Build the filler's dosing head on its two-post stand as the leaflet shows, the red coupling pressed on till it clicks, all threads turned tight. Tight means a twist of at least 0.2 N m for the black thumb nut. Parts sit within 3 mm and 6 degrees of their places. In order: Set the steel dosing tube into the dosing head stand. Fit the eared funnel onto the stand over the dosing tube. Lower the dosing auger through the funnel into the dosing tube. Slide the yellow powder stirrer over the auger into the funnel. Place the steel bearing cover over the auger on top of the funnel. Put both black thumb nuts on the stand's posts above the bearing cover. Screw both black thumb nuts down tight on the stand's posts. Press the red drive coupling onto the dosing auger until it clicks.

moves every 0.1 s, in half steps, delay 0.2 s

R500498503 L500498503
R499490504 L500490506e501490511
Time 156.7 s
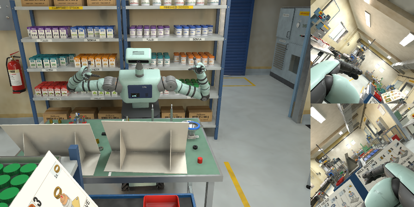C522 R395612633585504447447501415080t513490603i518589604m503590605e330653720 L562602649430493429429516568080t513510603i518411604m503411605e595675725

R499476507e500492492 L499476507e502468531
R499460510497500500500e499482489 L499460510497500500500e501446544
R498450509e500466492 L499450510e501434544
R497442506e498452490 L499444507e505424537
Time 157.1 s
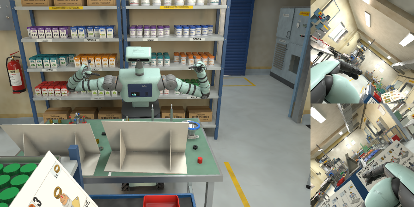C522 R395607634585504447447500415080t513490603i518589604m503590605e329651719 L562597650430493429429517568080t513510603i518411604m503411605e595668731

R500450503500500500500e498454493 L500450503e503434527
R500458500e499456499 L501458499e501442520
R500462500e500458503 L501462499e500450518
R500462500e500458503 L500462500e500450518
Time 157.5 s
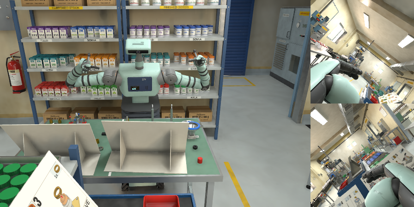C522 R395596635585504447447500415080t513490603i518589604m503590605e329641718 L562586650430492429429517568080t513510603i518411604m503411605e596653737

R499458501e500454503 L499458501e501444517
R499460501e500456503 L499460501e502446515
R500464500e501460499 L500464500e502450513
R500470497503500500500e501466496 L501470496e501456511
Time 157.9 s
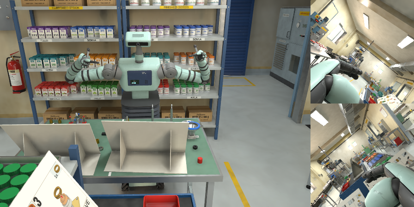C522 R395587634585504447447500415080t513490603i518589604m503590605e329632719 L562578650430492429429517568080t513510603i518411604m503411605e596642741

R500482494e503476500 L501480496503500500500e496464513
Re503490500 L500492497e496480510
hold
R499500501
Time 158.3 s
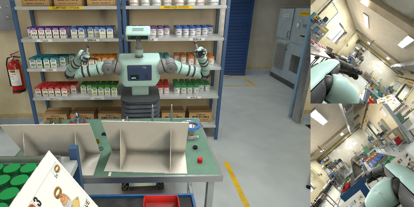C522 R395583633585504447447501415080t513490603i518589604m503590605e330627719 L562574649430493429429516569080t513510603i518411604m503411605e595634744

hold
L500496503
hold
R503494505501498496500
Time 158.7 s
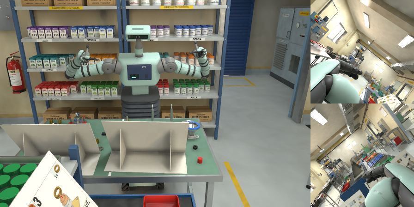C522 R395584633585504447447501415080t513490603i518589604m503590605e330627719 L562575648430494429429516569080t513510603i518411604m503411605e595634744

R510492504504494490500
R517488502506488481500e500494492
R523484502510482471500e499494489
R528478501515476460500e499492486
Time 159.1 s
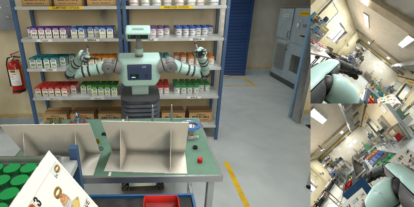C522 R398583633587499452452507413080t513490603i518589604m503590605e330626717 L562574649430493429429516569080t513510603i518411604m503411605e595635744

R530470503518470449500e502494480
R528462501522466439500e502496477
R524456500527464431500e504496471
R518446498534462423500e501488474
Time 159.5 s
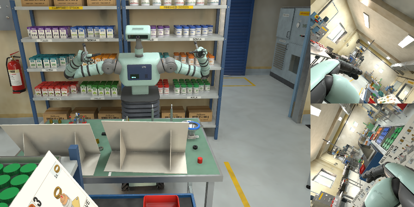C522 R404576633590470469480533408080t513490603i518589604m503590605e330625713 L562574649430493429429516569080t513510603i518411604m503411605e595635744

R508438491541460413500e503482473
R493436481546458404500e505488467
R476434470551458398500e507488466
R458436454555460391500e505480470
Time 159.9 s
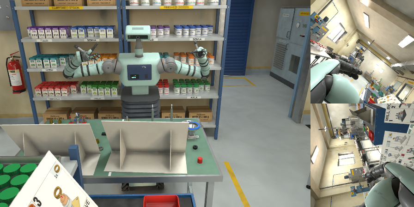C522 R405562631562425477537554425080t513490603i518589604m503590605e331622706 L562574649430493429429516568080t513510603i518411604m503411605e596635744

R440444438559462386500e506472473
R424460426561464380500e507476471
R410482414563470376500e506472476
R403504408561476375500e506466478
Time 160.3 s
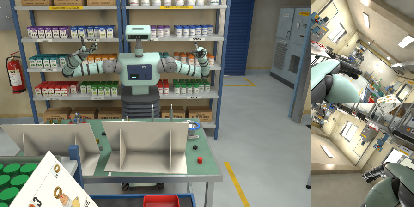C522 R391550616498414449591520464080t513490603i518589604m503590605e332617699 L562574649430493429429516568080t513510603i518411604m503411605e595635744

R399524409557484374500e506464481
R395548417554492371500e507468480
R397568429551502371500e506468484
R402584444548512377500e506464487
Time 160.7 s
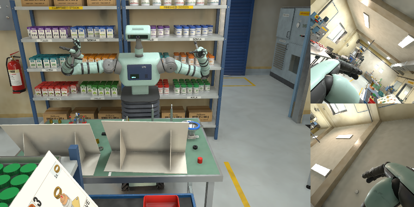C522 R367557595449474418577444469080t513490603i518589604m503590605e334611694 L562574649430493429429516568080t513510603i518411604m503411605e595635744

R409592464543522383500e505462491
R419596486538530392500e504468493
R429594504534538399500e507470493 Le500498500
R442590520533542409500e507472495
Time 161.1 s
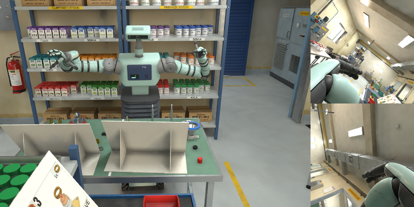C522 R346581586449549429504419441080t513490603i518589604m503590605e335603693 L562574649430493429429516569080t513510603i518411604m503411605e595634744

R451582531530546419500e507480493
R460568539527546431500e507478493
R470558546525544439500e504482498
R477546549523542448500e504482498
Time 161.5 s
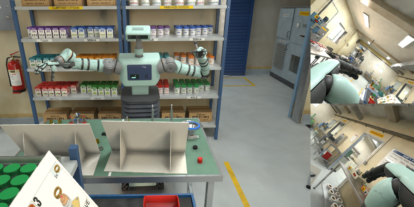C522 R336601592474587458440451437080t513490603i518589604m503590605e336598693 L562574649430493429429516569080t513510603i518411604m503411605e596634744

R483536546522538458500e504486498
R487526542519534466500e504490496
R491520535516528474500e503494497
R493514529513522479500e503494497
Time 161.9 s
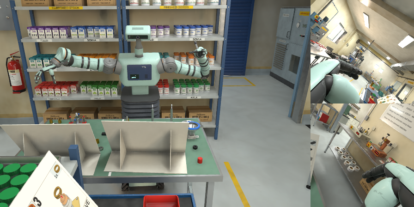C522 R332610603496597476412485454080t513490603i518589604m503590605e336594693 L562574649430493429429516569080t513510603i518411604m503411605e596634744

R494508524511518485500
R498504517507512490500
R499500510
hold
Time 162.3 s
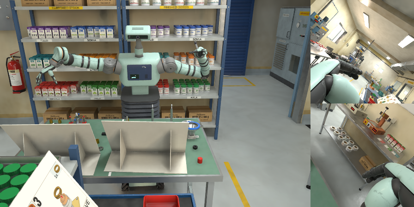C522 R332613608506598483406499466080t513490603i518589604m503590605e337593694 L562574649430493429429516569080t513510603i518411604m503411605e596634744

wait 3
R500496503
R502494504
hold
hold
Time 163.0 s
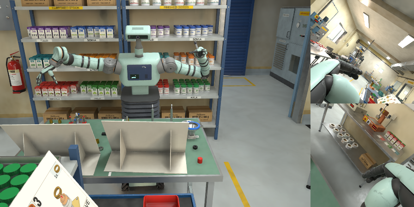C522 R332613608506598483406500467080t513490603i518589604m503590605e336593694 L562574649430493429429516569080t513510603i518411604m503411605e596634744

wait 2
L503502497503498497500
L506510487505498491500e502504486
L511522475509498484500e501510474
L515536465514498475500e501508469
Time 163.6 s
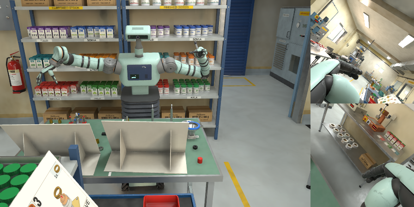C522 R332613608506598483406500467080t513490603i518589604m503590605e336593694 L563575648430496428429517568080t513510603i518411604m503411605e596634743

L516548455518500468500e502506464
L513562447523504459500e502506453
L508574443527510449500e501504445
L502584440529518437500e501500439
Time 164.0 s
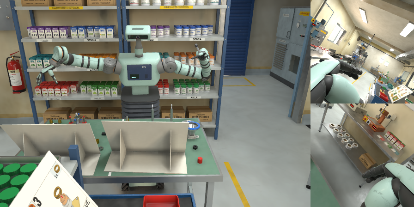C522 R332613608506598483406500467080t513490603i518589604m503590605e336593694 L566586639432519429433523571080t513510603i518411604m503411605e596636734

L497594441530528430500e499496432
L490598445531540423500e496490427
L488598454529552416500e494484425
L488596462525566412500e491478423
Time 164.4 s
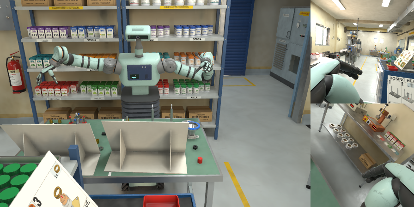C522 R332613608506598483406500467080t513490603i518589604m503590605e336593694 L566607625441564450461533586080t513510603i518411604m503410605e595636720

L490588472522580412500e490472421
L497574479518590414500
L506562484514598419500
L515544489510606426500e482454433
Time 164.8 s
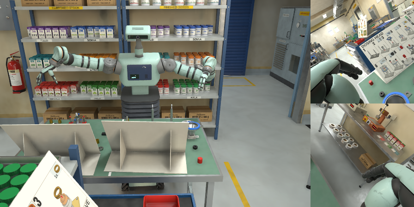C522 R332613608506598483406500467080t513490603i518589604m503590605e336593694 L565630618480597487532519593080t513510603i518411604m503410605e593631703

L524528492509610433500e481446440
L532514491508610443500e480446444
L538500491507608453500e479448449
L541490491506604460500e479448457
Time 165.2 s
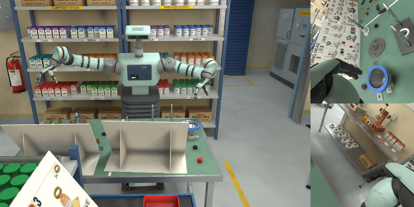C522 R332613608506598483406500467080t513490603i518589604m503590605e336592694 L570639615527596490590478539080t513510603i518411604m503410605e589620690

L541480491507598468500e480446466
L539474495507590474500e481452470
L538470496507580480500e482460476
L535470499508568485500e483462480
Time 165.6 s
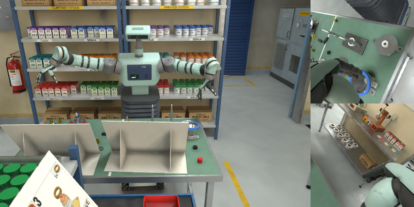C522 R332613608506598483406500467080t513490603i518589604m503590605e336592694 L580637612537588469582454466080t513510603i518411604m503410605e585609683

L528472501507556490500e486468485
L524474503505546491500e488474489
L519480503504534493500e489482488
L511484502503522497500e491488492
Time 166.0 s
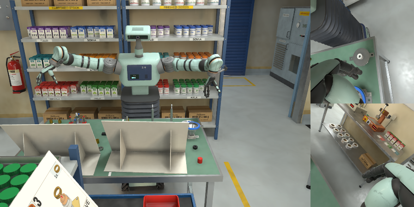C522 R332613608506598483406500467080t513490603i518589604m503590605e336593694 L587631611526586457550450430080t513510603i518411604m503410605e583601681

L506492503501510499500
hold
hold
hold
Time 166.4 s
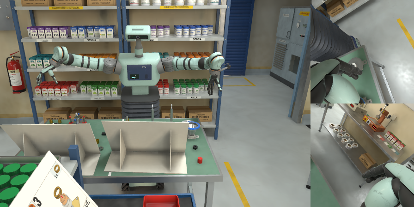C522 R332613608506598483406500467080t513490603i518589604m503590605e336593694 L589629611522587455538450422080t513510603i518411604m503410605e582599680

hold
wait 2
L499496504
hold
hold
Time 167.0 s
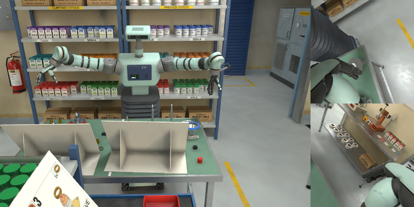C522 R332613608506598483406500467080t513490603i518589604m503590605e336593694 L589629611522587455538450422080t513510603i518411604m503410605e582599680

hold
R500514503 L482502502
R500536503 L460510502e500496503
R500556503 L441516500
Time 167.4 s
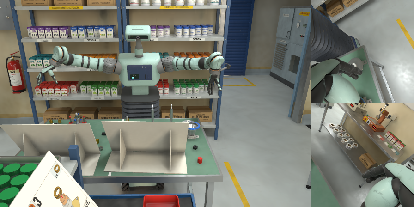C522 R332614608506598483406500467080t513490603i518589604m503590605e336593695 L587629611522587455538450422080t513510603i518411604m503410605e582599680

R497572503 L426520498
R500584503 L415524496
R500588503 L408528498
R500590503 L405530498
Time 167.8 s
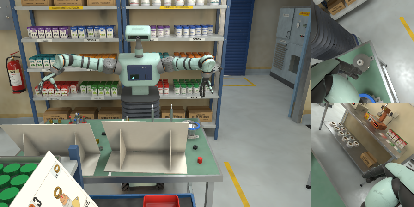C522 R332630608506598483406500467080t513490603i518589604m503590605e335595697 L572634611523586455538450422080t513510603i518411604m503410605e582600679

R500588503 L408528498
R500578503 L419524497
R502566504500500500500 L432520498
R502546504 L452514500499502501500
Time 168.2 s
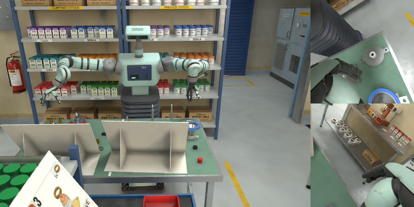C522 R331650608506598484406500467080t513490603i518589604m503590605e334599697 L552641610523587455538450422080t513510603i518411604m503410605e578603674

R502526504 L469508502
R502510504 L487502502
hold
hold
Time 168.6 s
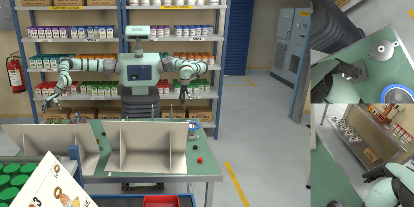C522 R331658609506598484406500467080t513490603i518589604m503590605e334602697 L544643609522586455538450422080t513510603i518411604m503410605e575605672

R501496501
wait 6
Ri501500500
Rm501500500
Ri502500500m502500500
hold
hold
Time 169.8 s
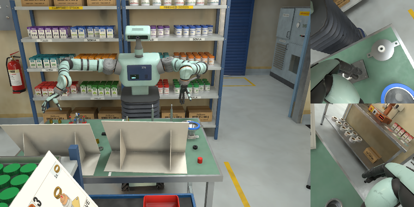C522 R332658609506598484406500467080t513490603i520589604m505590605e334602696 L544643609522586455538450422080t513510603i518411604m503410605e575605672

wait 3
R501512501t500505501i500492501m500494500
R501530501t500511501i500486501m500489500
R503546500t500512501i500486501m500488500
R503554497t500512500i500496500m500488500
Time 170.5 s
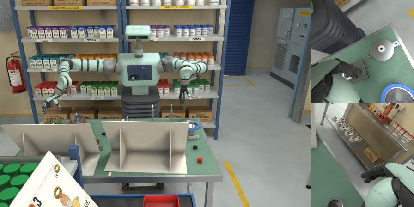C522 R332661609506599484406500467076t513494604i520581606m505584605e334603696 L544643609522586455538450422080t513510603i518411604m503410605e575605672

R503560497t500504500i500496500m500495500
R504558496i500501500m500499500e507530477
R504548496t500512500i500493500m500495500e507526480
R503536497t500502500i500499500m500498500
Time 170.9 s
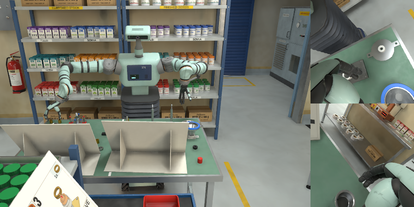C522 R332675607506599484406500467058t513503605i520574606m505575605e334610693 L544643609522586455538450422080t513510603i518411604m503410605e575605672

R503526500t500513499i500494500m500493499
R503512500t500496500i500501500m500501500
Rm500501500
R501498501
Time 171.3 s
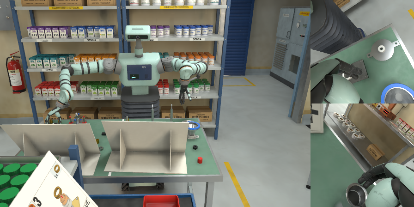C522 R332681606506599484406500467045t513512604i520570606m505570605e335613691 L544643609522586455538450422080t513510603i518411604m503410605e575604672

hold
R500496503
hold
hold
Rt500504500i500496500m500494500
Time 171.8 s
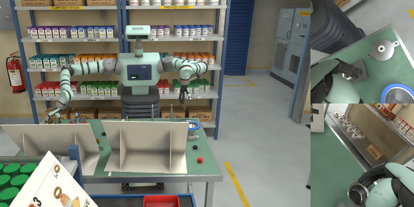C522 R332682606506598484406500467053t513506605i520572606m505572605e335614691 L544643609522586455538450422080t513510603i518411604m503410605e575604672

Rt500510500i500490500m500489500
Rt500511500i500489500m500488500
Rt500511500i500490500m500495500
Rt500499500i500497500m501500500
Rt501509498i499494498m500495498
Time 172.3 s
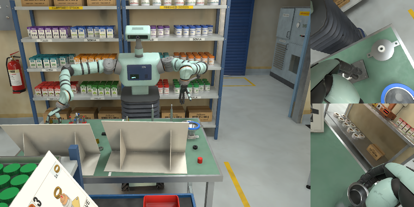C522 R332682606506598484406500467036t513514605i520563606m505563606e335614691 L544643609522586455538450422080t513510603i518411604m503410605e575604672

Rt502521495i499489497m500489497
Rt503530490i498485496m499486495
Rt502529491
Rt503530490i498483496m499485495
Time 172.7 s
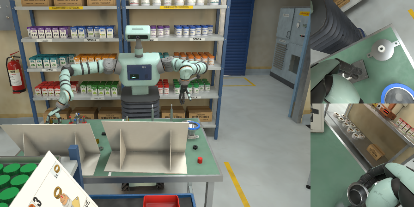C522 R332682606506598484406500467034t513515604i520562605m506561605e335614691 L544643609522586455538450422080t513510603i518411604m503410605e575604672

hold
Rt503529491
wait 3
R503494503
hold
hold
R501482501
R503468503
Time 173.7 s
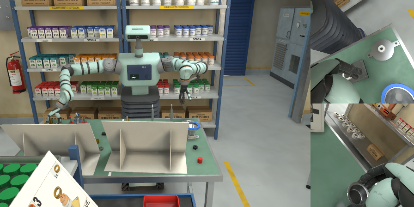C522 R332682606506598484406500467033t513515604i520562605m505561605e335614691 L544643609522586455538450422080t513510603i518411604m503410605e575604672

R506450503500498500500
R510432501500494500500
R524414497500490500500
R541406494500486500500
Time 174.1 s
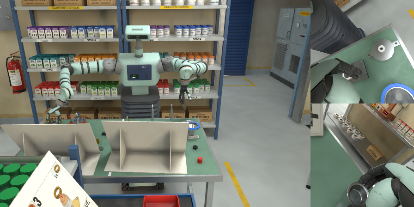C522 R333674606506599484406500466033t513515604i520562605m505561605e335609692 L544643609522586455538450422080t513510603i518411604m503410605e575604672

R560414490500484500500 L503498503
R577428486500482500500
R590440484500482500500
R594452485500484500500
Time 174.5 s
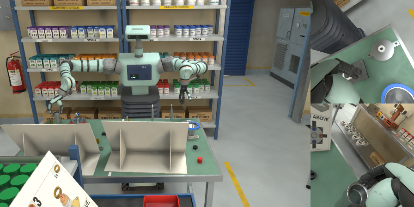C522 R343656604508598484410500456033t513515604i520562605m505561605e335604691 L544643609522586455538450422080t513510603i518411604m503410605e575604672

R598462486500484500500
R601468486500482500500
R604474486501482499500
R604478486501484499500
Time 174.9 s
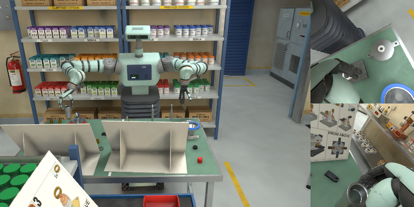C522 R364647600509599486417499444033t513515604i520562605m505561605e340606682 L544643609522586455538450422080t513510603i518411604m503410605e575604672

R603482487500484500500
R604486489499482499500t502530490
R604490489499482499500
R604492491500484500500
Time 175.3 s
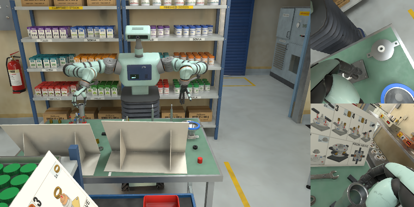C522 R387644596511599487425500434033t513515604i520562605m505561605e348608670 L544643609522586455538450422080t513510603i518411604m503410605e575604672

R604494491500484500500
R604498494499482499500
R603500496499482499500
R603502496500484500500
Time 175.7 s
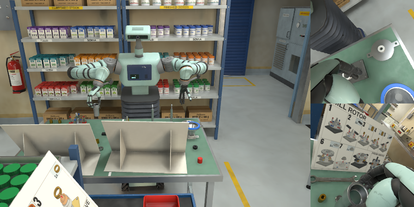C522 R411643594512599489434500425033t512515604i520562605m505561605e361610658 L544643609522586455538450422080t513510603i518411604m503410605e575604672

R605502497500484500500
R605504500499484499500
R602508503499482499500
R602510506500482497500
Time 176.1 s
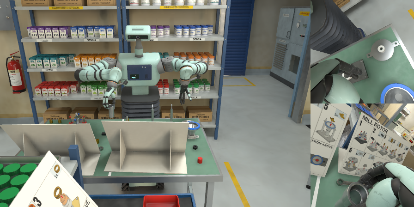C522 R434645592513599491444500417033t512515604i520562605m505561605e377612649 L544644609522586455538450422080t513510603i518411604m503410605e575604672

R601510507499484499500
R601512510499484499500
R600516514499482499500
R599518516499482499500
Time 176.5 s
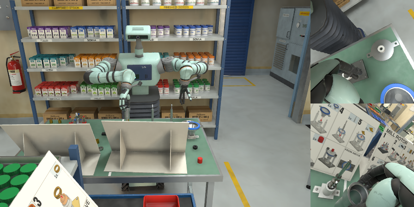C522 R457648593514599492455500411033t512515604i520562605m505561605e394614645 L544644609522586455538450422080t513510603i518411604m503410605e575604672

R596520522500484497500
R595522529500484497500
R593526535499482499500
R586528542499482499500
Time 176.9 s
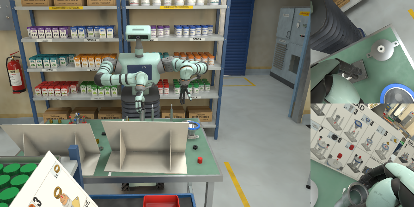C522 R480653596515599495467500406033t512515604i520562605m505561605e411618644 L544644609522586455538450422080t513510603i518411604m503410605e575604672

R578532554499484499500
R570534563499484499500
R554536575500482497500
R539536583500482497500
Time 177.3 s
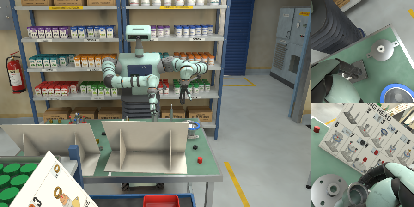C522 R499661606516599496479500402033t512515604i520562605m505561605e424622647 L544644609522586455538450422080t513510603i518411604m503410605e575604672

R520530577501486499500
R505520563500490500500
R500512545500492500500
R499504528
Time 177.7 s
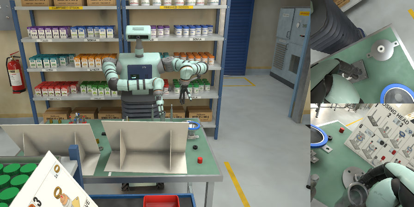C522 R507669623517599498491500400033t512515604i520562605m505561605e426628648 L544644609522586455538450422080t513510603i518411604m503410605e575604672

R498500514
hold
hold
hold
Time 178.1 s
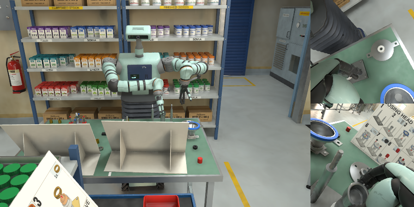C522 R507671628517599498494499400033t512515604i520562605m505561605e426629649 L544644609522586455538450422080t513510603i518411604m503410605e575604672

hold
hold
R495496503
R493496502
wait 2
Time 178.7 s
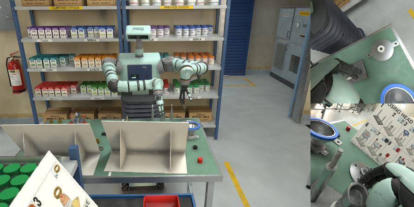C522 R506671628517599499493500400033t512515604i520562605m505561605e425629649 L544644609522586455538450422080t513510603i518411604m503410605e575604672

hold
R497496503
R496500504
R495504506501498499500
R495504506
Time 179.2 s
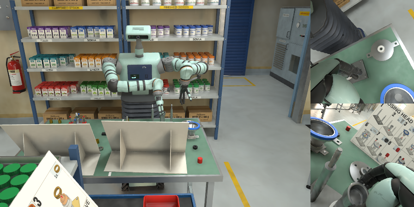C522 R506672628517599499493500400033t512515604i520562605m505561605e425629649 L544644609522586455538450422080t513510603i518411604m503410605e575604672

R495504506
R496504504
R496504504
R496506504503500500500
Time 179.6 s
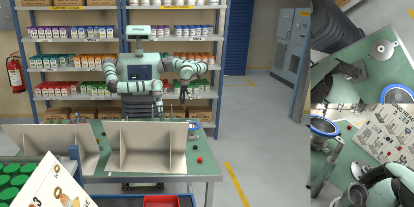C522 R506674629517598499494500400033t512515604i520562605m505561605e424631649 L544644609522586455538450422080t513510603i518411604m503410605e575604672

R496506502
R496504502
R497504503
R497506503
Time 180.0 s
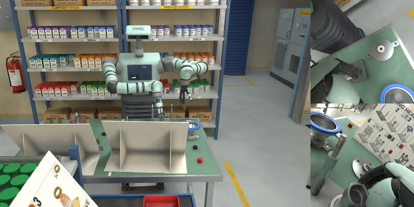C522 R505676629517598501494502400033t512515604i520562605m505561605e424632649 L544644609522586455538450422080t513510603i518411604m503410605e575604672

R497506503
R497504503
R497504503
R497506503
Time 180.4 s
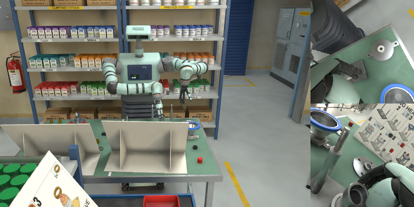C522 R505678629517598500494501400033t512515604i520562605m505561605e424633649 L544644609522586455538450422080t513510603i518411604m503410605e575604672

R497504503
R497502503
R497504503
R499496501
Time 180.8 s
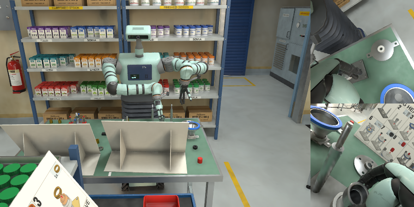C522 R505679629518598500494501400033t512516604i520562605m505561605e424634650 L544643609522586455538450422080t513510603i518411604m503410605e575604672

hold
hold
R497496503
hold
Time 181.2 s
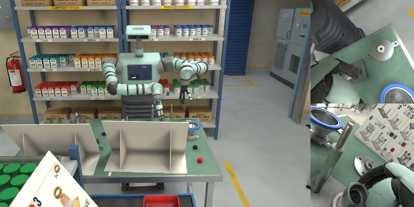C522 R505679629517598501494502400033t512515604i520562605m505561605e424634650 L544644609522586455538450422080t513510603i518411604m503410605e575604672

hold
Rt502523494i498487497m500489497 L497512503
Rt501508499i499495499m500496499 L497530503
Rt500499500i500501500m500501500 L497542503
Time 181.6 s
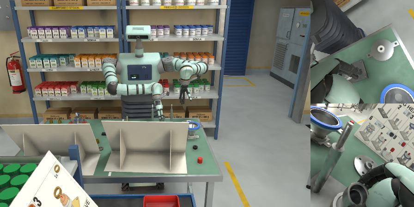C522 R505679629517598500494501400033t512515604i520562605m505561605e424634650 L544645609522586455538450422080t513510603i518411604m503410605e575605672

R497496503t500499500i500501500m500501500 L497546503
R496488502t500499500i500502500m500502500 L499538504
R495476503t500498500i500502500m500502500 L499524504
R490456502t500495500i500505500m500505500 L497510503
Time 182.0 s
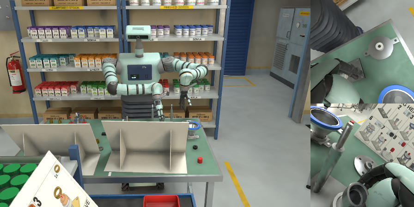C522 R505678629517598501494502400038t513513605i520564606m505563605e424634650 L544655609522586455538450422080t513510603i518411604m503410605e576611672

R486436501t500491500i500510500m500511500
R483416501500502500500t500493500i500508500m500509500
R478402494500504500500
R471402479499508501500t500499500
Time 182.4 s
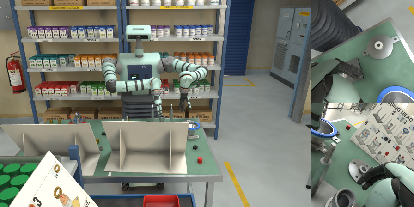C522 R503666629518598500494501400054t512506605i520572606m505572605e421627647 L544657609522586455538450422080t513510603i518411604m503410605e576612672

R461408462499510501500
R449424449500512500500
R438440437500512500500
R432452429500512500500
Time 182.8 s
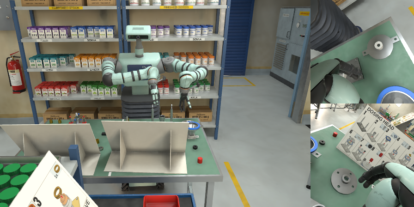C522 R495647621517598498487501401056t512505605i520574606m505574605e416615644 L544657609522586455538450422080t513510603i518411604m503410605e576612672

R431460427500512500500
R431468427499512501500
R429472426497512500500
R428474425497512500500
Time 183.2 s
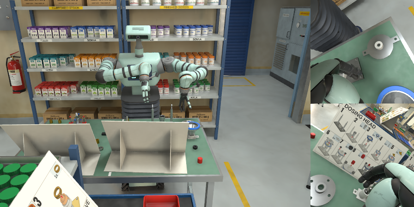C522 R480638604517599497478501402056t512505605i520574606m505574605e405611643 L544657609522586455538450422080t513510603i518411604m503410605e576612672

R428478425499512501500
R428480425497512500500
R429482426497512500500
R437486435497510500500
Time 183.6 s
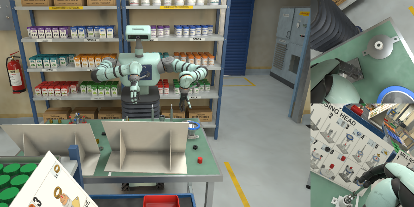C522 R464634587516599495469500405056t512505605i520574606m505574605e399610644 L544657609522586455538450422080t513510603i518411604m503410605e576612672

R448490448497508500500
R461492462497506500500
R475494477499506499500
R488494489
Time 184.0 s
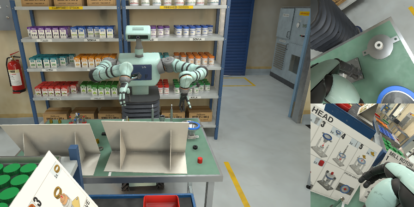C522 R452632574516598493463500407056t512505605i520574606m505574605e397609644 L544657609522586455538450422080t513510603i518411604m503410605e576612672

R496496499499500501500
hold
hold
hold
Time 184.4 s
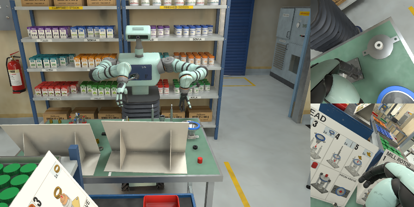C522 R451632572516598493462499407056t512505605i520574606m505574605e397609644 L544657609522586455538450422080t513510603i518411604m503410605e576612672

hold
L497496503
L496496502
L496496502
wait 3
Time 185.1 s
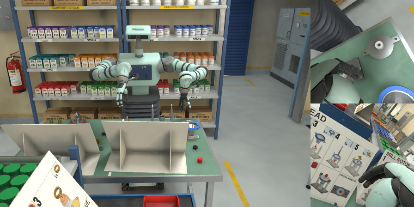C522 R451632572516598493462499407056t512505605i520574606m505574605e397609644 L544656609522586455538450422080t513510603i518411604m504410605e576612672

hold
Li501500500m501500500
Li502500500
Lm502500500
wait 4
L499512501t500498501i500505501m500503500
L500532500500498500500t500492501i500511501m500508500
L503548500t500488501i500514501m500512500
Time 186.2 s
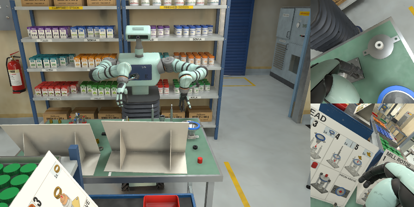C522 R451632572516598493462499407056t512505605i520574606m505574605e397609644 L544658609522586455538450422080t513510603i520412605m506411605e576613672

L504558496t500488501i500512500m500512500
L507562490i500511500m500512500
L509560487t500495499i500511500m500512500
L508550485t500497498i500504500m500511500
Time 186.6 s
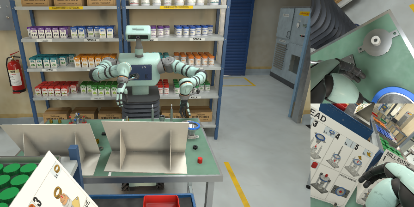C522 R451632572516598493462499407056t512505605i520574606m505574605e397609644 L545671607522587455539450422057t513497606i520428605m505425605e575621672

L506536487t500493499i500505500m500505500
L504522490t500490500m500504500
L503512494t500490500i500507499m500505499
Lt500499500i500501500m500502500
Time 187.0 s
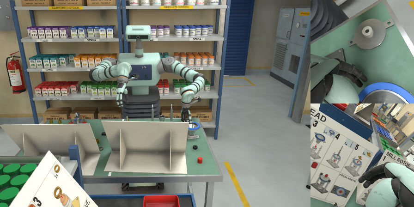C522 R451632572516598493462499407056t512505605i520574606m505574605e397609644 L547680604522587455539450422042t513490605i520435606m505434605e572627671

Lt500499500i500501500
Lt500499500i500498500
hold
Lt500497500i500503500m500503500
Lt500495500i500504500m500505500
Lt500495500i500504500m500505500
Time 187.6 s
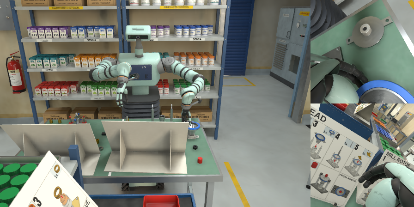C522 R451632572516598493462499407056t512505605i520574606m505574605e397609644 L547681604522587455539450423035t513485605i520437605m505437605e572627670

Lt500495500i500505500m500505500
Lt500495500i500504500m500505500
Lt500495500i500504500m500505500
Lt500495500i500505500m500505500
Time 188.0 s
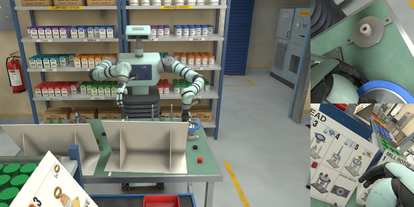C522 R451632572516598493462499407056t512505605i520574606m505574605e397609644 L547681604522587455539450423023t513479605i520443605m505444605e572627670

Lt500495500i500505500m500505500
Lt499495500i500505500m500505500
Lt499495500i500505500m500505500
Lt500495500i500505500m500505500
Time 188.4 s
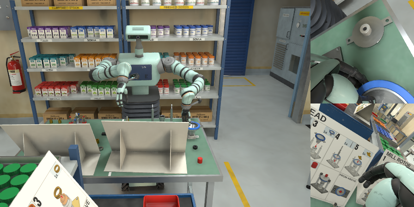C522 R451632572516598493462499407056t512505605i520574606m505574605e397609644 L547681604522587455539450423012t513474605i520449605m505450605e572627670

Lt500494500i500505500m500505500
Lt500494500i500505500m500506500
Lt500499500i500506500
Lt502485494i498507497m499506496
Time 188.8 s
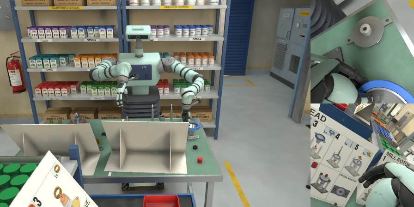C522 R451632572516598493462499407056t512505605i520574606m505574605e397609644 L547681604522587455539450423002t513469605i520453606m505455606e572627670

Lt504471485i496514493m498512492
Lt506461475i495519489m498516488
Lt505465478
Lt505465478m496517489
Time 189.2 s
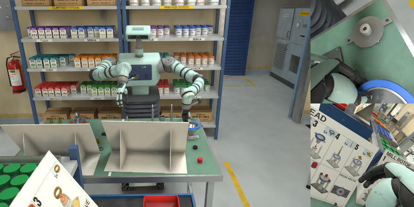C522 R451632572516599493462499407056t512505605i520574606m505574605e397609644 L547681603522587455539450422000t513466604i518456605m507456605e572627670

Lm497518489
hold
hold
hold
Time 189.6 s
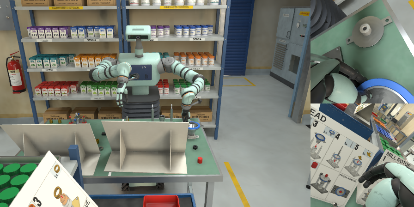C522 R451632572516598493462499407056t512505605i520574606m505574605e397609644 L547681604522587455539450422000t513465604i520455605m505456605e572627670

hold
L497492503
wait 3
L499480504
L496466504
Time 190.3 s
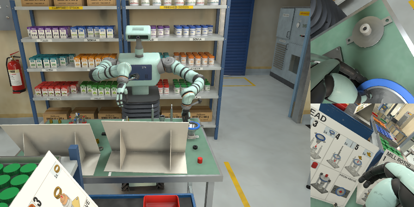C522 R451632572516599493462499407056t512505605i520574606m505574605e397609644 L547681603522587455539450422000t513465604i520455605m505456605e572627670

L493448507
L486428512
L472412523
L455406532
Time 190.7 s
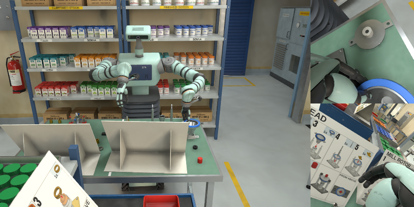C522 R451632572516599493462499407056t512505605i520574606m505574605e397609644 L547674604522587455539450422000t513465604i520455605m505456605e573622670

L446410540
L439416544499500499500
L435422549t505467479m498519487
L431426553
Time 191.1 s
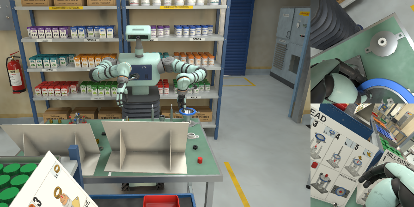C522 R451632572516599493462499407056t512505605i520574606m505574605e397609644 L537655611522586455539450423000t513465604i520455605m505456605e575610671

L427432555
L422440557499498499500
L418454561
L417470563
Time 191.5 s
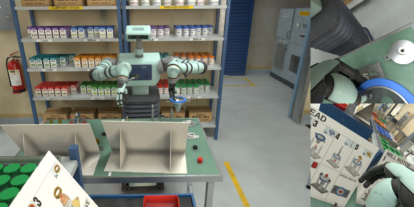C522 R451632572516599493462499407056t512505605i520574606m505574605e397609644 L522641622523586454538449423000t513465604i520455605m505456605e572600669

L423506559
L433540550
L457556534
L478554518497500500500
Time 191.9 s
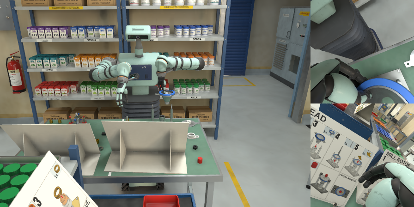C522 R451632572516598493462499407056t512505605i520574606m505574605e397609644 L506640635524586454538448423000t513465604i520455605m505456605e566599665

L491540510
L496522507
L497508506
hold
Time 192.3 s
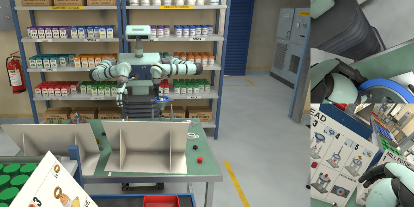C522 R451632572516598493462499407056t512505605i520574606m505574605e397609644 L501651638524586454539448424000t513465604i520455605m505456605e565605663

hold
hold
hold
hold
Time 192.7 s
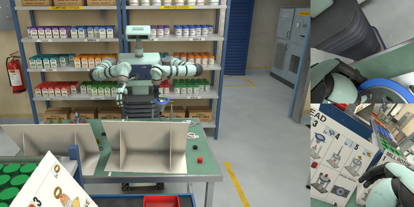C522 R451632572516598493462499407056t512505605i520574606m505574605e397609644 L501652638523586454539448424000t513465604i520455605m505456605e565606663

Lt504467480
L500496503
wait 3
L500502500497504500500
L500508497499508501500
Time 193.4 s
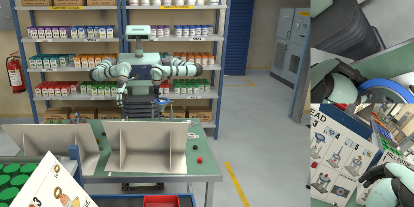C522 R451632572516598493462499407056t512505605i520574606m505574605e397609644 L501653638523586454539448424000t513465604i520455605m505456605e565606663

L500506500
hold
hold
hold
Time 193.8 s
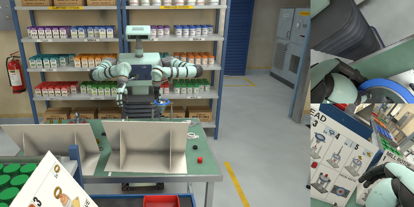C522 R451632572516598493462499407056t512505605i520574606m505574605e397609644 L502655637521586453537449422000t513465604i520455605m505456605e566608664

L499496504497500500500
L499500504
L499502504
L497504503500500500500
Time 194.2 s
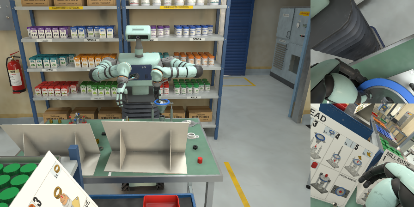C522 R451632572516598493462499407056t512505605i520574606m505574605e397609644 L502655638520586453537449422000t513465604i520455605m505456605e566609664

L497504503
L500504503
L499504504
L499504504
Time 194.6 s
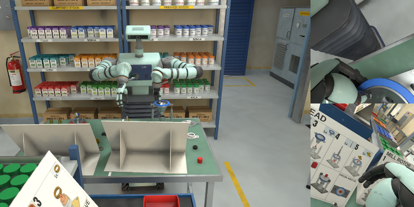C522 R451632572516598493462499407056t512505605i520574606m505574605e397609644 L502658638520586454537449422000t513465604i520455605m505456605e566611664

L497504503
L497504503
L499502504
L499502504
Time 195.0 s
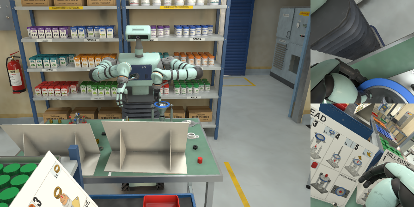C522 R451632572516598493462499407056t512505605i520574606m505574605e397609644 L502660638520586454537449422000t513465604i520455605m505456605e566612664

L499504501t503468480i495518490
L497504503e496520499
L499504504e501518501
L499504504e500510500
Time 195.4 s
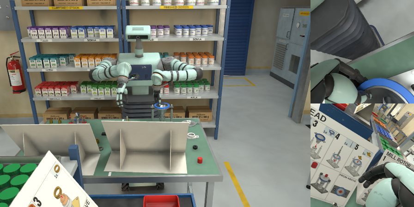C522 R451632572516598493462499407056t512505605i520574606m505574605e397609644 L502662637520586453537449422000t513465604i520456605m505456605e566615664

L499504504e499508499
L497504503e500508500
L497502503e496506499
L499500504e501506501
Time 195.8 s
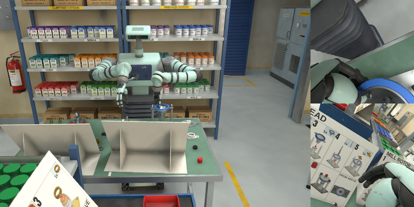C522 R451632572516598493462499407056t512505605i520574606m505574605e397609644 L502664638520586454537449422000t513465604i521456604m505456605e566617664

L499498504e500504500
Le499502499
hold
hold
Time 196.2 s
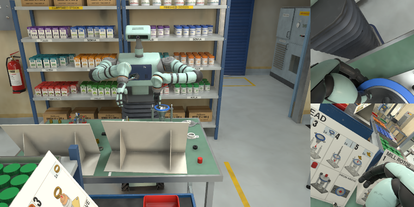C522 R451632572516598493462499407056t512505605i520574606m505574605e397609644 L502665638520586453537449422000t513465604i521456604m505456604e566617664

L500494503
hold
hold
hold
hold
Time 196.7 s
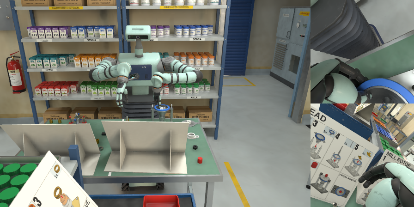C522 R451632572516598493462499407056t512505605i520574606m505574605e397609644 L502665638520586453537449422000t513465604i521456604m505456605e566617664

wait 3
R500512503t500502500i500498500m501497500 L500496503500500500500t502476488i496513494m499514492
R503528503t500508500i500492500m501491500 Lt500493498i499504499m500504498
R507544501t500511500i500489500m500488500 Lt500501500i500499500m500499500
R506554500501500499500t500511500i500489500m500488500 Lt500501500i500499500m500498500
R507558498t500510500m500495500 Lt500501499i500498499
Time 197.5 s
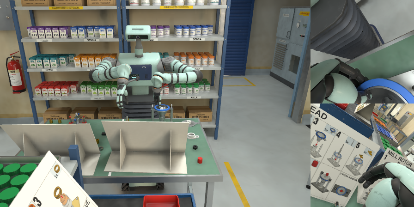C522 R452636572516598493462499407047t512509605i520569606m506568605e397612644 L502665638520586454537450422000t513467604i521455605m505456605e566617664

R508560500t500503500i500494500m500495500 Lt500501500i500498500m500498500
R507550501t500504500i500496500 L496492507t500506500i500494500m500493500
R506536500t500502499 L494482513t500512500i500488500m500486500
R504524501t501513497i500494498m500494498 L490462520t500516500i500486500m500485500
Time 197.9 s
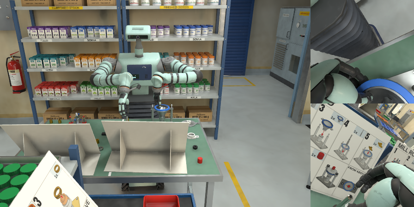C522 R453650571516598494462500407028t512518605i520559606m505559605e398619644 L502665638520586454537449422003t513469604i521453605m505453605e566617664

R502512504t500503499i500498499m500498499 L489448528500498500500t500513500i499489500
R499502504t501511497i499494498m500495498 L491450522504486498500t500506500
Rt500496501i500503501m500503501 L496458510507472498500
Rm500503501 L501470501508466497500
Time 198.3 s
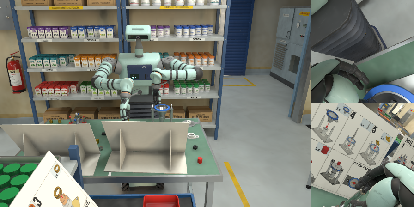C522 R454655571516598494462500407016t513525603i520555604m505555604e399621645 L500657642521586454539449423033t513484604i521439605m505438605e566609663

Ri501504501 L507478495508464497500i500500501
L508482494510462498500
L509484492510462498500
L512486492510464498500
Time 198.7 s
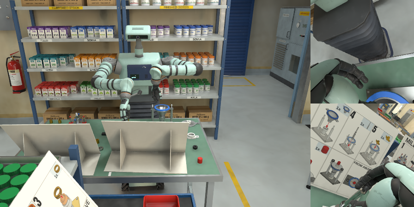C522 R454655571516598494462500407022t513523604i520557605m505557605e399621645 L501651642534588467557453433034t513484604i520437605m505437605e565603664

L514488491508464500500
L515488489508464500500
L515490489510464501500
L515492492509464502500
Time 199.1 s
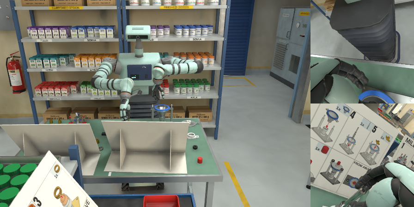C522 R454655571516598494462500407022t513522604i520557605m505557605e399621645 L504649640541590484574457448034t513484604i520438606m505437605e567600665

L516492491509464502500
L516490491509464502500
L516490491507464504500
L516492491507464504500
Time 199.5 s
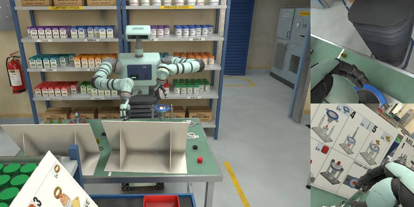C522 R454655571516598494462500407022t513522604i520557605m505557605e399621645 L508648638542591503586461467034t513484604i520438606m505437605e570599667

L519494490507464504500
L518494489507464504500
L516494491507464504500
L518494492507464507500
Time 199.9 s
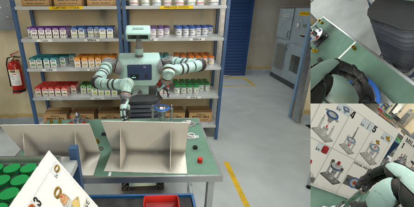C522 R454655571516598494462500407022t513522604i520557605m505557605e399621645 L512647636536591520593465491034t513484604i520438606m505437605e573599671

L519492490507464507500
L519494490506464505500
L518494492505464507500
L518494492503464508500
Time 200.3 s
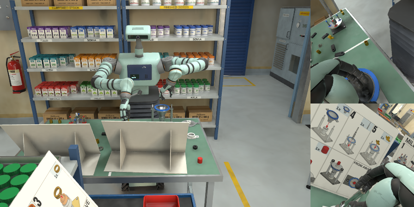C522 R454655571516598494462500407022t513522604i520557605m505557605e399621645 L516646634524591534594469515034t513484604i520438606m505437605e577598675

L518494492503464508500
L519494493503464508500
L519494493503462508500
L519496493503462508500
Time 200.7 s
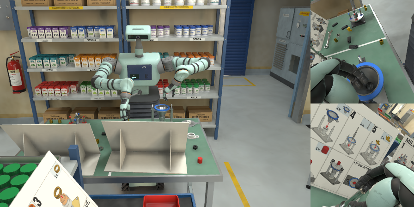C522 R454655571516598494462500407022t513522604i520557605m505557605e399621645 L520645632508591541588474540034t513484604i520438606m505437605e582599680

L518496492503464508500
L518494492502464510500
L518494495502464510500
L518496495500464508500
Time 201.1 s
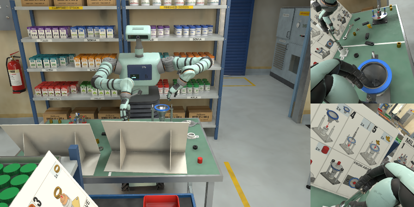C522 R454655571516598494462500407022t513522604i520557605m505557605e399621645 L524645630490589543575478563034t513484604i520438606m505437605e587598687

L518496495499464510500
L518496495498464509500
L518496495498464509500
L518496495499464510500
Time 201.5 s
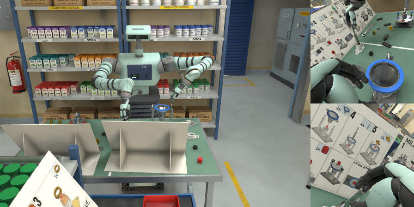C522 R454655571516598494462500407022t513522604i520557605m505557605e399621645 L528644628471588538556483581034t513484604i520438606m505437605e590597694

L518496495498464509500
L517496496496464507500
L517496496496464510500
L517496496495464509500
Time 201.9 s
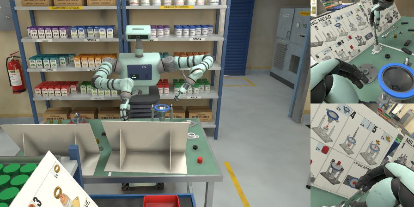C522 R454655571516598494462500407022t513522604i520557605m505557605e399621645 L532644626456586527532487594034t513484604i520438606m505437605e593596702

L517496496496462507500
L517496496495462509500
L517496496493464507500
L517496496493464507500
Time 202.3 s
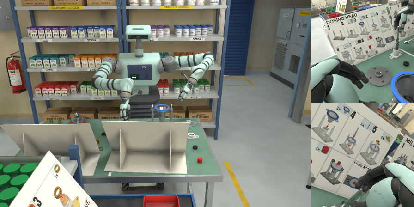C522 R454655571516598494462500407022t513522604i520557605m505557605e399621645 L536644624445583510505491600034t513484604i520438606m505437605e595594709

L515496498493464505500
L515498498493464505500
L514498496492464506500
L511498497493468505500
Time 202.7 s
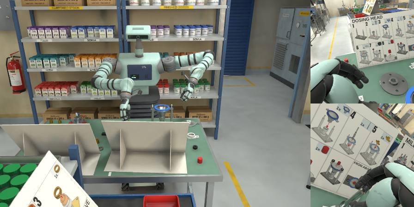C522 R454655571516598494462500407022t513522604i520557605m505557605e399621645 L540644622441580490478496597034t513484604i520438606m505437605e595592714

L511496497495472503500
L507496498495480503500
L503496500496488502500
L500494500497494500500
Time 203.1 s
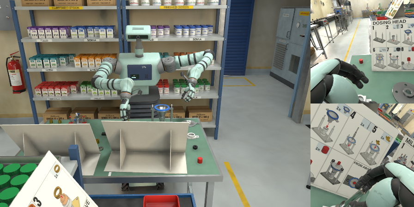C522 R454655571516598494462500407022t513522604i520557605m505557605e399621645 L543644620442577473457499590034t513484604i520438606m505437605e595592715

hold
hold
hold
hold
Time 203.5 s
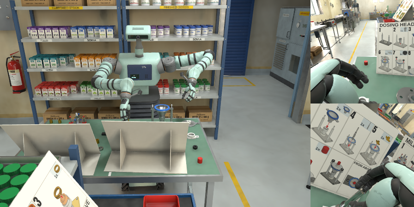C522 R454655571516598494462500407022t513522604i520557605m505557605e399621645 L543643620443576469453501588034t513484604i520438606m505437605e595592715

L497498503
L497500503
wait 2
L497496503
hold
Rt500504500i500496500m500496500
hold
Rt500504500i500496500m500496500
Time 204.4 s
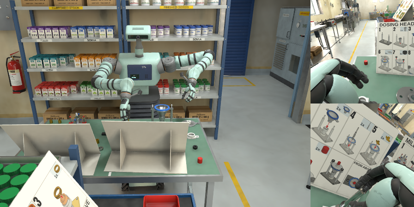C522 R454655571516598494462500407022t513522604i520557605m505557605e399621645 L543644620443576469453501588034t513484604i520438606m505437605e596592715

Rt500503500i500495500m500496500
Rt500503500m500496500
Rt500503500i500495500m500496500
Rt500503500i500495500m500495500
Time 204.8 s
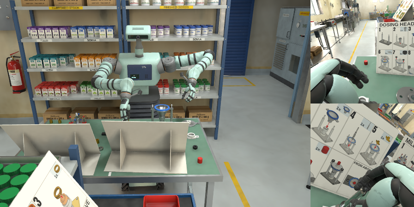C522 R454655571516598494462500407012t513527604i520552605m505552605e399621645 L543644620443576469453501588034t513484604i520438606m505437605e596592715

Rt500503500i500495500m500495500
Rt500503500i500495500m500495500
Rt500499500i500496500m500499500
Rt500507498i499497499m500498499
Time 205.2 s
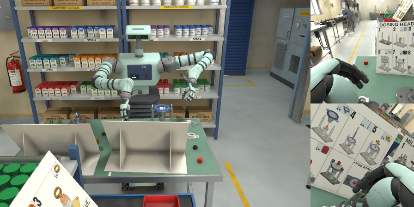C522 R454655571516598494462500407005t513529604i521546606m505547605e399621645 L543644620443576469453501588034t513484604i520438606m505437605e596592715

Rt501514495i498495497m499495497
Rt502519492i497493496m499492495
hold
Rt502517493i498492497m500490495
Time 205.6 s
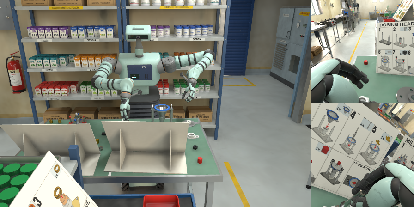C522 R454655571516598494462500407002t513531604i520544605m505546605e399621645 L543644620443576469453500588034t513484604i520438606m505437605e596592715

hold
Rt501516494
hold
hold
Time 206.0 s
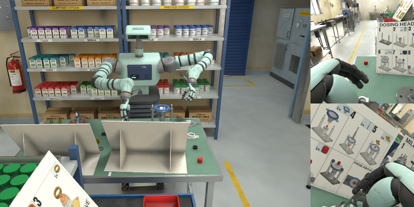C522 R454655571516598493462500407001t513532604i520545605m506547605e399621645 L543644620443576469453500588034t513484604i520438606m505437605e596592715

R499486501
R499472501
R497452503
R500434508
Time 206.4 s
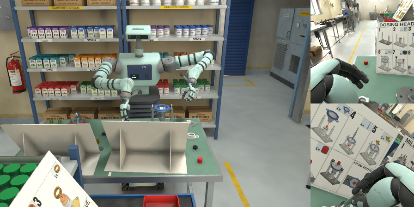C522 R454654571516598494462500407001t512532604i520544605m507547606e399620644 L543644620443576469453500588034t513484604i520438606m505437605e596592715

R516426525500492500500t504517493i498494497m498488494
R534426543500482500500
R547434558500476500500
R553444566500472500500e504474498
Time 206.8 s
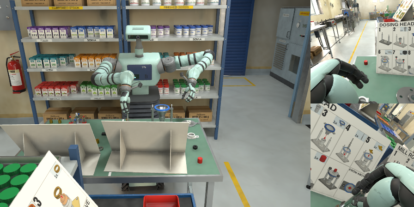C522 R457640574516598494466500406001t512532604i520544605m506547606e399614644 L543644620443576469453500588034t513484604i520438606m505437605e596592715

R556444569501470499500
R556442569501470499500
R555440568501470499500
R556442569501470499500
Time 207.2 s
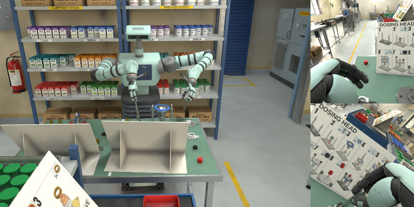C522 R470628588517598497487499401001t513532604i520545605m506547606e401608644 L543644620443576469453500588034t513484604i520438606m505437605e596592715

R558444570501470501500
R559448572501470501500
R561456573501470499500
R562464574501470499500
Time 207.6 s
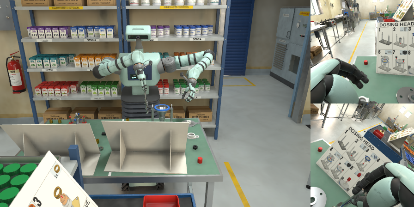C522 R483616603517599501509500400001t513532604i520545605m506547606e406601644 L543644620443576469453500588034t513484604i520438606m505437605e596592715

R564480576501470499500
R562494574501470499500t503515494m498488493
R552506565500474500500
R540516552500480500500
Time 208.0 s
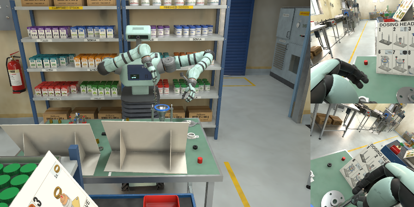C522 R497611619516598506532500405001t513532604i520545605m506547606e415598645 L543644620443576469453501588034t513484604i520438606m505437605e595592715

R524514533501488499500t501516494i498492497m501492496
R512508519501492499500
R503502511t500511495i498491496
Rt499511495i498490496
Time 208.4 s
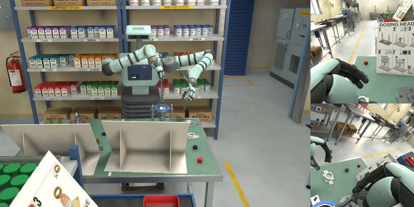C522 R505614628515598508544500410000t515537602i520545605m504540602e419600645 L543644620443576469453500588034t513484604i520438606m505437605e595592715

hold
Rt499511495
R496498502497500500500
R495506503490500505500
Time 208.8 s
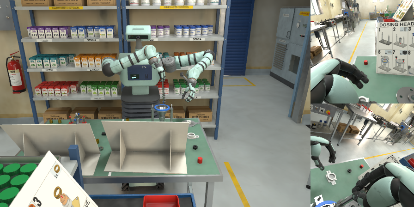C522 R506615629515598508545500411000t516538602i521545605m504541603e419601645 L543644620443576469453501588034t513484604i520438606m505437605e595592715

R495512503485500511500e510506501
R496506504488500508500
R497500503
hold
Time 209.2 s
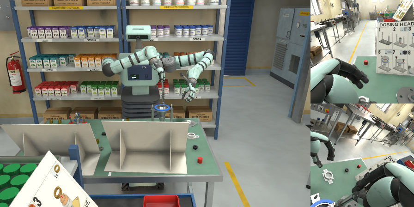C522 R505617629511599501545496411000t516538602i521545605m504541603e420601645 L543644620443576469453500588034t513484604i520438606m505437605e595592715

hold
R497502503
R497510503
R497520503499500501500
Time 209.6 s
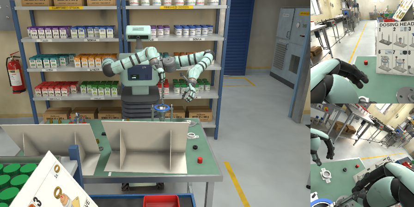C522 R505617629510599500545495411000t516538602i521545605m504541603e420602645 L543644620443576469453501588034t513484604i520438606m505437605e595592715

R497528503
R497536503
R496544502
R496550502500500500500
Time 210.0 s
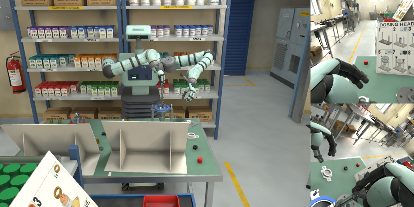C522 R505623629509600499545495411000t516538602i521545605m504541603e419606645 L543644620443576469453500588034t513484604i520438606m505437605e595592715

R496554504
R496554504499500501500
R497554503
R497550503
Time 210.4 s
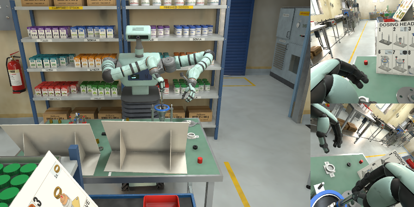C522 R505636629509600499545495411000t516538602i521545605m504541603e418614644 L543644620443576469453500588034t513484604i520438606m505437605e595592715

R497546503
R497538503
R497532503499500501500e502530507
R497522503
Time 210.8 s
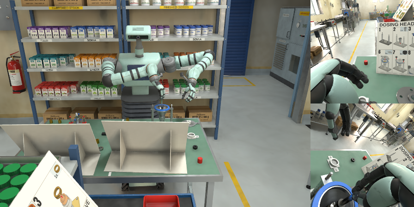C522 R505647629509600499545495411000t516538602i521545605m504541603e417621645 L543644620443576469453500588034t513484604i520438606m505437605e595592715

R497512503
R497504503
hold
hold
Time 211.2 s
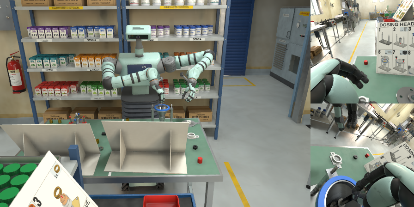C522 R505652629508600498545495411000t516538602i521545605m504541603e417624646 L543644620443576469453500588034t513484604i520438606m505437605e596592715

R499498501
R499500501
R499502501
R499504501
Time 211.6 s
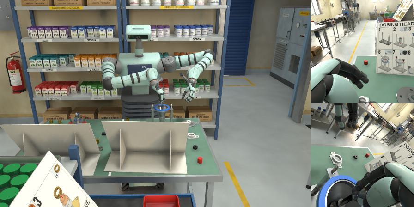C522 R505653629508600498545495411000t516538602i521545605m504541603e417625646 L543644620443576469453500588034t513484604i520438606m505437605e596592715

R499504501
R497504500
R496506502
R497506503
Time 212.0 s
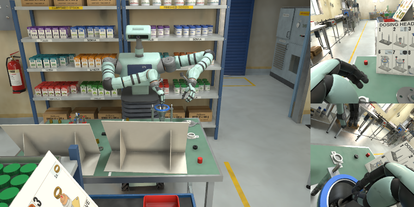C522 R505654629508600498545495411000t516538602i520545605m504541602e417626646 L543644620443576469453501588034t513484604i520438606m505437605e596592715

R499494501
hold
R497496500
hold
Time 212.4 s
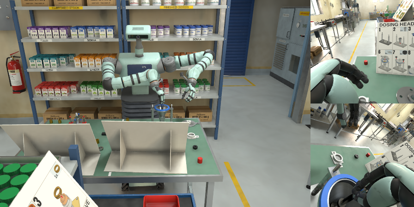C522 R505654629508600498545495411000t515538602i521544605m504541602e417625646 L543644620443576470453500588034t513484604i520438606m505437605e596592715

hold
hold
Rt499506497i498494498m501500500
Rt498489503i500509502m501515504
Rt497468503i502526501m501528504
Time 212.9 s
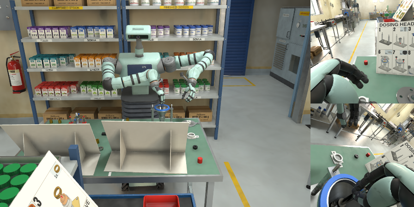C522 R505654629508600498545495411000t515538602i521545605m504541602e417626646 L543644620443576469453501588034t513484604i520438606m505437605e596592715

Rt498461502i500531500m501533503
Rt499470500i498529497m501529500
Ri498515498m500518498
Ri499505499m500508499
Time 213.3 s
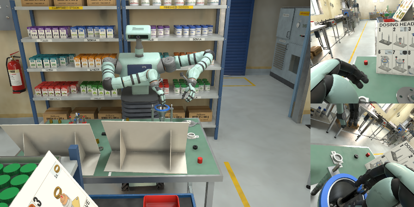C522 R505654629508600498545495411048t513509605i522571607m505568606e417625646 L543644620443576469453501588034t513484604i520438606m505437605e596592715

hold
hold
hold
hold
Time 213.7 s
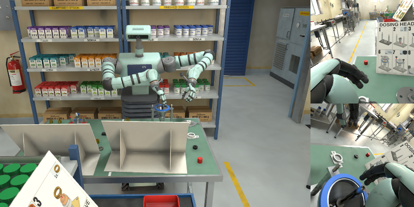C522 R505654629508600498545495411068t513499604i520580605m505580605e417625646 L543644620443576469453501588034t513484604i520438606m505437605e596592715

hold
R497492503
R496484502
R496468502
R495450503
R495444503
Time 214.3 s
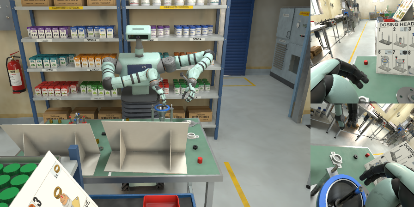C522 R505651629508600498545495411068t513499604i520580605m505580605e417623646 L543644620443576469453500588034t513484604i520438606m505437605e596592715

R495456503
R495472503
R496486502
hold
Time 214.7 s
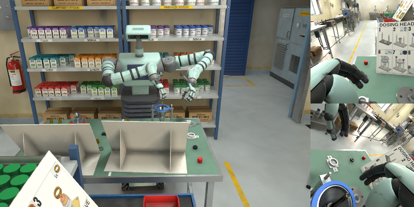C522 R504642629508600498545495411068t513499604i520580605m505580605e417618645 L543644620443576469453501588034t513484604i520438606m505437605e596592715

hold
hold
B501496499
B502484497
R493496502501500499500 B504469494
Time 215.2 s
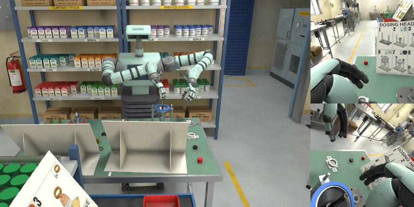C522 R504642629508600498545495411068t513499604i520580605m505580605e416617645 L543644620443576469453500588034t513484604i520438606m505437605e595592715

B506457491
B507451490
B507452490
B506461492
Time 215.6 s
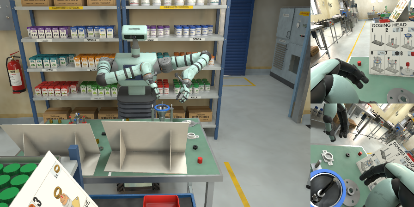C522 R487642626508600499543495410068t513499604i520580605m505580605e396618643 L526644616442576471455501589034t513484604i520438606m505437605e577592708

B504475495
R516498506
hold
hold
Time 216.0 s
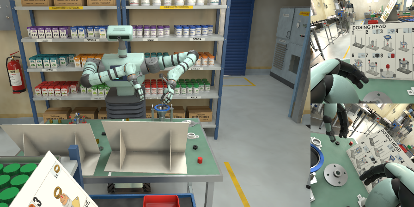C522 R468641622509600499541495409068t513499604i520580605m505580605e384617641 L507643611442577472457501590034t513484604i520438606m505437605e565592704

hold
hold
hold
hold
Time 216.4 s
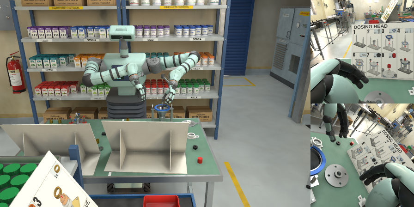C522 R471642622508600499541495409068t513499604i520580605m505580605e384617641 L510644611442576472457500590034t513484604i520438606m505437605e565592704

hold
hold
hold
R474492499501504496500 L476500500
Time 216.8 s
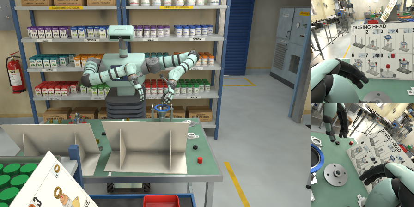C522 R470642622508600499541495409068t513499604i520580605m505580605e384617641 L509644611442576472457500590034t513484604i520438606m505437605e565592704

R452488497504510493500 L453504501500502497500
R430486491505516491500 L432512501503502494500
R413482489505518488500 L416516498503502494500
R402478490506520484500 L405516498503504494500
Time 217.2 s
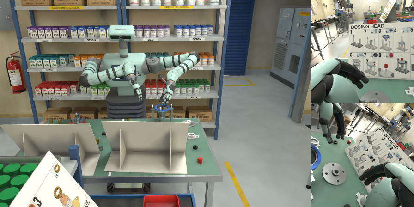C522 R464640621512599500537496407068t513499604i520580605m505580605e375618641 L503645611443577473458501591034t513484604i520438606m505437605e564595698

R396476487506524484500 L399518498503504494500
R393478487506524484500e404506524 L398518500503504494500e455536406
R393478487506524484500e403510531 L397518501504504493500e444532404
R392478489505524483500e403506539 L397518499502502491500e434534406
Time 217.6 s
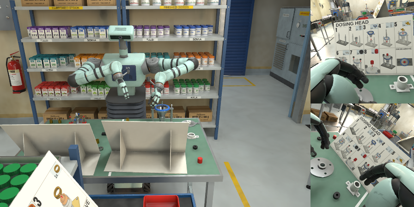C522 R443636618524597501520496402068t513499604i520580605m505580605e353618644 L482650610445580476460500592034t513484604i520438606m505437605e557603679

R392476489503524484500e405504549 L397520499501502493500e426534412
R392476489503522484500 L397520499503504494500e418530421
R393478490502522483500 L398520500503504494500e411526428
R395480489502524483500 L401520500503504494500e406526437
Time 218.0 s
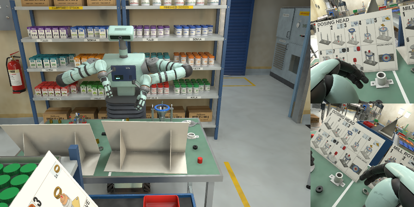C522 R420632616536593498502497400068t513499604i520580605m505580605e332619655 L459655610450584479462500593034t513484604i520438606m505437605e541610660

R395478489499524483500 L399518498503504494500e404520446
R395478489499524483500 L399518498501504493500
R396478490498524485500 L401518500501502493500
R398478491498524485500 L401518500503502494500
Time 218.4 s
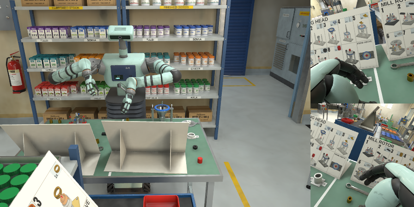C522 R396627613548587491484498401068t513499604i520580605m505580605e315619672 L437660609453587483465500594034t513484604i520438606m505437605e519615647

R400478491496524483500e459492576 L402520498503504494500
R413482492496520486500e470500564 L402520498501504496500
R429486493497516489500 L405518498501504496500
R449488494497512492500 L418516499501504496500
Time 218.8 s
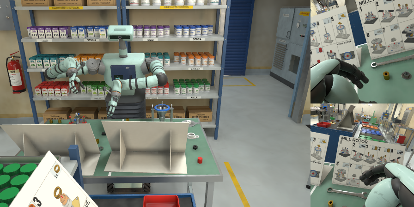C522 R374623610556580480467500406068t513499604i520580605m505580605e305617689 L414665609458590485467500594034t513484604i520438606m505437605e496618643

R467490498498510496500 L431512500500502497500e424504507
R486492501 L452508500
L470502500500500500500
L487500499
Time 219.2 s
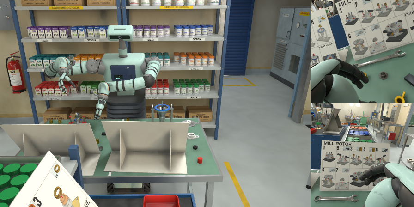C522 R363621608559577474459500409068t513499604i520580605m505580605e303616695 L396670609461591487469500595034t513484604i520438606m505437605e479620644

L500498500500502500500
R503498503499500499500
hold
hold
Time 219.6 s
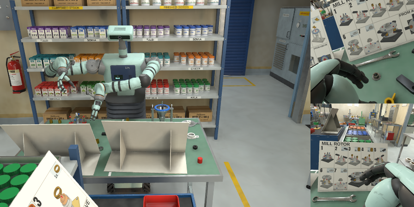C522 R363621608559577474459500409068t513499604i520580605m505580605e303616695 L393670608462592488470500595034t513484604i520438606m505437605e477620645

hold
hold
R504496504
R506496503 L504496501
hold
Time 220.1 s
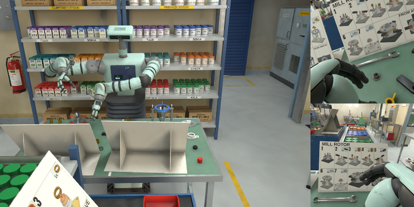C522 R363621608559576474459500409068t513499604i520580605m505580605e303616695 L394670608461591488470500595034t513484604i520438606m505437605e477620645

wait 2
Lt500501501i500498500m500501500
Lt500506501i499492501m500508497
L503496503t500515501i496483501m499520483
Lt500522500i494478499m500525466
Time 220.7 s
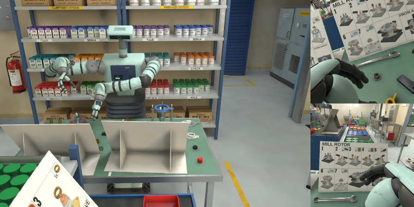C522 R363621608559576474459500409068t513499604i520580605m505580605e303616695 L394670608461591488470500595035t513485605i520437606m505438605e477620645

Lt500521498i495482497m500518466
Li496490497m501506478
Lm501500489
Lm500500494
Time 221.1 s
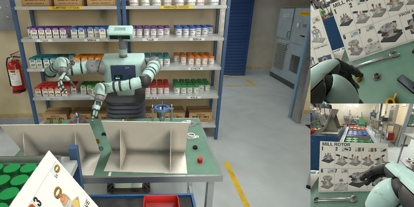C522 R363621608559576474459500409068t513499604i520580605m505580605e303616695 L394670608461591488470500595056t513507604i515414605m505464570e478620645

hold
L499504501t500495501i499506500
L496518499t500489501i500511500
L490534496t500487501i500511500
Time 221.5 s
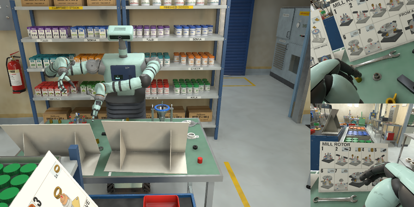C522 R363621608559576474459500409068t513499604i520580605m505580605e303616695 L394670608461591488470500595059t513510603i513414605m505464563e477620645

L485546492t500487500
L483552492499498501500t500488500i500507499
L481554494t500488500i500511500
L483550495t500495500i500504500
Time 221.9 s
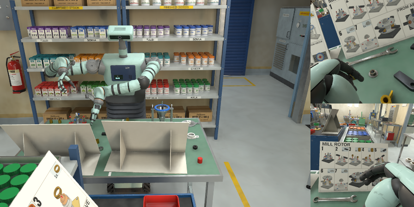C522 R363621608559576474459500409068t513499604i520580605m505580605e303616695 L391679607462592488470500595038t513496604i513427605m505464562e472627647

L486538495t501483498i501516498m500500498
L490528496t500499500i500503500m500499500e477510511
L494516500t500498500m500500501e482504508
L496506502
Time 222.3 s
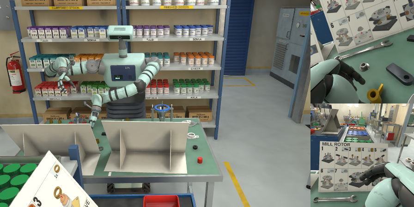C522 R363621608559576474459500409068t513499604i520580605m505580605e303616695 L387690605461591488469500595018t513482604i513440605m505464561e467631650

hold
hold
hold
Lt500496500i500505500
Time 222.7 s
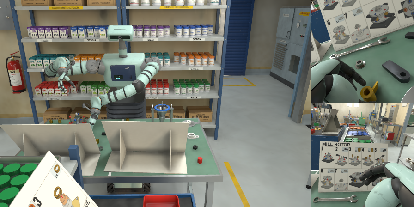C522 R363621608559576474459500409068t513499604i520580605m505580605e303616695 L386692605461591487469500595020t513484604i513438606m505464563e465632651

hold
Lt500496500i500506500
L503496503t500496500i500506500
Lt500496500i500506500
Lt500496500i500506500
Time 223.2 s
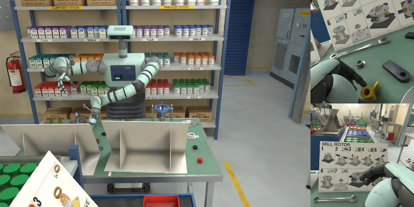C522 R363621608559576474459500409068t513499604i520580605m505580605e303616695 L386692605461591487469500595014t513480604i513443606m505464563e465632651

Lt500496500i500506500
Lt500497499i500505498m500500499
Lt500491498i501510497m500500498
Lt501486495i502514494m500500497
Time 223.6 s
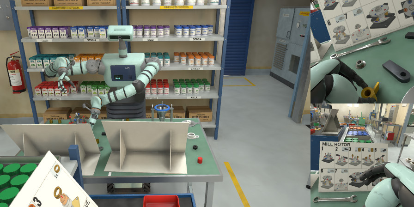C522 R363621608559576474459500409068t513499604i520580605m505580605e303616695 L386692605461591487469500595010t513478605i513447606m505464563e466632651

Lt501484495
Lt501483495i502515495m500500497
hold
Lt501484496m500500497
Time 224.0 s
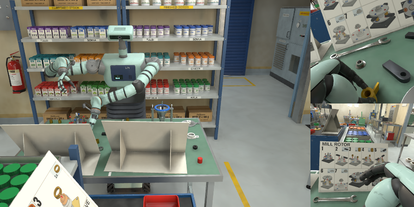C522 R363621608559576474459500409068t513499604i520580605m505580605e303616695 L386692605461591487469500595008t513477604i513449605m505464560e465632651

hold
L501490501
L501478501i503516494m500500497
L510464504500502500500
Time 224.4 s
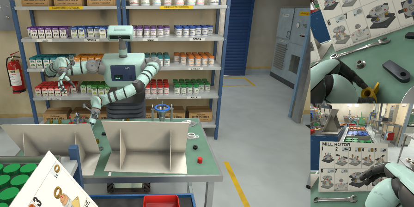C522 R363621608559576474459500409068t513499604i520580605m505580605e303616695 L386692605461591487469500595008t513477604i513448606m505463557e466632651

L523450507500506500500
L544438510500510500500m500499498
L566430513500514500500e586458470
L582428517501516501500e602452473
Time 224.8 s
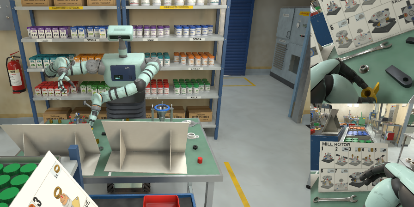C522 R363621608559576474459500409068t513499604i520580605m505580605e303616695 L389684605461591488472500596008t512477604i513449606m505463554e474627647

L589432518501518501500e607456483
L590436519501520499500e607458494
L592438520501520499500e608458505
R502498504 L595442520501518499500
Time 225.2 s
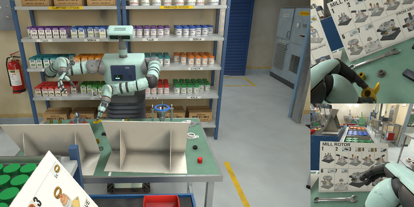C522 R364621608559576474459500409068t513499604i520580605m505580605e303616695 L407669609459591493484501599008t512477604i513449606m505462553e498617643

L597446520501518499500
L597448520503518500500
L600450520503520500500
L602454521501520499500t503485495i502515494
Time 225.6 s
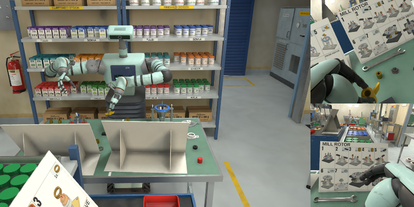C522 R364621608559576474459500409068t513499604i520580605m505580605e303616695 L427657613459591498498501600008t512477604i513449606m505462553e522609648

L602456521501518499500
L602458521501518501500
L605460521501520501500
L605464521501520499500
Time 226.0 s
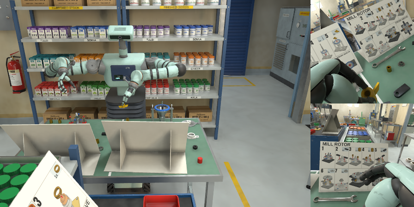C522 R364621608559576474459500409068t513499604i520580605m505580605e303616695 L449647617459591504512501599009t513477604i513449605m505462553e544602663

L605466521501518499500
L606470520500518500500
L607472521501520501500
L607478521501518501500
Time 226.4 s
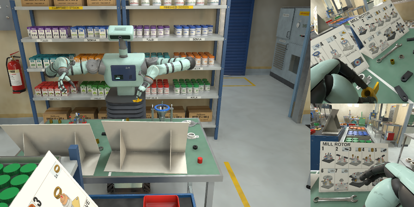C522 R364621608559576474459500409068t513499604i520580605m505580605e303616695 L472640622461591510526500597009t514477604i513449605m505462553e559595684

L607482521500518500500
L597492520501518499500
L580504515501516499500t500484496
L557510511500512500500
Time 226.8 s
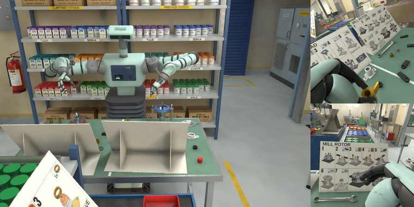C522 R364621609559576474459500409068t513499604i520580605m505580605e303616695 L495636626462591515539501592009t514477604i513449605m505462553e565591702

L536512508
L519508503500502500500
L506502503501502499500
hold
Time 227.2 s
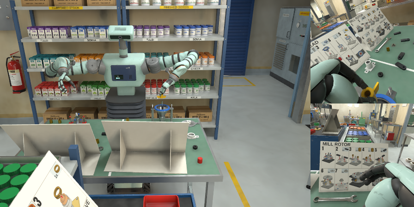C522 R364621608559576474459500409068t513499604i520580605m505580605e303616695 L506639628463591518545501589009t513477605i513449605m505462553e565590706

hold
hold
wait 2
L497498503
hold
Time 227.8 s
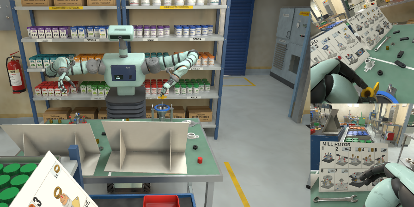C522 R364621608559576474459500409068t513499604i520580605m505580605e303616695 L507639628464591519546500589009t513477605i513449605m505462553e565590706

hold
hold
L500500503
L500504503
L499506501
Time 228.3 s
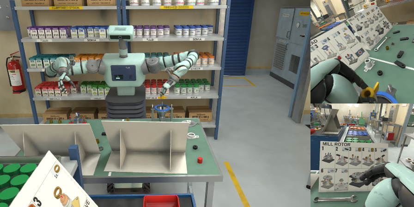C522 R364621608559576474459500409068t513499604i520580605m505580605e303616695 L506639628464591519546500589009t513477605i513449605m505462553e565590706

L499506501
L500506503
L500506503
L500506503
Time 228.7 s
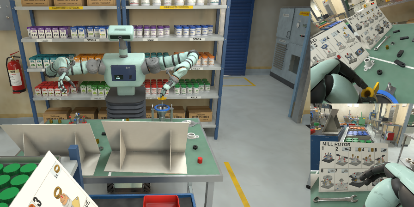C522 R364621608559576474459500409068t513499604i520580605m505580605e303616695 L506642628464591519546500589009t513477605i513449605m505462553e565591705

L500506503
L501506501
L500506500
L499506501
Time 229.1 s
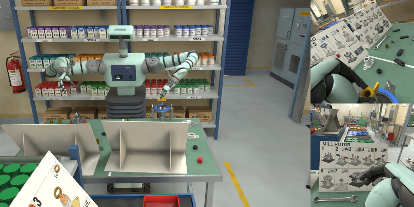C522 R364621608559576474459500409068t513499604i520580605m505580605e303616695 L506643628464591519546500589009t513477605i513449605m505462553e565591705

L500504503
L500502503
hold
hold
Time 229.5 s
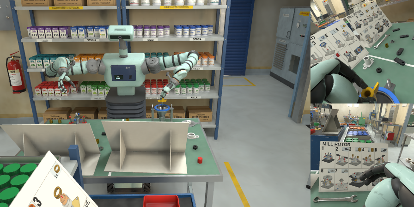C522 R364621608559576474459500409068t513499604i520580605m505580605e303616695 L506645628464591519546500589009t513477605i513449605m505462553e565592705

hold
L500504503
L500512503
L500522503
L500530503
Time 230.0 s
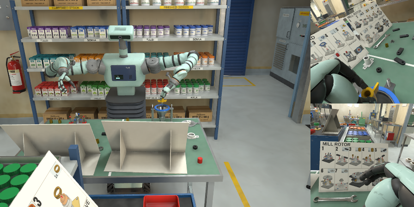C522 R364621608559576474459500409068t513499604i520580605m505580605e303616695 L506646628464591519546500589009t513477605i513449605m505462553e565592705

L500538503
L501544501499502499500
L501540501e499510486
L500534503
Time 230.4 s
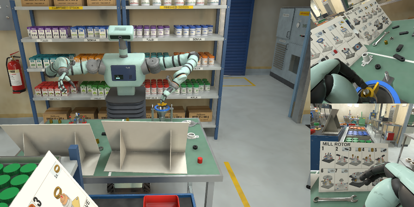C522 R364621608559576474459500409068t513499604i520580605m505580605e303616695 L506654628464591519546500589009t513477605i513449605m505462553e566595703

L499524501
L500516503
L500506503
Lt500484495i502514495
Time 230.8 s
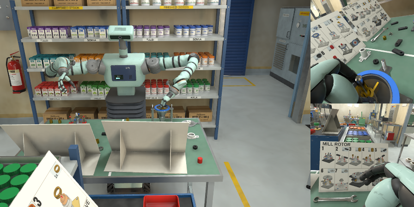C522 R364621608559576474459500409068t513499604i520580605m505580605e303616695 L506662628464591519547500588009t513477605i513449605m505462553e566597701

hold
hold
Lt500492498i501507498
Lt501500500i500501500
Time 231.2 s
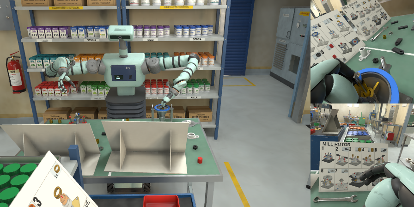C522 R364621609559576474459500409068t513499604i520580605m505580605e303616695 L506662628464592519547500589009t512477605i513449605m505462553e566597701

Lt501501500i500499500
Lt500502500i500499500
Lt500502500i500498500
Lt500503500i500498500
Lt500505500i500493500m500500502
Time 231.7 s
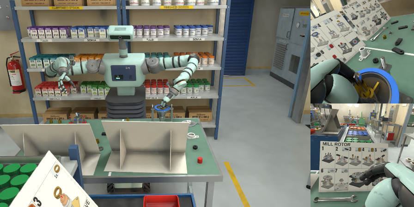C522 R364621608559576474459500409068t513499604i520580605m505580605e303616695 L506662628464592519547500589013t513480605i513446606m505462553e566597701

Lt500503500m500502504
Lt500501500m500501506
Lm500500505
Lt500499500m500500505
hold
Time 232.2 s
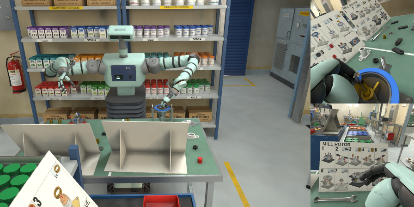C522 R364621608559576474459500409068t513499604i520580605m505580605e303616695 L506662628464592519547500589018t513483605i513440606m505464558e566597701

Lm500500502
hold
L501492501
L506484500m500500501
L511470497
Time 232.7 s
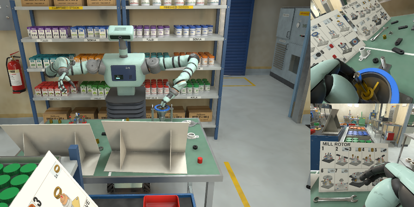C522 R364621608559576474459500409068t513499604i520580605m505580605e303616695 L506662628464592519547500589018t513482605i513439606m505464562e566597701

L517454493
L519440482500498500500
L515428465498494496500
L500438443497488492500
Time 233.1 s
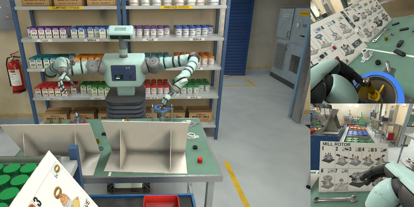C522 R364621608559576474459500409068t513499604i520580605m505580605e303616695 L509655626464592519546500589018t513482605i513439606m505464562e565594702

L479464422495480488500
L462490410494476486500
L458504406493474483500
L460512407492474482500e457508407
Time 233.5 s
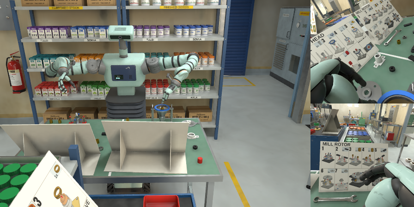C522 R364621609559576473459500409068t513499604i520580605m505580605e303616695 L508644612469594513536499593018t513482605i513439606m505464562e562596691

L460518410492474482500e448510408
L458522412493474483500e440516408
L460528410495474482500
L460530410495476482500
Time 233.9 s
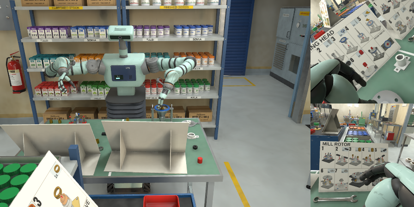C522 R364621608559576474459500409068t513499604i520580605m505580605e303616695 L499648591480598505518499598018t513482605i513439606m505464562e552599671

L460530410498476482500
L463526416498476482500
L468520428498480485500
L474516445497484489500
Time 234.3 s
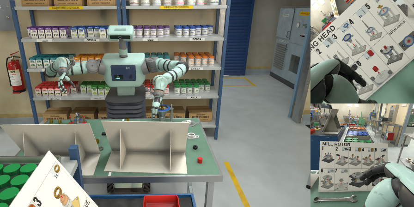C522 R364621608559576474459500409068t513499604i520580605m505580605e303616695 L491655570492600502499498600018t513482605i513439606m505464562e533603654

L482510463497488492500
L490504481497494495500
L497500495
hold
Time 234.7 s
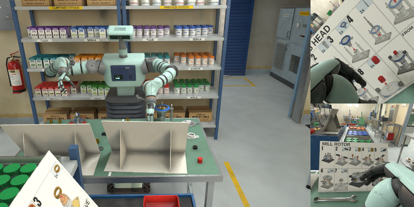C522 R364621608559576474459500409068t513499604i520580605m505580605e303616695 L486658559499600501488499599018t513482605i513439606m505464562e520606647

hold
hold
hold
hold
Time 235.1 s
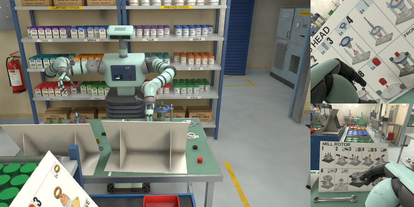C522 R364621608559576474459500409068t513499604i520580605m505580605e303616695 L486658558500600500488500599018t513482605i513439606m505464562e520606647

L503498503
hold
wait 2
B500503500
B500511500
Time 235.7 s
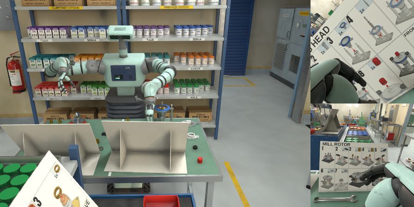C522 R364621608559576474459500409068t513499604i520580605m505580605e303616695 L486658558500600500488500599018t513482605i513439606m505464562e520606647

B500523500
B500535500
B499545500
B499554500
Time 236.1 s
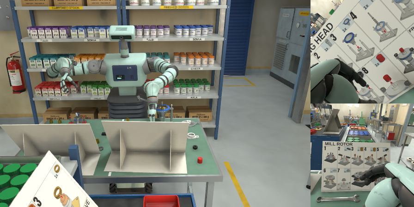C522 R372622609559576474459500409068t513499604i520580605m505580605e312616695 L494658558500600500488500599018t513482605i513439606m505464562e529606647

B499559500
B499562500
B500563500
B500561500
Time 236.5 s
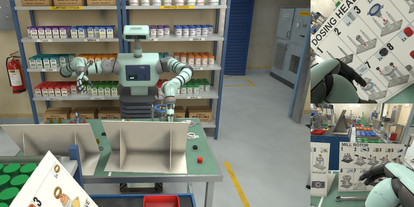C522 R399621610559576474459500409068t513499604i520580605m505580605e337616696 L521658559499600500488500599018t513482605i513439606m505464562e554606648

B499556500
B499549500
B499539500
B500529500
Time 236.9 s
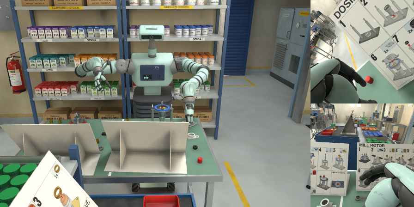C522 R424621610559576474459500409068t513499604i520580605m505580605e362616697 L546659560499600500488500599018t513482605i513439606m505464562e579606649

B500517500
hold
hold
hold
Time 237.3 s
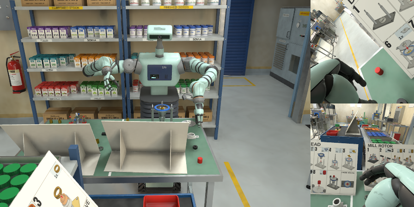C522 R433621610559576474459500409068t513499604i520580605m505580605e371616697 L555659560499600500488500599018t513482605i513439606m505464562e587606649

hold
hold
R527498508500498503500
R546500514500494503500
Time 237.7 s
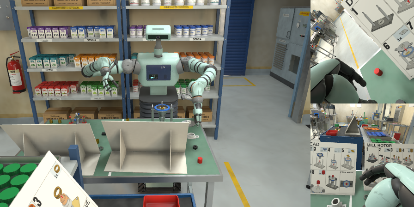C522 R431621610559576474459500409068t513499604i520580605m505580605e370616697 L553658560500600500488500599018t513482605i513439606m505464562e587606649

R563502519500490503500
R582506522502488504500
R596508527503486505500e530514433
R605510530503484505500e537520426
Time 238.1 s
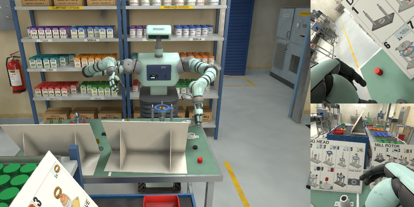C522 R445623614558578478465500406068t513499604i520580605m505580605e373616690 L553658560500600500488500599018t513482605i513439606m505464562e587606649

R605512530502484504500e548518422
R605514530500484506500e554516422
R605516530500484506500e564514423
R602516530503484505500e570514425
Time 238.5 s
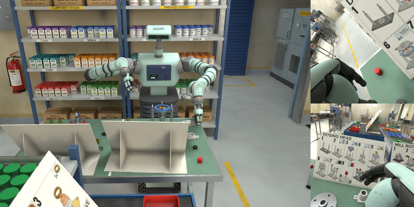C522 R468626620557581486476500403068t513499604i520580605m505580605e383619673 L554658560500600500488500599018t513482605i513439606m505464562e587606649

R602518530503484505500
R602522530500484506500
R602524530500484506500
R601526528500484506500
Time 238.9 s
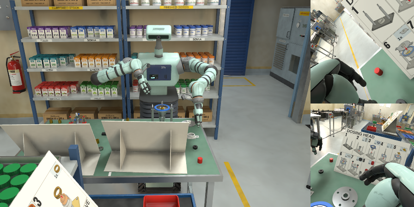C522 R490632626554584493488500401068t513499604i520580605m505580605e400621657 L554658560500600500488500599018t513482605i513439606m505464562e587606649

R599530527500484506500e593526460
R598534529500486506500
R595538529499486504500
R594542527499484504500
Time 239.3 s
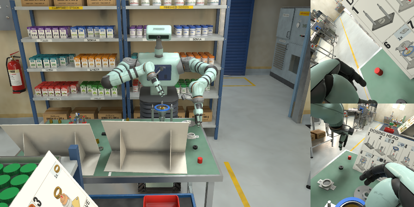C522 R513639632550587500499500400068t513499604i520580605m505580605e420624647 L554658560500600500488500599018t513482605i513439606m505464562e587606649

R589550526500484503500
R583558524499484504500
R575568521499486504500
R566574519499486504500
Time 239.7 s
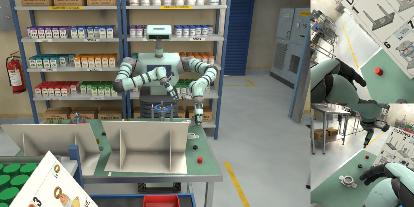C522 R533651637545589505511500401068t513499604i520580605m505580605e439631646 L554658560499600500488500599018t513482605i513439606m505464562e587606649

R546574514500486503500
R526568507500490503500
R511552502499492501500
R503532503
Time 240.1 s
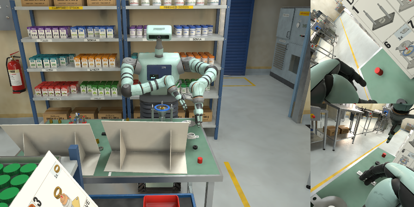C522 R544667640541591509521500402068t513499604i520580605m505580605e448640649 L554658560499600500488500599018t513482605i513439606m505464562e587606649

R499516501500498500500
hold
hold
hold
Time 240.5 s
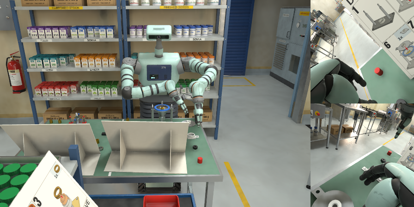C522 R545672640540591510524500403068t513499604i520580605m505580605e448643650 L554658560499600500488500599018t513482605i513439606m505464562e587606649

hold
hold
R496496502
hold
R496496502
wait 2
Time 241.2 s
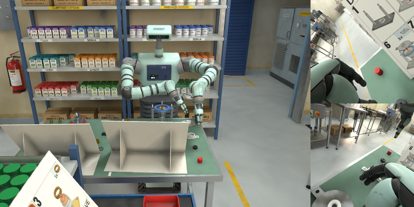C522 R544672640541591510523500403068t513499604i520580605m505580605e447643650 L554658560499600500488500599018t513482605i513439606m505464562e587606649

R503512503t500504500i500497500m500497500
R510528504t500509500i500491500m500491500
R514540505t500512500i500488500m500488500
R519550506t500504500i500498500m500498500
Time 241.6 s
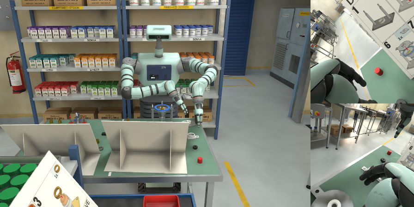C522 R545675640541591510523500403065t513501604i520578605m505579605e448644651 L554658560499600500488500599018t513482605i513439606m505464562e587606649

R520554507t500510500i499496500m500496500
R520552507t500503500i500497500m500496500e518520513
R517544505t500505500m500496500e515514511
R514532505t500499500i500498500e512512511
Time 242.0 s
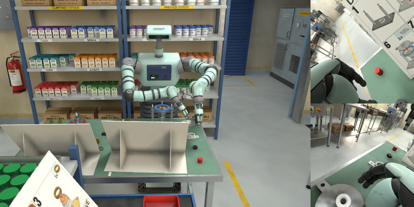C522 R550686641540591510523500403047t513511605i520571605m505571605e452650654 L554658560499600500488500599018t513482605i513439606m505464562e587606649

R509520505i500499500m500499500e509508508
R504510504
R500504503
R499500501501500499500
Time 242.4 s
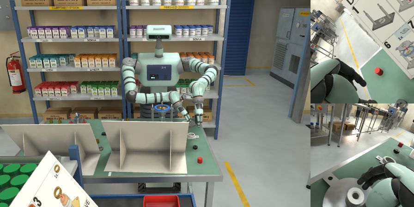C522 R553693642540591510523500403043t513512605i520568605m505568605e455652656 L554658560499600500488500599018t513482605i513439606m505464562e587606649

hold
R497496503
hold
Rt500503500i500497500m500497500
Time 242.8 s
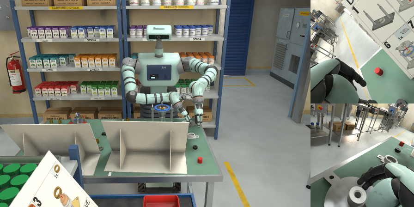C522 R553694642541591510523500403043t513511605i520567605m505567605e454652656 L554658560499600500488500599018t513482605i513439606m505464562e587606649

Rt500508500i500492500m500492500
Rt500512500i500488500m500488500
Rt500511500i500488500m500488500
Rt500502500i500498500m500499500
Rt501509497i499497498m500497498
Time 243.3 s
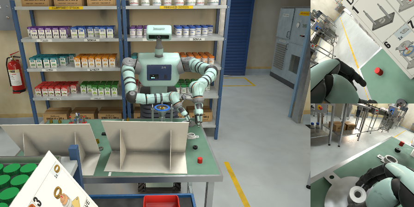C522 R553694642541591510523500403025t513520605i520558606m505558606e454652656 L554658560499600500488500599018t513482605i513439606m505464562e587606649

Rt502520493i498493497m499493496
Rt502525491i498489496m499489495
Rt502523492
Rt502524491i499487496m500487495
Ri499487497
Rm500487496
R499496501
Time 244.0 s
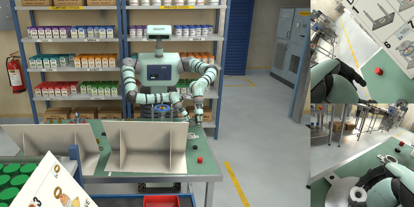C522 R553694642541591510523500403022t513522604i520557605m505558605e454652656 L554658560499600500488500599018t513482605i513439606m505464562e587606649

R499494501
R499486501
R499474501
R497454503
R497434503
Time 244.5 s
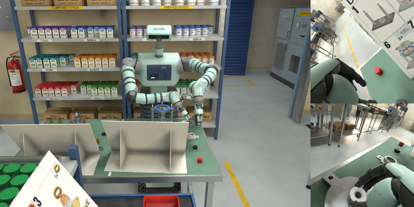C522 R553692642541591510523500403022t512522604i520557605m505558605e455651656 L554659560499600500488500599018t513482605i513439606m505464562e587606649

R494414500e502462477
R492402500e500452473
R487398499e497450476
R480398498e493450478
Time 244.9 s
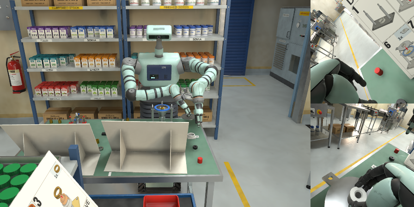C522 R552675642541591510523500403022t512522604i520557605m505558605e455644652 L554659560499600500488500599018t513482605i513439606m505464562e587606649

R473398497e486448477
R467402495e480446477
R457406491
R447412487
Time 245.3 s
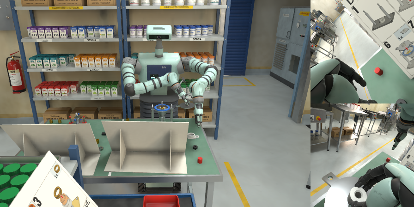C522 R547654641541591510524500403022t512522604i520557605m505558605e452633647 L554658560499600500488500599018t513482605i513439606m505464562e587606649

R434422484
R424432480
R417448479
R410466478
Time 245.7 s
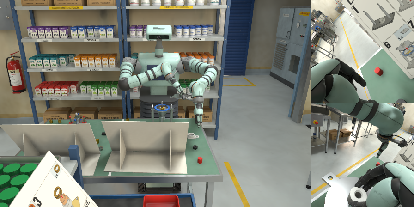C522 R533637637541590510524500403022t512523604i520557605m505558605e440623644 L554659560499600500488500599018t513482605i513439606m505464562e587606649

R405486477
R408504477e412528526
R425520481
R447528487
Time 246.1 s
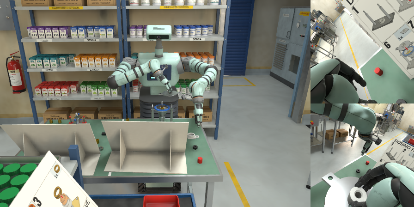C522 R514634632541590510524500403022t512523604i520557605m505558605e421624647 L554658560499600500488500599018t513482605i513439606m505464562e587606649

R468526493
R483516498
R493506502
hold
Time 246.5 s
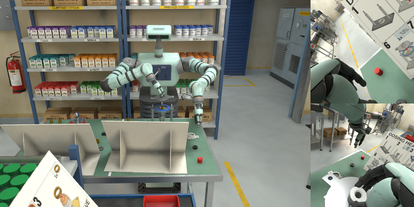C522 R505640630541591510524500403022t512523604i520557605m505558605e413630652 L554658560500600500488500599018t513482605i513439606m505464562e587606649

hold
Rt504523492i498487496m500486494
hold
hold
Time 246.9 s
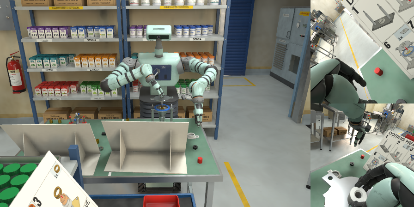C522 R505641629541591510524500403022t512522604i520557605m505558605e413630652 L554658560500600500488500599018t513482605i513439606m505464562e587606649

hold
R501494501
hold
R500496503
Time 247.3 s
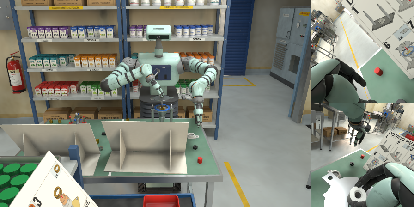C522 R505641629541591510524500403022t513522604i520557605m506557605e413630652 L554658560500600500488500599018t513482605i513439606m505464562e587606649

hold
hold
R500498503499502501500
R499502501499504501500
R499504501499506501500
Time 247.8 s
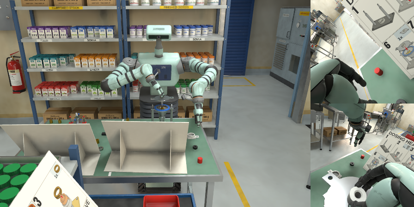C522 R506641629541591510523500403022t513522604i520557605m506557605e413630652 L554658560500600500488500599018t513482605i513439606m505464562e587606649

R499506504500506503500
R500506503499504504500
R499504501499504501500
R499506501
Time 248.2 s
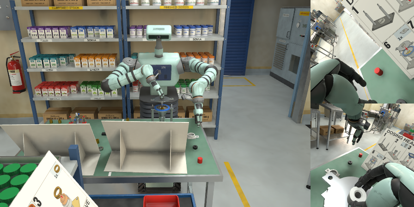C522 R506643629540591508519500402022t513522604i520557605m506557605e414630651 L554658560500600500488500599018t513482605i513439606m505464562e587606649

R499506504
R499506504
R500506503
R500506503
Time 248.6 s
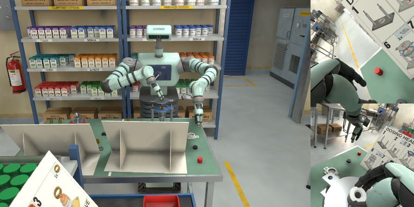C522 R505646629539592507518500402022t513522604i520557605m506557605e414632652 L554658560500600500488500599018t513482605i513439606m505464562e587606649

R500504503
R499504501
R499506501
R499506504
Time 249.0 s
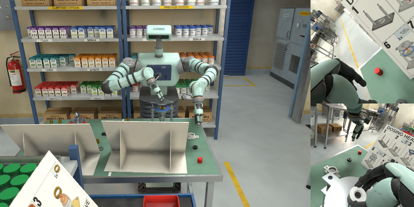C522 R506648629539592507518500402022t513522604i520557605m506557605e414633653 L554658560500600500488500599018t513482605i513439606m505464562e587606649

R499502504
R499500501
hold
hold
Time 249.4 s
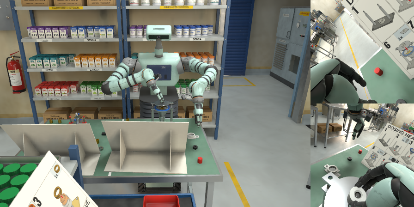C522 R506650629539592507518500402022t513522604i520557605m506557605e413635653 L554658560500600500488500599018t513482605i513439606m505464562e587606649

hold
R499498504
R499502504499498501500
R500504503
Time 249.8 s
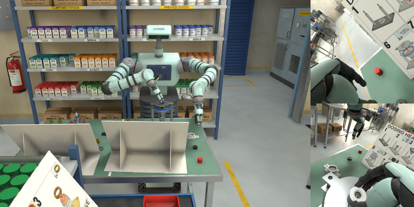C522 R505650629539592507518500402022t513522604i520557605m506557605e413635653 L554658560500600500488500599018t513482605i513439606m505464562e587606649

R500506503501500501500
R500506503
R499508504500500500500
R497508503
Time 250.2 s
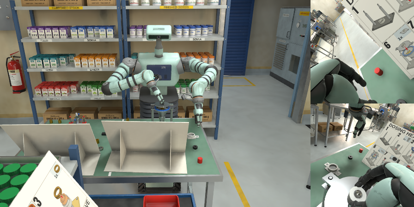C522 R506653629538592508519501402022t513522604i520557605m506557605e414636654 L554659560499600500488500599018t513482605i513439606m505464562e587606649

R497508503
R497490503
hold
hold
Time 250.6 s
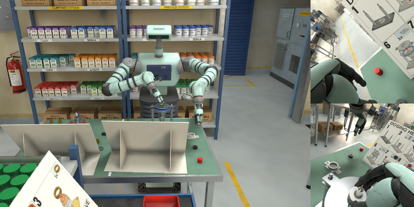C522 R506654629539592508519500402022t513522604i520556605m506557605e413637654 L554659560500600500488500599018t513482605i513439606m505464562e587606649

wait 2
Rt504524491
R499496504
R499500504
R499504504
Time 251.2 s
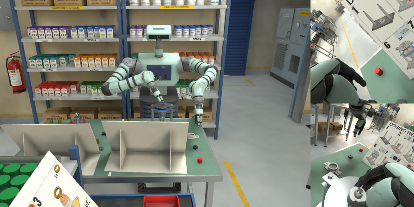C522 R505653629539592508519500402022t513522604i520556605m506557605e413637654 L554658560500600500488500599018t513482605i513439606m505464562e587606649

R499504504501500501500
R499504504
R499506504
R499504504
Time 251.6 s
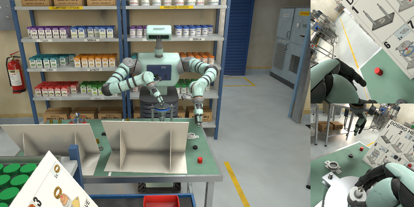C522 R506655629538592508519501402022t513522604i520557605m506557605e413638654 L554659560499600500488500599018t513482605i513439606m505464562e587606649

R499502504500502503500
R499502504
hold
R499496501500500500500
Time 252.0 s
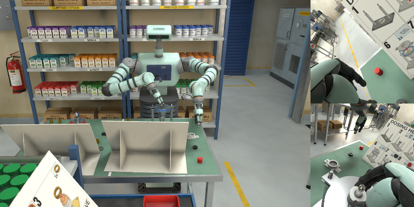C522 R505656629537593508518501402022t513522604i521557605m506557605e414638654 L554658560499600500488500599018t513482605i513439606m505464562e587606649

hold
R499496504
hold
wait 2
Rt503523492i498488496m498487495 L499498504
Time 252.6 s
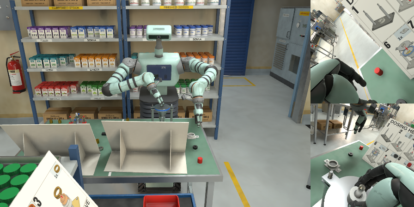C522 R505656629537593508518501402022t513522604i521557605m506557605e414638654 L554659560499600500488500599018t513482605i513439606m505464562e587606649

R499498504t501511497i499494498m499494498 L499510504
Rt500499500i500501500m501500500 L496526504
Rm501501500 L495538506
Rt500498500i500501500m501501500 L495544506
R497490503t500498500i500501500m500501500 L496536504
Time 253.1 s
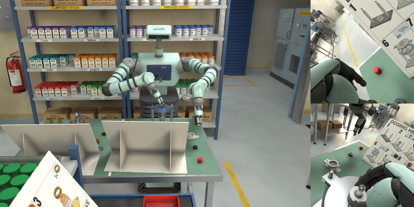C522 R505656629537593508518501402025t513521604i521558605m506559605e414638654 L553663560499600500488500599018t513482605i513439606m505464562e587609649

R493480502t500497500i500503500m500503500 L497524503
R486464498t500491500i499509500m499509500
R476450494500498500500t500487501i499514500m499513500
R458454478499492504500t500483501i499516500m499516500 L499496504
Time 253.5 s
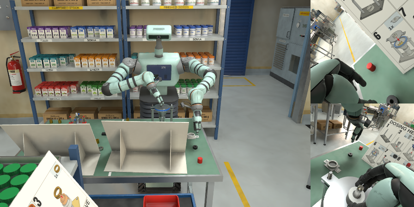C522 R504654629537593508518501402030t513519604i521561605m507562605e412635654 L553671560500600500488500599018t513482605i513439606m505464562e586612648

R443468459498484511500t500487500m500511500
R432488447495480514500
R430506443494480516500
R432522444494480516500e473516524
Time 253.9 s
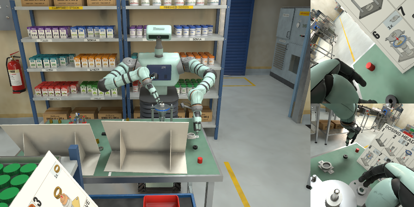C522 R494646622531595510526501403063t513502605i520577606m506578606e404629657 L553671561500600500488500599018t513482605i513439606m505464562e586612648

R435532447492478517500e480524522
R436540451491478516500
R441546452491478516500
R442552454491478516500
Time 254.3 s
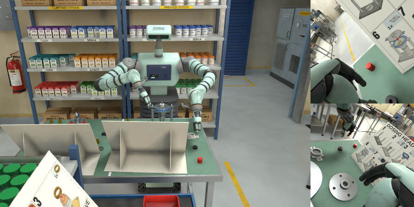C522 R478652610518598509542501409066t513500604i520578605m506579606e398633662 L553671561500600500488500599018t513482605i513439606m505464562e586612648

R447554458489480515500
R454552464488482513500
R465546474491484510500
R475532483493488507500
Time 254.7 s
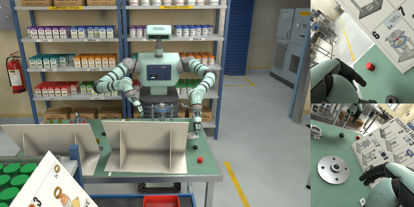C522 R466664599506600505556500417066t513500604i520578605m506579606e396638665 L552671560500600500488500599018t513482605i513439606m505464562e586612648

R484520491495494506500
R493508496
R497500500499498501500
hold
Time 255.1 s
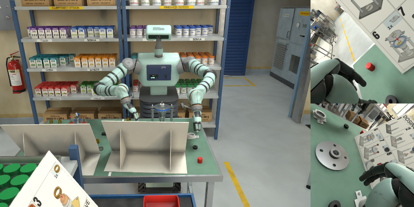C522 R460671595501600500562500421066t513500604i520578605m506579606e396640667 L552671560500600500488500599018t513482605i513439606m505464562e586612648

R501496501
hold
Lt500503500i500496500m500500503
Lt500512501i502487501m499497517
Lt500521500i505478500m498480535
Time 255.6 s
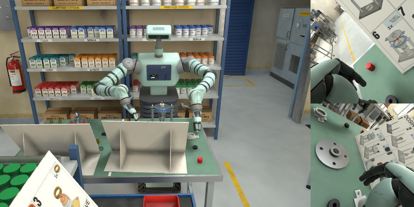C522 R460671595501600500562500422066t513500604i520578605m506579606e397640667 L552671560500600500488500599018t513482605i513439606m505464563e586612648

Lt500524499i504479499m498453538
Lt500519498i505484498m501454525
Lm502464508
Lt500504499m502483500
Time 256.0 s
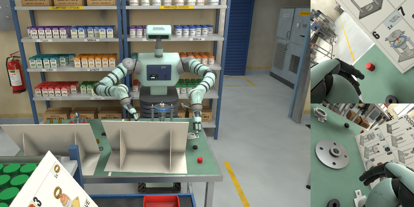C522 R460671595501600500562500422066t513500604i520578605m506579606e397640667 L552671561500600500488500599065t513504605i517416606m503436603e586612648

hold
hold
L501512501t500493501i501503500m500503500
L503530500t500488501i501508500m500509500
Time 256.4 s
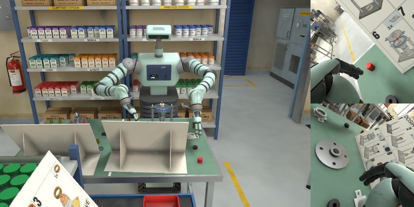C522 R460671595501600500562500422066t513500604i520578605m506579606e397640667 L552671561500600500488500599080t513511603i519413605m505410605e586612648

L501546499500500497500t500488501i500511500m500512500
L500554497t500488500i500508499m500512500
L501560499t500488500i500508499m500512500
L501558501t500494500i500510500m500512500
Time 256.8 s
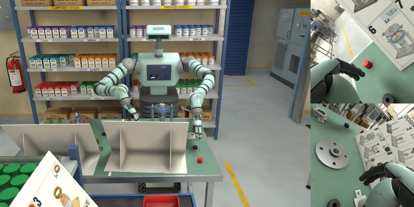C522 R460671595501600500562500422066t513500604i520578605m506579606e397640667 L553679560501600500488500599065t513499605i520423606m505420605e583618648

L502548504t500494500i500505500m500505500
L502538504t500496500i500505500m500505500
L500524503i500501500m500501500
L499514504t500492499i500503499m500504499
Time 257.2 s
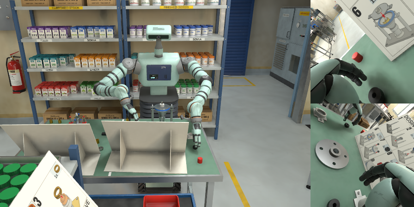C522 R460671595501600500562500422066t513500604i520578605m506579606e396640667 L553691559501600500488500599046t513490605i520432605m505431605e579625648

Lt500501500i500501500m500501500
L502498504t500495500i500504500m500504500
Lt500502500i500500501m500500501
hold
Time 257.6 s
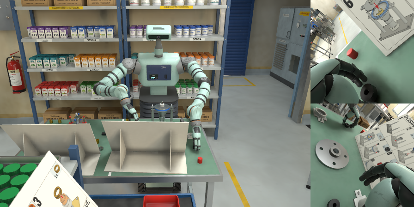C522 R460671595501600500562500422066t513500604i520578605m506579606e396640667 L553695559501600500488500599039t513486604i520434605m505434605e578627648

Li500499500m500499500
hold
L499494504
L500494506
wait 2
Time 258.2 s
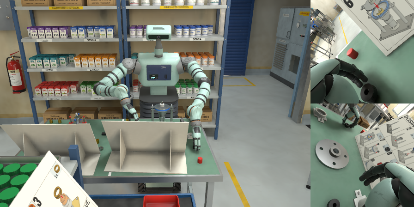C522 R460671595501600500562500422066t513500604i520578605m506579606e397640667 L553694559501600500488500599039t513487604i520435605m505435605e578627648

hold
Lt500495500i500506500m500506500
Lt500489500i500511500m500511500
Lt500488500i500512500m500512500
Lt500495500i500503500m500502500
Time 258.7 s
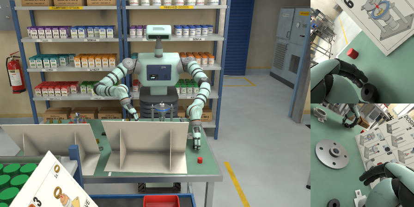C522 R460671595501600500562500422066t513500604i520578605m506579606e397640667 L553694559501600500488500599030t513483604i520439605m505439605e578627648

Lt500498499i500502499m500500499
Lt501493498i499503498m500502498
Lt501490497i499506498m500505498
Li499505499
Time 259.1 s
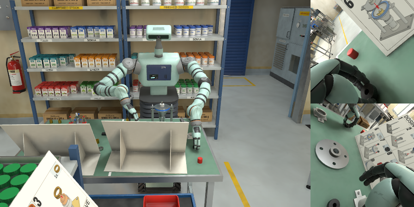C522 R460671595501600500562500422066t513500604i520578605m506579606e397640667 L553694559501600500488500599023t513479604i520443605m505443605e578627648

Lt501490498i499506499m500505499
Li499507499
Lt501490498
Lt501489497m500505498
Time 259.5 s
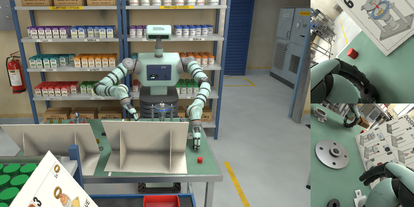C522 R460671595501600500562500422066t513500604i520578605m506579606e397640667 L553694559501600500488500599021t513478604i520443605m505444605e578627648

Lt501488497i499507498
R500504503t500506500i500495500m499495500
R501520501t500511500i500490500m499489500
R503536500500502500500t500512500i500489500m500488500
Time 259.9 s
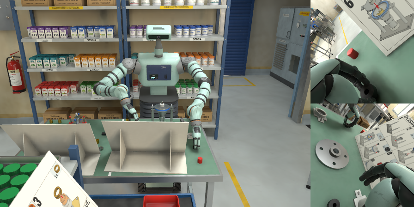C522 R460672595501600500562500422064t513501604i520577605m506578606e397641667 L553694559501600500488500599021t513478604i520444605m505445605e578627648

R503548500499502501500t500503500i500499500m500499500
R503556500t500512499i500495500m500495499
R501558501t500503500i500497500m500497500
R501552501t500507499i500495499m500494499
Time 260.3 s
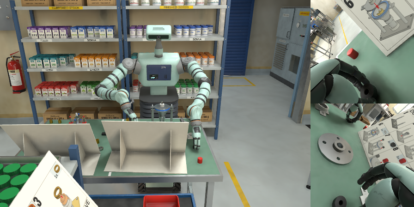C522 R460683594500600500562500421046t513511605i520570606m505570606e398646668 L553694559501600500488500599021t513478604i520444605m505445605e578627648

R501544501t500498500i500499500m500499500
R500530503
R500518503
R500508503
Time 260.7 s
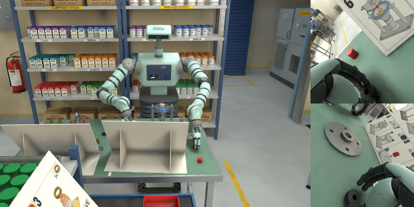C522 R461693594500600500562500421038t513515604i520566605m505565605e400651670 L553694559501600500488500599021t513478604i520444605m505445605e578627648

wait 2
R501496501
hold
Rt500505500i500494500m500494500
Rt500511500i500488500m500489500
Rt500511500i500487500m500488500
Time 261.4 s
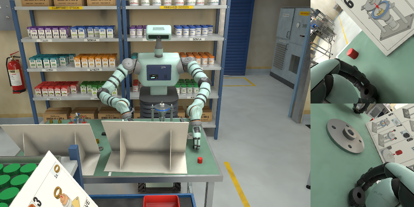C522 R461695594500600500562500421039t513514604i520566606m505566605e401652671 L553694559501600500488500599021t513478604i520444605m505445605e578627648

Rt500509500i500494500m500495500
Rt500499500m500499500
Rt500505498i499497498m500498498
Rt501510497i499494498m500495498
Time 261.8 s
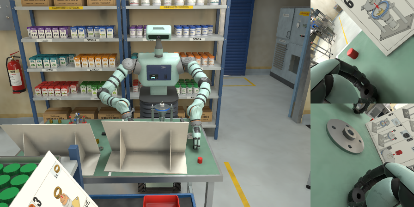C522 R461695594500600500562500421023t513521605i520556606m505557606e401652670 L553694559501600500488500599021t513478604i520444605m505445605e578627648

Rt501514496i499493498m500494498
hold
Rt501513497i499493498m500494498
hold
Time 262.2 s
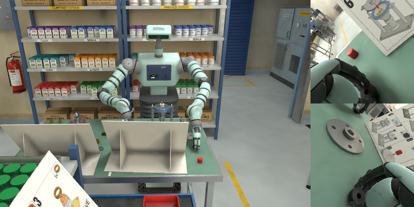C522 R461695594500600500562500421021t513522604i520555605m505556605e401652670 L553695559501600500488500599021t513478604i520444605m505445605e578627648

hold
R500486503 L500484503
R502474504 L499472507e504482496
R506458508500496500500 L495460517500502500500
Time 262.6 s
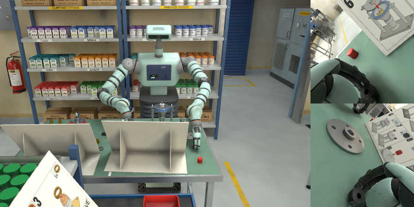C522 R461694594500600500562500421021t513522604i520555605m505556605e401651670 L553694559501600500488500599021t513478604i520444605m505445605e578626648

R512446516500490500500 L489450530500504500500
R526434531500480500500 L479442551500508500500
R536426543500472500500e496476486 L471442571501512501500
R539422546501470501500 L469438577501516501500
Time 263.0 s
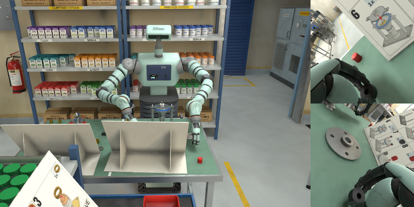C522 R463685597500600500566500425021t513522604i520555605m505556605e398647669 L551685563501600499490501600021t513478604i520444605m505445605e587618649

R538420545501468501500 L470436575503516500500
R536418543501468499500 L470432572503514500500
R538418545501468499500 L467432573501514501500e528454517
R538420547503468500500 L467432573501516501500e521452516
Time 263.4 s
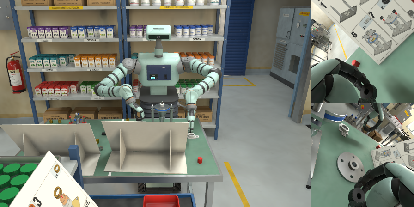C522 R471668606499600499581500442021t513522604i520555605m506556605e397639665 L544672579501600499501501600021t513478604i520444605m505445605e598608654

R540424549503468500500 L467434573503516500500
R545432554500468500500 L469436574503514500500
R550444558500470500500 L467440575503514500500
R547468555501474499500 L463444580501514499500
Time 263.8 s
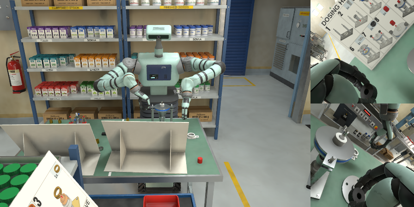C522 R480652616500600500593500463021t513522604i520555605m506556605e400630660 L537658595500600499512501599021t513478604i520444605m505445605e603598658

R539492546501478499500 L463452583501514499500
R526502531501484499500 L462464587503516500500
R515504519501490499500 L459478587503516500500
R506502511 L464492576501512501500
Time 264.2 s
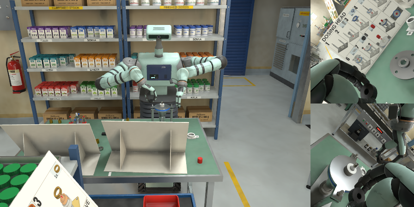C522 R489647627500600499598500481021t513522604i520555605m506556605e404629657 L530647612501600499523501597021t513478604i520444605m505445605e605591661

L472502561501510501500
L481506542
L490506526501504499500
L495500512
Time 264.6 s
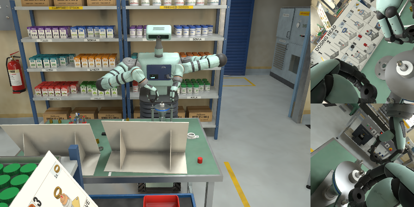C522 R490648629500600500599500484021t513522604i520555605m506556605e404629656 L523647627500600499531501595021t513478604i520444605m505445605e603589660

L497498506
hold
hold
hold
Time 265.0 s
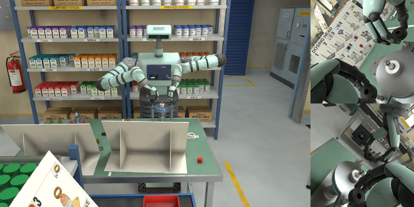C522 R490648629500600500599500484021t513522604i520555605m506556605e404629656 L522648629501600499532500595021t513478604i520444605m505445605e603589660

hold
hold
L500498500
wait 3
R500500503 L500498503
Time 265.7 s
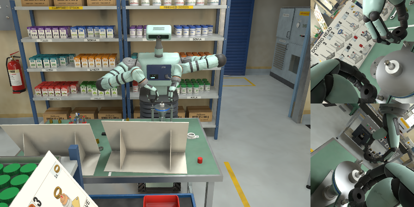C522 R490648629500600500599500484021t513522604i520555605m506556605e404629657 L522648629501600500532500595021t513478604i520444605m505445605e603589660

R500504503 L500502503
R500506503499500501500e504512501 L501506501
R499506504e504514501 L501508501
R499506504 L500508503
R499508504 L500506503
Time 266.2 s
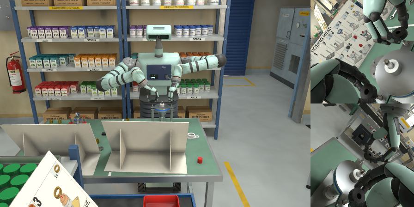C522 R490649629500600500599500484021t513522604i520555605m506556605e404631657 L522649629501600500532500595021t513478604i520444605m505445605e603590660

R500508503 L500506503
R500506503 L500508503
R500506503 L499506501
R500506503 L499506501
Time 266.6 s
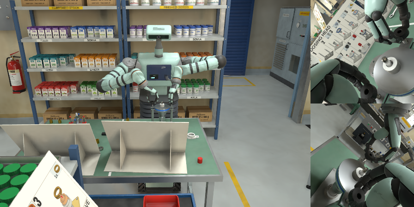C522 R490652629500600500599500484021t513522604i520555605m506556605e404633658 L522651629501600500532500595021t513478604i520444605m505445605e603592659

R500508503 L500508503
R499510501 L500508503
R499506501 L500506503
R500504503 L500504503
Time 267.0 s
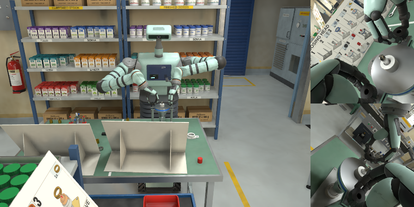C522 R490654629500600500599500484021t513522604i520555605m505556605e404634658 L522654629501600500532500595021t513478604i520444605m505445605e602593659

L500500503
R499500504
hold
Rt503513497m499493498
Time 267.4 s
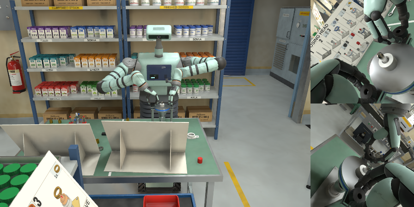C522 R490655629500600500599500484021t512522604i520555605m505556605e404635658 L522655629501600500532500595021t513478604i520444605m505445604e603594658

hold
R500500503500502500500 L500498503501502501500
R499500501500504500500 L497500503501504501500
R499500501500516500500 L497500503500522500500e515504508
R499500501500538500500 L499500504500552500500
R499500501500556500500 L499500504500576500500
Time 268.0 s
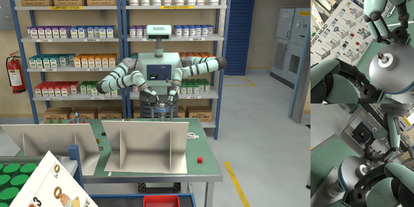C522 R490655629500600500598500481020t513522604i520555605m504556605e404635659 L522655629500600500536500593021t512478604i520444605m505445605e604594659

R499500504500566500500 L499500504500594500500
R499500504500572500500e505488491 L500500503500602500500
R499500504500574500500 L500500503501602501500t504489497
R497500503500574500500 L499498501501602501500
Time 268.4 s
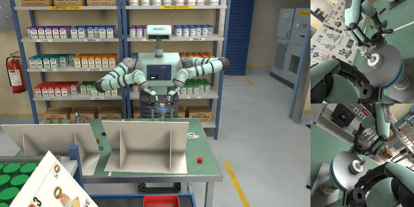C522 R490655629499600500581500441020t513523604i520555605m504556605e403632658 L522655629501600500583499556020t511477604i520443605m505444605e610597664

R499500501500574500500 L499500501501604501500
R499500504500574500500 L499500504501604501500
R499500504499576501500t500512496i499492498 L499498504501604501500
R499500504499572501500e552450469 L499498504500600500500
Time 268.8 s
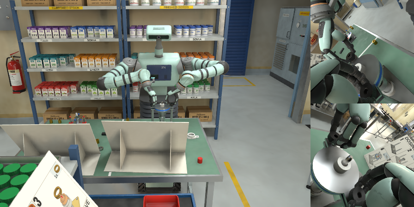C522 R490655629500600500537500407020t514523604i520556605m504556605e409624652 L522655629501600500598499483021t513477604i520443605m505444605e605606658

R499498504499562501500 L499498504500588500500
R499498504499544501500 L499498504500562500500
R500498503500522500500 L499498504500530500500
R499498504500506500500 L500498506
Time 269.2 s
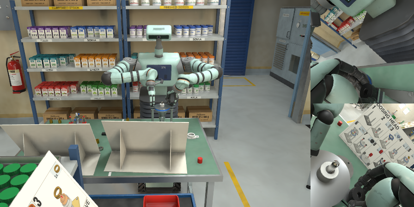C522 R490655629500600500489500401020t514523604i521556605m504556605e419612646 L522655629500600500565500424021t513478604i520444605m505444604e593609651

hold
hold
R500496503 L500496503
Lt501487497m500504499
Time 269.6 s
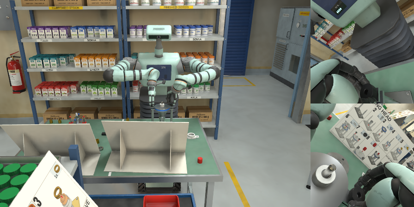C522 R490655629499600500484499401020t514523604i521556605m504556605e420611646 L522655629500600500559500419021t513478604i520444605m505445604e592609651

hold
hold
Rt499512497m501494497
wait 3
R499498504500498500500t500509498i499495499m500495499 L500498506500498500500t500491498i500504499m500503499
R499498504500490500500t500503500i500498500m500499500 L500498506499490499500t500497500i500501500m500501500
R499498504500464500500t500499500i500501500m500501500 L500498506499466499500t500501500i500499500m500499500
R499498504500438500500t500499500i500501500m500501500 L500498506500440500500t501501500i500498500m500498500
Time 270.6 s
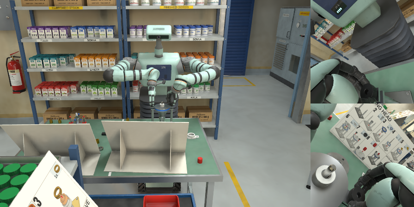C522 R490655629499600500485500401021t514522604i521556605m506556605e419612646 L522655629500600500560500420021t513478604i520444605m505445605e593608651

R499500504500418500500t500498500i500502500m500502500 L502498504500420500500t501501500i500497500m500498500
R500498503500406500500t500497500i500502500m500502500 L500498503499408501500t502501500i500497500m500497500
R500498503500402500500t500496500i500503500m500504500e451564542 L500496503499406501500t501503500i500496500m500496500
R499498501499402499500i500503499m500503499 L501496501499406501500
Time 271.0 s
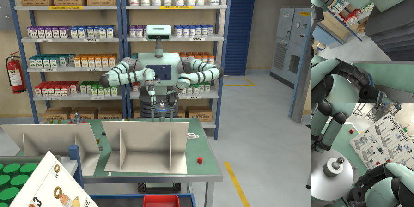C522 R490655629499600501535501406025t514521604i521559606m505559605e407626654 L522655629502600500591499458026t512481605i520442605m505442605e604607658

R497498500500402497500 L501496501499404501500m500497500
R499496499501404499500i500502500e499526510 L500496503500404503500i500499500
R499496499501404499500t499499500i499501500 L497496503500404503500i500499500
R500498500501402499500 L497498503499406501500
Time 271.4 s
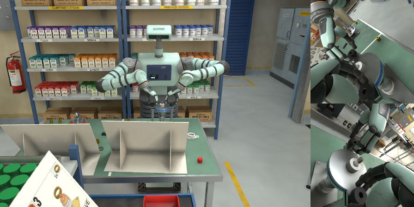C522 R490655629499600500589501455032t514517604i521562605m505562605e403634659 L523655629502600500596498529032t513483604i520438605m505438605e611599664

R500496500500402500500m500500501 L497496503497406500500
R501496501500404500500t500499500 L499496501497404500500
R501496501500404500500 L499496501497404500500
R500498503500404500500 L499494501497406500500e423458460
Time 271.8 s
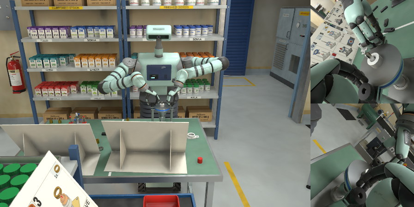C522 R490655629499600500596501527033t513517604i520562605m505563605e411634654 L522655629501600501553499585033t513483605i520438605m505438605e605594660

R500496503500412500500 L497494503497414500500
R500496503500428500500 L497494503497428497500
R500498503499458501500 L500496503498458496500
L500496503499486499500
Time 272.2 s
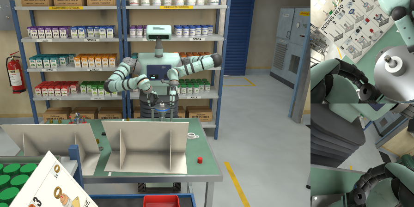C522 R490655629500600500557499582033t513516604i520562605m505562605e423627647 L522655629499600500489500599033t513483605i520438605m505438605e588585653

hold
hold
R499496501500504500500t500502500i500498500m500497499 L500498503501502499500t500497500i500502500m500502500
R499496501500506500500t500508500i500492500m500491499 L499498501501506499500t500495500i500508500m500508500
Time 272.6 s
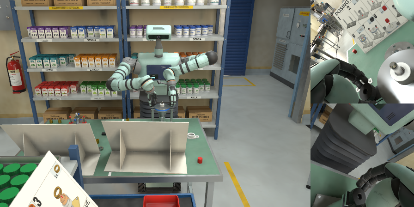C522 R490655629500600500547500588033t513516604i520562605m505562605e424626647 L522655629500600499477501597033t513483605i520438605m505438605e586584653

R499496501499506501500t500501500i500498500m500499500e501508501 L499496501500508500500i500510500m500510500
R501496501500512500500t500505500i500498500m500498500 L500496503500512500500t499495500i500505500m500505500
R500496503500534500500t501509498i499498499m500497499 L500498503500534500500t499496500i500499500m500499500
R499496504500560500500t501514497i499494499m500493498 L499498504500558500500t500498499i499503499m500502499
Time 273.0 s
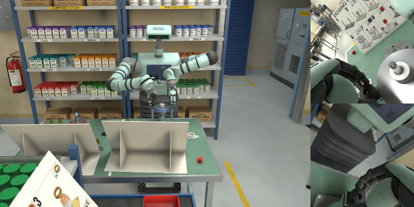C522 R490655629499600500551500586026t513520604i520558605m505558605e423628647 L522655629500600500481500598023t513479605i520443606m505444606e588585653

R500496506500580500500 L500498506500578500500t500493498i499506499m500505498
R500496503499592499500m499494498 L500498503500590500500t501489497i499509498m500509497
R500496503499596499500t502513497i500496499m499493498e447526533 L502496504501594501500t501488497
R500496503499596499500i500495499 L502496504500594503500
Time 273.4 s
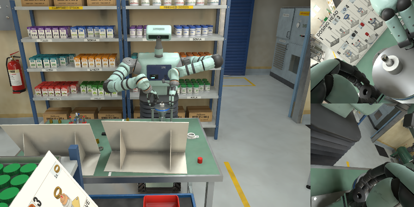C522 R490655629499600500586501551022t512522604i520556605m506557605e412632653 L522655629501600500529499596021t513478604i520444606m505443605e603593659

R500496503499596499500 L502498504500594503500
R500498503499596499500i499495499e470496519 L500496503501596501500
R500498503500596500500 L500496503501594501500
R500496503500596500500 L500496503500594503500
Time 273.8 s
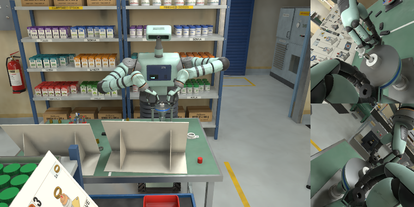C522 R490655629499600500598501480021t513523604i520556605m505557605e403633658 L522655629501600500585499553020t513477604i520444606m505444605e610597664

R500498503499596499500e513476482 L500498503499594501500
R500498503499596499500 L500496503500594500500
R500496503500598500500 L499496504501596499500
R499496501500596500500 L499496504500594500500
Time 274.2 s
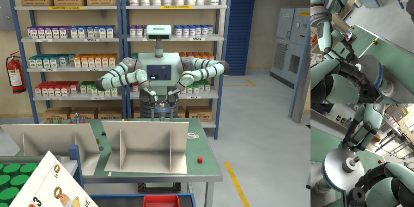C522 R490655629499600500560501420021t513523604i520556605m505557605e405627655 L522655629501600499599499485020t513477604i520444605m505444605e606605659

R500496503499586499500 L499496504500584500500
R500496503500572500500 L499496504500570500500
R499496501500544500500e537462485 L499496504500540500500
L500496503500512497500
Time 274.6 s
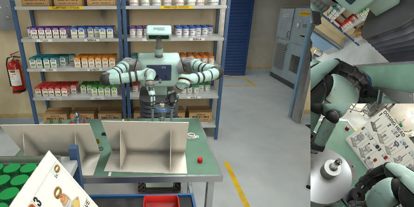C522 R490655629500600500496500400021t513523604i520556605m505557605e418612647 L522655629500600500568500426020t513478604i520445605m505445605e594609651

hold
R500496503500500500500
R500496503
hold
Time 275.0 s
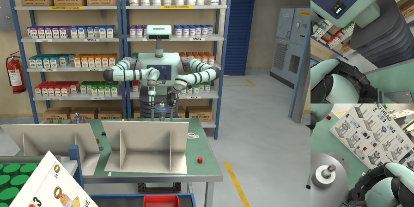C522 R490655629499600500483500401021t513522604i520556605m505556605e420610646 L522655629500600500559500419020t513478604i520446605m505445605e592609651

Rt500510498i499496499m500495499 Lt500490498i499505499m500505499
R497496503500496500500t500503500i500499500m500498500 L499496504500498500500t500497499i500502499m500502499
R499496504500490500500t500499500i500501500m500501500 L499496504500490500500t500501500i500499500m500499500
R499496504500466500500t500499500i500501500 L499496504500466500500t500501500
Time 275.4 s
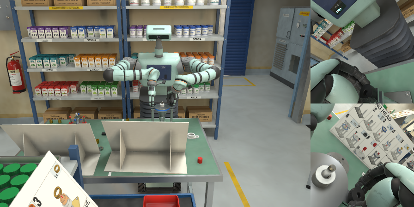C522 R490655629499600500484500401022t513522605i520556605m505557605e419610646 L522655629500600500559500420021t513479604i520445605m505445606e592608651

R499496504500438500500t500498500i500502500m500502500 L500496503500440500500t500501500i500498500m500498500e542492522
R497498503500418500500t500498500i500502500m500502500 L500496503499420499500t501502500i500497500m500497500
R499498501501408499500t500496500i500504500m500505500 L500496503497410500500t501505500i500493500m500494500
R499498501501404499500i500504500 L500496503499406501500t500504500
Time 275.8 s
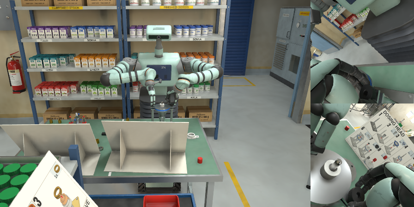C522 R490655629499600500526501403026t513520605i520559605m505559606e410623651 L522655629501600500587499450026t513481605i520443605m505442605e601607655

R499498501499402499500i500502500e465548536 L500496503500404503500t500502500
R500498500499402499500 L500496500499404501500
R500498500501404499500t499499500 L499496501499406501500
R500496500501402499500e517520496 L500498503499406501500
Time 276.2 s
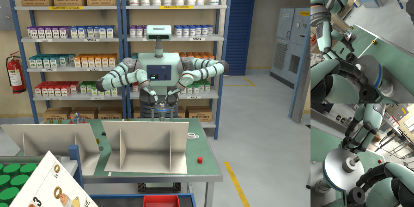C522 R490655629498600500584501446033t513517605i520562605m505563605e402632658 L522655629501600500598499520034t513485605i520437605m505437606e610599663

R499496501501402499500 L499498504499406501500
R500498503501402499500 L499496501499404501500t499500500
R501498501500404500500 L499494501497404500500m501500500
R501496501500404500500m501500500 L499494501497404500500
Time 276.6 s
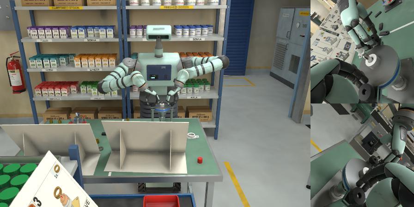C522 R490655629499600500598500518034t512516605i520562605m505563605e408634656 L522655630500600501560499580034t513484605i520437605m505437606e607593662

R500496503500404500500 L499496501499406499500
R500496503499412501500 L499496501499414499500
R500496503499426501500 L499496501497428497500
R500496503499458501500 L499496501497458497500
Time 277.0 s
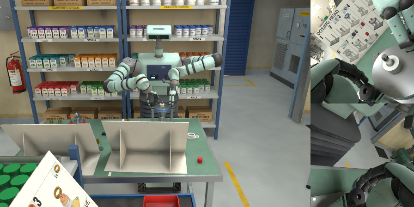C522 R490655629500600500563500578034t512516605i520562605m506563605e420628648 L522655629499600501495499600035t512485605i520437605m506437606e592586655

L500496503
R500498503499498501500 L500496503500498497500
hold
hold
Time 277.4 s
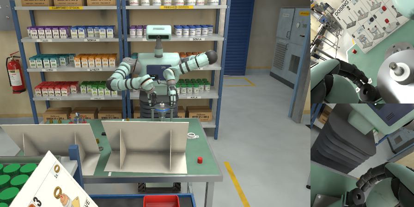C522 R490655629500600500547500588034t512516605i520562605m506563605e424626647 L522655629500600500477500597035t512485605i520437605m506437606e586582653

R500498503500504500500t500504500i500497500m500497500 L501496501500502500500t500497500i500503500m500503500
R500498503500506500500t500506500i500491500m500491500 L501496501500506500500t500491500i500509500m500509500
R501498501500506500500i500495500m500489500 L499498501500506500500t500498500i500502500m500501500
R501496501500512500500t500503500i500494500m500494500e499512504 L499498501500512500500t501493499i499503499m499503499
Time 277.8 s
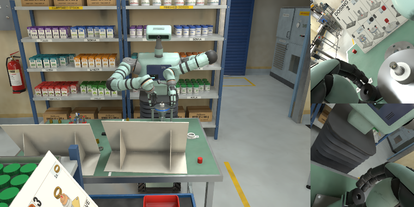C522 R490655629500600500549500587028t512519605i520559606m506560606e423626647 L522655629500600500479500598029t512482605i520440605m506440606e586583653

R500496503500536500500t500503499i500498499m500499499 L500498503500534500500t500497500i499501500
R500498503499562501500t501508498i499496499m499497498 L500498503500558500500t500496500i499500500m500501500
R499498501499580501500t502514496i499495498m499494497 L500498503500578500500i500501500m500502500
R499498501499590499500i499495499 L500498503501590501500t500493498i500504499m500504499
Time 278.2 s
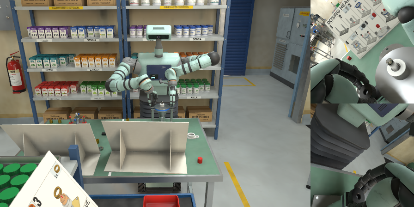C522 R490655629499600500570501571023t512520605i520555605m506556606e419630649 L522655629501600500504500600023t513478605i520442605m505442605e594587655

R499498501499596499500t502513496i499494498m500493497e445526534 L503498503501594501500t500488496i500507498m500507497e569528540
R499496501499596499500t502513497 L501498501499596501500
R499496501499596499500 L501496501499596501500t499488497i499508499m500508498
R499496501499596499500t501512497 L501496501500594503500i499506499
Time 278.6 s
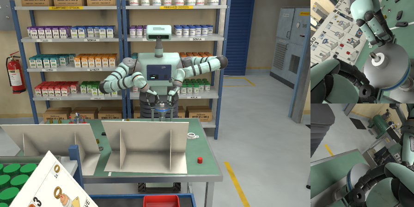C522 R490655629499600500600501508021t513522604i520555605m506557605e407634656 L522655630502600500567499574021t514476604i520443605m505442605e608594663

R499496501499596499500e483490507 L500496500501594501500t499489497m500508498
R500496503499596499500 L499496499501594501500
R499498501500598500500 L499496499501594501500
R499496501500598500500 L499496501501594501500
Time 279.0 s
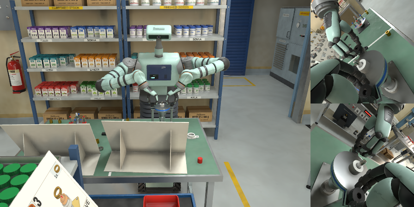C522 R490655629499600500579501439021t512522604i520555605m506557605e402631658 L522655629501600500599499512020t514477604i520444605m505443605e609599663

R499496501499596499500 L499496501501596501500
R497496503499594499500 L497496500501594501500
R499496504499588501500 L496496502500584500500
R500496503499574501500e562434470 L497496503500572500500t497488496
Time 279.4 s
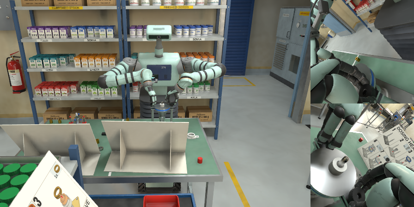C522 R490655629500600500518500402021t513522604i520556605m506557605e411620650 L523655629500600500583500444020t514477604i520444605m505443605e600607655

R497494503500542500500 L496496504500542500500
R497494503500514500500 L495496503499514499500
Rt501511498i499494499
Rt501512497
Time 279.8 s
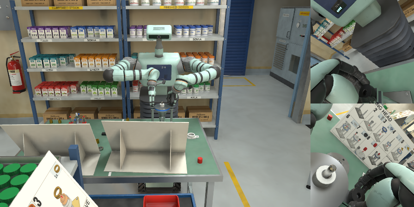C522 R490655629500600500483500401021t513522604i520555605m506557605e420610646 L523655629499600500559500420020t513477604i520444605m505443605e592607651

R497496503t501507498i499496499m499495498 Lt498491498i499504499m500505498
R497496503500498500500t500503499i500499499m500498499 L495494503501498499500t499497500i500501500m500502500
R496496504500490500500t500499500i500501500m500501500 L493494505501490499500t500501500i500499500m500499500
R496496504500464500500t500499500i500501500m500501500 L495496503500466500500t500501500i500498500m500498500
R497496503500438500500t500498500i500502500m500502500 L495496503500440500500t500501500i500498500m500498500
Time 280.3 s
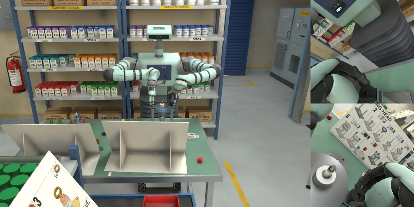C522 R490655629499600500486500401023t513521604i520557605m506558605e419611647 L522655629500600500562500421023t514479605i520444605m505443606e593607651

R497498503501420499500t500498500i500502500m500502500 L497496503500422500500t500501500i500497500m500497500e551488530
R499498504500408500500t500496500i500504500m500504500e440580543 L499496504500410500500t500503499i500495500m500496500
R499498504500404500500 L502496504499406501500t500503499
R499498501500402500500i500502500 L500496503499406501500t500503500
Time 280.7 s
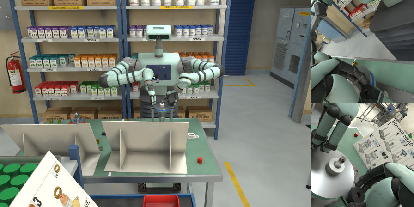C522 R490655629499600500543501410028t513519604i520560605m506560605e407626654 L522655629501600500594499467029t513482605i520440605m505440605e603604658

R500498500500402497500e480536525 L500496503499404501500t500502500
R499498499500402497500 L500498503499404501500t500500501
R500498500501402499500i500501500 L500498503500406500500
R500496500501404499500e530512484 L500496503500406500500
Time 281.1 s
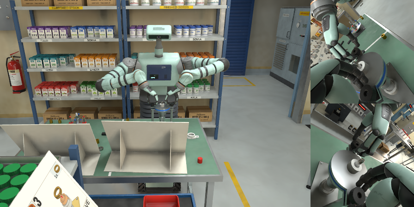C522 R490655629499600500593501463033t513517604i520562605m506562605e402633659 L522655629501600500593499538034t513485604i520438605m505438605e610595664

R500496500500404500500 L499496501499404501500
R500498503500402500500 L499496501499404501500
R500496503500402500500 L499496501497404500500
R500496503500404500500 L499496501497406497500
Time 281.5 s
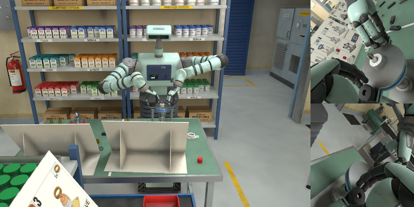C522 R490655629500600500594500535033t513516604i520563605m506562605e410633654 L522655629500600501545499589033t513484605i520438605m505438605e604590661

R500496503499412501500 L499496501497414497500
R500498503499428501500 L499496501497428497500
R500498503499458501500 L501494501497458497500
hold
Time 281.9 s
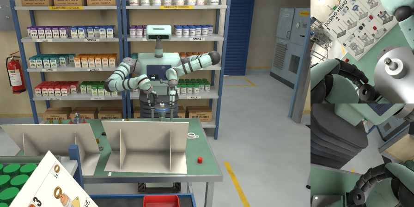C522 R490655629501600500553499585033t513516604i520563605m506562605e422627647 L522655629499600500483500599033t513484605i520438605m505438605e587582654

R501496501 L500496503500496497500
R501496501499500501500
L500498500500500500500
hold
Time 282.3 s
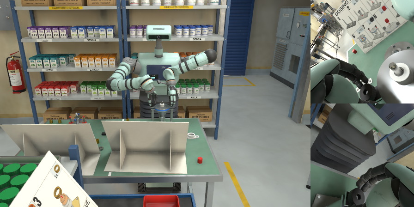C522 R490655629500600500547500588033t513516604i520563605m506562605e423626647 L522655629500600500476500597033t513484605i520438605m505438605e584581653

hold
R500498503500504500500t500503500i500497500m500497500 L502498504500504500500t500496500i500503500m500503500
R500498503500506500500t500508500i500491500m500491500 L500498506500506500500t500493500i500508500m500509500
R499498501500506500500t500502500i500499500m500499500 L500498503500506500500i500510500m500505500
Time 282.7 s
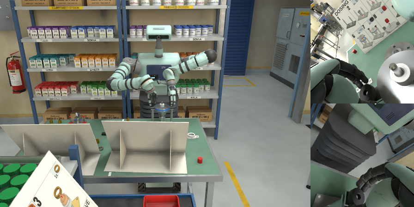C522 R490655629500600500548500587032t513517604i520562605m506562605e423626647 L522655629500600500478500598032t513483605i520438605m505438605e585581653

R499498501500512500500t500506499i499497499m500497499e499512504 L501496501500512500500t500494500i500505500m500501500
R500498503500534500500t501510498i499497499m499497498 L500496503500534500500t500498499i499501499m500502499
R500498506499560501500t501514497i499493499m499493498 L499498504500558500500t500493498i499503499m500505499
R499496504500580500500t501511497i500495499m500495498 L500498506500578500500t500488497i499506499m500507498
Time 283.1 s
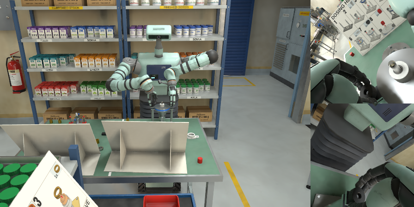C522 R490655628500600500560500580023t512522604i520557605m506558605e421629648 L522655629500600500492500600023t513478605i521443606m505442606e590583654

R500496503500592500500t502509498i500497499m500496499 L502498504500590500500t500486496i499508498m500508497
R500498503499596499500t502510498i499497499m500495499e447524533 L500498503500594500500
R500496503499596499500t502511497i499496499m500494498 L500498503501596501500m500508497
R499496501499596499500t502512497i499495499 L501496501501596501500
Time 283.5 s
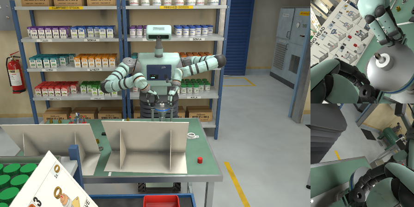C522 R490655629499600500597501525022t512522604i520556605m505557605e409633655 L522655629501600500553499585020t514477605i520444605m505443605e605592661

R499498501499596499500t502513497i499494499m500493498e468496517 L501496501500594503500
R500496503499596499500 L500498500500594503500
R500496503499596499500m499493498 L500496500501594501500
R499498501499596499500e515476484 L499496501501594501500
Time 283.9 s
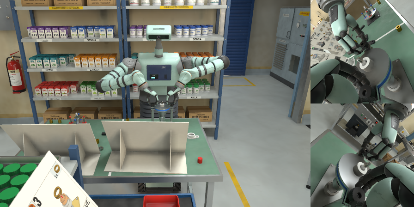C522 R490655629499600500589501454021t513523604i520556605m506557605e402632658 L522655629501600500596499528020t513477604i520445605m505443605e610596664

R499498501501596499500 L499496501501594501500
R500496503501596499500 L499496501501594501500
R499496501500594500500 L496496502500594500500
R499496501497586500500 L496496502500586500500e436508461
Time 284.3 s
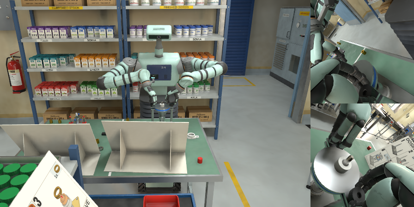C522 R490655629500600501535501406021t513523604i520557605m505557605e408624653 L522655629500600500591500459020t514477605i520445605m505443605e603605657

R497496503497574500500 L496496504501570499500
R497496503500544500500 L495496503500542497500
Lt498486496i499504499
Rt500511497m500494498
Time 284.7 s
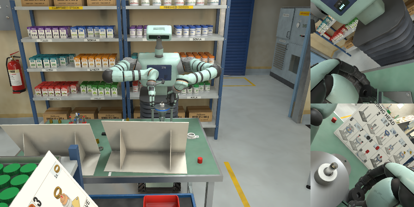C522 R490655629499600500484500401021t513523604i520556605m505557605e419610646 L522655629500600500560500420020t514478605i520445605m505444605e592606651

Rt500510497i500495498m500495498 L496496504500500500500
Rt500511497m500494498
Rt500509498i499496499m500495499 Lt498489497i500503499m500504499
R497496503500498500500t500503499i499499500m500498499 L495496503501498499500t499496500i500501500m500502500
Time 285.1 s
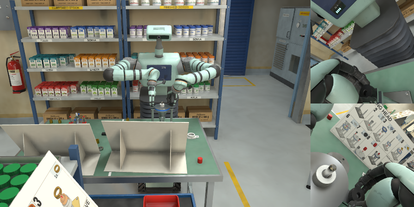C522 R490655629499600500484500401021t513522604i520556605m505557605e420610646 L522655629499600500559500419020t514478605i520445605m505444605e592606651

R497496503500490500500t500499500i499501500m500501500 L495496503501490499500t500501500i500499500m500499500
R497496503500466500500t500499500i500501500m500501500 L495496503499466499500t500501500i500499500m500499500
R497498503500440500500t500498500i500502500m500502500e449578527 L496496504499440499500t500501500i500498500m500498500
R497498503501420499500t500498500i500502500m500503500 L499496504500420500500t500501500i500497500m500497500
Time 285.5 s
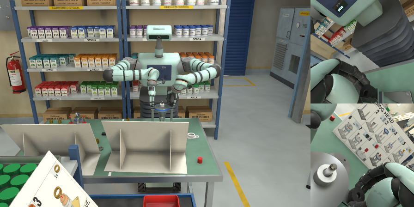C522 R490655629499600500496500400024t513521604i520558605m505558605e417613647 L522655629500600500568500427024t514480605i520444605m505443605e594606652

R497498503501408499500t500495500i500504500m500505500 L499496504500410500500t500504499i500495500m500495500
R500498503499402499500i500504500m500503500 L500498503500406500500i500495500
R499498501499402499500e464548535 L501498501499404501500t499503499e539458535
R499498501500404497500i500501500 L501496501499404501500t499501500
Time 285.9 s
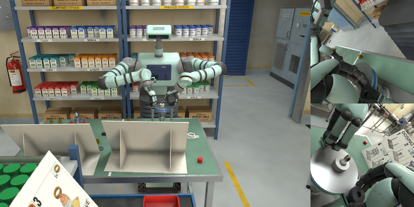C522 R490655629499600501559501419032t513517604i520562605m505562605e405628656 L522655629502600500599498483032t514484604i520439605m505439605e606602660

R500498500501404499500 L500496503500406503500t499500500
R500496500501402499500 L499496504499406501500
R500498500501402499500e532514486 L499496504499406501500
R500498500500404500500 L499496501499404501500t500499500
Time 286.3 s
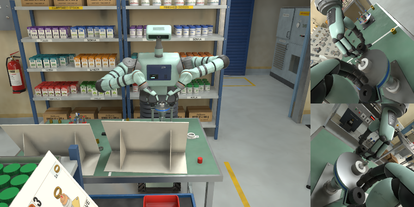C522 R490655629499600500598501480034t513516604i520563605m505562605e403633658 L522655630501600500585499553034t513485604i520438605m505438605e609591664

R500498503500404500500 L500498500499404499500
R500496503500402500500 L500496500499404499500
R500496503500404500500 L497496500499406499500
R500496503499414501500 L499496501497414497500
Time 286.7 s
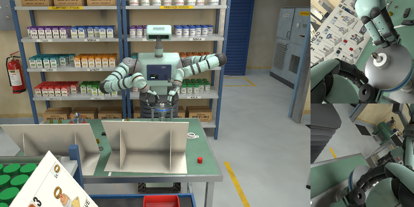C522 R490655629500600500586500552034t513516604i520563605m505562605e413632652 L522655629499600501528499596033t513484604i520438605m505438605e599587659

R500496503499428501500 L500496503497428497500
R500496503499456501500 L500494503497458497500
hold
R501498501 L500496503500496497500
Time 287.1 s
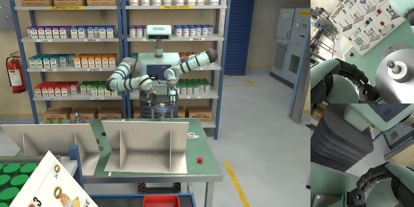C522 R490655629500600500548500588034t513516604i520563605m505562605e423626647 L522655629499600500478500598033t513484604i520438605m505438605e585580654

hold
hold
R500498503500504500500t500503500i500498500m500497500 L501498501500504500500t500498500i500502500m500503500
R500498503500506500500t500509500i500492500m500491500 L501498501500506500500t500492500i500508500m500509500
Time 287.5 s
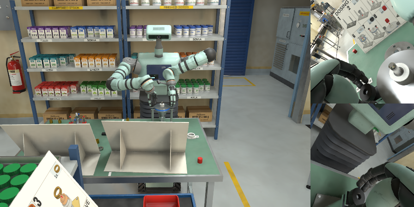C522 R490655629500600500548500588034t513516604i520563605m505562605e423626647 L522655629500600499476501597033t513484604i520438605m505438605e584579654

R500496503500506500500t500504500i500496500m500497500 L501498501500508500500t500490500i500510500m500505500
R500496503500512500500t500506499m500498499e497512503 L501498501500512500500t500496500i500505500
R500498503500534500500t500509498i500498499m500497498 L500498503500534500500t500501500i499501500m500502499
R500498503500560500500t501513497i500495499m500495498 L500498503500560500500t500495499i499503499m500505499
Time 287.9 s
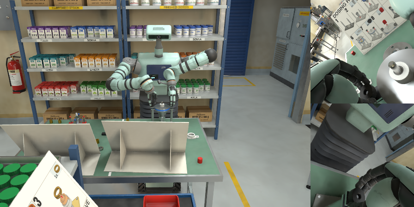C522 R490655629500600500553500585025t513520605i520558605m505558605e422627647 L522655629500600500483500599023t513479605i521443606m505442606e586580654

R500496503500580500500t501511497i500496499 L502498504500578500500t500489497i499505498m500507498e577538528
R500496503500592500500t502511497m499495498 L502498504501588501500t500486496i499506498m500507497
R499496504499596499500e447524533 L499498504501594501500
R499496504499596499500t501512497i499495499m499493498 L500498503500594500500i499507498m500508497
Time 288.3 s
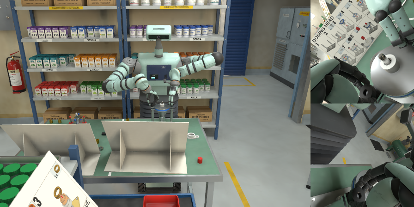C522 R490655628499600500591501542022t513523604i520557605m506557605e412632653 L522655629501600500537499593021t513477604i520444605m505443605e601588659

R500496503499596499500 L500498503500594503500
R500496503500594500500 L500496503500594503500i499507499
R500496503500594500500e485488505 L501496501500594500500
R499496501499596499500 L500498500500594500500
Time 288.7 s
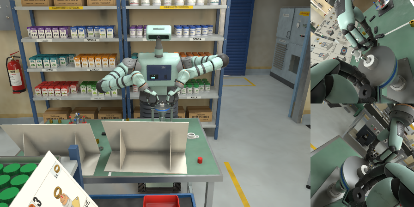C522 R490655629499600500596501471021t512523604i520557605m505557605e402632658 L522655629501600500589499545020t512477604i520445605m505443605e609591664

R499496501499596499500 L499498501501596501500
R499496501500596500500 L500496503501596501500
R499496501500598500500 L499496501500596500500
R499496501500596500500 L497498503499594499500
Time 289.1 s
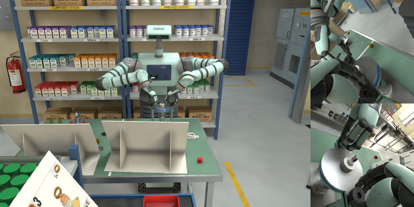C522 R490655629500600500552501414021t513523604i520557605m505557605e405626655 L522655629500600500597500476020t513478604i520445606m506444605e605601659

R499496501499586501500e566438462 L497498503499586499500
R499496501499572501500 L497496503499572499500
R499496501500544500500 L497496503500542497500
L497496503500514497500
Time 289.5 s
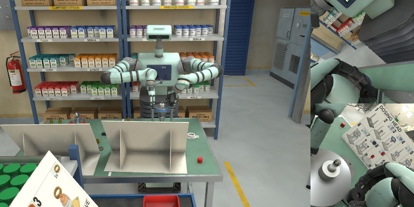C522 R490655629499600500490500401021t513523604i520557605m505557605e418612647 L522655629499600500564500423020t514478604i520445605m506444605e593605652

Lt499488497i499504498m500505498
Lt499490498i500503499m500504499
Rt501509498i499496499m500495499 Lt499492498
R497496503499498499500t500503500i500499500m500498500 L497496503500498500500t500497500i500501500m500501500
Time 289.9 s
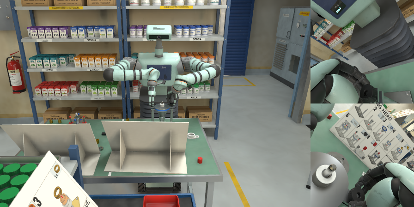C522 R490655629499600500483500401021t513523604i520556605m505556605e420610646 L522655629500600500559500419021t514479604i520445605m506445605e592605651

R497496503499490499500t500499500i500501500m500501500 L497496503500490500500t500501500i499500500m500500499
R499496504501464499500t500499500 L497498503499466499500t500501500i499499500m500499500
R499496504503438500500t500499500i500502500m500502500 L499498504499440499500t500501500i500498500m500498500e542492522
R497498503500420500500t500498500i500502500m500502500 L500498503500422500500t500501500i500497500m500497500
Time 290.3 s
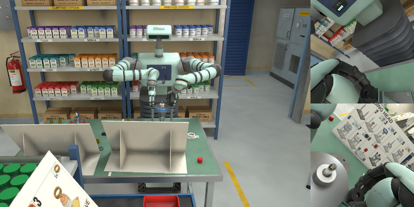C522 R490655629499600500496500400024t513521605i520558605m505558605e416614647 L522655629500600500568500427024t514481605i520444605m506444605e594605652

R497498503499408499500t500496500i500504500m500504500 L500496503500410500500t500504500i500493500m500494500
R500498503499402499500e450564544 L501496501499406501500t500504500i500494500
R500498503501402499500i500502500 L501498501499404501500t500503500i500496500
R500498500501404499500 L500498503499404501500t499500500i500499500
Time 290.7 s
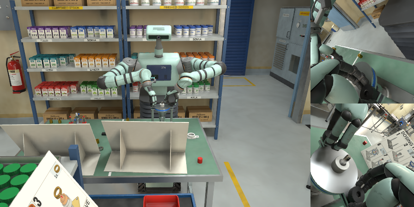C522 R490655629499600500559501419031t513518605i520562605m505561605e405628656 L522655629501600500599499483033t513484605i520438605m506439605e606600660

R499498499500404497500t500499500e498528511 L500496503499406501500
R500496500501404499500m501501500 L500496503499408501500
R500496500501406499500 L499498504499408501500
R500498500500406500500 L500496503499408501500
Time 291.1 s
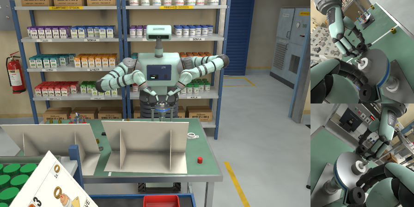C522 R490655629499600500598501480033t513517605i520562605m505562605e403633658 L522655629501600500585499552034t512484605i520437605m506437605e608590664

R500498503500404500500 L500496500499406501500e453480471
R500496503500402500500 L500496500499404499500
R500496503500404500500e566480465 L499496501497406497500
R500498503500412500500 L499496501497414497500
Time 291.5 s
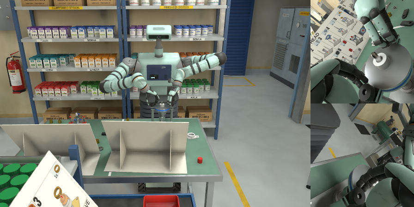C522 R490655629500600500586500550033t513516605i520562605m506563605e413631652 L522655629499600501530499595034t512484605i520437605m506437605e599585659

R500498503499424501500 L500496500497426497500
R500496503499454501500 L501496501497454497500
L502496504500484497500
R500496503499498501500
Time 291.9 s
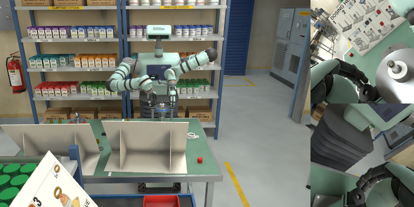C522 R490655629501600500548499588033t513516605i520562605m506563605e423627647 L522655629499600499478500598034t512484605i520437605m506437605e584578654

hold
Rt500503500i500498500m500498500 Lt500497500i500503500m500502500
R500498500499504501500t500505500i500492500m500492500 L499498501500502500500t500494500i500508500m500508500
R500498500499506501500t500505500i500490500m500489500 L499498501500504500500i500510500m500510500
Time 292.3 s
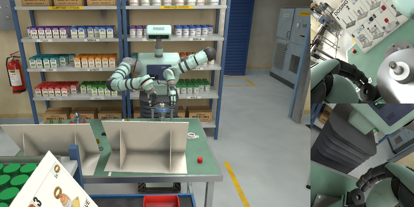C522 R490655629500600500547500588033t513517605i520562605m506563605e424626647 L522655629500600500477500597033t512484605i520438605m506438605e583578654

R500498503500506500500t500505500i500495500m500495500 L500496503500506500500t500495500i500506500m500505500
R500498503500510500500t499500500i500499500 L500496503500510500500t500495500i500500499m500499500
R499498501500532500500t500505499i499498499m500498498 L500498503500532500500t500496499i499504499m500503499
R500498503500558500500t501511497i499495498m499495497 L500498503500558500500t501492497i499507498m500507497
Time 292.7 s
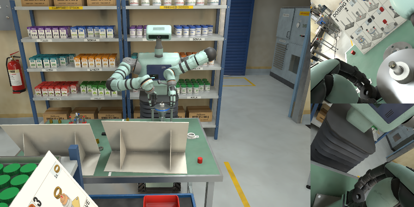C522 R490655629499600500552500585024t513520605i521556606m506557606e423627647 L522655629500600500482500598023t513479605i520443606m506442606e585578654

R500498503500580500500t502514496i499493498m499492497 L500498503500576500500t501487496i499509498m499510497
R500498500499592499500e445532531 L500498503500588500500e578536533
R499496501499596499500 L502498504500594500500m500508497
R499496501499596499500 L502498504501596501500
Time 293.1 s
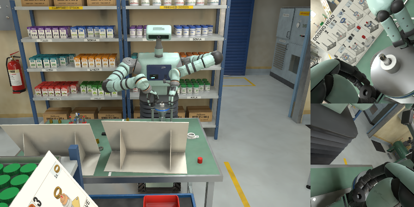C522 R490655629499600500590501544021t513522604i520555605m505556605e412632653 L522655629501600500535499594020t513478604i520445605m505444606e600586659

R499498501499594499500t500512497e459504525 L500498503501594501500
R499498501499592499500i498493498 L500496503500590503500
R499496501499592499500 L501496501500590503500
R499496501500596500500e494482497 L500498500501592501500
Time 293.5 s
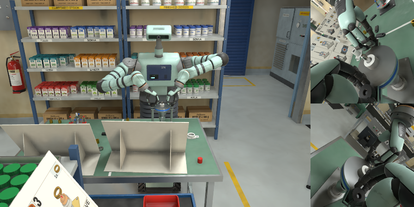C522 R490655629499600500597501474021t513522604i520555605m505556605e403633658 L522655629501600500588499548020t513477604i520445605m506443605e608589664

R499496501500596500500 L499498501500594500500
R499498501500596500500 L499496501500596500500
R499498501499596501500 L499496504501594501500
R497496503499596501500 L497496503501594501500
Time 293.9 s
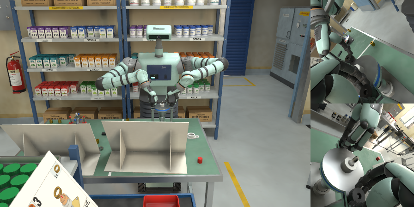C522 R490655629500600501555501416021t513522604i520556605m505556605e405626655 L522655629501600499598499479020t513477604i521445605m506444605e605599659

R497496503497590500500 L497496503501588499500
R497496503499578499500 L497496503500574497500e439506467
R497496503500548500500 L497496503499548499500
R497496503500518500500
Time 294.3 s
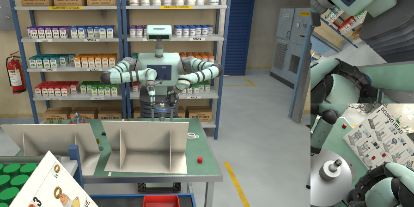C522 R490655629500600500491500400021t513522604i520555605m505556605e417612647 L522655629500600500565500424020t513478604i520445605m506444605e594604652

R497496503500504500500
Lt499487496
hold
hold
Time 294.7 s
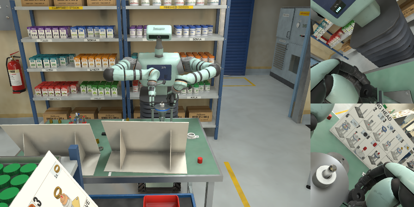C522 R490655628499600500483500401021t513522604i520555605m505556605e420609646 L522655629500600500559500419020t514478604i520445605m506444605e592604651

hold
L496494504
hold
Rt499512497
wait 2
R496496504500496500500t499508498i500496499m500496499 L496496504500498500500t499492498i499503499m500504499
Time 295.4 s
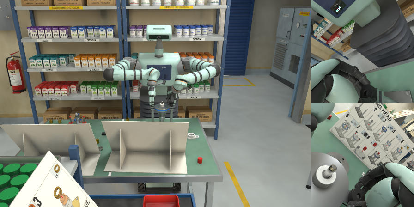C522 R490655628499600500483500401021t513522604i520555605m505556605e420609646 L522655629500600500559500419020t513479604i520446605m506445605e592604651

R496496504500490500500t500501500i500499500m500499500e486524504 L496496504500490500500t500499500i500501500m500501500
R496496504501466499500t500499500i500501500m500501500 L496496504500466500500t500501500i500499500m500499500
R496496504501438499500t500499500i500501500m500502500 L497496503500440500500t500501500i500498500m500498500
R496498504501418499500t499498500i500502500m500502500 L497496503500422500500t501501500i500497500m500497500e553488531
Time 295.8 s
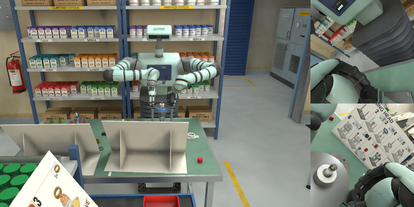C522 R490655629499600500495500400023t514521605i520557605m505557606e417614647 L522655629500600500569500427023t512481605i521445605m506444605e594604652

R499498504500406497500t499497500i500502500m500503500 L500496503500410500500t501501500i500497500m500497500
R500498503499402499500t499496500i499504500m500505500 L501496501500406500500t501503500i500494500m500495500
R499496501499400499500i499504499m500504499 L501498501499406501500e532452534
R500496500500402497500e477536525 L500498503499406501500m500497500
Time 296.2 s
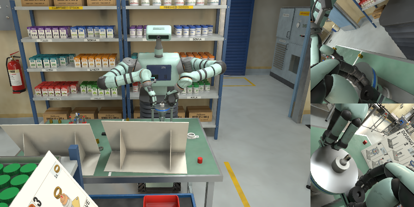C522 R490655629498600501558502419030t513518605i520560606m505561606e405628655 L522655629501600500599499484029t513483605i520441605m506441605e606599660

R499496499500406497500i500501500m500501500 L500496503499408501500t500500499
R499498499500410497500 L500498503500412500500t500499500
R500496500500410497500 L500496503500414500500
R500496500501408499500 L499496501497410500500
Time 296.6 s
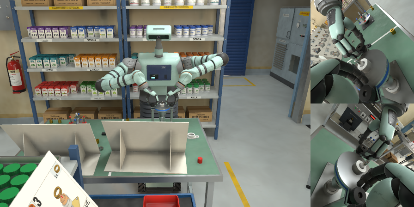C522 R490655629499600500597501478034t513516604i519563605m505563605e403633658 L522655630501600501586499551034t513484604i520438605m506438605e607586664

R501496501500406500500e552500472 L499496501497408500500
R500496503500404500500 L500496500497406500500
R500496503500404500500 L500496500499404499500
R499496501500410500500 L499496501497412497500
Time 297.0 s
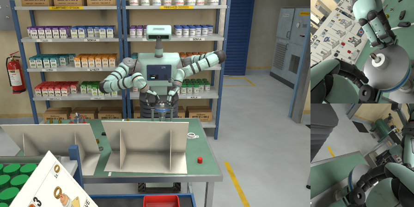C522 R490655629500600500588500547034t513516604i519563605m505563605e412632653 L522655629499600501533499594033t513484605i520438605m506438605e598582660

R499496501499422501500 L500496503497422497500
R500496503499448501500 L500496503497448497500
L500496503500480497500
L501498501500496497500
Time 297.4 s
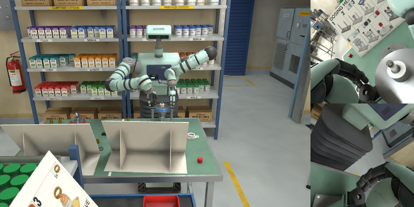C522 R490655629501600500549500587034t513516604i519563605m505563605e423626647 L521655629499600499478500598033t513484605i520438605m506438605e582575655

R501498501499500501500
hold
hold
hold
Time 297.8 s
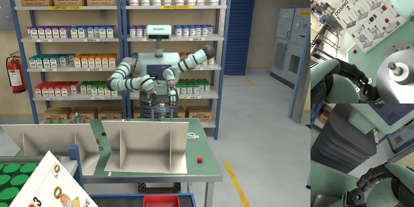C522 R490655629500600500547500588034t513516604i519563605m505563605e423626647 L522655629500600499477501597033t513484605i520438605m506438605e581575655

hold
hold
L501498501
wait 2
R500498503500504500500t500501500i501499500m500499500 L500498503500502500500t500499500i500501500m500502500
R500498503500506500500t500507500i501493500m500493500 L502498504500506500500t500493500i500507500m500505500
R500498503500506500500t500508500i500491500m500491500 L502496504500508500500t500490500i500510500m500505500
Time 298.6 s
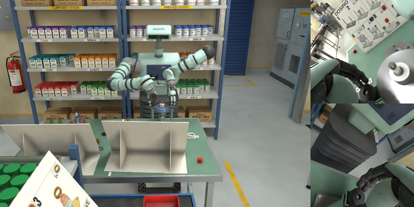C522 R490655629500600500548500588034t513516604i520563605m505563605e423626647 L522655629500600499477501597033t513484605i520438605m506438605e582575655

R500496503500510500500t500505499i500498499m500498499 L500496503500512500500t500495500i500505500m500505500
R500496503500534500500t500509498i499498499m500498499 L500498503500532500500t500495500i499499500m500501500
R500498503500562500500t501513496i499496498m500496497e464530519 L500498503500558500500t500496499i499503499m500503499
R500498503500580500500m500495498 L500498503501578501500t500491497i499506498m500505498
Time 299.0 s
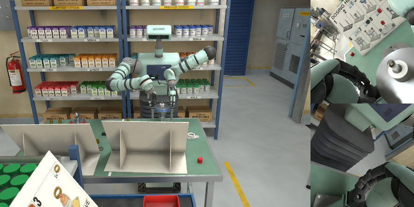C522 R490655629500600500560500580024t512521604i520557605m505558605e420627648 L522655629501600500491500600023t513478605i521443606m506442606e587577656

R500496503500592500500t502512497i499495499m500494498 L500498503501590501500t501487496i499509498m500507497
R500496503499596499500 L500498503500594500500t501487496
R500496503499596499500e451514531 L500496503500594500500
R499496504499592499500m500495499 L500498503501594501500
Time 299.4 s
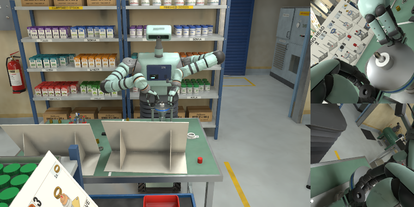C522 R490655629499600500597501525021t513522604i520556605m505557604e408632655 L522655629501600500553499585020t513477604i520444605m505443605e603586661

R500496503499592499500 L500498503500590503500
R499496501500592500500 L499496501500590503500e511546494
R499496501500594500500 L499496501500594500500
R500498503499596499500e515480484 L499496501500596500500
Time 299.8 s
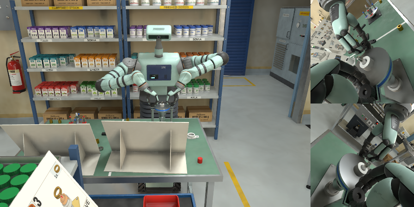C522 R490655629499600500590501456021t513523604i519557605m506558605e402631658 L522655629501600500595499531020t513477604i520444605m506443605e608591664

R499496501499596499500 L497496503501596501500
R499496501500598500500 L499496504501596501500
R500496503500596500500 L499496504500594500500
R500496503499586499500 L497496503499586499500
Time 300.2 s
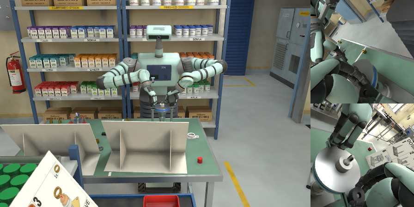C522 R490655629499600500537501407021t513523604i520557605m506557605e408623653 L522655629500600500592500460020t513477604i520445605m506443605e603602657

R497496503499574501500 L496496504499574499500e440504468
R497496503500548500500 L497496506499544499500
R499496501500518500500 L499496504500516497500
hold
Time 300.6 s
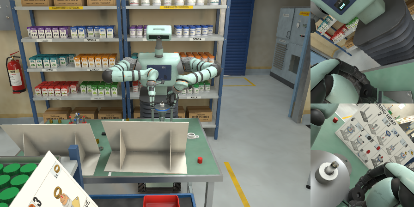C522 R490655629500600500485500401021t513523604i520557605m506557605e419610646 L522655629499600500560501420021t513478604i520445605m506444605e592604651

R497496503
Rt500509497i500496499m499496498 Lt500489497i499504499m500504499
R497496503500498500500t500504499i500498499m500498499 L496496504499498499500t500496499i500502499m500501499
R497496503500492500500t500499500i500501500m500501500 L496496504499492499500t500501500i500499500m500499500
R497496503501468499500t500499500e470550513 L497496506499468499500t500501500
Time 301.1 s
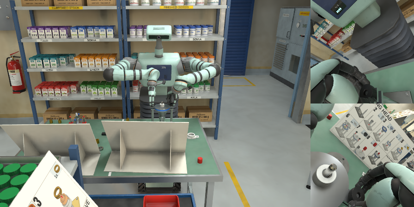C522 R490655629499600500484500401022t513522604i520557605m505557605e420609646 L522655629500600500559501419021t513478604i520445605m506444605e592604651

R497496503501440499500t500498500i500502500m500502500 L499496504499442499500t500501500i500498500m500498500
R497498503500420500500t500498500i500502500m500503500 L499498504499424499500t501501500i500497500m500497500
R499498504500408500500t500497500i500503500m500504500 L500498503500410500500t501503500i500494500m500495500
R500498503500404497500i500503500 L501496501500406500500e549466538
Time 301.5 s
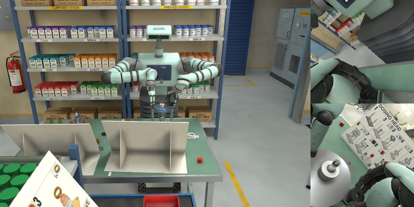C522 R490655629499600501516501401026t513520604i520559605m505559605e410621651 L522655629500600500581500442026t512482605i520444605m506442605e600603655

R500498500500402497500 L501496501500406500500i500496500
R499498501499404499500t500498500i500501500e479534524 L500498503499406501500
R500496500500406497500 L500498503499408501500
R500496500501408499500 L500496503500412500500
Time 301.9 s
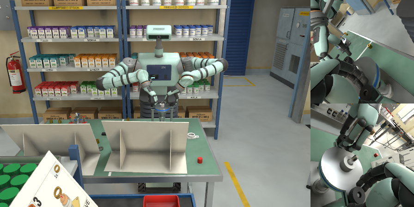C522 R490655629498600500578501437031t513518604i520562605m505562605e402631658 L522655629501600500600499509033t513484605i520438605m506438605e608593663

R500496500501412499500t499499500 L499496504500414500500t499500500
R501498501500410500500e539510481 L500496503497410500500
R501496501500406500500 L499496501497406500500
R500496503500404500500 L499496501497404500500
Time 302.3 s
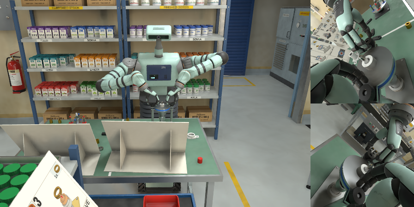C522 R490655629499600500600501501033t513517604i520562605m505562605e406633656 L522656630501600501572499569034t513484605i520437605m506438605e605585663

R500498503500404500500 L499496501499406499500
R499498501500410500500 L499496501497412497500
R499496501499420501500 L499496501497422497500
R500496503499444501500 L500496503497446497500
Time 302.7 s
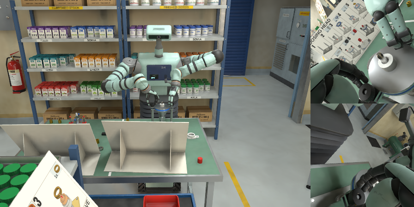C522 R490655629500600500574500567033t513516604i520562605m505562605e418629649 L522655630499600501509499600034t512484605i520437605m506438605e591580656

R502496504499476501500 L500496503498476496500
L501496501
R501498501
hold
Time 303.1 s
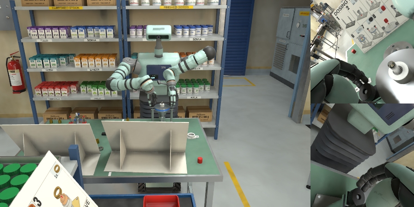C522 R490655629500600500548500588033t513516604i520562605m505562605e423626647 L522655629500600500476500597034t512484605i520437605m506438605e582576655

Ri500501500 Lt500499500i500501500
Rt500506500i500495500m500494500 Lt500493500i500506500m500505501
R499498501500504500500t500510500i500490500m500490500 L500496503500504500500t500489500i500511500m500510501
R499498501500506500500t500503500i500499500m500499500 L500496503500506500500t501495499i499502500m500502500
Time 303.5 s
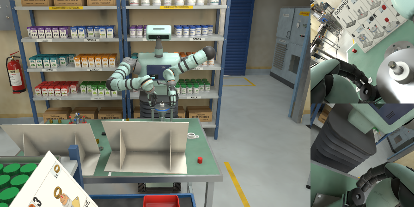C522 R490655629500600500548500588032t513517604i520562605m505561605e423626647 L522655629500600500477500597031t512483605i520439605m506438605e582576655

R500498503500508500500t501507499i500499500m500498499 L500498503500508500500t501492498i499503499m500503498
R500498503500526500500t501511497i499497499m500496498 L500498503500524500500t501488496i499505498m499504497
R500498503500550500500t501512497e471526517 L499498501500550500500
R499498504500572500500t502513497i499494499m500494499 L500496503500572500500t500489497i499507498m500506498
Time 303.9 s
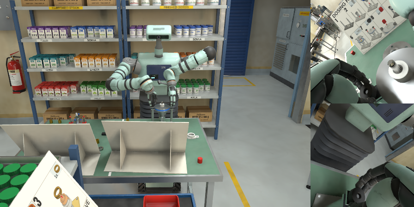C522 R490655628500600500557500582023t512522604i520558605m506557605e421627648 L522655629501600500487500599022t513477604i520442605m505442605e585578655

R502496504500588500500m499494498 L500496503501586501500e585538531
R500496503500594500500t502513497m499493498 L500498503501592501500
R500498503499596499500e448516531 L500496503499596501500t501489497
R500498503499594499500m500494498 L500498503499594501500
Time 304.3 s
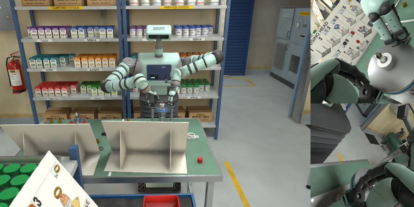C522 R490655629499600500595501532021t512522604i520556605m505557605e410632654 L522655629501600501547499588021t512476604i520443605m505442605e602585661

R499496501499592499500 L500498503501592501500
R499498501500592500500e477490511 L500496500501590501500e514534499
R499498501500594500500 L500496500499592501500
R500496503499596499500 L499496501499594501500
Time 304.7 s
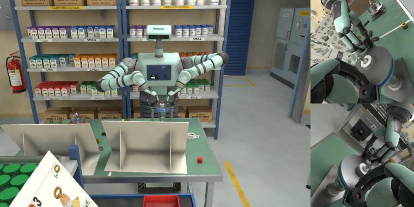C522 R490655629499600500593501462021t513523604i520557605m505557605e402631658 L522655629501600500593499538021t512477604i520444605m505443605e608590664

R499496501499596499500e523474478 L497496503500596500500
R499498501500596500500 L497496503500596500500
R499496501500596500500 L497496503500596500500
R499496501499592499500 L496496504501592499500
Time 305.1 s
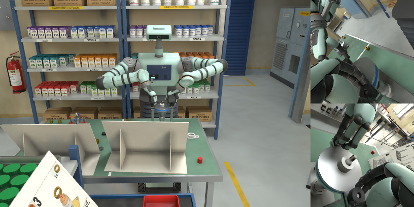C522 R490656629499600500544501410021t513523604i520557605m505557605e406624654 L522655629500600500595500468021t513477604i520444605m505443605e604601658

R499496501499582499500 L496496504500582497500
R497496503500558500500 L496496504499558499500t499487496i500504499m500504499
R497496503500528500500 L496496504499526499500
L497496506500508497500
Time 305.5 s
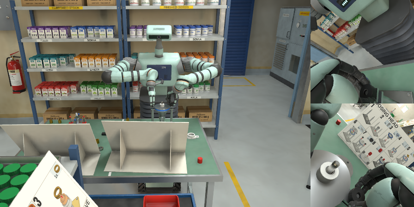C522 R490656629500600500487500401021t513522604i520556605m505557605e419610647 L522655629499600500562501421021t513478604i520444605m505444604e593605651

R497496503t500512497i500496499m500495499
Rt500513496m500494498 L496496504
L497496503500500500500
hold
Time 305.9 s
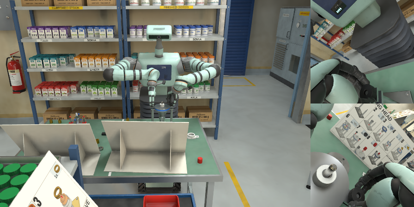C522 R490655629500600500483500401021t513522604i520556605m506557605e420609646 L522655629499600501559501419021t512478604i520444605m505444605e592605651

hold
hold
R497496503500496500500t501508498i499497499m500496499 L496496504497498497500t500492498i499502499m500502499
R497496503500490500500t500501500i500499500m500499500 L495496506498492496500t500499500i500501500m500501500
R497496503500466500500t500499500i500501500m500501500 L495496506498468496500t500501500i500499500m500499500
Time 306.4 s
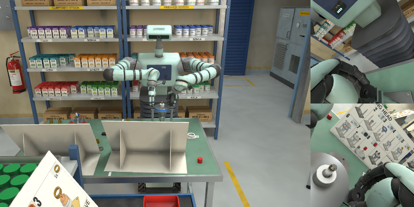C522 R490655629500600500484500401021t512522604i520556605m506557605e419609646 L522655629498600501560502420021t512477604i520444605m505443605e592605651

R497498503500438500500t500499500i500502500m500502500 L496496504498440496500t500501500i500498500m500498500
R496498504500418500500t500498500i500502500m500503500 L499498504499420499500t500501500i500497500m500497500
R497498503500408500500t500498500i500503500m500503500 L502498504500410500500t501501500i500497500m500496500e557480538
R500498503501404499500t500496500i500504500m500504500 L502498504500406500500t501501499i500497500m500496500
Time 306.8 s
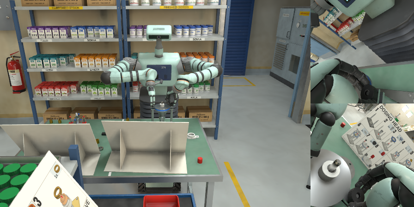C522 R490655629499600500518501402025t513520604i520558605m506558605e410620651 L522655629501600500582499443026t511481604i520443605m505442605e600604655

R500498503501402499500e461544535 L502498504499404499500t501501499
R499498501500402497500i500501500 L500496503497406500500m500499500
R500498500500404497500 L500496503499406501500t501501500i500499500
R500496500501406499500e514520496 L500498503500408500500t500501501i500498501m500499501
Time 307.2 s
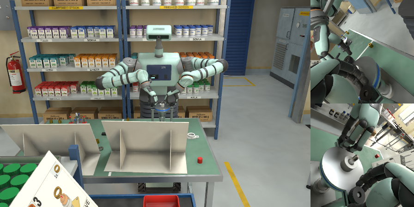C522 R490655629498600500579501439032t513517604i520562605m506562605e401629658 L522656629501600500599499512031t512483604i520440605m505438605e608594663

R500496500501406499500 L500498503500408500500t500501501
R501498501500406500500i500501500 L500496503497406500500m500499500
R501498501500404500500 L499496501496404499500
R500496503500402500500 L500496500496404499500
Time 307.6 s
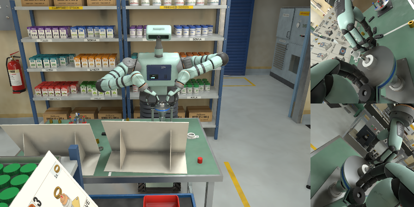C522 R490655629499600500600501506033t513517604i520562605m506563605e406632656 L522656630501600502568498573034t512484604i520438605m505437606e605587662

R500496503500404500500 L500494500496406499500
R500498503499412501500 L499494501496414499500
R500496503499426501500 L499496501497426497500e415458478
R500496503500454503500 L499494501497454497500
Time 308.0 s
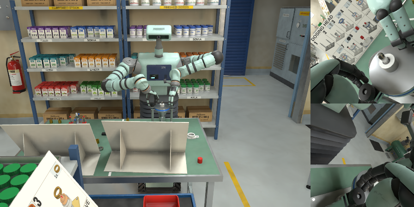C522 R490655629500600500570500571034t513516604i520563605m506563605e419627649 L522656630499600501504499600034t512484605i520438606m505437605e590581655

hold
R500498503499498501500 L501496501
hold
hold
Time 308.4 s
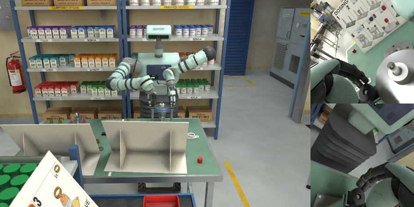C522 R490655629500600500547500588034t513516604i520563605m506563605e423625647 L522655629500600500476500597034t512484605i520438606m505437605e583577654

hold
R500496503500504500500t500505500i500495500m500495500 L500498503500502500500t500495500i500506500m500505500
R500496503500506500500t500510500i500489500m500489500 L500498503500506500500t500489500m500510500
R500498503500506500500t500503500i500498500m500498500 L500498503500506500500t500495500i500506500m500510500
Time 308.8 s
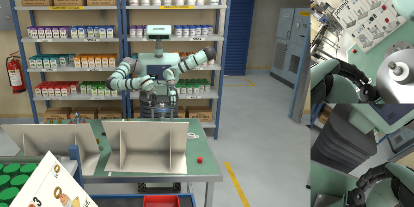C522 R490655629500600500548500588032t513517604i520562605m506562605e423625647 L522655629500600500477500597032t512483605i520439606m505438605e583577654

R501498501500512500500t501507498i499498499m499498498 L501498501500510500500t500495500i500504500m501500500
R500498503500536500500t501512497i499498499m499496498e482520511 L500498503500534500500t500498499i499503499m500502499
R500498503500560500500t501513497i499495499m499495498 L500498503500560500500t501492498i499504499m500504498
R502496504500580500500t501508498i500497499m500496499 L500498503500578500500t501487496i499506498m499507497
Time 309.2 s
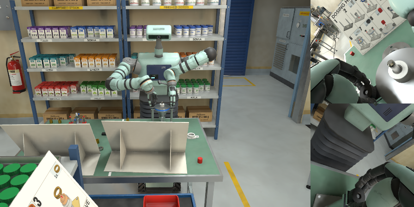C522 R490656628499600500561500580023t513522604i520557605m505558605e420627648 L522655629500600500491500600023t513478605i520443606m506442606e587579655

R502496504497592500500i500497499 L500498503500590500500t501486496i499507498m500507497
R500498503499596499500t501509498m500496499 L500496503500594500500m500507498
R500496503500594497500t501511497i499496499m500495498e451512528 L500496503501594501500
R499496501499592499500t501513497 L500498503501594501500
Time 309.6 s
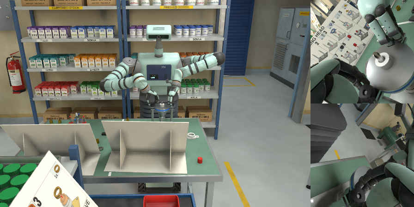C522 R490656629499600500597501525022t512522604i520556605m505557605e408631655 L522656629501600500553499585020t513477604i520444605m505443605e604587661

R499496501499592499500 L499496501500590503500m500508498
R499496501500594500500i499495499m500494498e485486508 L500496500500590503500e510542495
R499496501500594500500 L500496500499594501500
R500498500499596499500 L499498501500596500500
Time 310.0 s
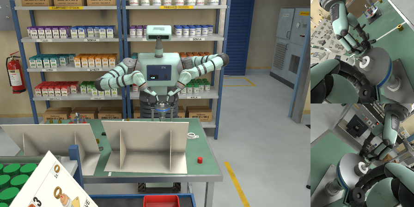C522 R490656629499600500590501455021t512523604i520557605m506558605e401629658 L522656629501600500595499532020t513477604i520444605m505443605e609592664

R499498501499596499500 L497498503500596500500
R499496501499598499500 L497496503500596500500
R499496501500596500500 L497496503500594500500
R499496501499588499500 L497496503500586500500
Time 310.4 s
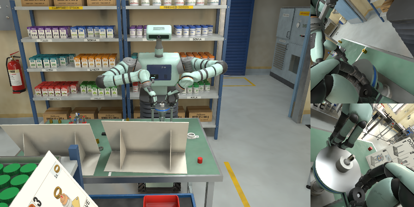C522 R490656629499600500537500407021t513523604i520557605m506557605e407621653 L522656629500600500592500461020t513477604i520445605m505444605e603603657

R499496501499576499500 L497496503500574497500
R499494501500546500500 L496496504498546496500t499486496m500506498
R496494502500516500500 L496496504499518499500
hold
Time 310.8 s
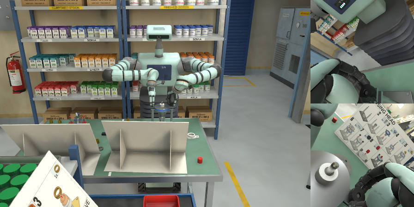C522 R490656629500600500485500401021t512523604i520556605m506557605e419608646 L522656629499600500561501420020t514478604i520445605m505444605e592606651

R497496503
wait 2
Lt498486496i500505499
hold
Rt501512497i500496499m499495499 Lt498487497i499504499m500505498
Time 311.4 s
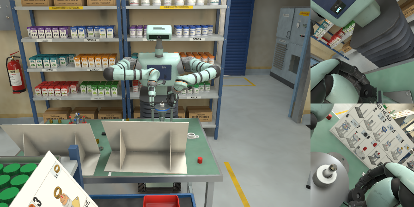C522 R490656629499600499483499401021t513522604i520556605m506557605e420608646 L522656629499600500559501419020t514478604i520445605m505444605e592606651

R497496503500498500500t500505499i500498500m500498500 L496496504500498497500t499494499i499502500m500502499
R497496503500494500500t500499500i500501500m501500500 L496496504500494497500t501500500i499500500m500499500
R497498503501474499500t500499500m500501500 L496496504500474497500t501501500i500499500
R497498503501446499500t500498500i500502500m500502500 L497498503500448497500t500501500i500498500m500498500
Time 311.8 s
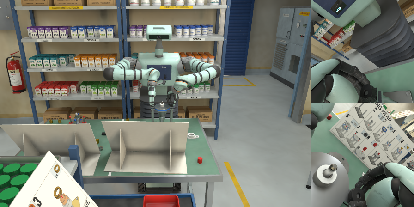C522 R490655629499600499484499401022t513522604i520557605m506557605e419608646 L522656629499600500560501420022t513479605i520445605m505444605e592606651

R496498504501424499500t500498500i500502500m500503500 L497498503499426499500t500501500i500497500m500497500
R497498503501410499500t500496500i500504500m500504500 L500498503499412499500t501502500i500495500m500496500
R500498503500404500500t500497500m500502500 L502498504499406499500t501503499i500495500m500495500e550468537
R500496503500402500500t500497500e457548536 L503498503497404500500i500496500
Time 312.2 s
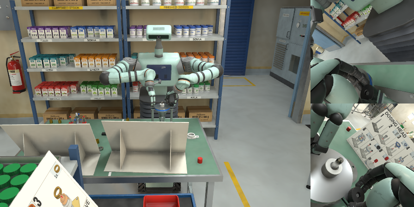C522 R490656629499600501529501404027t513520605i520559605m506560605e407621653 L521656629500600500589500454028t513482605i520442605m505442605e603605657

R499496501500402497500m500501500 L501496501499404501500t500501500
R499498499500404497500 L500496503499406501500t499500500
R500498500501404499500 L499498504500406500500
R500496500501404499500 L499496504500406500500
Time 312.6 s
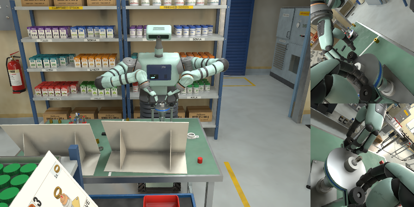C522 R490656629498600500586501449033t513516605i520562605m506562605e401628658 L522656629501600500597499525034t513485604i520438605m505437605e609593664

R500496500501404499500m499500500 L499496501497404500500
R501496501501402499500e552508472 L500496500496404499500
R501498501500402500500i500501500 L500494500496404499500
R500496503500404500500 L499494501497404500500
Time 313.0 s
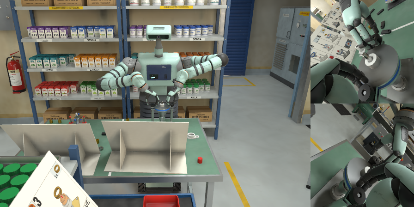C522 R490656629499600500598501520033t513516605i520562605m506562605e408630654 L522656630500600501557499582034t513484604i520438605m505437605e603588661

R500496503500410500500 L499494501496410499500
R500496503499422501500 L499496501497422497500
R500496503499448501500 L500496500497448497500
L500494500
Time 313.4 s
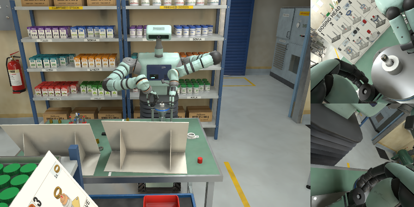C522 R490656629501600500562499579034t513516605i520563605m505562605e420626648 L522656630499600501491499600034t513484604i520438605m505437605e587581654

R500498503500496503500
hold
hold
R501498501500504500500t500501500i500499500m500499500 L500498503500502500500t500499500i500502500m500501500
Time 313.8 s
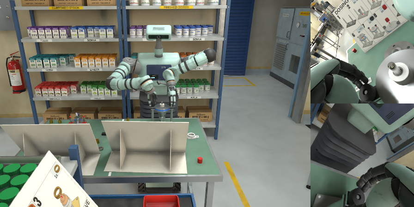C522 R490655629500600500548500588034t513516605i520563605m505562605e423624647 L522655629500600500476500597034t513484604i520438605m505437605e583579654

R501498501500506500500t500507500i500494500m500493500 L500498503500504500500t500493500i500507500m500507500
R500498503499508501500t500511500i500489500m500490500 L501498501500506500500t500489500i500506500m500511500
R499498501499512501500t500507499i500497500m500497499 L501496501500512500500t500495500i500506500m500505500
R500496503499534499500t501515496i499495499m500495498 L500496503500534500500i500501500m500500499
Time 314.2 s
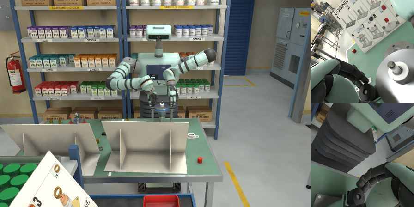C522 R490656629499600500551500586027t513519605i520560605m505559605e422625647 L522656629500600500478500597027t513481604i520441606m505441606e585580654

R500496503499560499500t503523491i498492497m500490495 L500498503500560500500t501492497i499506498m500505497
R500498503500580500500t503525490i498490496m500489495e449530527 L502498504500578500500t501481494i499510497m500511496
R502496504500592500500t503525490i499488496m499486494 L502498504500590500500t502474490i498513496m500514495
R502496504499596499500m499486495 L502496504500594500500
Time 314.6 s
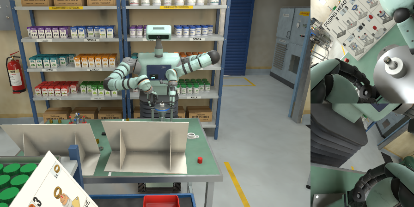C522 R490656628499600500577501564020t513524604i520557605m505557605e414629651 L522656629500600500511500599021t513478604i520444605m505443605e597587657

R500496503499594499500 L500496503500594500500i498513496m500514495e547512531
R499496501499594499500m500487495 L500498503501596501500m500514494
R499496501499596499500e471492514 L500496503500596503500
R501496501499596499500 L501496501500594503500
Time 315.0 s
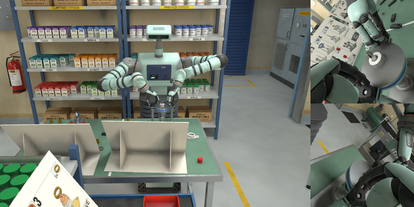C522 R490656629498600500600502497020t513523604i520556605m505556605e402629658 L522656629502600500573498568019t513476604i520445605m505443605e608590664

R501496501500594500500 L500496500501592501500
R499496501500596500500 L499496501501594501500
R499496501499596499500e535472473 L497496503501596501500
R499496501499596499500 L497496503500596500500
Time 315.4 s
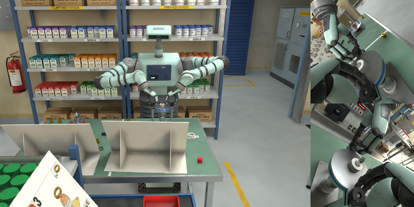C522 R490656629499600500573501431020t513524604i521556605m506557605e402624656 L522656629501600500600499504019t513476604i521445605m505444605e607598661

R499496501499594499500 L497496503500594500500
R499496501500586500500 L497496503500586500500
R499494501500574500500 L496496504500572497500
R499494501500544500500 L496496504500542497500
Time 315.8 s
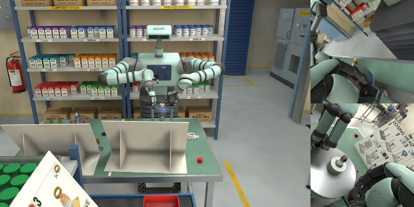C522 R490656629500600500510500401020t513523604i521556605m506556605e415613648 L522656629499600500578500438019t513477604i521446605m505444605e596605653

hold
R497494503500502500500 Lt502477492i498510497m499511496
Lt502475491m499512496
Lt502474490i498511496m500512495
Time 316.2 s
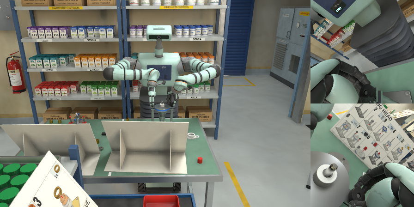C522 R490656629500600500483500401020t513523604i521555605m506556605e420607646 L522656629500600500559500420019t513477604i521446605m505445605e592606651

Rt502520494i498492498m499490497 Lt501480493i498509497m500509496
R497496503500498500500t501507498i499497499m500497499 L496496504499498499500t500493498i499503499m500503498
R497496503501496499500t500499500i500501500m500501500 L496496504499494499500t500501500i500499500m500499500
R497496503501494499500t500499500 L496494504500494500500t500501500i500498500
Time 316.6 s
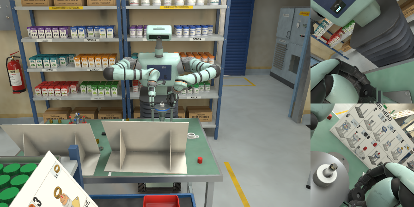C522 R490656629499600499484499401021t513522604i520556605m505556605e420607646 L522656629500600500560500420020t513478604i520446605m505444605e592606651

R497496503500488500500t500499500i500501500m500502500 L497494503500490500500t500501500i500498500m500498500
R497496503500466500500t500499500i500502500m500502500 L497496503500466500500t500501500i500497500m500497500e522496512
R500496503501444499500t500494500i500506500m500505500 L499498501500442500500t500504500i500494500m500494500
R499498504501426499500t499491500i500508500m500506500 L500498503500426500500t500507499i500492500m500493500
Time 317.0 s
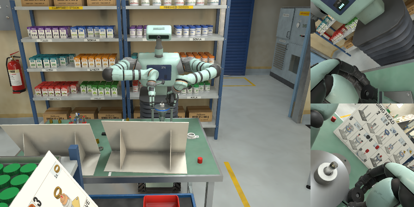C522 R490656629499600500498500400026t513520604i520558605m506559605e416611648 L522655629500600500570500429026t513481605i520443605m505442605e595605652

R499498504500414500500t500494500i500506500m500505500e440568540 L500498503500416500500e550478534
R499498501500410500500i500502500 L500496503500412500500t500503500
R500498500500412500500 L500496503500412500500
R500498500500420497500 L501496501499420501500
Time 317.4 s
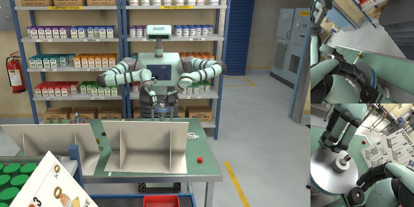C522 R490655629499600500556501417039t513513604i520565605m506564605e404624655 L522656629501600500598499482039t513488604i520436605m505436605e605600660

R500498500500432497500i499500500 L500496503499432501500t500499500
R499498501501460499500 L499496504499462501500m501499500
L500496503499488501500
hold
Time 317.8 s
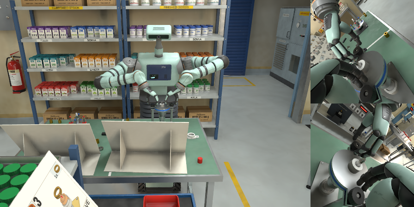C522 R490656629499600500588500453039t513513604i520565605m506565605e400627658 L522655629500600500595500530039t513487604i520435605m505435605e609592664

R501496501 L500498503
hold
Rt500503500i500498500m500497500 Lt500497500i500503500m500503500
R500498503500502500500t500509500i500492500m500491500 L499498501500502500500t500492500i500508500m500508500
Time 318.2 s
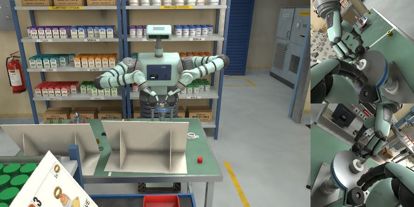C522 R490655629500600500588500453039t513513604i520565605m506565605e400627658 L522655629500600499595500531039t513487604i520435605m506435605e609592664

R500498503500506500500t500512500i500489500m500488500 L499498501500506500500t500488500i500512500m500512500
R500498503500506500500t500509500m500495500 L500498503500508500500t500489500m500511500
R500498503500506500500t500508498i500497499m500496498 L500498503500506500500t501493499i499503499m499503499
R500498503500508500500t502521492i499492497m499490495 L500498503500506500500t502479493i498507497m499508496
R499496501499510499500t504534484i498485495m499483492 L500498503500510500500t504467484i497514494m499514492
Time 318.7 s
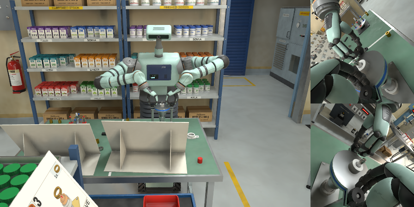C522 R490656629500600500587501450023t513521605i520557605m506557606e400627658 L522656629500600500596500527022t513479605i521445606m506444606e609593664

R499496501497522500500t505534483i498484494m499483492e504504498 L499498501500522500500t504466483i498515494m499516492
R500496503499536501500t505535483i498482494m499481492 L497496500500536500500t502465482i498518493m499519491
R501496501500546500500m499480491 L497496500500546500500t501466483
R501496501500552500500 L497496500500552500500
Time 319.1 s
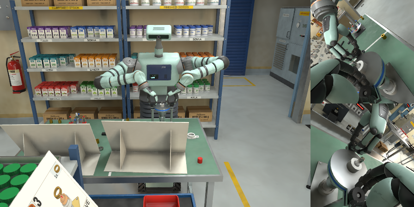C522 R490656629499600500579500439019t513524604i520556605m505556605e401626658 L522656630500600500599500514018t516476604i520446604m504444604e608596663

R500496503500554500500t505535482m500481491 L499496499500556500500t499466483i497516494
R500496503500556500500 L499496499500558500500
R500496503500556500500 L497496500499556499500e465514474
R500496503500556500500 L497496500499556499500
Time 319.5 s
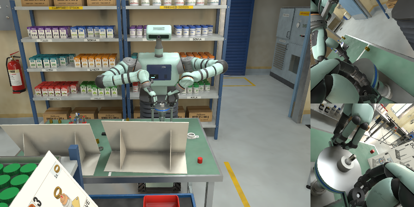C522 R490656629499600500549500413019t512524604i522555605m505556605e406622654 L522656630500600500597500474016t517476604i520447604m502446604e604602658

R500496503500556500500 L497496500500556500500t497466483
R500496503500554500500 L496496499500554500500
R499496501500550500500 L494496500500550500500
R499496501500542500500t508535482 L494496500500542500500t496466483
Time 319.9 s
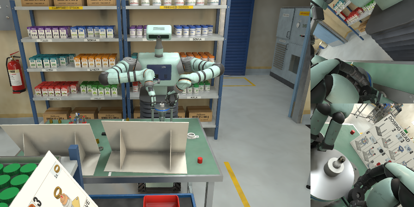C522 R490656629500600500509500400019t511524604i522554605m506556605e414614648 L523656630500600500577500437016t517476604i520447604m501446604e596605653

R499496501500524500500 L494496500499526499500
R497496503500508500500 Lt495466482
hold
Lt494466482
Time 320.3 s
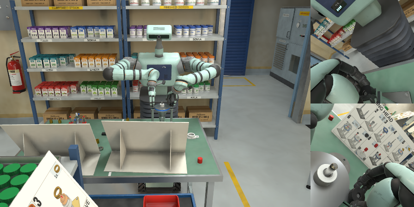C522 R490656629500600500484500401019t511524604i522554605m506556605e419608646 L523656629500600500559500419017t517476604i520447604m501446604e592605651

Rt508536481i495483493 L497498503
hold
Lt494466483m503519491
hold
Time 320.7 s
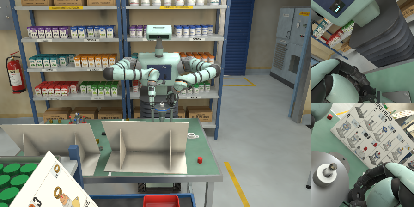C522 R490656629500600500484500401019t512524604i520555605m506556605e419608646 L523656629500600500559500419017t515476604i520447604m501445604e592605651

Rt506531486i498484494m499483492 Lt495470486i498514495m502518491
R499496501500498500500t503514496i500493498m499493497 L493496502500498500500t498486496i499505498m499508497
R499496501500496500500t499500500i501500500m499500500 L492496500500496500500t502500500i500499500m497501500
R499496501500494500500t500499500i500501500m500501500 L490496499500494500500t502500500i500498500m499499500
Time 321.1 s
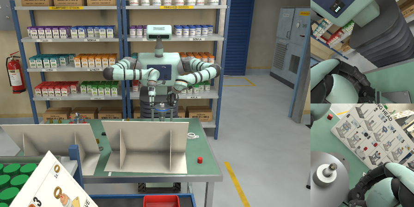C522 R490656629499600500484500401020t513523604i519556605m506556605e419608646 L523656630500600500559500420018t512477604i520448604m503444605e592605651

R497498503500492500500t500499500i499502500m501502500 L490496499500492500500t502500499i500498500m499498499
R497498503500474500500t500499500i499502500m501502500 L493496502500472500500t500500499i499498500m499497499
R497496503500448500500t500496500i500504500m500504500 L496496502499448499500t499502499i499496500m499495500
R497496503501428499500t500490499i500509500m500508499 L499496501499428499500t498507500i499489501m501491501
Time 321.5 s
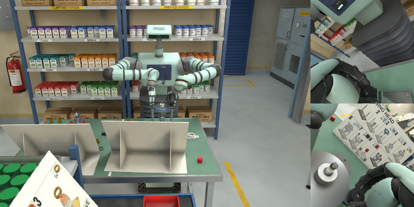C522 R490656629499600500491500400025t513521604i519558605m506558606e417611647 L522656629500600500565500424024t516481604i520445605m502443604e594605652

R497498503501416499500t500492500i501507500m499506500 L499496504499416501500t497508500i500491501m503494501
R499498501499412499500t500495500i501503500 L500498503499412501500t498505500e550472537
R499498501499410499500t500499500 L501498501499410501500t499501500m503499500
R500498500500416500500t500501500i500499500e473532524 L500496503499418501500
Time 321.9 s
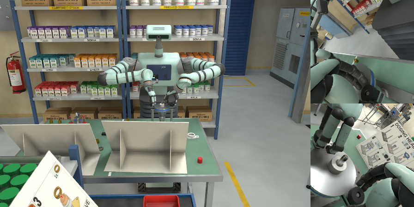C522 R490656629499600501546501411040t513513604i520566605m506565605e404622655 L521656629501600500596499471039t513487604i520435606m503436605e605601659

R500498500501428499500 L500496503500430503500
R500498500500456497500 L500496503500456503500
R500496500500484497500 L500496503499482501500
hold
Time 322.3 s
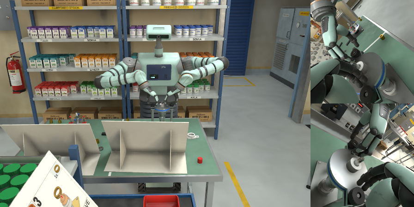C522 R490656629499600500587501451039t513513604i520565605m505565606e400627658 L521656629500600500596500527039t513487604i520435606m505435605e609593663

hold
R500498503499504501500t500501500i500499500m500498499 L500498503500504500500t500498500i500502499m500501500
R499498504499506501500t500507500i500493500m500492499 L501498501501506499500t500493500i500508499m500507500
R500498503500506500500t500511500i500488500m500488500 L501498501501508499500t500488500i500512500m500512500
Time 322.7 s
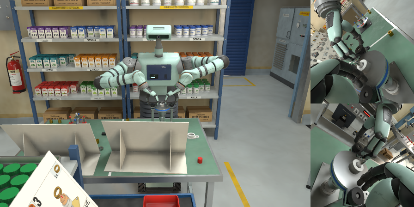C522 R490656629500600500588500453039t513514604i520565605m505565606e400627658 L522656629500600500595500531039t513487604i520435606m505435605e609593664

R500498503500506500500t500511500i500488500m500489500 L500498503500508500500t500489500i500511500m500511500
R500498503500506500500t500504500i500498500m500499500 L500498503499506501500t500496500i500501500m500502500
R500498503500510500500t501514496i499495498m500494497 L501498501500508500500t501485496i499503498m500505497
R497498503500522500500t503528488i498488495m499488493 L500498503499522499500t503471488i498511495m499512493
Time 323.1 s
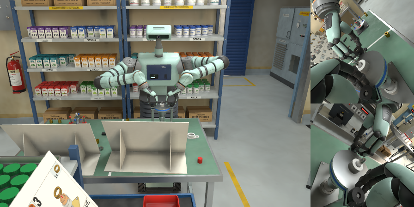C522 R490656629500600500586500449022t513522605i520556606m505557606e400627658 L522656629500600500597500526022t513479605i520445606m505444606e609594664

R499498501500536500500t505535483i498483494m499483492 L499498501500536500500t504465483i498517494m499517492
R501496501500546500500t505532484i497483494 L499496501500548500500i498516494
R500496500500554500500t506534483i497481493m500481492 L499496501500554500500t501466483i498518494m500518492
R500496500500556500500 L497496500500556500500
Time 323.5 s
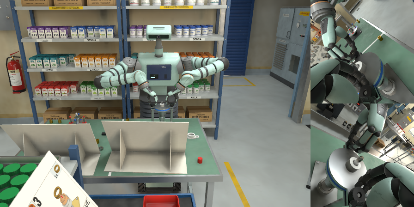C522 R490656629499600500574500433019t511524604i521555605m505556605e401625657 L522656629500600500600500506018t517476604i520445604m504444604e608599662

R499496501499556501500 L497496503500558500500t497467484
R499496501499556501500t509535482 L497496503500558500500t495467483i498518493e465514474
R499496501500556500500m497480491 L497496503500556500500
R496496502499558499500 L497496503500556497500
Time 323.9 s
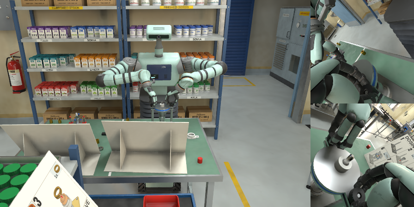C522 R490656629499600500540500408018t508524604i522554605m507557605e407619652 L522656629500600500593500464017t520475604i520445605m504445605e602603657

R496496502500556500500t513535482 L497496503500556497500
R497496500500550500500 L497496503499552499500t493467483
R497496500499544501500 L499496504499544499500
R497494500499528501500e524482492 L499496504499526499500t490467483
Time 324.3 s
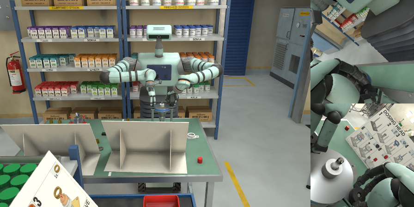C522 R490656629500600500500500400016t507525603i523553605m501554605e416611647 L522656629500600500570500429016t521475603i521445605m503446605e594605652

Rt515534483i494482493m503485493
R499496501t516533484m503486493 Lt489469483i497514494m501518491
Rt516532484i495483493
Rt512524490i497486495m501489495 Lt492474488i498510497m500514494
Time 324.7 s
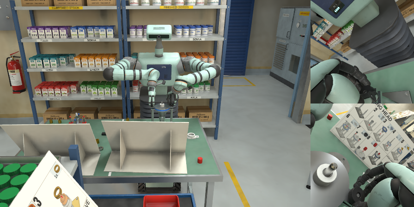C522 R490656629499600499484499401016t507525603i521554605m503554605e419608646 L523656629500600500558500419014t521474603i521448604m504446605e592606651

R500496503501498499500t504509498i499495499m500496499 L496496499500496500500t496491497i499503499m497506498
R501496501501494499500t499500500i501500500m499500500 L494496497500494500500t500499500i500499500m495500500
R500496503500494500500t499499500i500501500m499501500 L494496500500494500500t500501500i500499500m497499500
R500496503501490501500t500499500i500502500m499502500 L494496500499488499500t499501500i500499500m498499500
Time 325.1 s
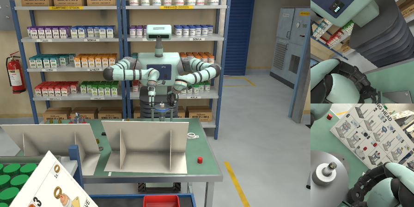C522 R490656629500600499485499401019t507524604i521556605m504555605e419609647 L522656629500600500560500420016t522475603i521447604m506445605e592606651

R500498503501470501500t501498500i500502500m499502500 L496496499499468499500t499501500i500498500m499498500
R500498503500448500500t502494500i500505500m500505500 L497496500500446500500t497505500i500495500m500495500e535492518
R497498503501432499500t504489500i499509500m501510500 L497496503500430500500t492510500i500489500m501492500
R497496503501424499500t504492500i499506500m502508500 L499496504500422500500t490511500i499490500
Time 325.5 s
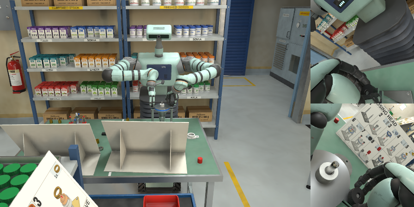C522 R490656629499600500503500400024t507521604i522558605m503557605e414615649 L522656629500600500573500431022t523478604i521444605m504443605e597605653

R499496501499428499500t504496501m502504500 L500496503500426500500t492506500i499495500
R500498503499438499500 L501496501500438503500t496501500m501498500
R500498503499464499500i499500500 L500498503500464503500
Rt501501500
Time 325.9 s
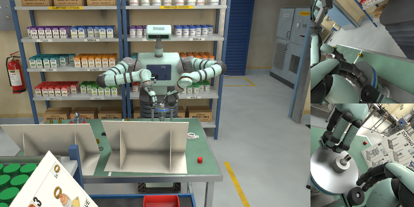C522 R490656629499600500554500416040t511513604i521565606m505565605e404624655 L521655629501600500598499480040t513488604i520434605m505436605e606601660

R500498500501498499500
L501496501
R500498503500500500500
hold
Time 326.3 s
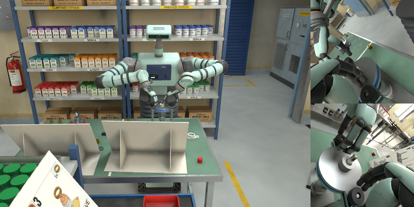C522 R490656628500600500562500422039t512514605i520565606m505565605e403625656 L522656629500600500599500490039t513487604i520435605m505435605e607600660

hold
R500496503500504500500t500506500i500494500m500494500 L499498501500502500500t500495500i500505500m500505500
R500496503500506500500t500511500i500488500m500488500 L500498503500504500500t500489500i500511500m500511500
R500498503500506500500t500512500i500488500m500488500 L500498503500506500500t500488500m500512500
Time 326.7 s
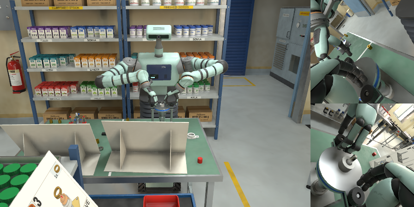C522 R490656629500600500562500421038t512514605i520565606m505565605e403625656 L522656629500600500599500489039t513486604i520435605m505435605e607600660

R500498503500506500500t501506499i500497499m500497499 L500498503499508499500t500498500i500501500m500501499e496500496
R499498504500508500500t502517494i499492497m500493496 L500498503499508499500t501487497i499502499m500503498e496500496
R497498503500510500500t504531487i498486495m500486493 L500498503500510500500t503474490i498509497m499510495e496502496
R499496501500522500500t505536482i497481493m499482491 L499496501500522500500t504466484i498515495m499516493
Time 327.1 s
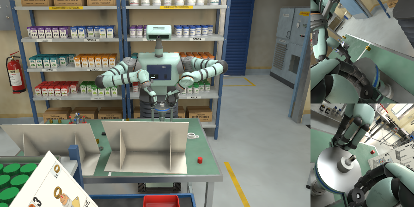C522 R490656629500600500558500418023t512521605i520557606m505557606e403624655 L522656629500600500599500484024t513480604i520443605m505443605e606600660

R499496501500536500500t504532485i497483494m499483493 L497496503500536500500
R499496501500546500500t503526489i498486495m499485494 L497496503500546500500t502466484i498518494m500518492
R499496501499554501500t505529488i498484495m500485494 L496496504500554500500
R497496500499558501500t508532485i498483494m500482492 L496496504500558500500
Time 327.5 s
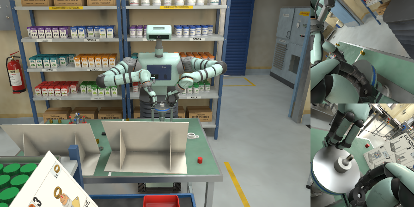C522 R490656629500600500540500408019t510524604i520555605m504556605e407621653 L522656629500600500594500465019t516476603i519444604m504444604e602603657

R496496502500556500500t510535482i497482493m500481491 L499496504500558500500t497466483
R496496502500552500500t512535482 L499496504499552499500
R496494502499544501500t514535482m500480491 L497496503500544497500t493468483
R495494503499526501500t517534482 L497496503500526497500
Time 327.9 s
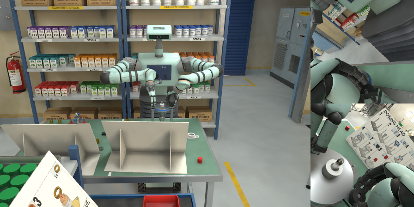C522 R491656629500600500500500400016t504525603i522552605m505557605e417611647 L522656629499600500571501430016t522474603i519445605m505445604e595606652

Lt490470484m499517492
Rt519532484i495486494
R496496502501502501500t519530486i494487495m494482492
Rt520527488i494488495m494483493 Lt489470484i498515494
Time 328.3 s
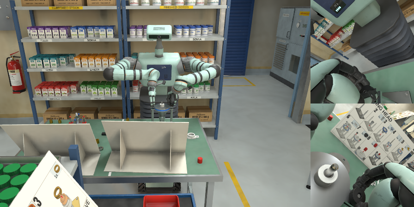C522 R491656629500600499484499401016t503526602i523552604m510557605e420608646 L523656629500600500560500420014t522473603i519447604m505445604e592606651

Rt521526489m496483492
Rt520526489i496487495m499484493 L496498502t488470484
R493496502
Rt517527488
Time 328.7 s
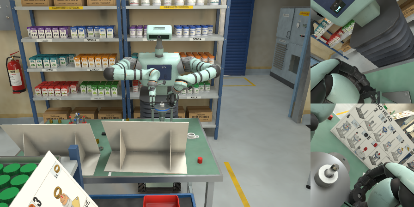C522 R491656629499600499484499401019t508524604i521554605m506557605e420608646 L523656630500600500560500420014t521473603i519447604m505445604e592606651

L494496500t488470484i499513495m500518492
Rt516529486i497485494m499483492 Lt493473487i499511496m500516493
Rt508533482i496481492m499479490 L493496499500500500500t495489497i499504499m499507498
Rt493524486i497484493m500482491 Lt501501500i499499500m498501499
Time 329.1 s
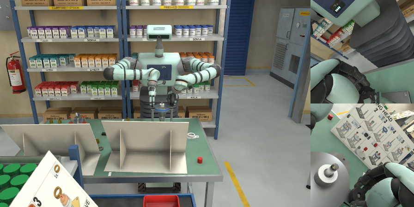C522 R491656629499600499484499401014t522528603i520554605m505557605e420608646 L523656630500600500560500420013t519473603i520449604m506444605e592606651

Rt492510496i498484494m502483492 Lt500502500i499499500m499501499
Rt492504499 Lt499502500i499499500m500500499
Rt492503500i499486495m500485493 Lt499503500i499499500m500499500
Rt489478511i500502501m498500501 Lt498505500i499497500m500497500
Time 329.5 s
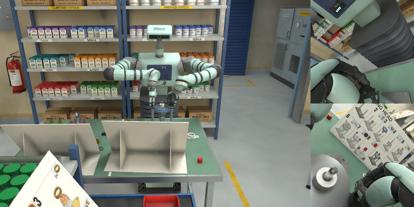C522 R491656627499600499483499401000t526551593i519550604m506552604e420608646 L523656629500600500559500420018t521474603i520445605m505442605e592606651

Rm497501502 Lt493514501i500489500m500490500
R499496504500500500500t489478510 L499496507t491515501i500487500m500492501
R497500503500500500500t487475509m498499500 Lt493509500i500490500m500495500
Rt487473508 Lt497503500i500498500m500499500
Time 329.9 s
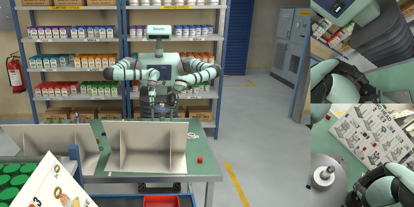C522 R490655627499600499483499401000t524546596i520553605m506554606e420607646 L522656629500600500559500420033t518483604i520438605m505436605e592606651

Rt485470508m500499499 Lt499499500
Rt483467507
Rt480462506i500502500m501502499 L496496504500498500500t499497500i500502500m500502500
R494500513t479452503i500508500m500508500 L495494503500488500500t500495500
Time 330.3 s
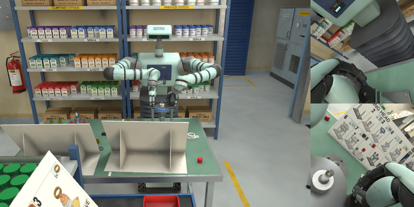C522 R491655626500600498482498402000t521542598i520552605m505552605e420607646 L523656629500600500560500420043t513489604i520433605m505433605e592606651

R492496515t478444499i500513500m500514500 L493494502499472499500t501483497i500508499m500508498
R491496516t481445496i500513500m500513500 L493494505499452499500t500498500i500501500m500501500
R496494504500498500500t497478496 L497496503500438500500t501486497i500508499m500507498
R501482499500486500500t509512502m500504500 L500496500501432501500t500505501i500498501m500497501
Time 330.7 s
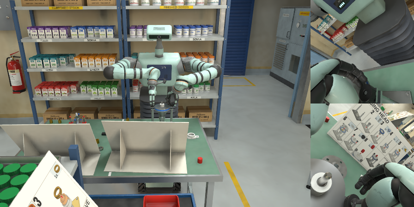C522 R490654628499600499483498402047t502501604i520561605m505562605e420606646 L522656630501600500571499430030t513481604i520437605m505438604e596606653

R500478500501474501500t512522505 L501498501500430500500t500505501e541482529
R499474504501466501500t509519503 L499496504499436501500t501508501
R497472503500464500500 L499494504499448501500t500504500
R497474503500464500500t502504500e471532512 L499496504500466500500t500501500
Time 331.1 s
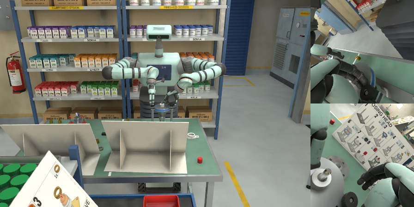C522 R490650627499600499496499400050t509504604i520567605m506568605e416608648 L522656629501600500596499474035t512485604i520437605m505437605e605602659

R499478501500466500500 L499498501500480500500t500499500
R500488500499480499500
L500498500499498501500
R500496503500498500500 L500496503t500499500
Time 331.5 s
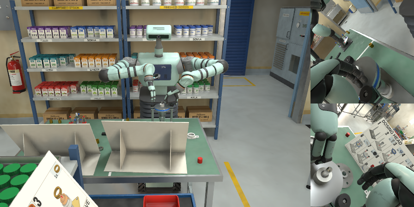C522 R490646628499600499522499402044t512511604i520567605m505568605e411612650 L522656629501600500600499497038t513487605i520436605m505436605e608600661

L500496503500500500500
hold
hold
hold
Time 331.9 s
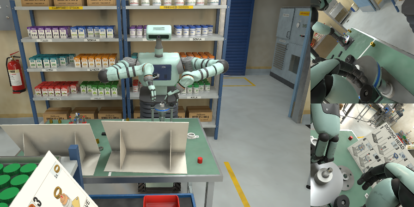C522 R490645628499600499523499403044t512511604i520567605m505568605e410612650 L522656629500600500600500497037t513486605i520436605m505436605e608600661

R499500501
hold
L499498501
hold
hold
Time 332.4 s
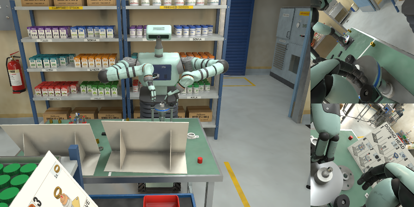C522 R490646628499600499523499403044t512511604i520567605m505568605e410613650 L522656629500600500600500497037t513486605i520436605m505436605e608600661

L500498503500502500500t500497500i500503500m500502500
L500496503500506500500t500491500i500509500m500508500
L500496503500508500500t500488500i500512500m500511500
L499498501500506500500t500496500i500502500m500501500
L497498503500506500500t501485496i499506498m500505498
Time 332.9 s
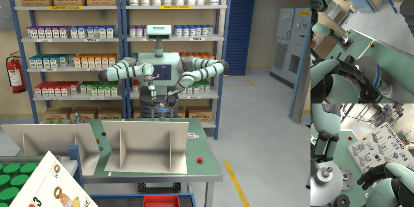C522 R490646628499600499523499403044t512511604i520567605m505568605e410613650 L522656629500600500600500493024t513479605i520443606m505442605e607601661

L499498504500506500500t503471488i498512495m500511495
L499498501500508500500t504463481i498518493m499516492
L497496503500508500500t504465482m499515493
L497496503500514500500t504464482i498519493m499517493
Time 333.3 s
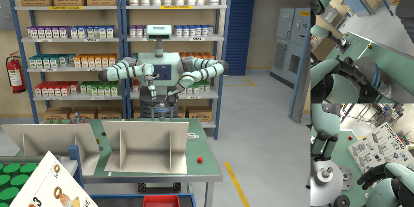C522 R490646627499600499523499403044t512511604i520567605m505568605e410613650 L522656629500600500599500488019t513476604i520445605m505444604e607602660

L496496502500522500500t504465482
L496496502500528500500
L497496503500530500500e481506485
L497496503499532499500
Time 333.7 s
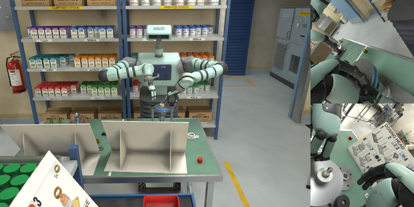C522 R490646627499600499523499403044t512511604i520567605m505568605e410613650 L522656629500600501596500473018t516476604i521445605m503445604e605604659

L496496504499534499500
L496496504500532500500
L497496503500532500500t498465482
L497496503500534500500
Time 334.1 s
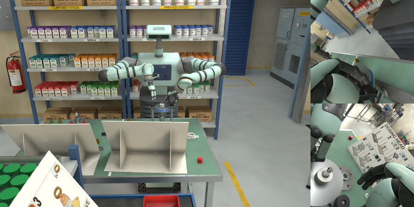C522 R490646627499600499523499403044t512511604i520567605m505568605e410613650 L522656629500600500587500451016t519475604i522447605m503446604e601605656

L497496503500534500500t495466482
L497496503500534500500
L497496503499532499500
L497496503499530499500t491467483m502515493
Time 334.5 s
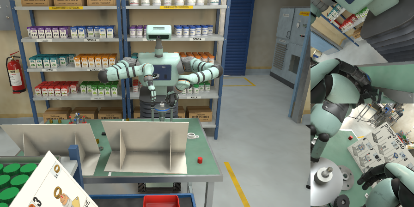C522 R490646627499600499523499403044t512511604i520567605m505568605e410613650 L522656629500600501573501431015t522474603i521447605m502447604e596606653

L497496503500526500500
L499496504500516500500t488467483
L497496503t487469483m502515492
L496496499499502499500t487470484i496513494
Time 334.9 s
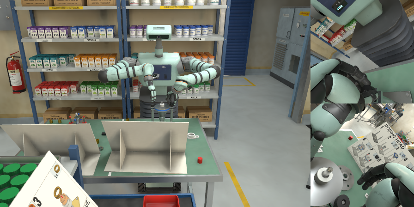C522 R490646628499600499523499403044t512511604i520567605m505568605e410613650 L523656630500600500560501420012t522472603i521449604m503446604e592607651

Lt487472485i497511495m501515492
L496498502500500500500t486473486
Lm501515493
Lt487473486i498510496
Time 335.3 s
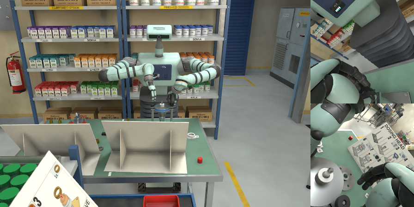C522 R490646628499600499523499403044t512511604i520567605m505568605e410613650 L523656630500600500560500420012t519472603i520450604m504445604e593607651

Lt487473486
L493496499t493476489i498508497m499514494
L490496496t495490497i500503499m499506498
L486494495499500499500t502501500i501499500m499500500
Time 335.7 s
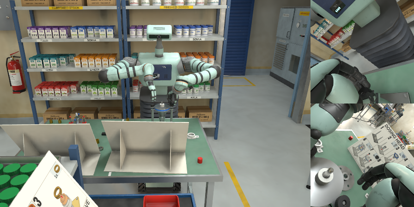C522 R491646628499600499523499403044t512511604i520567605m505568605e410613650 L524656630500600500560501420011t517472603i519451603m507444604e593607651

L486494495499496499500t501502500i501498500m499499500
L490496496500492500500t500501500i500498500m499499500
L494496497500476500500t497501500i499499500m499498500
L496496499499454499500t496504500i499497500m500496500
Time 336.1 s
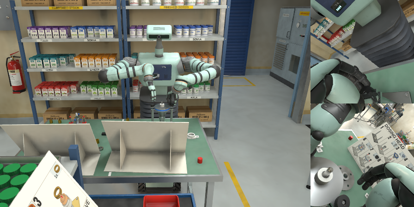C522 R490646627499600499523499403044t512511604i520567605m505568605e410613650 L522656629500600500562500421018t522475604i521447604m506443605e593607651

L497496500499440499500t492510500i500491500m500492500
L499496501499438501500t489511500i499488500m500494500
L499496501500446503500t489510500i500491501m500497500
L497496500500456503500t496503500i500497501e524490516
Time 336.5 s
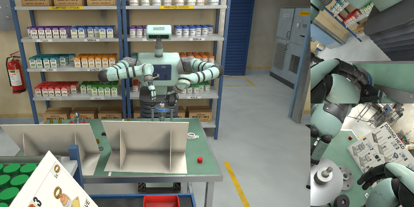C522 R490646627499600499523499403044t512511604i520567605m505568605e410613650 L522656629501600500588499452034t516484604i520438604m505436605e601606656

L496498499500470500500t500499501i500501501
L497496497500482500500
L499496499500490500500
Lt501499500
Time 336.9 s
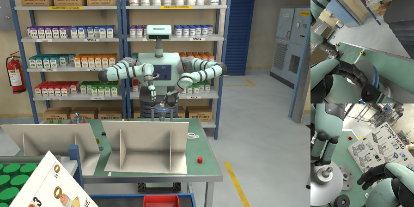C522 R490646628499600499523499403044t512511604i520567605m505568605e410613650 L521656628500600500597500475038t512487605i520435605m505436605e604604658

hold
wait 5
L502498504t500495500i500505500m500504501
L502498504500502500500t500490500i500511500m500509501
L503498503t500488500i500513500m500512500
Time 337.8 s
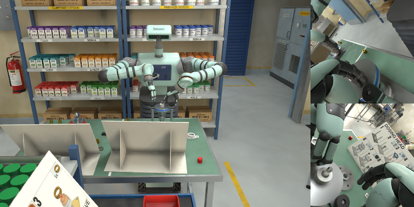C522 R490646627499600499523499403044t512511604i520567605m505568605e410613650 L521656628500600500597500476036t513485605i520437606m505436605e605604658

L503498503500502500500t500496499i500502499m500502499
L500498503t502482494i499506497m500505496
L499498501499502499500t504467485i497515493m499512493
Lt506459477i497521491m499518491
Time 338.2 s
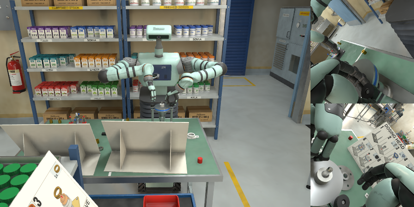C522 R490646627499600499523499403044t512511604i520567605m505568605e410613650 L522656628500600500597500475022t512479604i520443605m505444604e605604658

L497496503500504500500t506462478i497522491m499516492
L496496504500518500500t507460477i497525490m499519491
L496496504500532500500
L497496503500540500500t508460477m501517492
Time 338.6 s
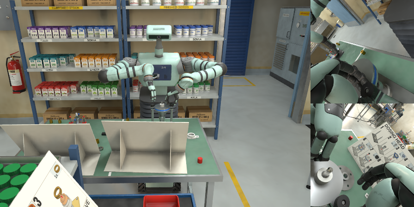C522 R490646627499600499523499403044t512511604i520567605m505568605e410613650 L522656628500600500595500469018t511475604i519444605m503447603e604605658

L497496503500548500500i498526489m504513494
L497496506500550500500
L498496509500550500500t501461477i498528488
L500496508499544499500e461498481
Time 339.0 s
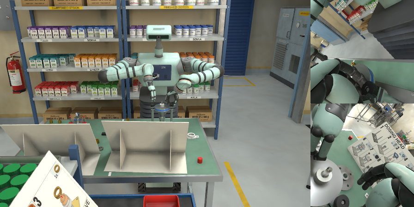C522 R490646627499600499523499403044t512511604i520567605m505568605e410613650 L522656627500600500579500439015t519475604i517442605m502451603e597607654

L502496510499536499500t496461477m502509495
L503496511500522500500
Lt492461477
L506496505500498500500t496460476i497525490m500509493
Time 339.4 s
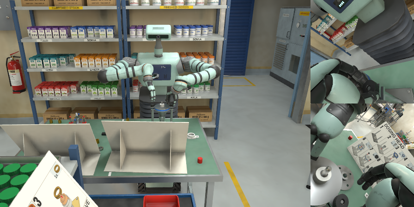C522 R489646627500600499523499403044t512511604i520567605m505568605e410612650 L521656627500600500562500422014t524475603i520442605m504454602e592607651

L506496505
hold
L505496507
hold
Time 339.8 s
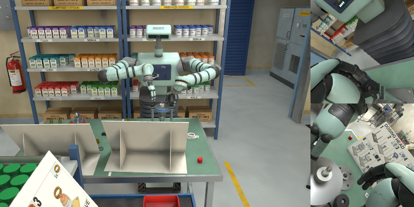C522 R490646627500600499523499403044t512511604i520567605m505568605e410612650 L521656627500600500564500423013t525474603i525443606m504454602e592607651

R502492504 Lt498471487i493518494m500507496
R502478504 L506496508t498491498i497505499m500502499
R503464505 L506494511t500501500i501500500m500499500
R503452505 L509494514t499501500i502499500m500498500
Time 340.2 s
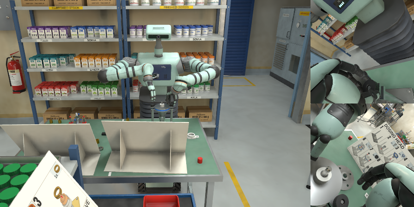C522 R489644627500600499523499403044t512511604i520567605m505568605e410611650 L521656627500600500563500423014t525475603i523442606m504454602e592607651

R503448505 L511494515t499501499i502498499m500497500
R505456507 L511492515t499501499m500496500
R506468508 L512488516t497506500i499495499m500490501
L511478515t492512501i497491500m501481502
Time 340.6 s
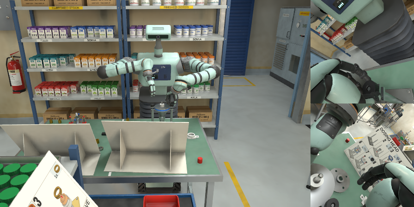C522 R489635627500600499523499403044t512511604i520567605m505568605e411603650 L521656628500600500563500423019t525478603i526440605m503452602e593607651

L509470511500494500500t490512502i496492501m502478502
L504480501500462500500t492507501i496496501m503485502
R498498496 L500494497500430500500t495502500m502496501
L500500497500408500500e562488539
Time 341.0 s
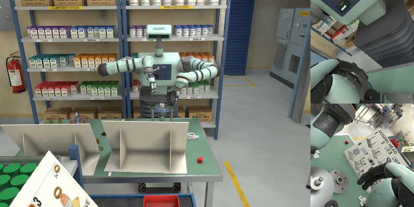C522 R490633628499600498523499403044t512511604i520567605m505568605e411602650 L523651630500600500572500431046t516489605i522431606m505430605e596604653

L500498500500396500500t498500500m500503500
L502496504499392501500
L500496506499394501500
R499498504 L499496504499398501500
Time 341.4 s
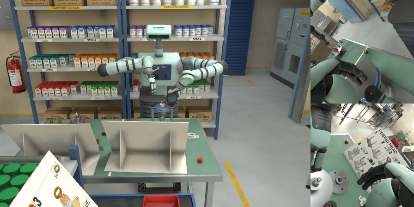C522 R490633627499600499523499403044t512511604i520567605m505568605e411602650 L523652629501600500600499499044t513489604i520432606m506432605e608599662

L497496503499402501500
L496496502499408501500
L496492502497418503500
L499482501497448503500
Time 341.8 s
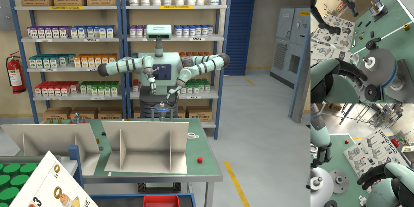C522 R490633628499600499523499403044t512511604i520567605m505568605e411602650 L523652629501600501574499567044t513489605i520432606m506432605e609589665

L501474501499480501500
L515472498500492500500e506478514
L534474492502488504500
L560492487505480510500
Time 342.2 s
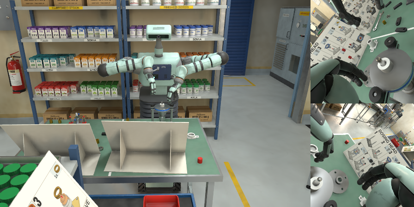C522 R490633628499600499523499403044t512511604i520567605m505568605e411602650 L524648629499600500556500583044t513489605i520432606m506432605e608585666

L581510481506472511500
L592520478506468514500
L592520478506468514500
L591520479504470514500
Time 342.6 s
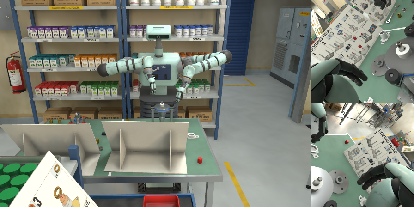C522 R490633628499600499523499403044t512511604i520567605m505568605e411602650 L540649625490599504538501592044t513489605i520432606m506432605e619587676

L589520478504470514500
L591522479504468514500
L590522481502468515500
L590520481499468516500
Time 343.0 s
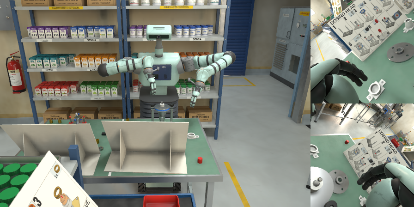C522 R490633628499600499523499403044t512511604i520567605m505568605e411602650 L560654619477597503515500599044t513489605i520432606m506432605e627591689

L591520479499468516500
L591520479499468516500
L588520480498470514500
L588520480496470513500e503502511
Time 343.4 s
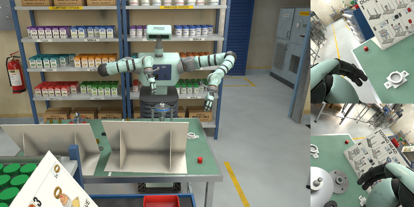C522 R490633628499600499523499403044t512511604i520567605m505568605e411602650 L580659614465594497491500600044t513489605i520432606m506432605e631592698

L590520481495468514500
L588520482495468514500
L588522482495468514500
L590520481494468513500
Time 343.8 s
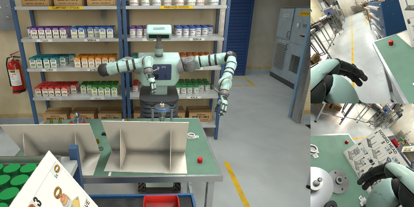C522 R490633628499600499523499403044t512511604i520567605m505568605e411602650 L600665609456589485468500595044t513489605i520432606m506432605e632593701

L588520480492468512500
L588520480491468513500
L587518481489468512500
L578516484491472510500
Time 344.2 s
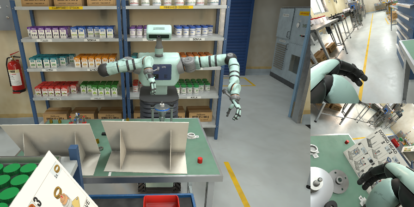C522 R490633628499600499523499403044t512511604i520567605m505568605e411602650 L620670604452582470446500584044t513489605i520432606m506432605e633597701

L566514486493476507500
L548508489493482505500
L531504493495488503500
L515498495499492501500
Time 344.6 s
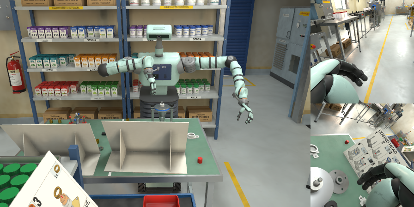C522 R490633628499600499523499403044t512511604i520567605m505568605e411602650 L635674600453577457432500573044t513489605i520432606m506432605e633602699

L503496500
hold
L497496503499500499500
hold
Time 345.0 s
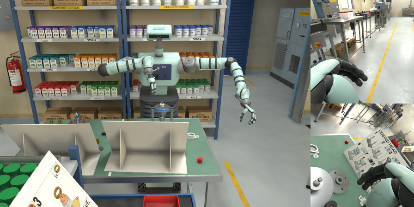C522 R490633628499600499523499403044t512511604i520567605m505568605e411602650 L637674599454577455430500571044t513489605i520432606m506432605e633603699

hold
hold
hold
L494496500
R496496502 L493494499
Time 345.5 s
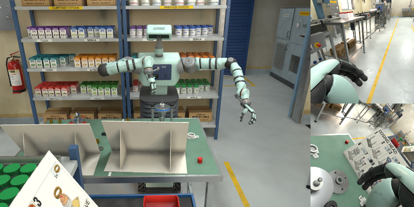C522 R490633628499600499523499403044t512511604i520567605m505568605e411602650 L637674599454577454430500571044t513489605i520432606m506432605e633603699

hold
L495496503
hold
hold
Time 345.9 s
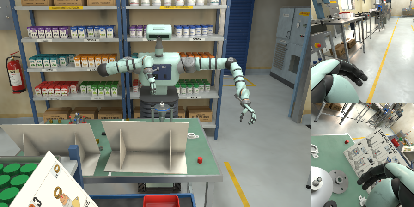C522 R490633628499600499523499403044t512511604i520567605m505568605e410602650 L636674599454576454430500571044t513489605i520432606m506432605e633604699

B500501500
B500511500
B500526499
B501539499
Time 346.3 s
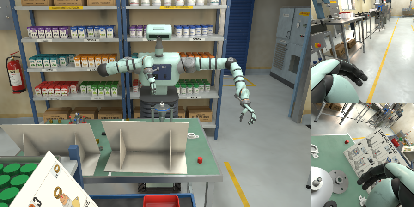C522 R490633628500600499523499403044t512511604i520567605m505568605e412602650 L637673599455577454430501571044t513489605i520432606m506432605e635604699

B501544499
B500541499
B500530500
B500514500
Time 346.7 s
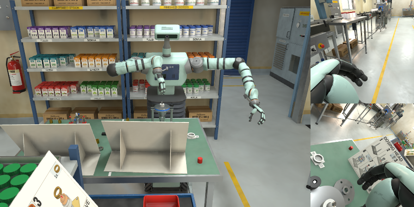C522 R511633628499600499523499403044t512511604i520567605m505568605e430602651 L657675599454576455430500571044t513489605i520432606m506432605e653604699

B499505496
B498508488
B496515480
B494522472
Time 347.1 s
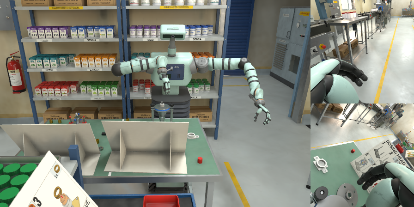C522 R510633628500600499521499402044t512511604i520567605m505568605e432603653 L656673597454577455431501573044t513489605i520432606m506432605e657604697

B493529464
B492535457
B491540450
B490545443
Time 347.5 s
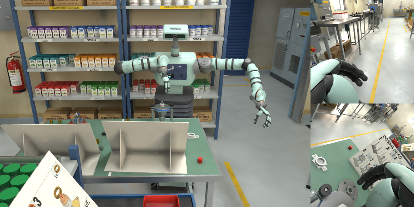C522 R513633633499600499511499401044t512511604i520567605m505568605e437602666 L655674587449576460439500579044t513489605i520432606m506432605e664604686

B489550438
B489554433
B488558428
B488561425
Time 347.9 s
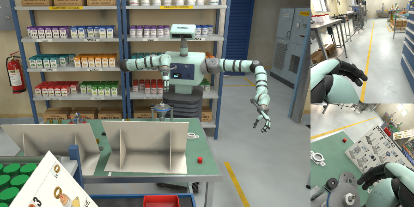C522 R514633642499600499492499400044t512511604i520567605m505568605e447602688 L645674569443577471455501589044t513489605i520432606m506432605e674604665

B487564422
B487565420
B487565419
B487565419
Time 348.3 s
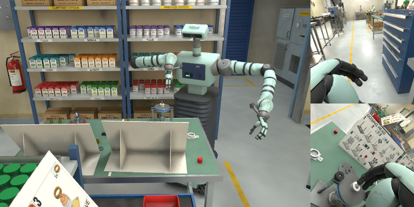C522 R520633651499600499468499405044t512511604i520567605m505568605e465603712 L629674550437576485478501597044t513489605i520432606m506432605e680604636

B487565419
B488564421
B488562424
B488560427
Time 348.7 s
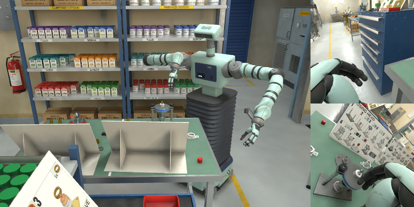C522 R527633659499600499446499416044t512511604i520567605m505568605e489603732 L608674534436576501502501600044t513489605i520432606m506432605e678604605

B488556430
B489552435
B490548441
B491543446
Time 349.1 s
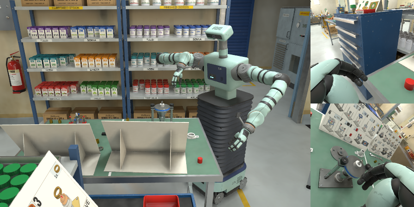C522 R535633665498600500429499429044t512511604i520567605m505568605e513603745 L588674525437576515524500597044t513489605i520432606m506432605e671604580

B492537453
B492532461
B493526468
B495519476
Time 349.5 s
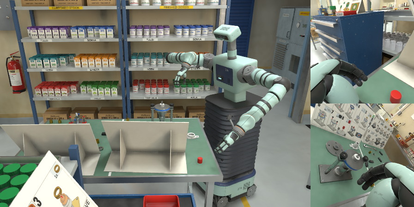C522 R541633667499600500420499441044t512511604i520567605m505568605e531603750 L572674521440576524538500593044t513489605i520432606m506432605e663604563

B497512485
B499506493
hold
hold
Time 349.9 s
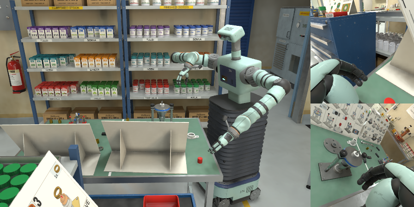C522 R544633668498600500417499445044t512511604i520567605m505568605e538603751 L567674521442576527543500590044t513489605i520432606m506432605e660604558

hold
hold
hold
hold
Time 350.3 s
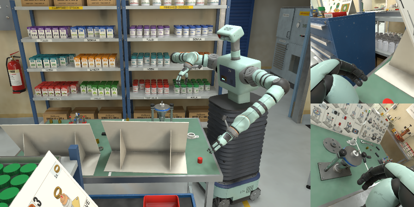C522 R543633668499600500417499445044t512511604i520567605m505568605e538602751 L567674521442577527543500590044t513489605i520432606m506432605e660604558

hold
hold
hold
hold
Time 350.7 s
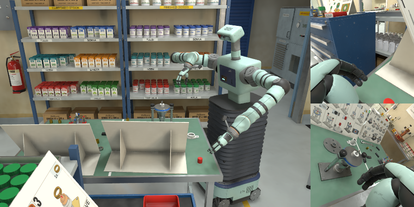C522 R543633668499600500417499445044t512511604i520567605m505568605e538602751 L567674521442577527543500590044t513489605i520432606m506432605e660604558

Lt500501500i499498500m500502500
Lt500506501i498492501m499513494
Lt500514501i495485500m498524481
Lt500518499i495482498m499527466
Lt500515498i494487497m501518465
Lm501508480
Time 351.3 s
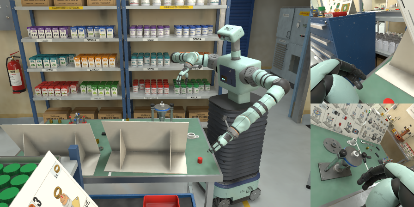C522 R543633668499600500417499445044t512511604i520567605m505568605e538602751 L567674521442576527543500590050t513499606i517420607m504451593e660604558

Li498498499
Lm500500496
Lt500499500i500501500
L497506506t500494501i500506501
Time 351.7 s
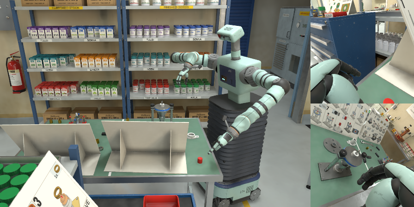C522 R543633668499600500417499445044t512511604i520567605m505568605e538602751 L567674521442576527543500590060t513510603i513411604m505464566e660604558

L491520508t500488501i500511501
L482534511t500485501i500515501
L475544513500498500500t500488500i500514500
L472548513t500489500i500513500
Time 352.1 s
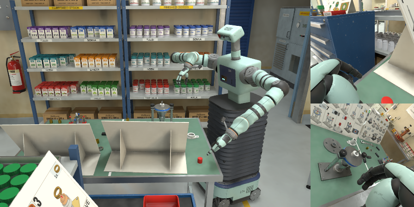C522 R543633668499600500417499445044t512511604i520567605m505568605e538602751 L565679522442577527543500590044t513499605i513422605m505463563e659609558

L468548514t500495500i500506500
L470540516500500500500t500495500i500504500
L477530514t500497500
L485520511t500497500
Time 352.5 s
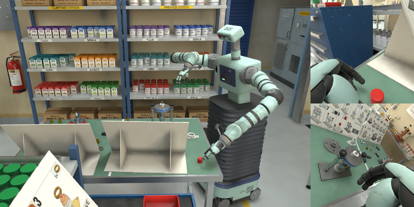C522 R543633668499600500417499445044t512511604i520567605m505568605e538602751 L558690525442577527542500591029t513490605i513433605m505463563e653620558

L491510508t500494499i500507499m500500499
L495504506t500500499i500500501
Lt500499500i500499500
Lt500501500
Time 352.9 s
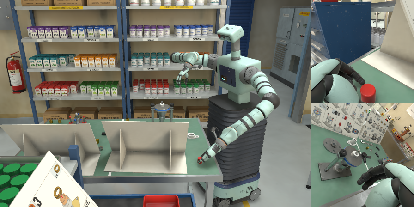C522 R543633668499600500417499445044t512511604i520567605m505568605e538602751 L555694526442577527542500591022t513485604i513437605m505463562e651625559

Lm500500501
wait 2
L503496503
L504494501
hold
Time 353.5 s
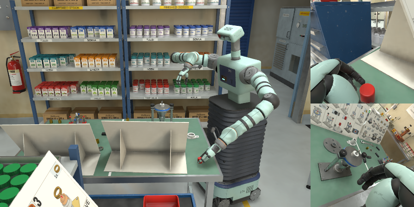C522 R543633668499600500417499445044t512511604i520567605m505568605e538602751 L555694526442577527542500591024t513486604i513435605m505463563e651625559

hold
Lt500499500i500501500
Lt500494500i500506500
Lt500489500i500512500
Lt500489500
Lt500499500i500501500
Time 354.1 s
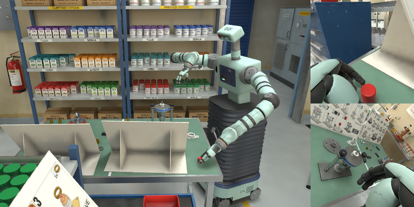C522 R543633668499600500417499445044t512511604i520567605m505568605e538602751 L555693525442577527542500591020t513483604i513438605m505463563e651624559

Lt501496499i501504499m500500498
Lt501491497i502510497m500500497
Lt501488497i501512497
Lt501488497i501512497m500500497
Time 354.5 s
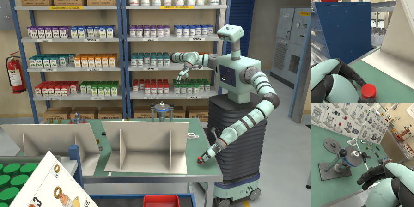C522 R543633668499600500417499445044t512511604i520567605m505568605e538602751 L555693525442577527542500591012t513478604i513443605m505463562e651624559

Lm500500497
Lt501488497
Lm500500497
hold
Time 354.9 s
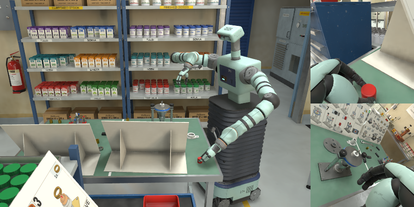C522 R543633668499600500417499445044t512511604i520567605m505568605e538602751 L555693526442577527542500591010t513477604i513444605m505463557e651624559

hold
L502488504m500500498
L502476504
L498460511500502500500
L493444523500504500500m500499498
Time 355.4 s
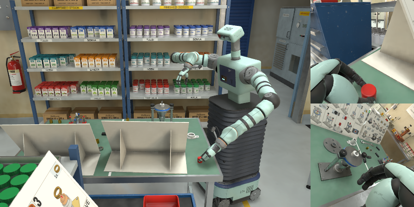C522 R543633668499600500417499445044t512511604i520567605m505568605e538602751 L555691526442577527542500591010t513477604i513444605m505463555e651623558

L481434545500508500500
L470430570500512500500
L463434583500516500500
L461440589500516500500e482474500
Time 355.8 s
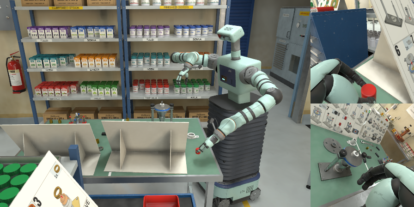C522 R543633668499600500417499445044t512511604i520567605m505568605e538602751 L551679535443577530547500588011t513477604i513444605m505462553e653615558

L458446592500516500500
L458448592500516500500
L457448593501516501500
L457450593500516500500
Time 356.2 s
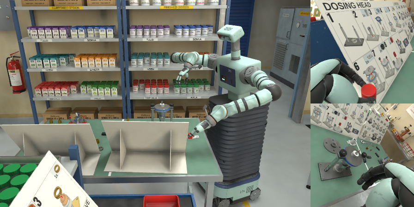C522 R543633668499600500417499445044t512511604i520567605m505568605e537602751 L542667554447577536557500582011t513477604i513444605m505462553e649611558

L458452592500516500500
L457454593500516500500
L456454594500514500500e448494510
L456454594501514501500
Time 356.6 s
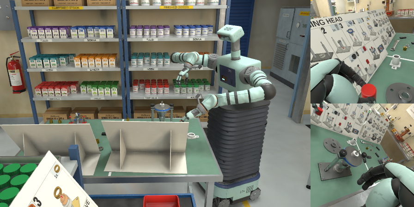C522 R543633668499600500417499445044t512511604i520567605m505568605e537602751 L532657574452577542566500575011t513477604i513444605m505462553e641610559

L457456596501516501500
L457460596500516500500
L456460594500514500500
L456462594500514500500
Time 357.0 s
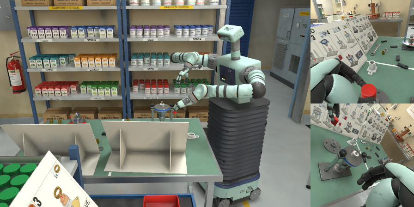C522 R543633668499600500417499445044t512511604i520567605m505568605e538602751 L522648595457577548574500567011t513477604i513444605m505462553e628609562

L457464596500516500500e431492535
L457468596500516500500e427490542
L461478586501512501500e436498542
L468488571501510501500
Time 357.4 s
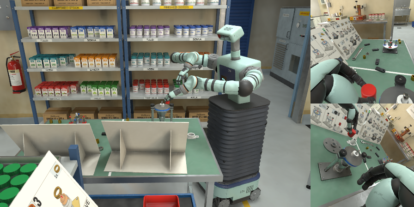C522 R543633668499600500417499445044t512511604i520567605m505568605e537602751 L512641616463577552582500558011t513477604i513444605m505462553e613608570

L480498549500508500500
L487504529499504501500
L495502514500502503500
hold
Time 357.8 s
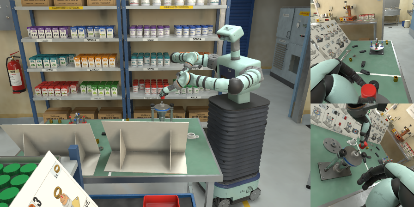C522 R543633669499600500417499445044t512511604i520567605m505568605e537602751 L507641628466577554585500553011t513477604i513444605m505462553e605609576

L503496500
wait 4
L503498500
Lt500488497i502512496
L503496500
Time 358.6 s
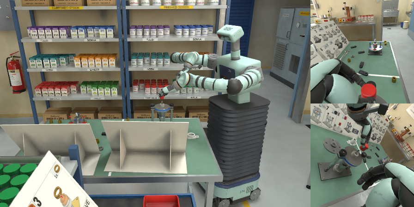C522 R543633668499600500417499445044t512511604i520567605m505568605e538602751 L506641628466576555585500553011t513477604i513444605m505462553e605609576

L503496500
hold
L501498501
L503502500
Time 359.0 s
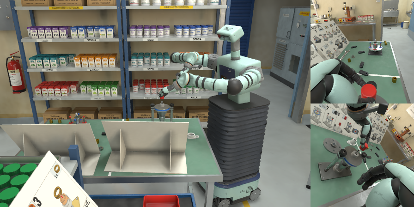C522 R543633668499600500417499445044t512511604i520567605m505568605e538602751 L507641628466576555585500553011t512477604i513445605m505462553e605609576

L503506500
L503506500
L503506500
L503506500
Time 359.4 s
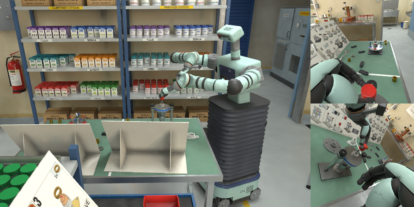C522 R543633668499600500417499445044t512511604i520567605m505568605e538602751 L507643628466576555585500553011t512477604i513445605m505462553e605610576

L501506501
L501506501
L501506501
L503506500
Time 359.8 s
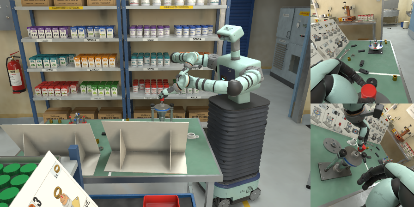C522 R543633668499600500417499445044t512511604i520567605m505568605e538602751 L507645628466576555585500553011t512477604i513445605m505462553e605611576

L503506500
L501508501
L501508501
L501508501
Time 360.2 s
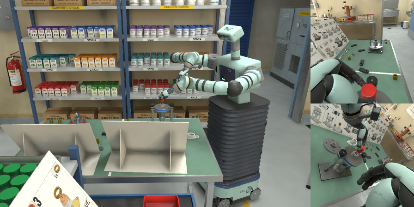C522 R543633669499600500417499445044t512511604i520567605m505568605e538602751 L507646627466576555585500553011t513477604i514445605m505462553e605612576

L501508501
L501498501
hold
hold
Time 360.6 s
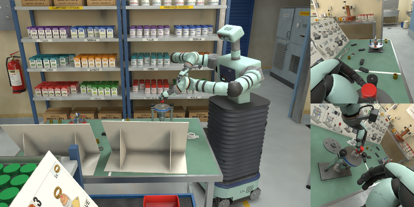C522 R543633668499600500417499445044t512511604i520567605m505568605e537602751 L507647627466576555585500553011t513477604i514445604m505462553e605613576

L501494501
hold
Lt501486496i501510497
Lt502483495i502514496
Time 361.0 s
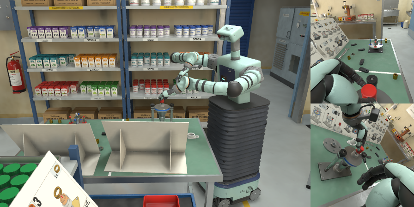C522 R543633668499600500417499445044t512511604i520567605m505568605e537602751 L506647627466576555585500553011t513478604i513445604m505462553e605613576

L503498503t504472489i504525490m500501501
L503500503t505465483i506532484
L503502500i506532483
L503506500t505464482i507534482m500499500
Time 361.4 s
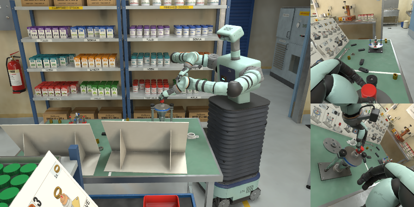C522 R543633668499600500417499445044t512511604i520567605m505568605e538602751 L507647628466576555585500553009t513476604i513445605m505463553e605613576

L501508501t504465482
L500512503
L500514503
L501516501500500497500
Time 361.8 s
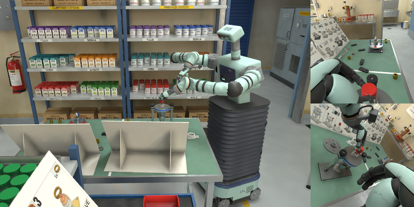C522 R543633669498600500417499445044t512511604i520567605m505568605e538602751 L507648627466576555585500553009t515475604i513445605m505462553e605614576

L500520503
L500522503
L500522503
L500516503
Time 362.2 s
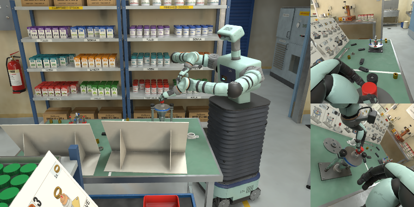C522 R544633668499600500417499445044t512511604i520567605m505568605e537603751 L507649627466576555585500553009t517475604i513445605m505462553e605615576

hold
L500516503
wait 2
L500498500500500500500
hold
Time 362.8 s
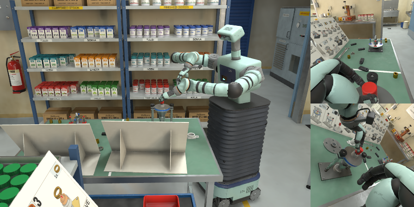C522 R544633669498600500417499445044t512511604i520567605m505568605e537603751 L507649627466576555585500553009t518475604i513445605m505462553e605615576

hold
L501502501
hold
L501496501500500500500
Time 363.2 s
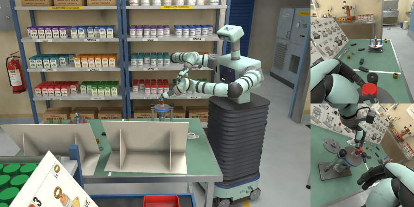C522 R543633668499600500417499445044t512511604i520567605m505568605e537602751 L507649627465576555585500552009t517475604i513446605m505462553e605615576

hold
hold
L503498500
L501496501
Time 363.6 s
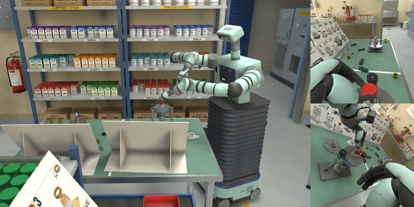C522 R543633668499600500417499445044t512511604i520567605m505568605e537602751 L507649627466576555585500552009t516475604i513445605m505462553e605615576

L501496501
hold
Lt503465482
Lt503468485i506531484
Lt501484495i503515495
Lt500501500i500499500
hold
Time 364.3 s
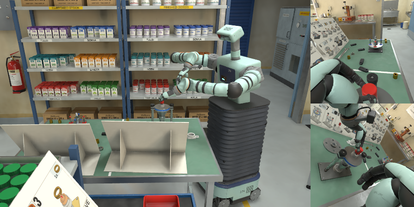C522 R543633668499600500417499445044t512511604i520567605m505568605e538602751 L507649627466576555585500552009t516475604i513445605m505462553e605614576

Lt499501500i499498500
Lt500501500i500498500
Lt500503500i500497500
Lt499510499i500491500m500501504
Lt498510500m500500505
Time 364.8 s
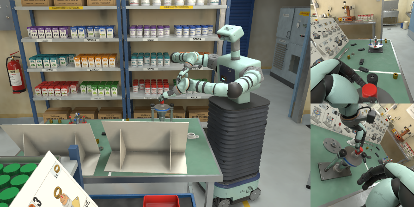C522 R543633668499600500417499445044t512511604i520567605m505568605e538602751 L507649627466576555585500552014t516479604i513442605m505462553e605614576

Lt498507500m500500505
Lm500500505
Lt499500500m500501504
Lt499500500m500501503
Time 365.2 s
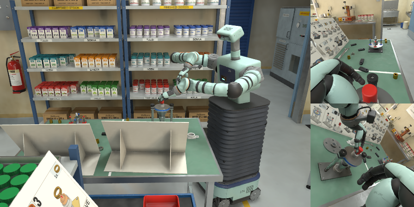C522 R543633668499600500417499445044t512511604i520567605m505568605e537602751 L507649627466576555585500552027t514488604i512434605m505462558e605614576

hold
hold
L504500498
L507504495499500499500
L515490486
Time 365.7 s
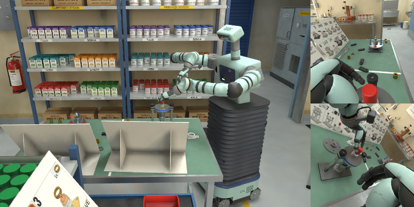C522 R543633668499600500417499445044t512511604i520567605m505568605e538602751 L507649627466576555585500552027t513488604i512434605m505463562e606615576

L523464475
L538440472
L558426477
L563428484500500497500
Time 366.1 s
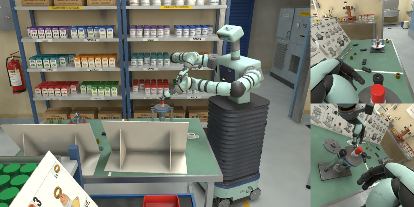C522 R543633668499600500417499445044t512511604i520567605m505568605e538602751 L512643622466576555585500553027t513488604i512434605m505463562e611610572

L556436488
L541450494
L528466496
L517480499
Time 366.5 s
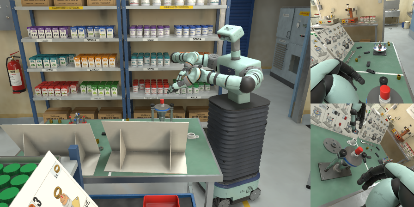C522 R543633668499600500417499445044t512511604i520567605m505568605e538602751 L523629619466577555585500553027t513488604i512434605m505463562e620602566

hold
hold
hold
hold
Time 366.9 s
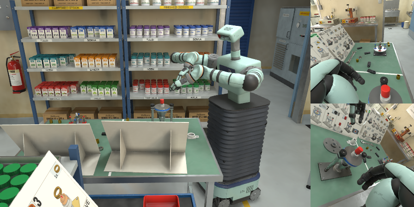C522 R543633668499600500417499445044t512511604i520567605m505568605e537602751 L525627618467577555585499553027t513488604i512434605m505463562e622600566

hold
L500496503
hold
hold
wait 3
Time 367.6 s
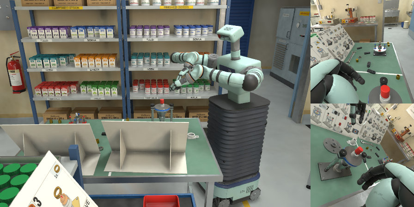C522 R543633668499600500417499445044t512511604i520567605m505568605e537602751 L525627619467577555585499553027t513488604i512434605m505463562e622600566

hold
hold
hold
hold
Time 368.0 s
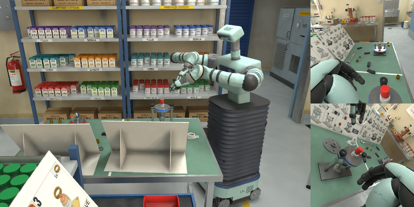C522 R543633668499600500417499445044t512511604i520567605m505568605e537602751 L525627619467577555585499553027t513488604i512434605m505463562e622600566

hold
hold
hold
hold
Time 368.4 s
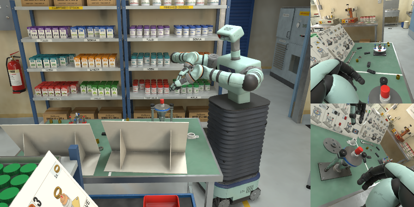C522 R543633668499600500417499445044t512511604i520567605m505568605e537602751 L525627619467577555585499553027t513488604i512434605m505463562e622600566

done
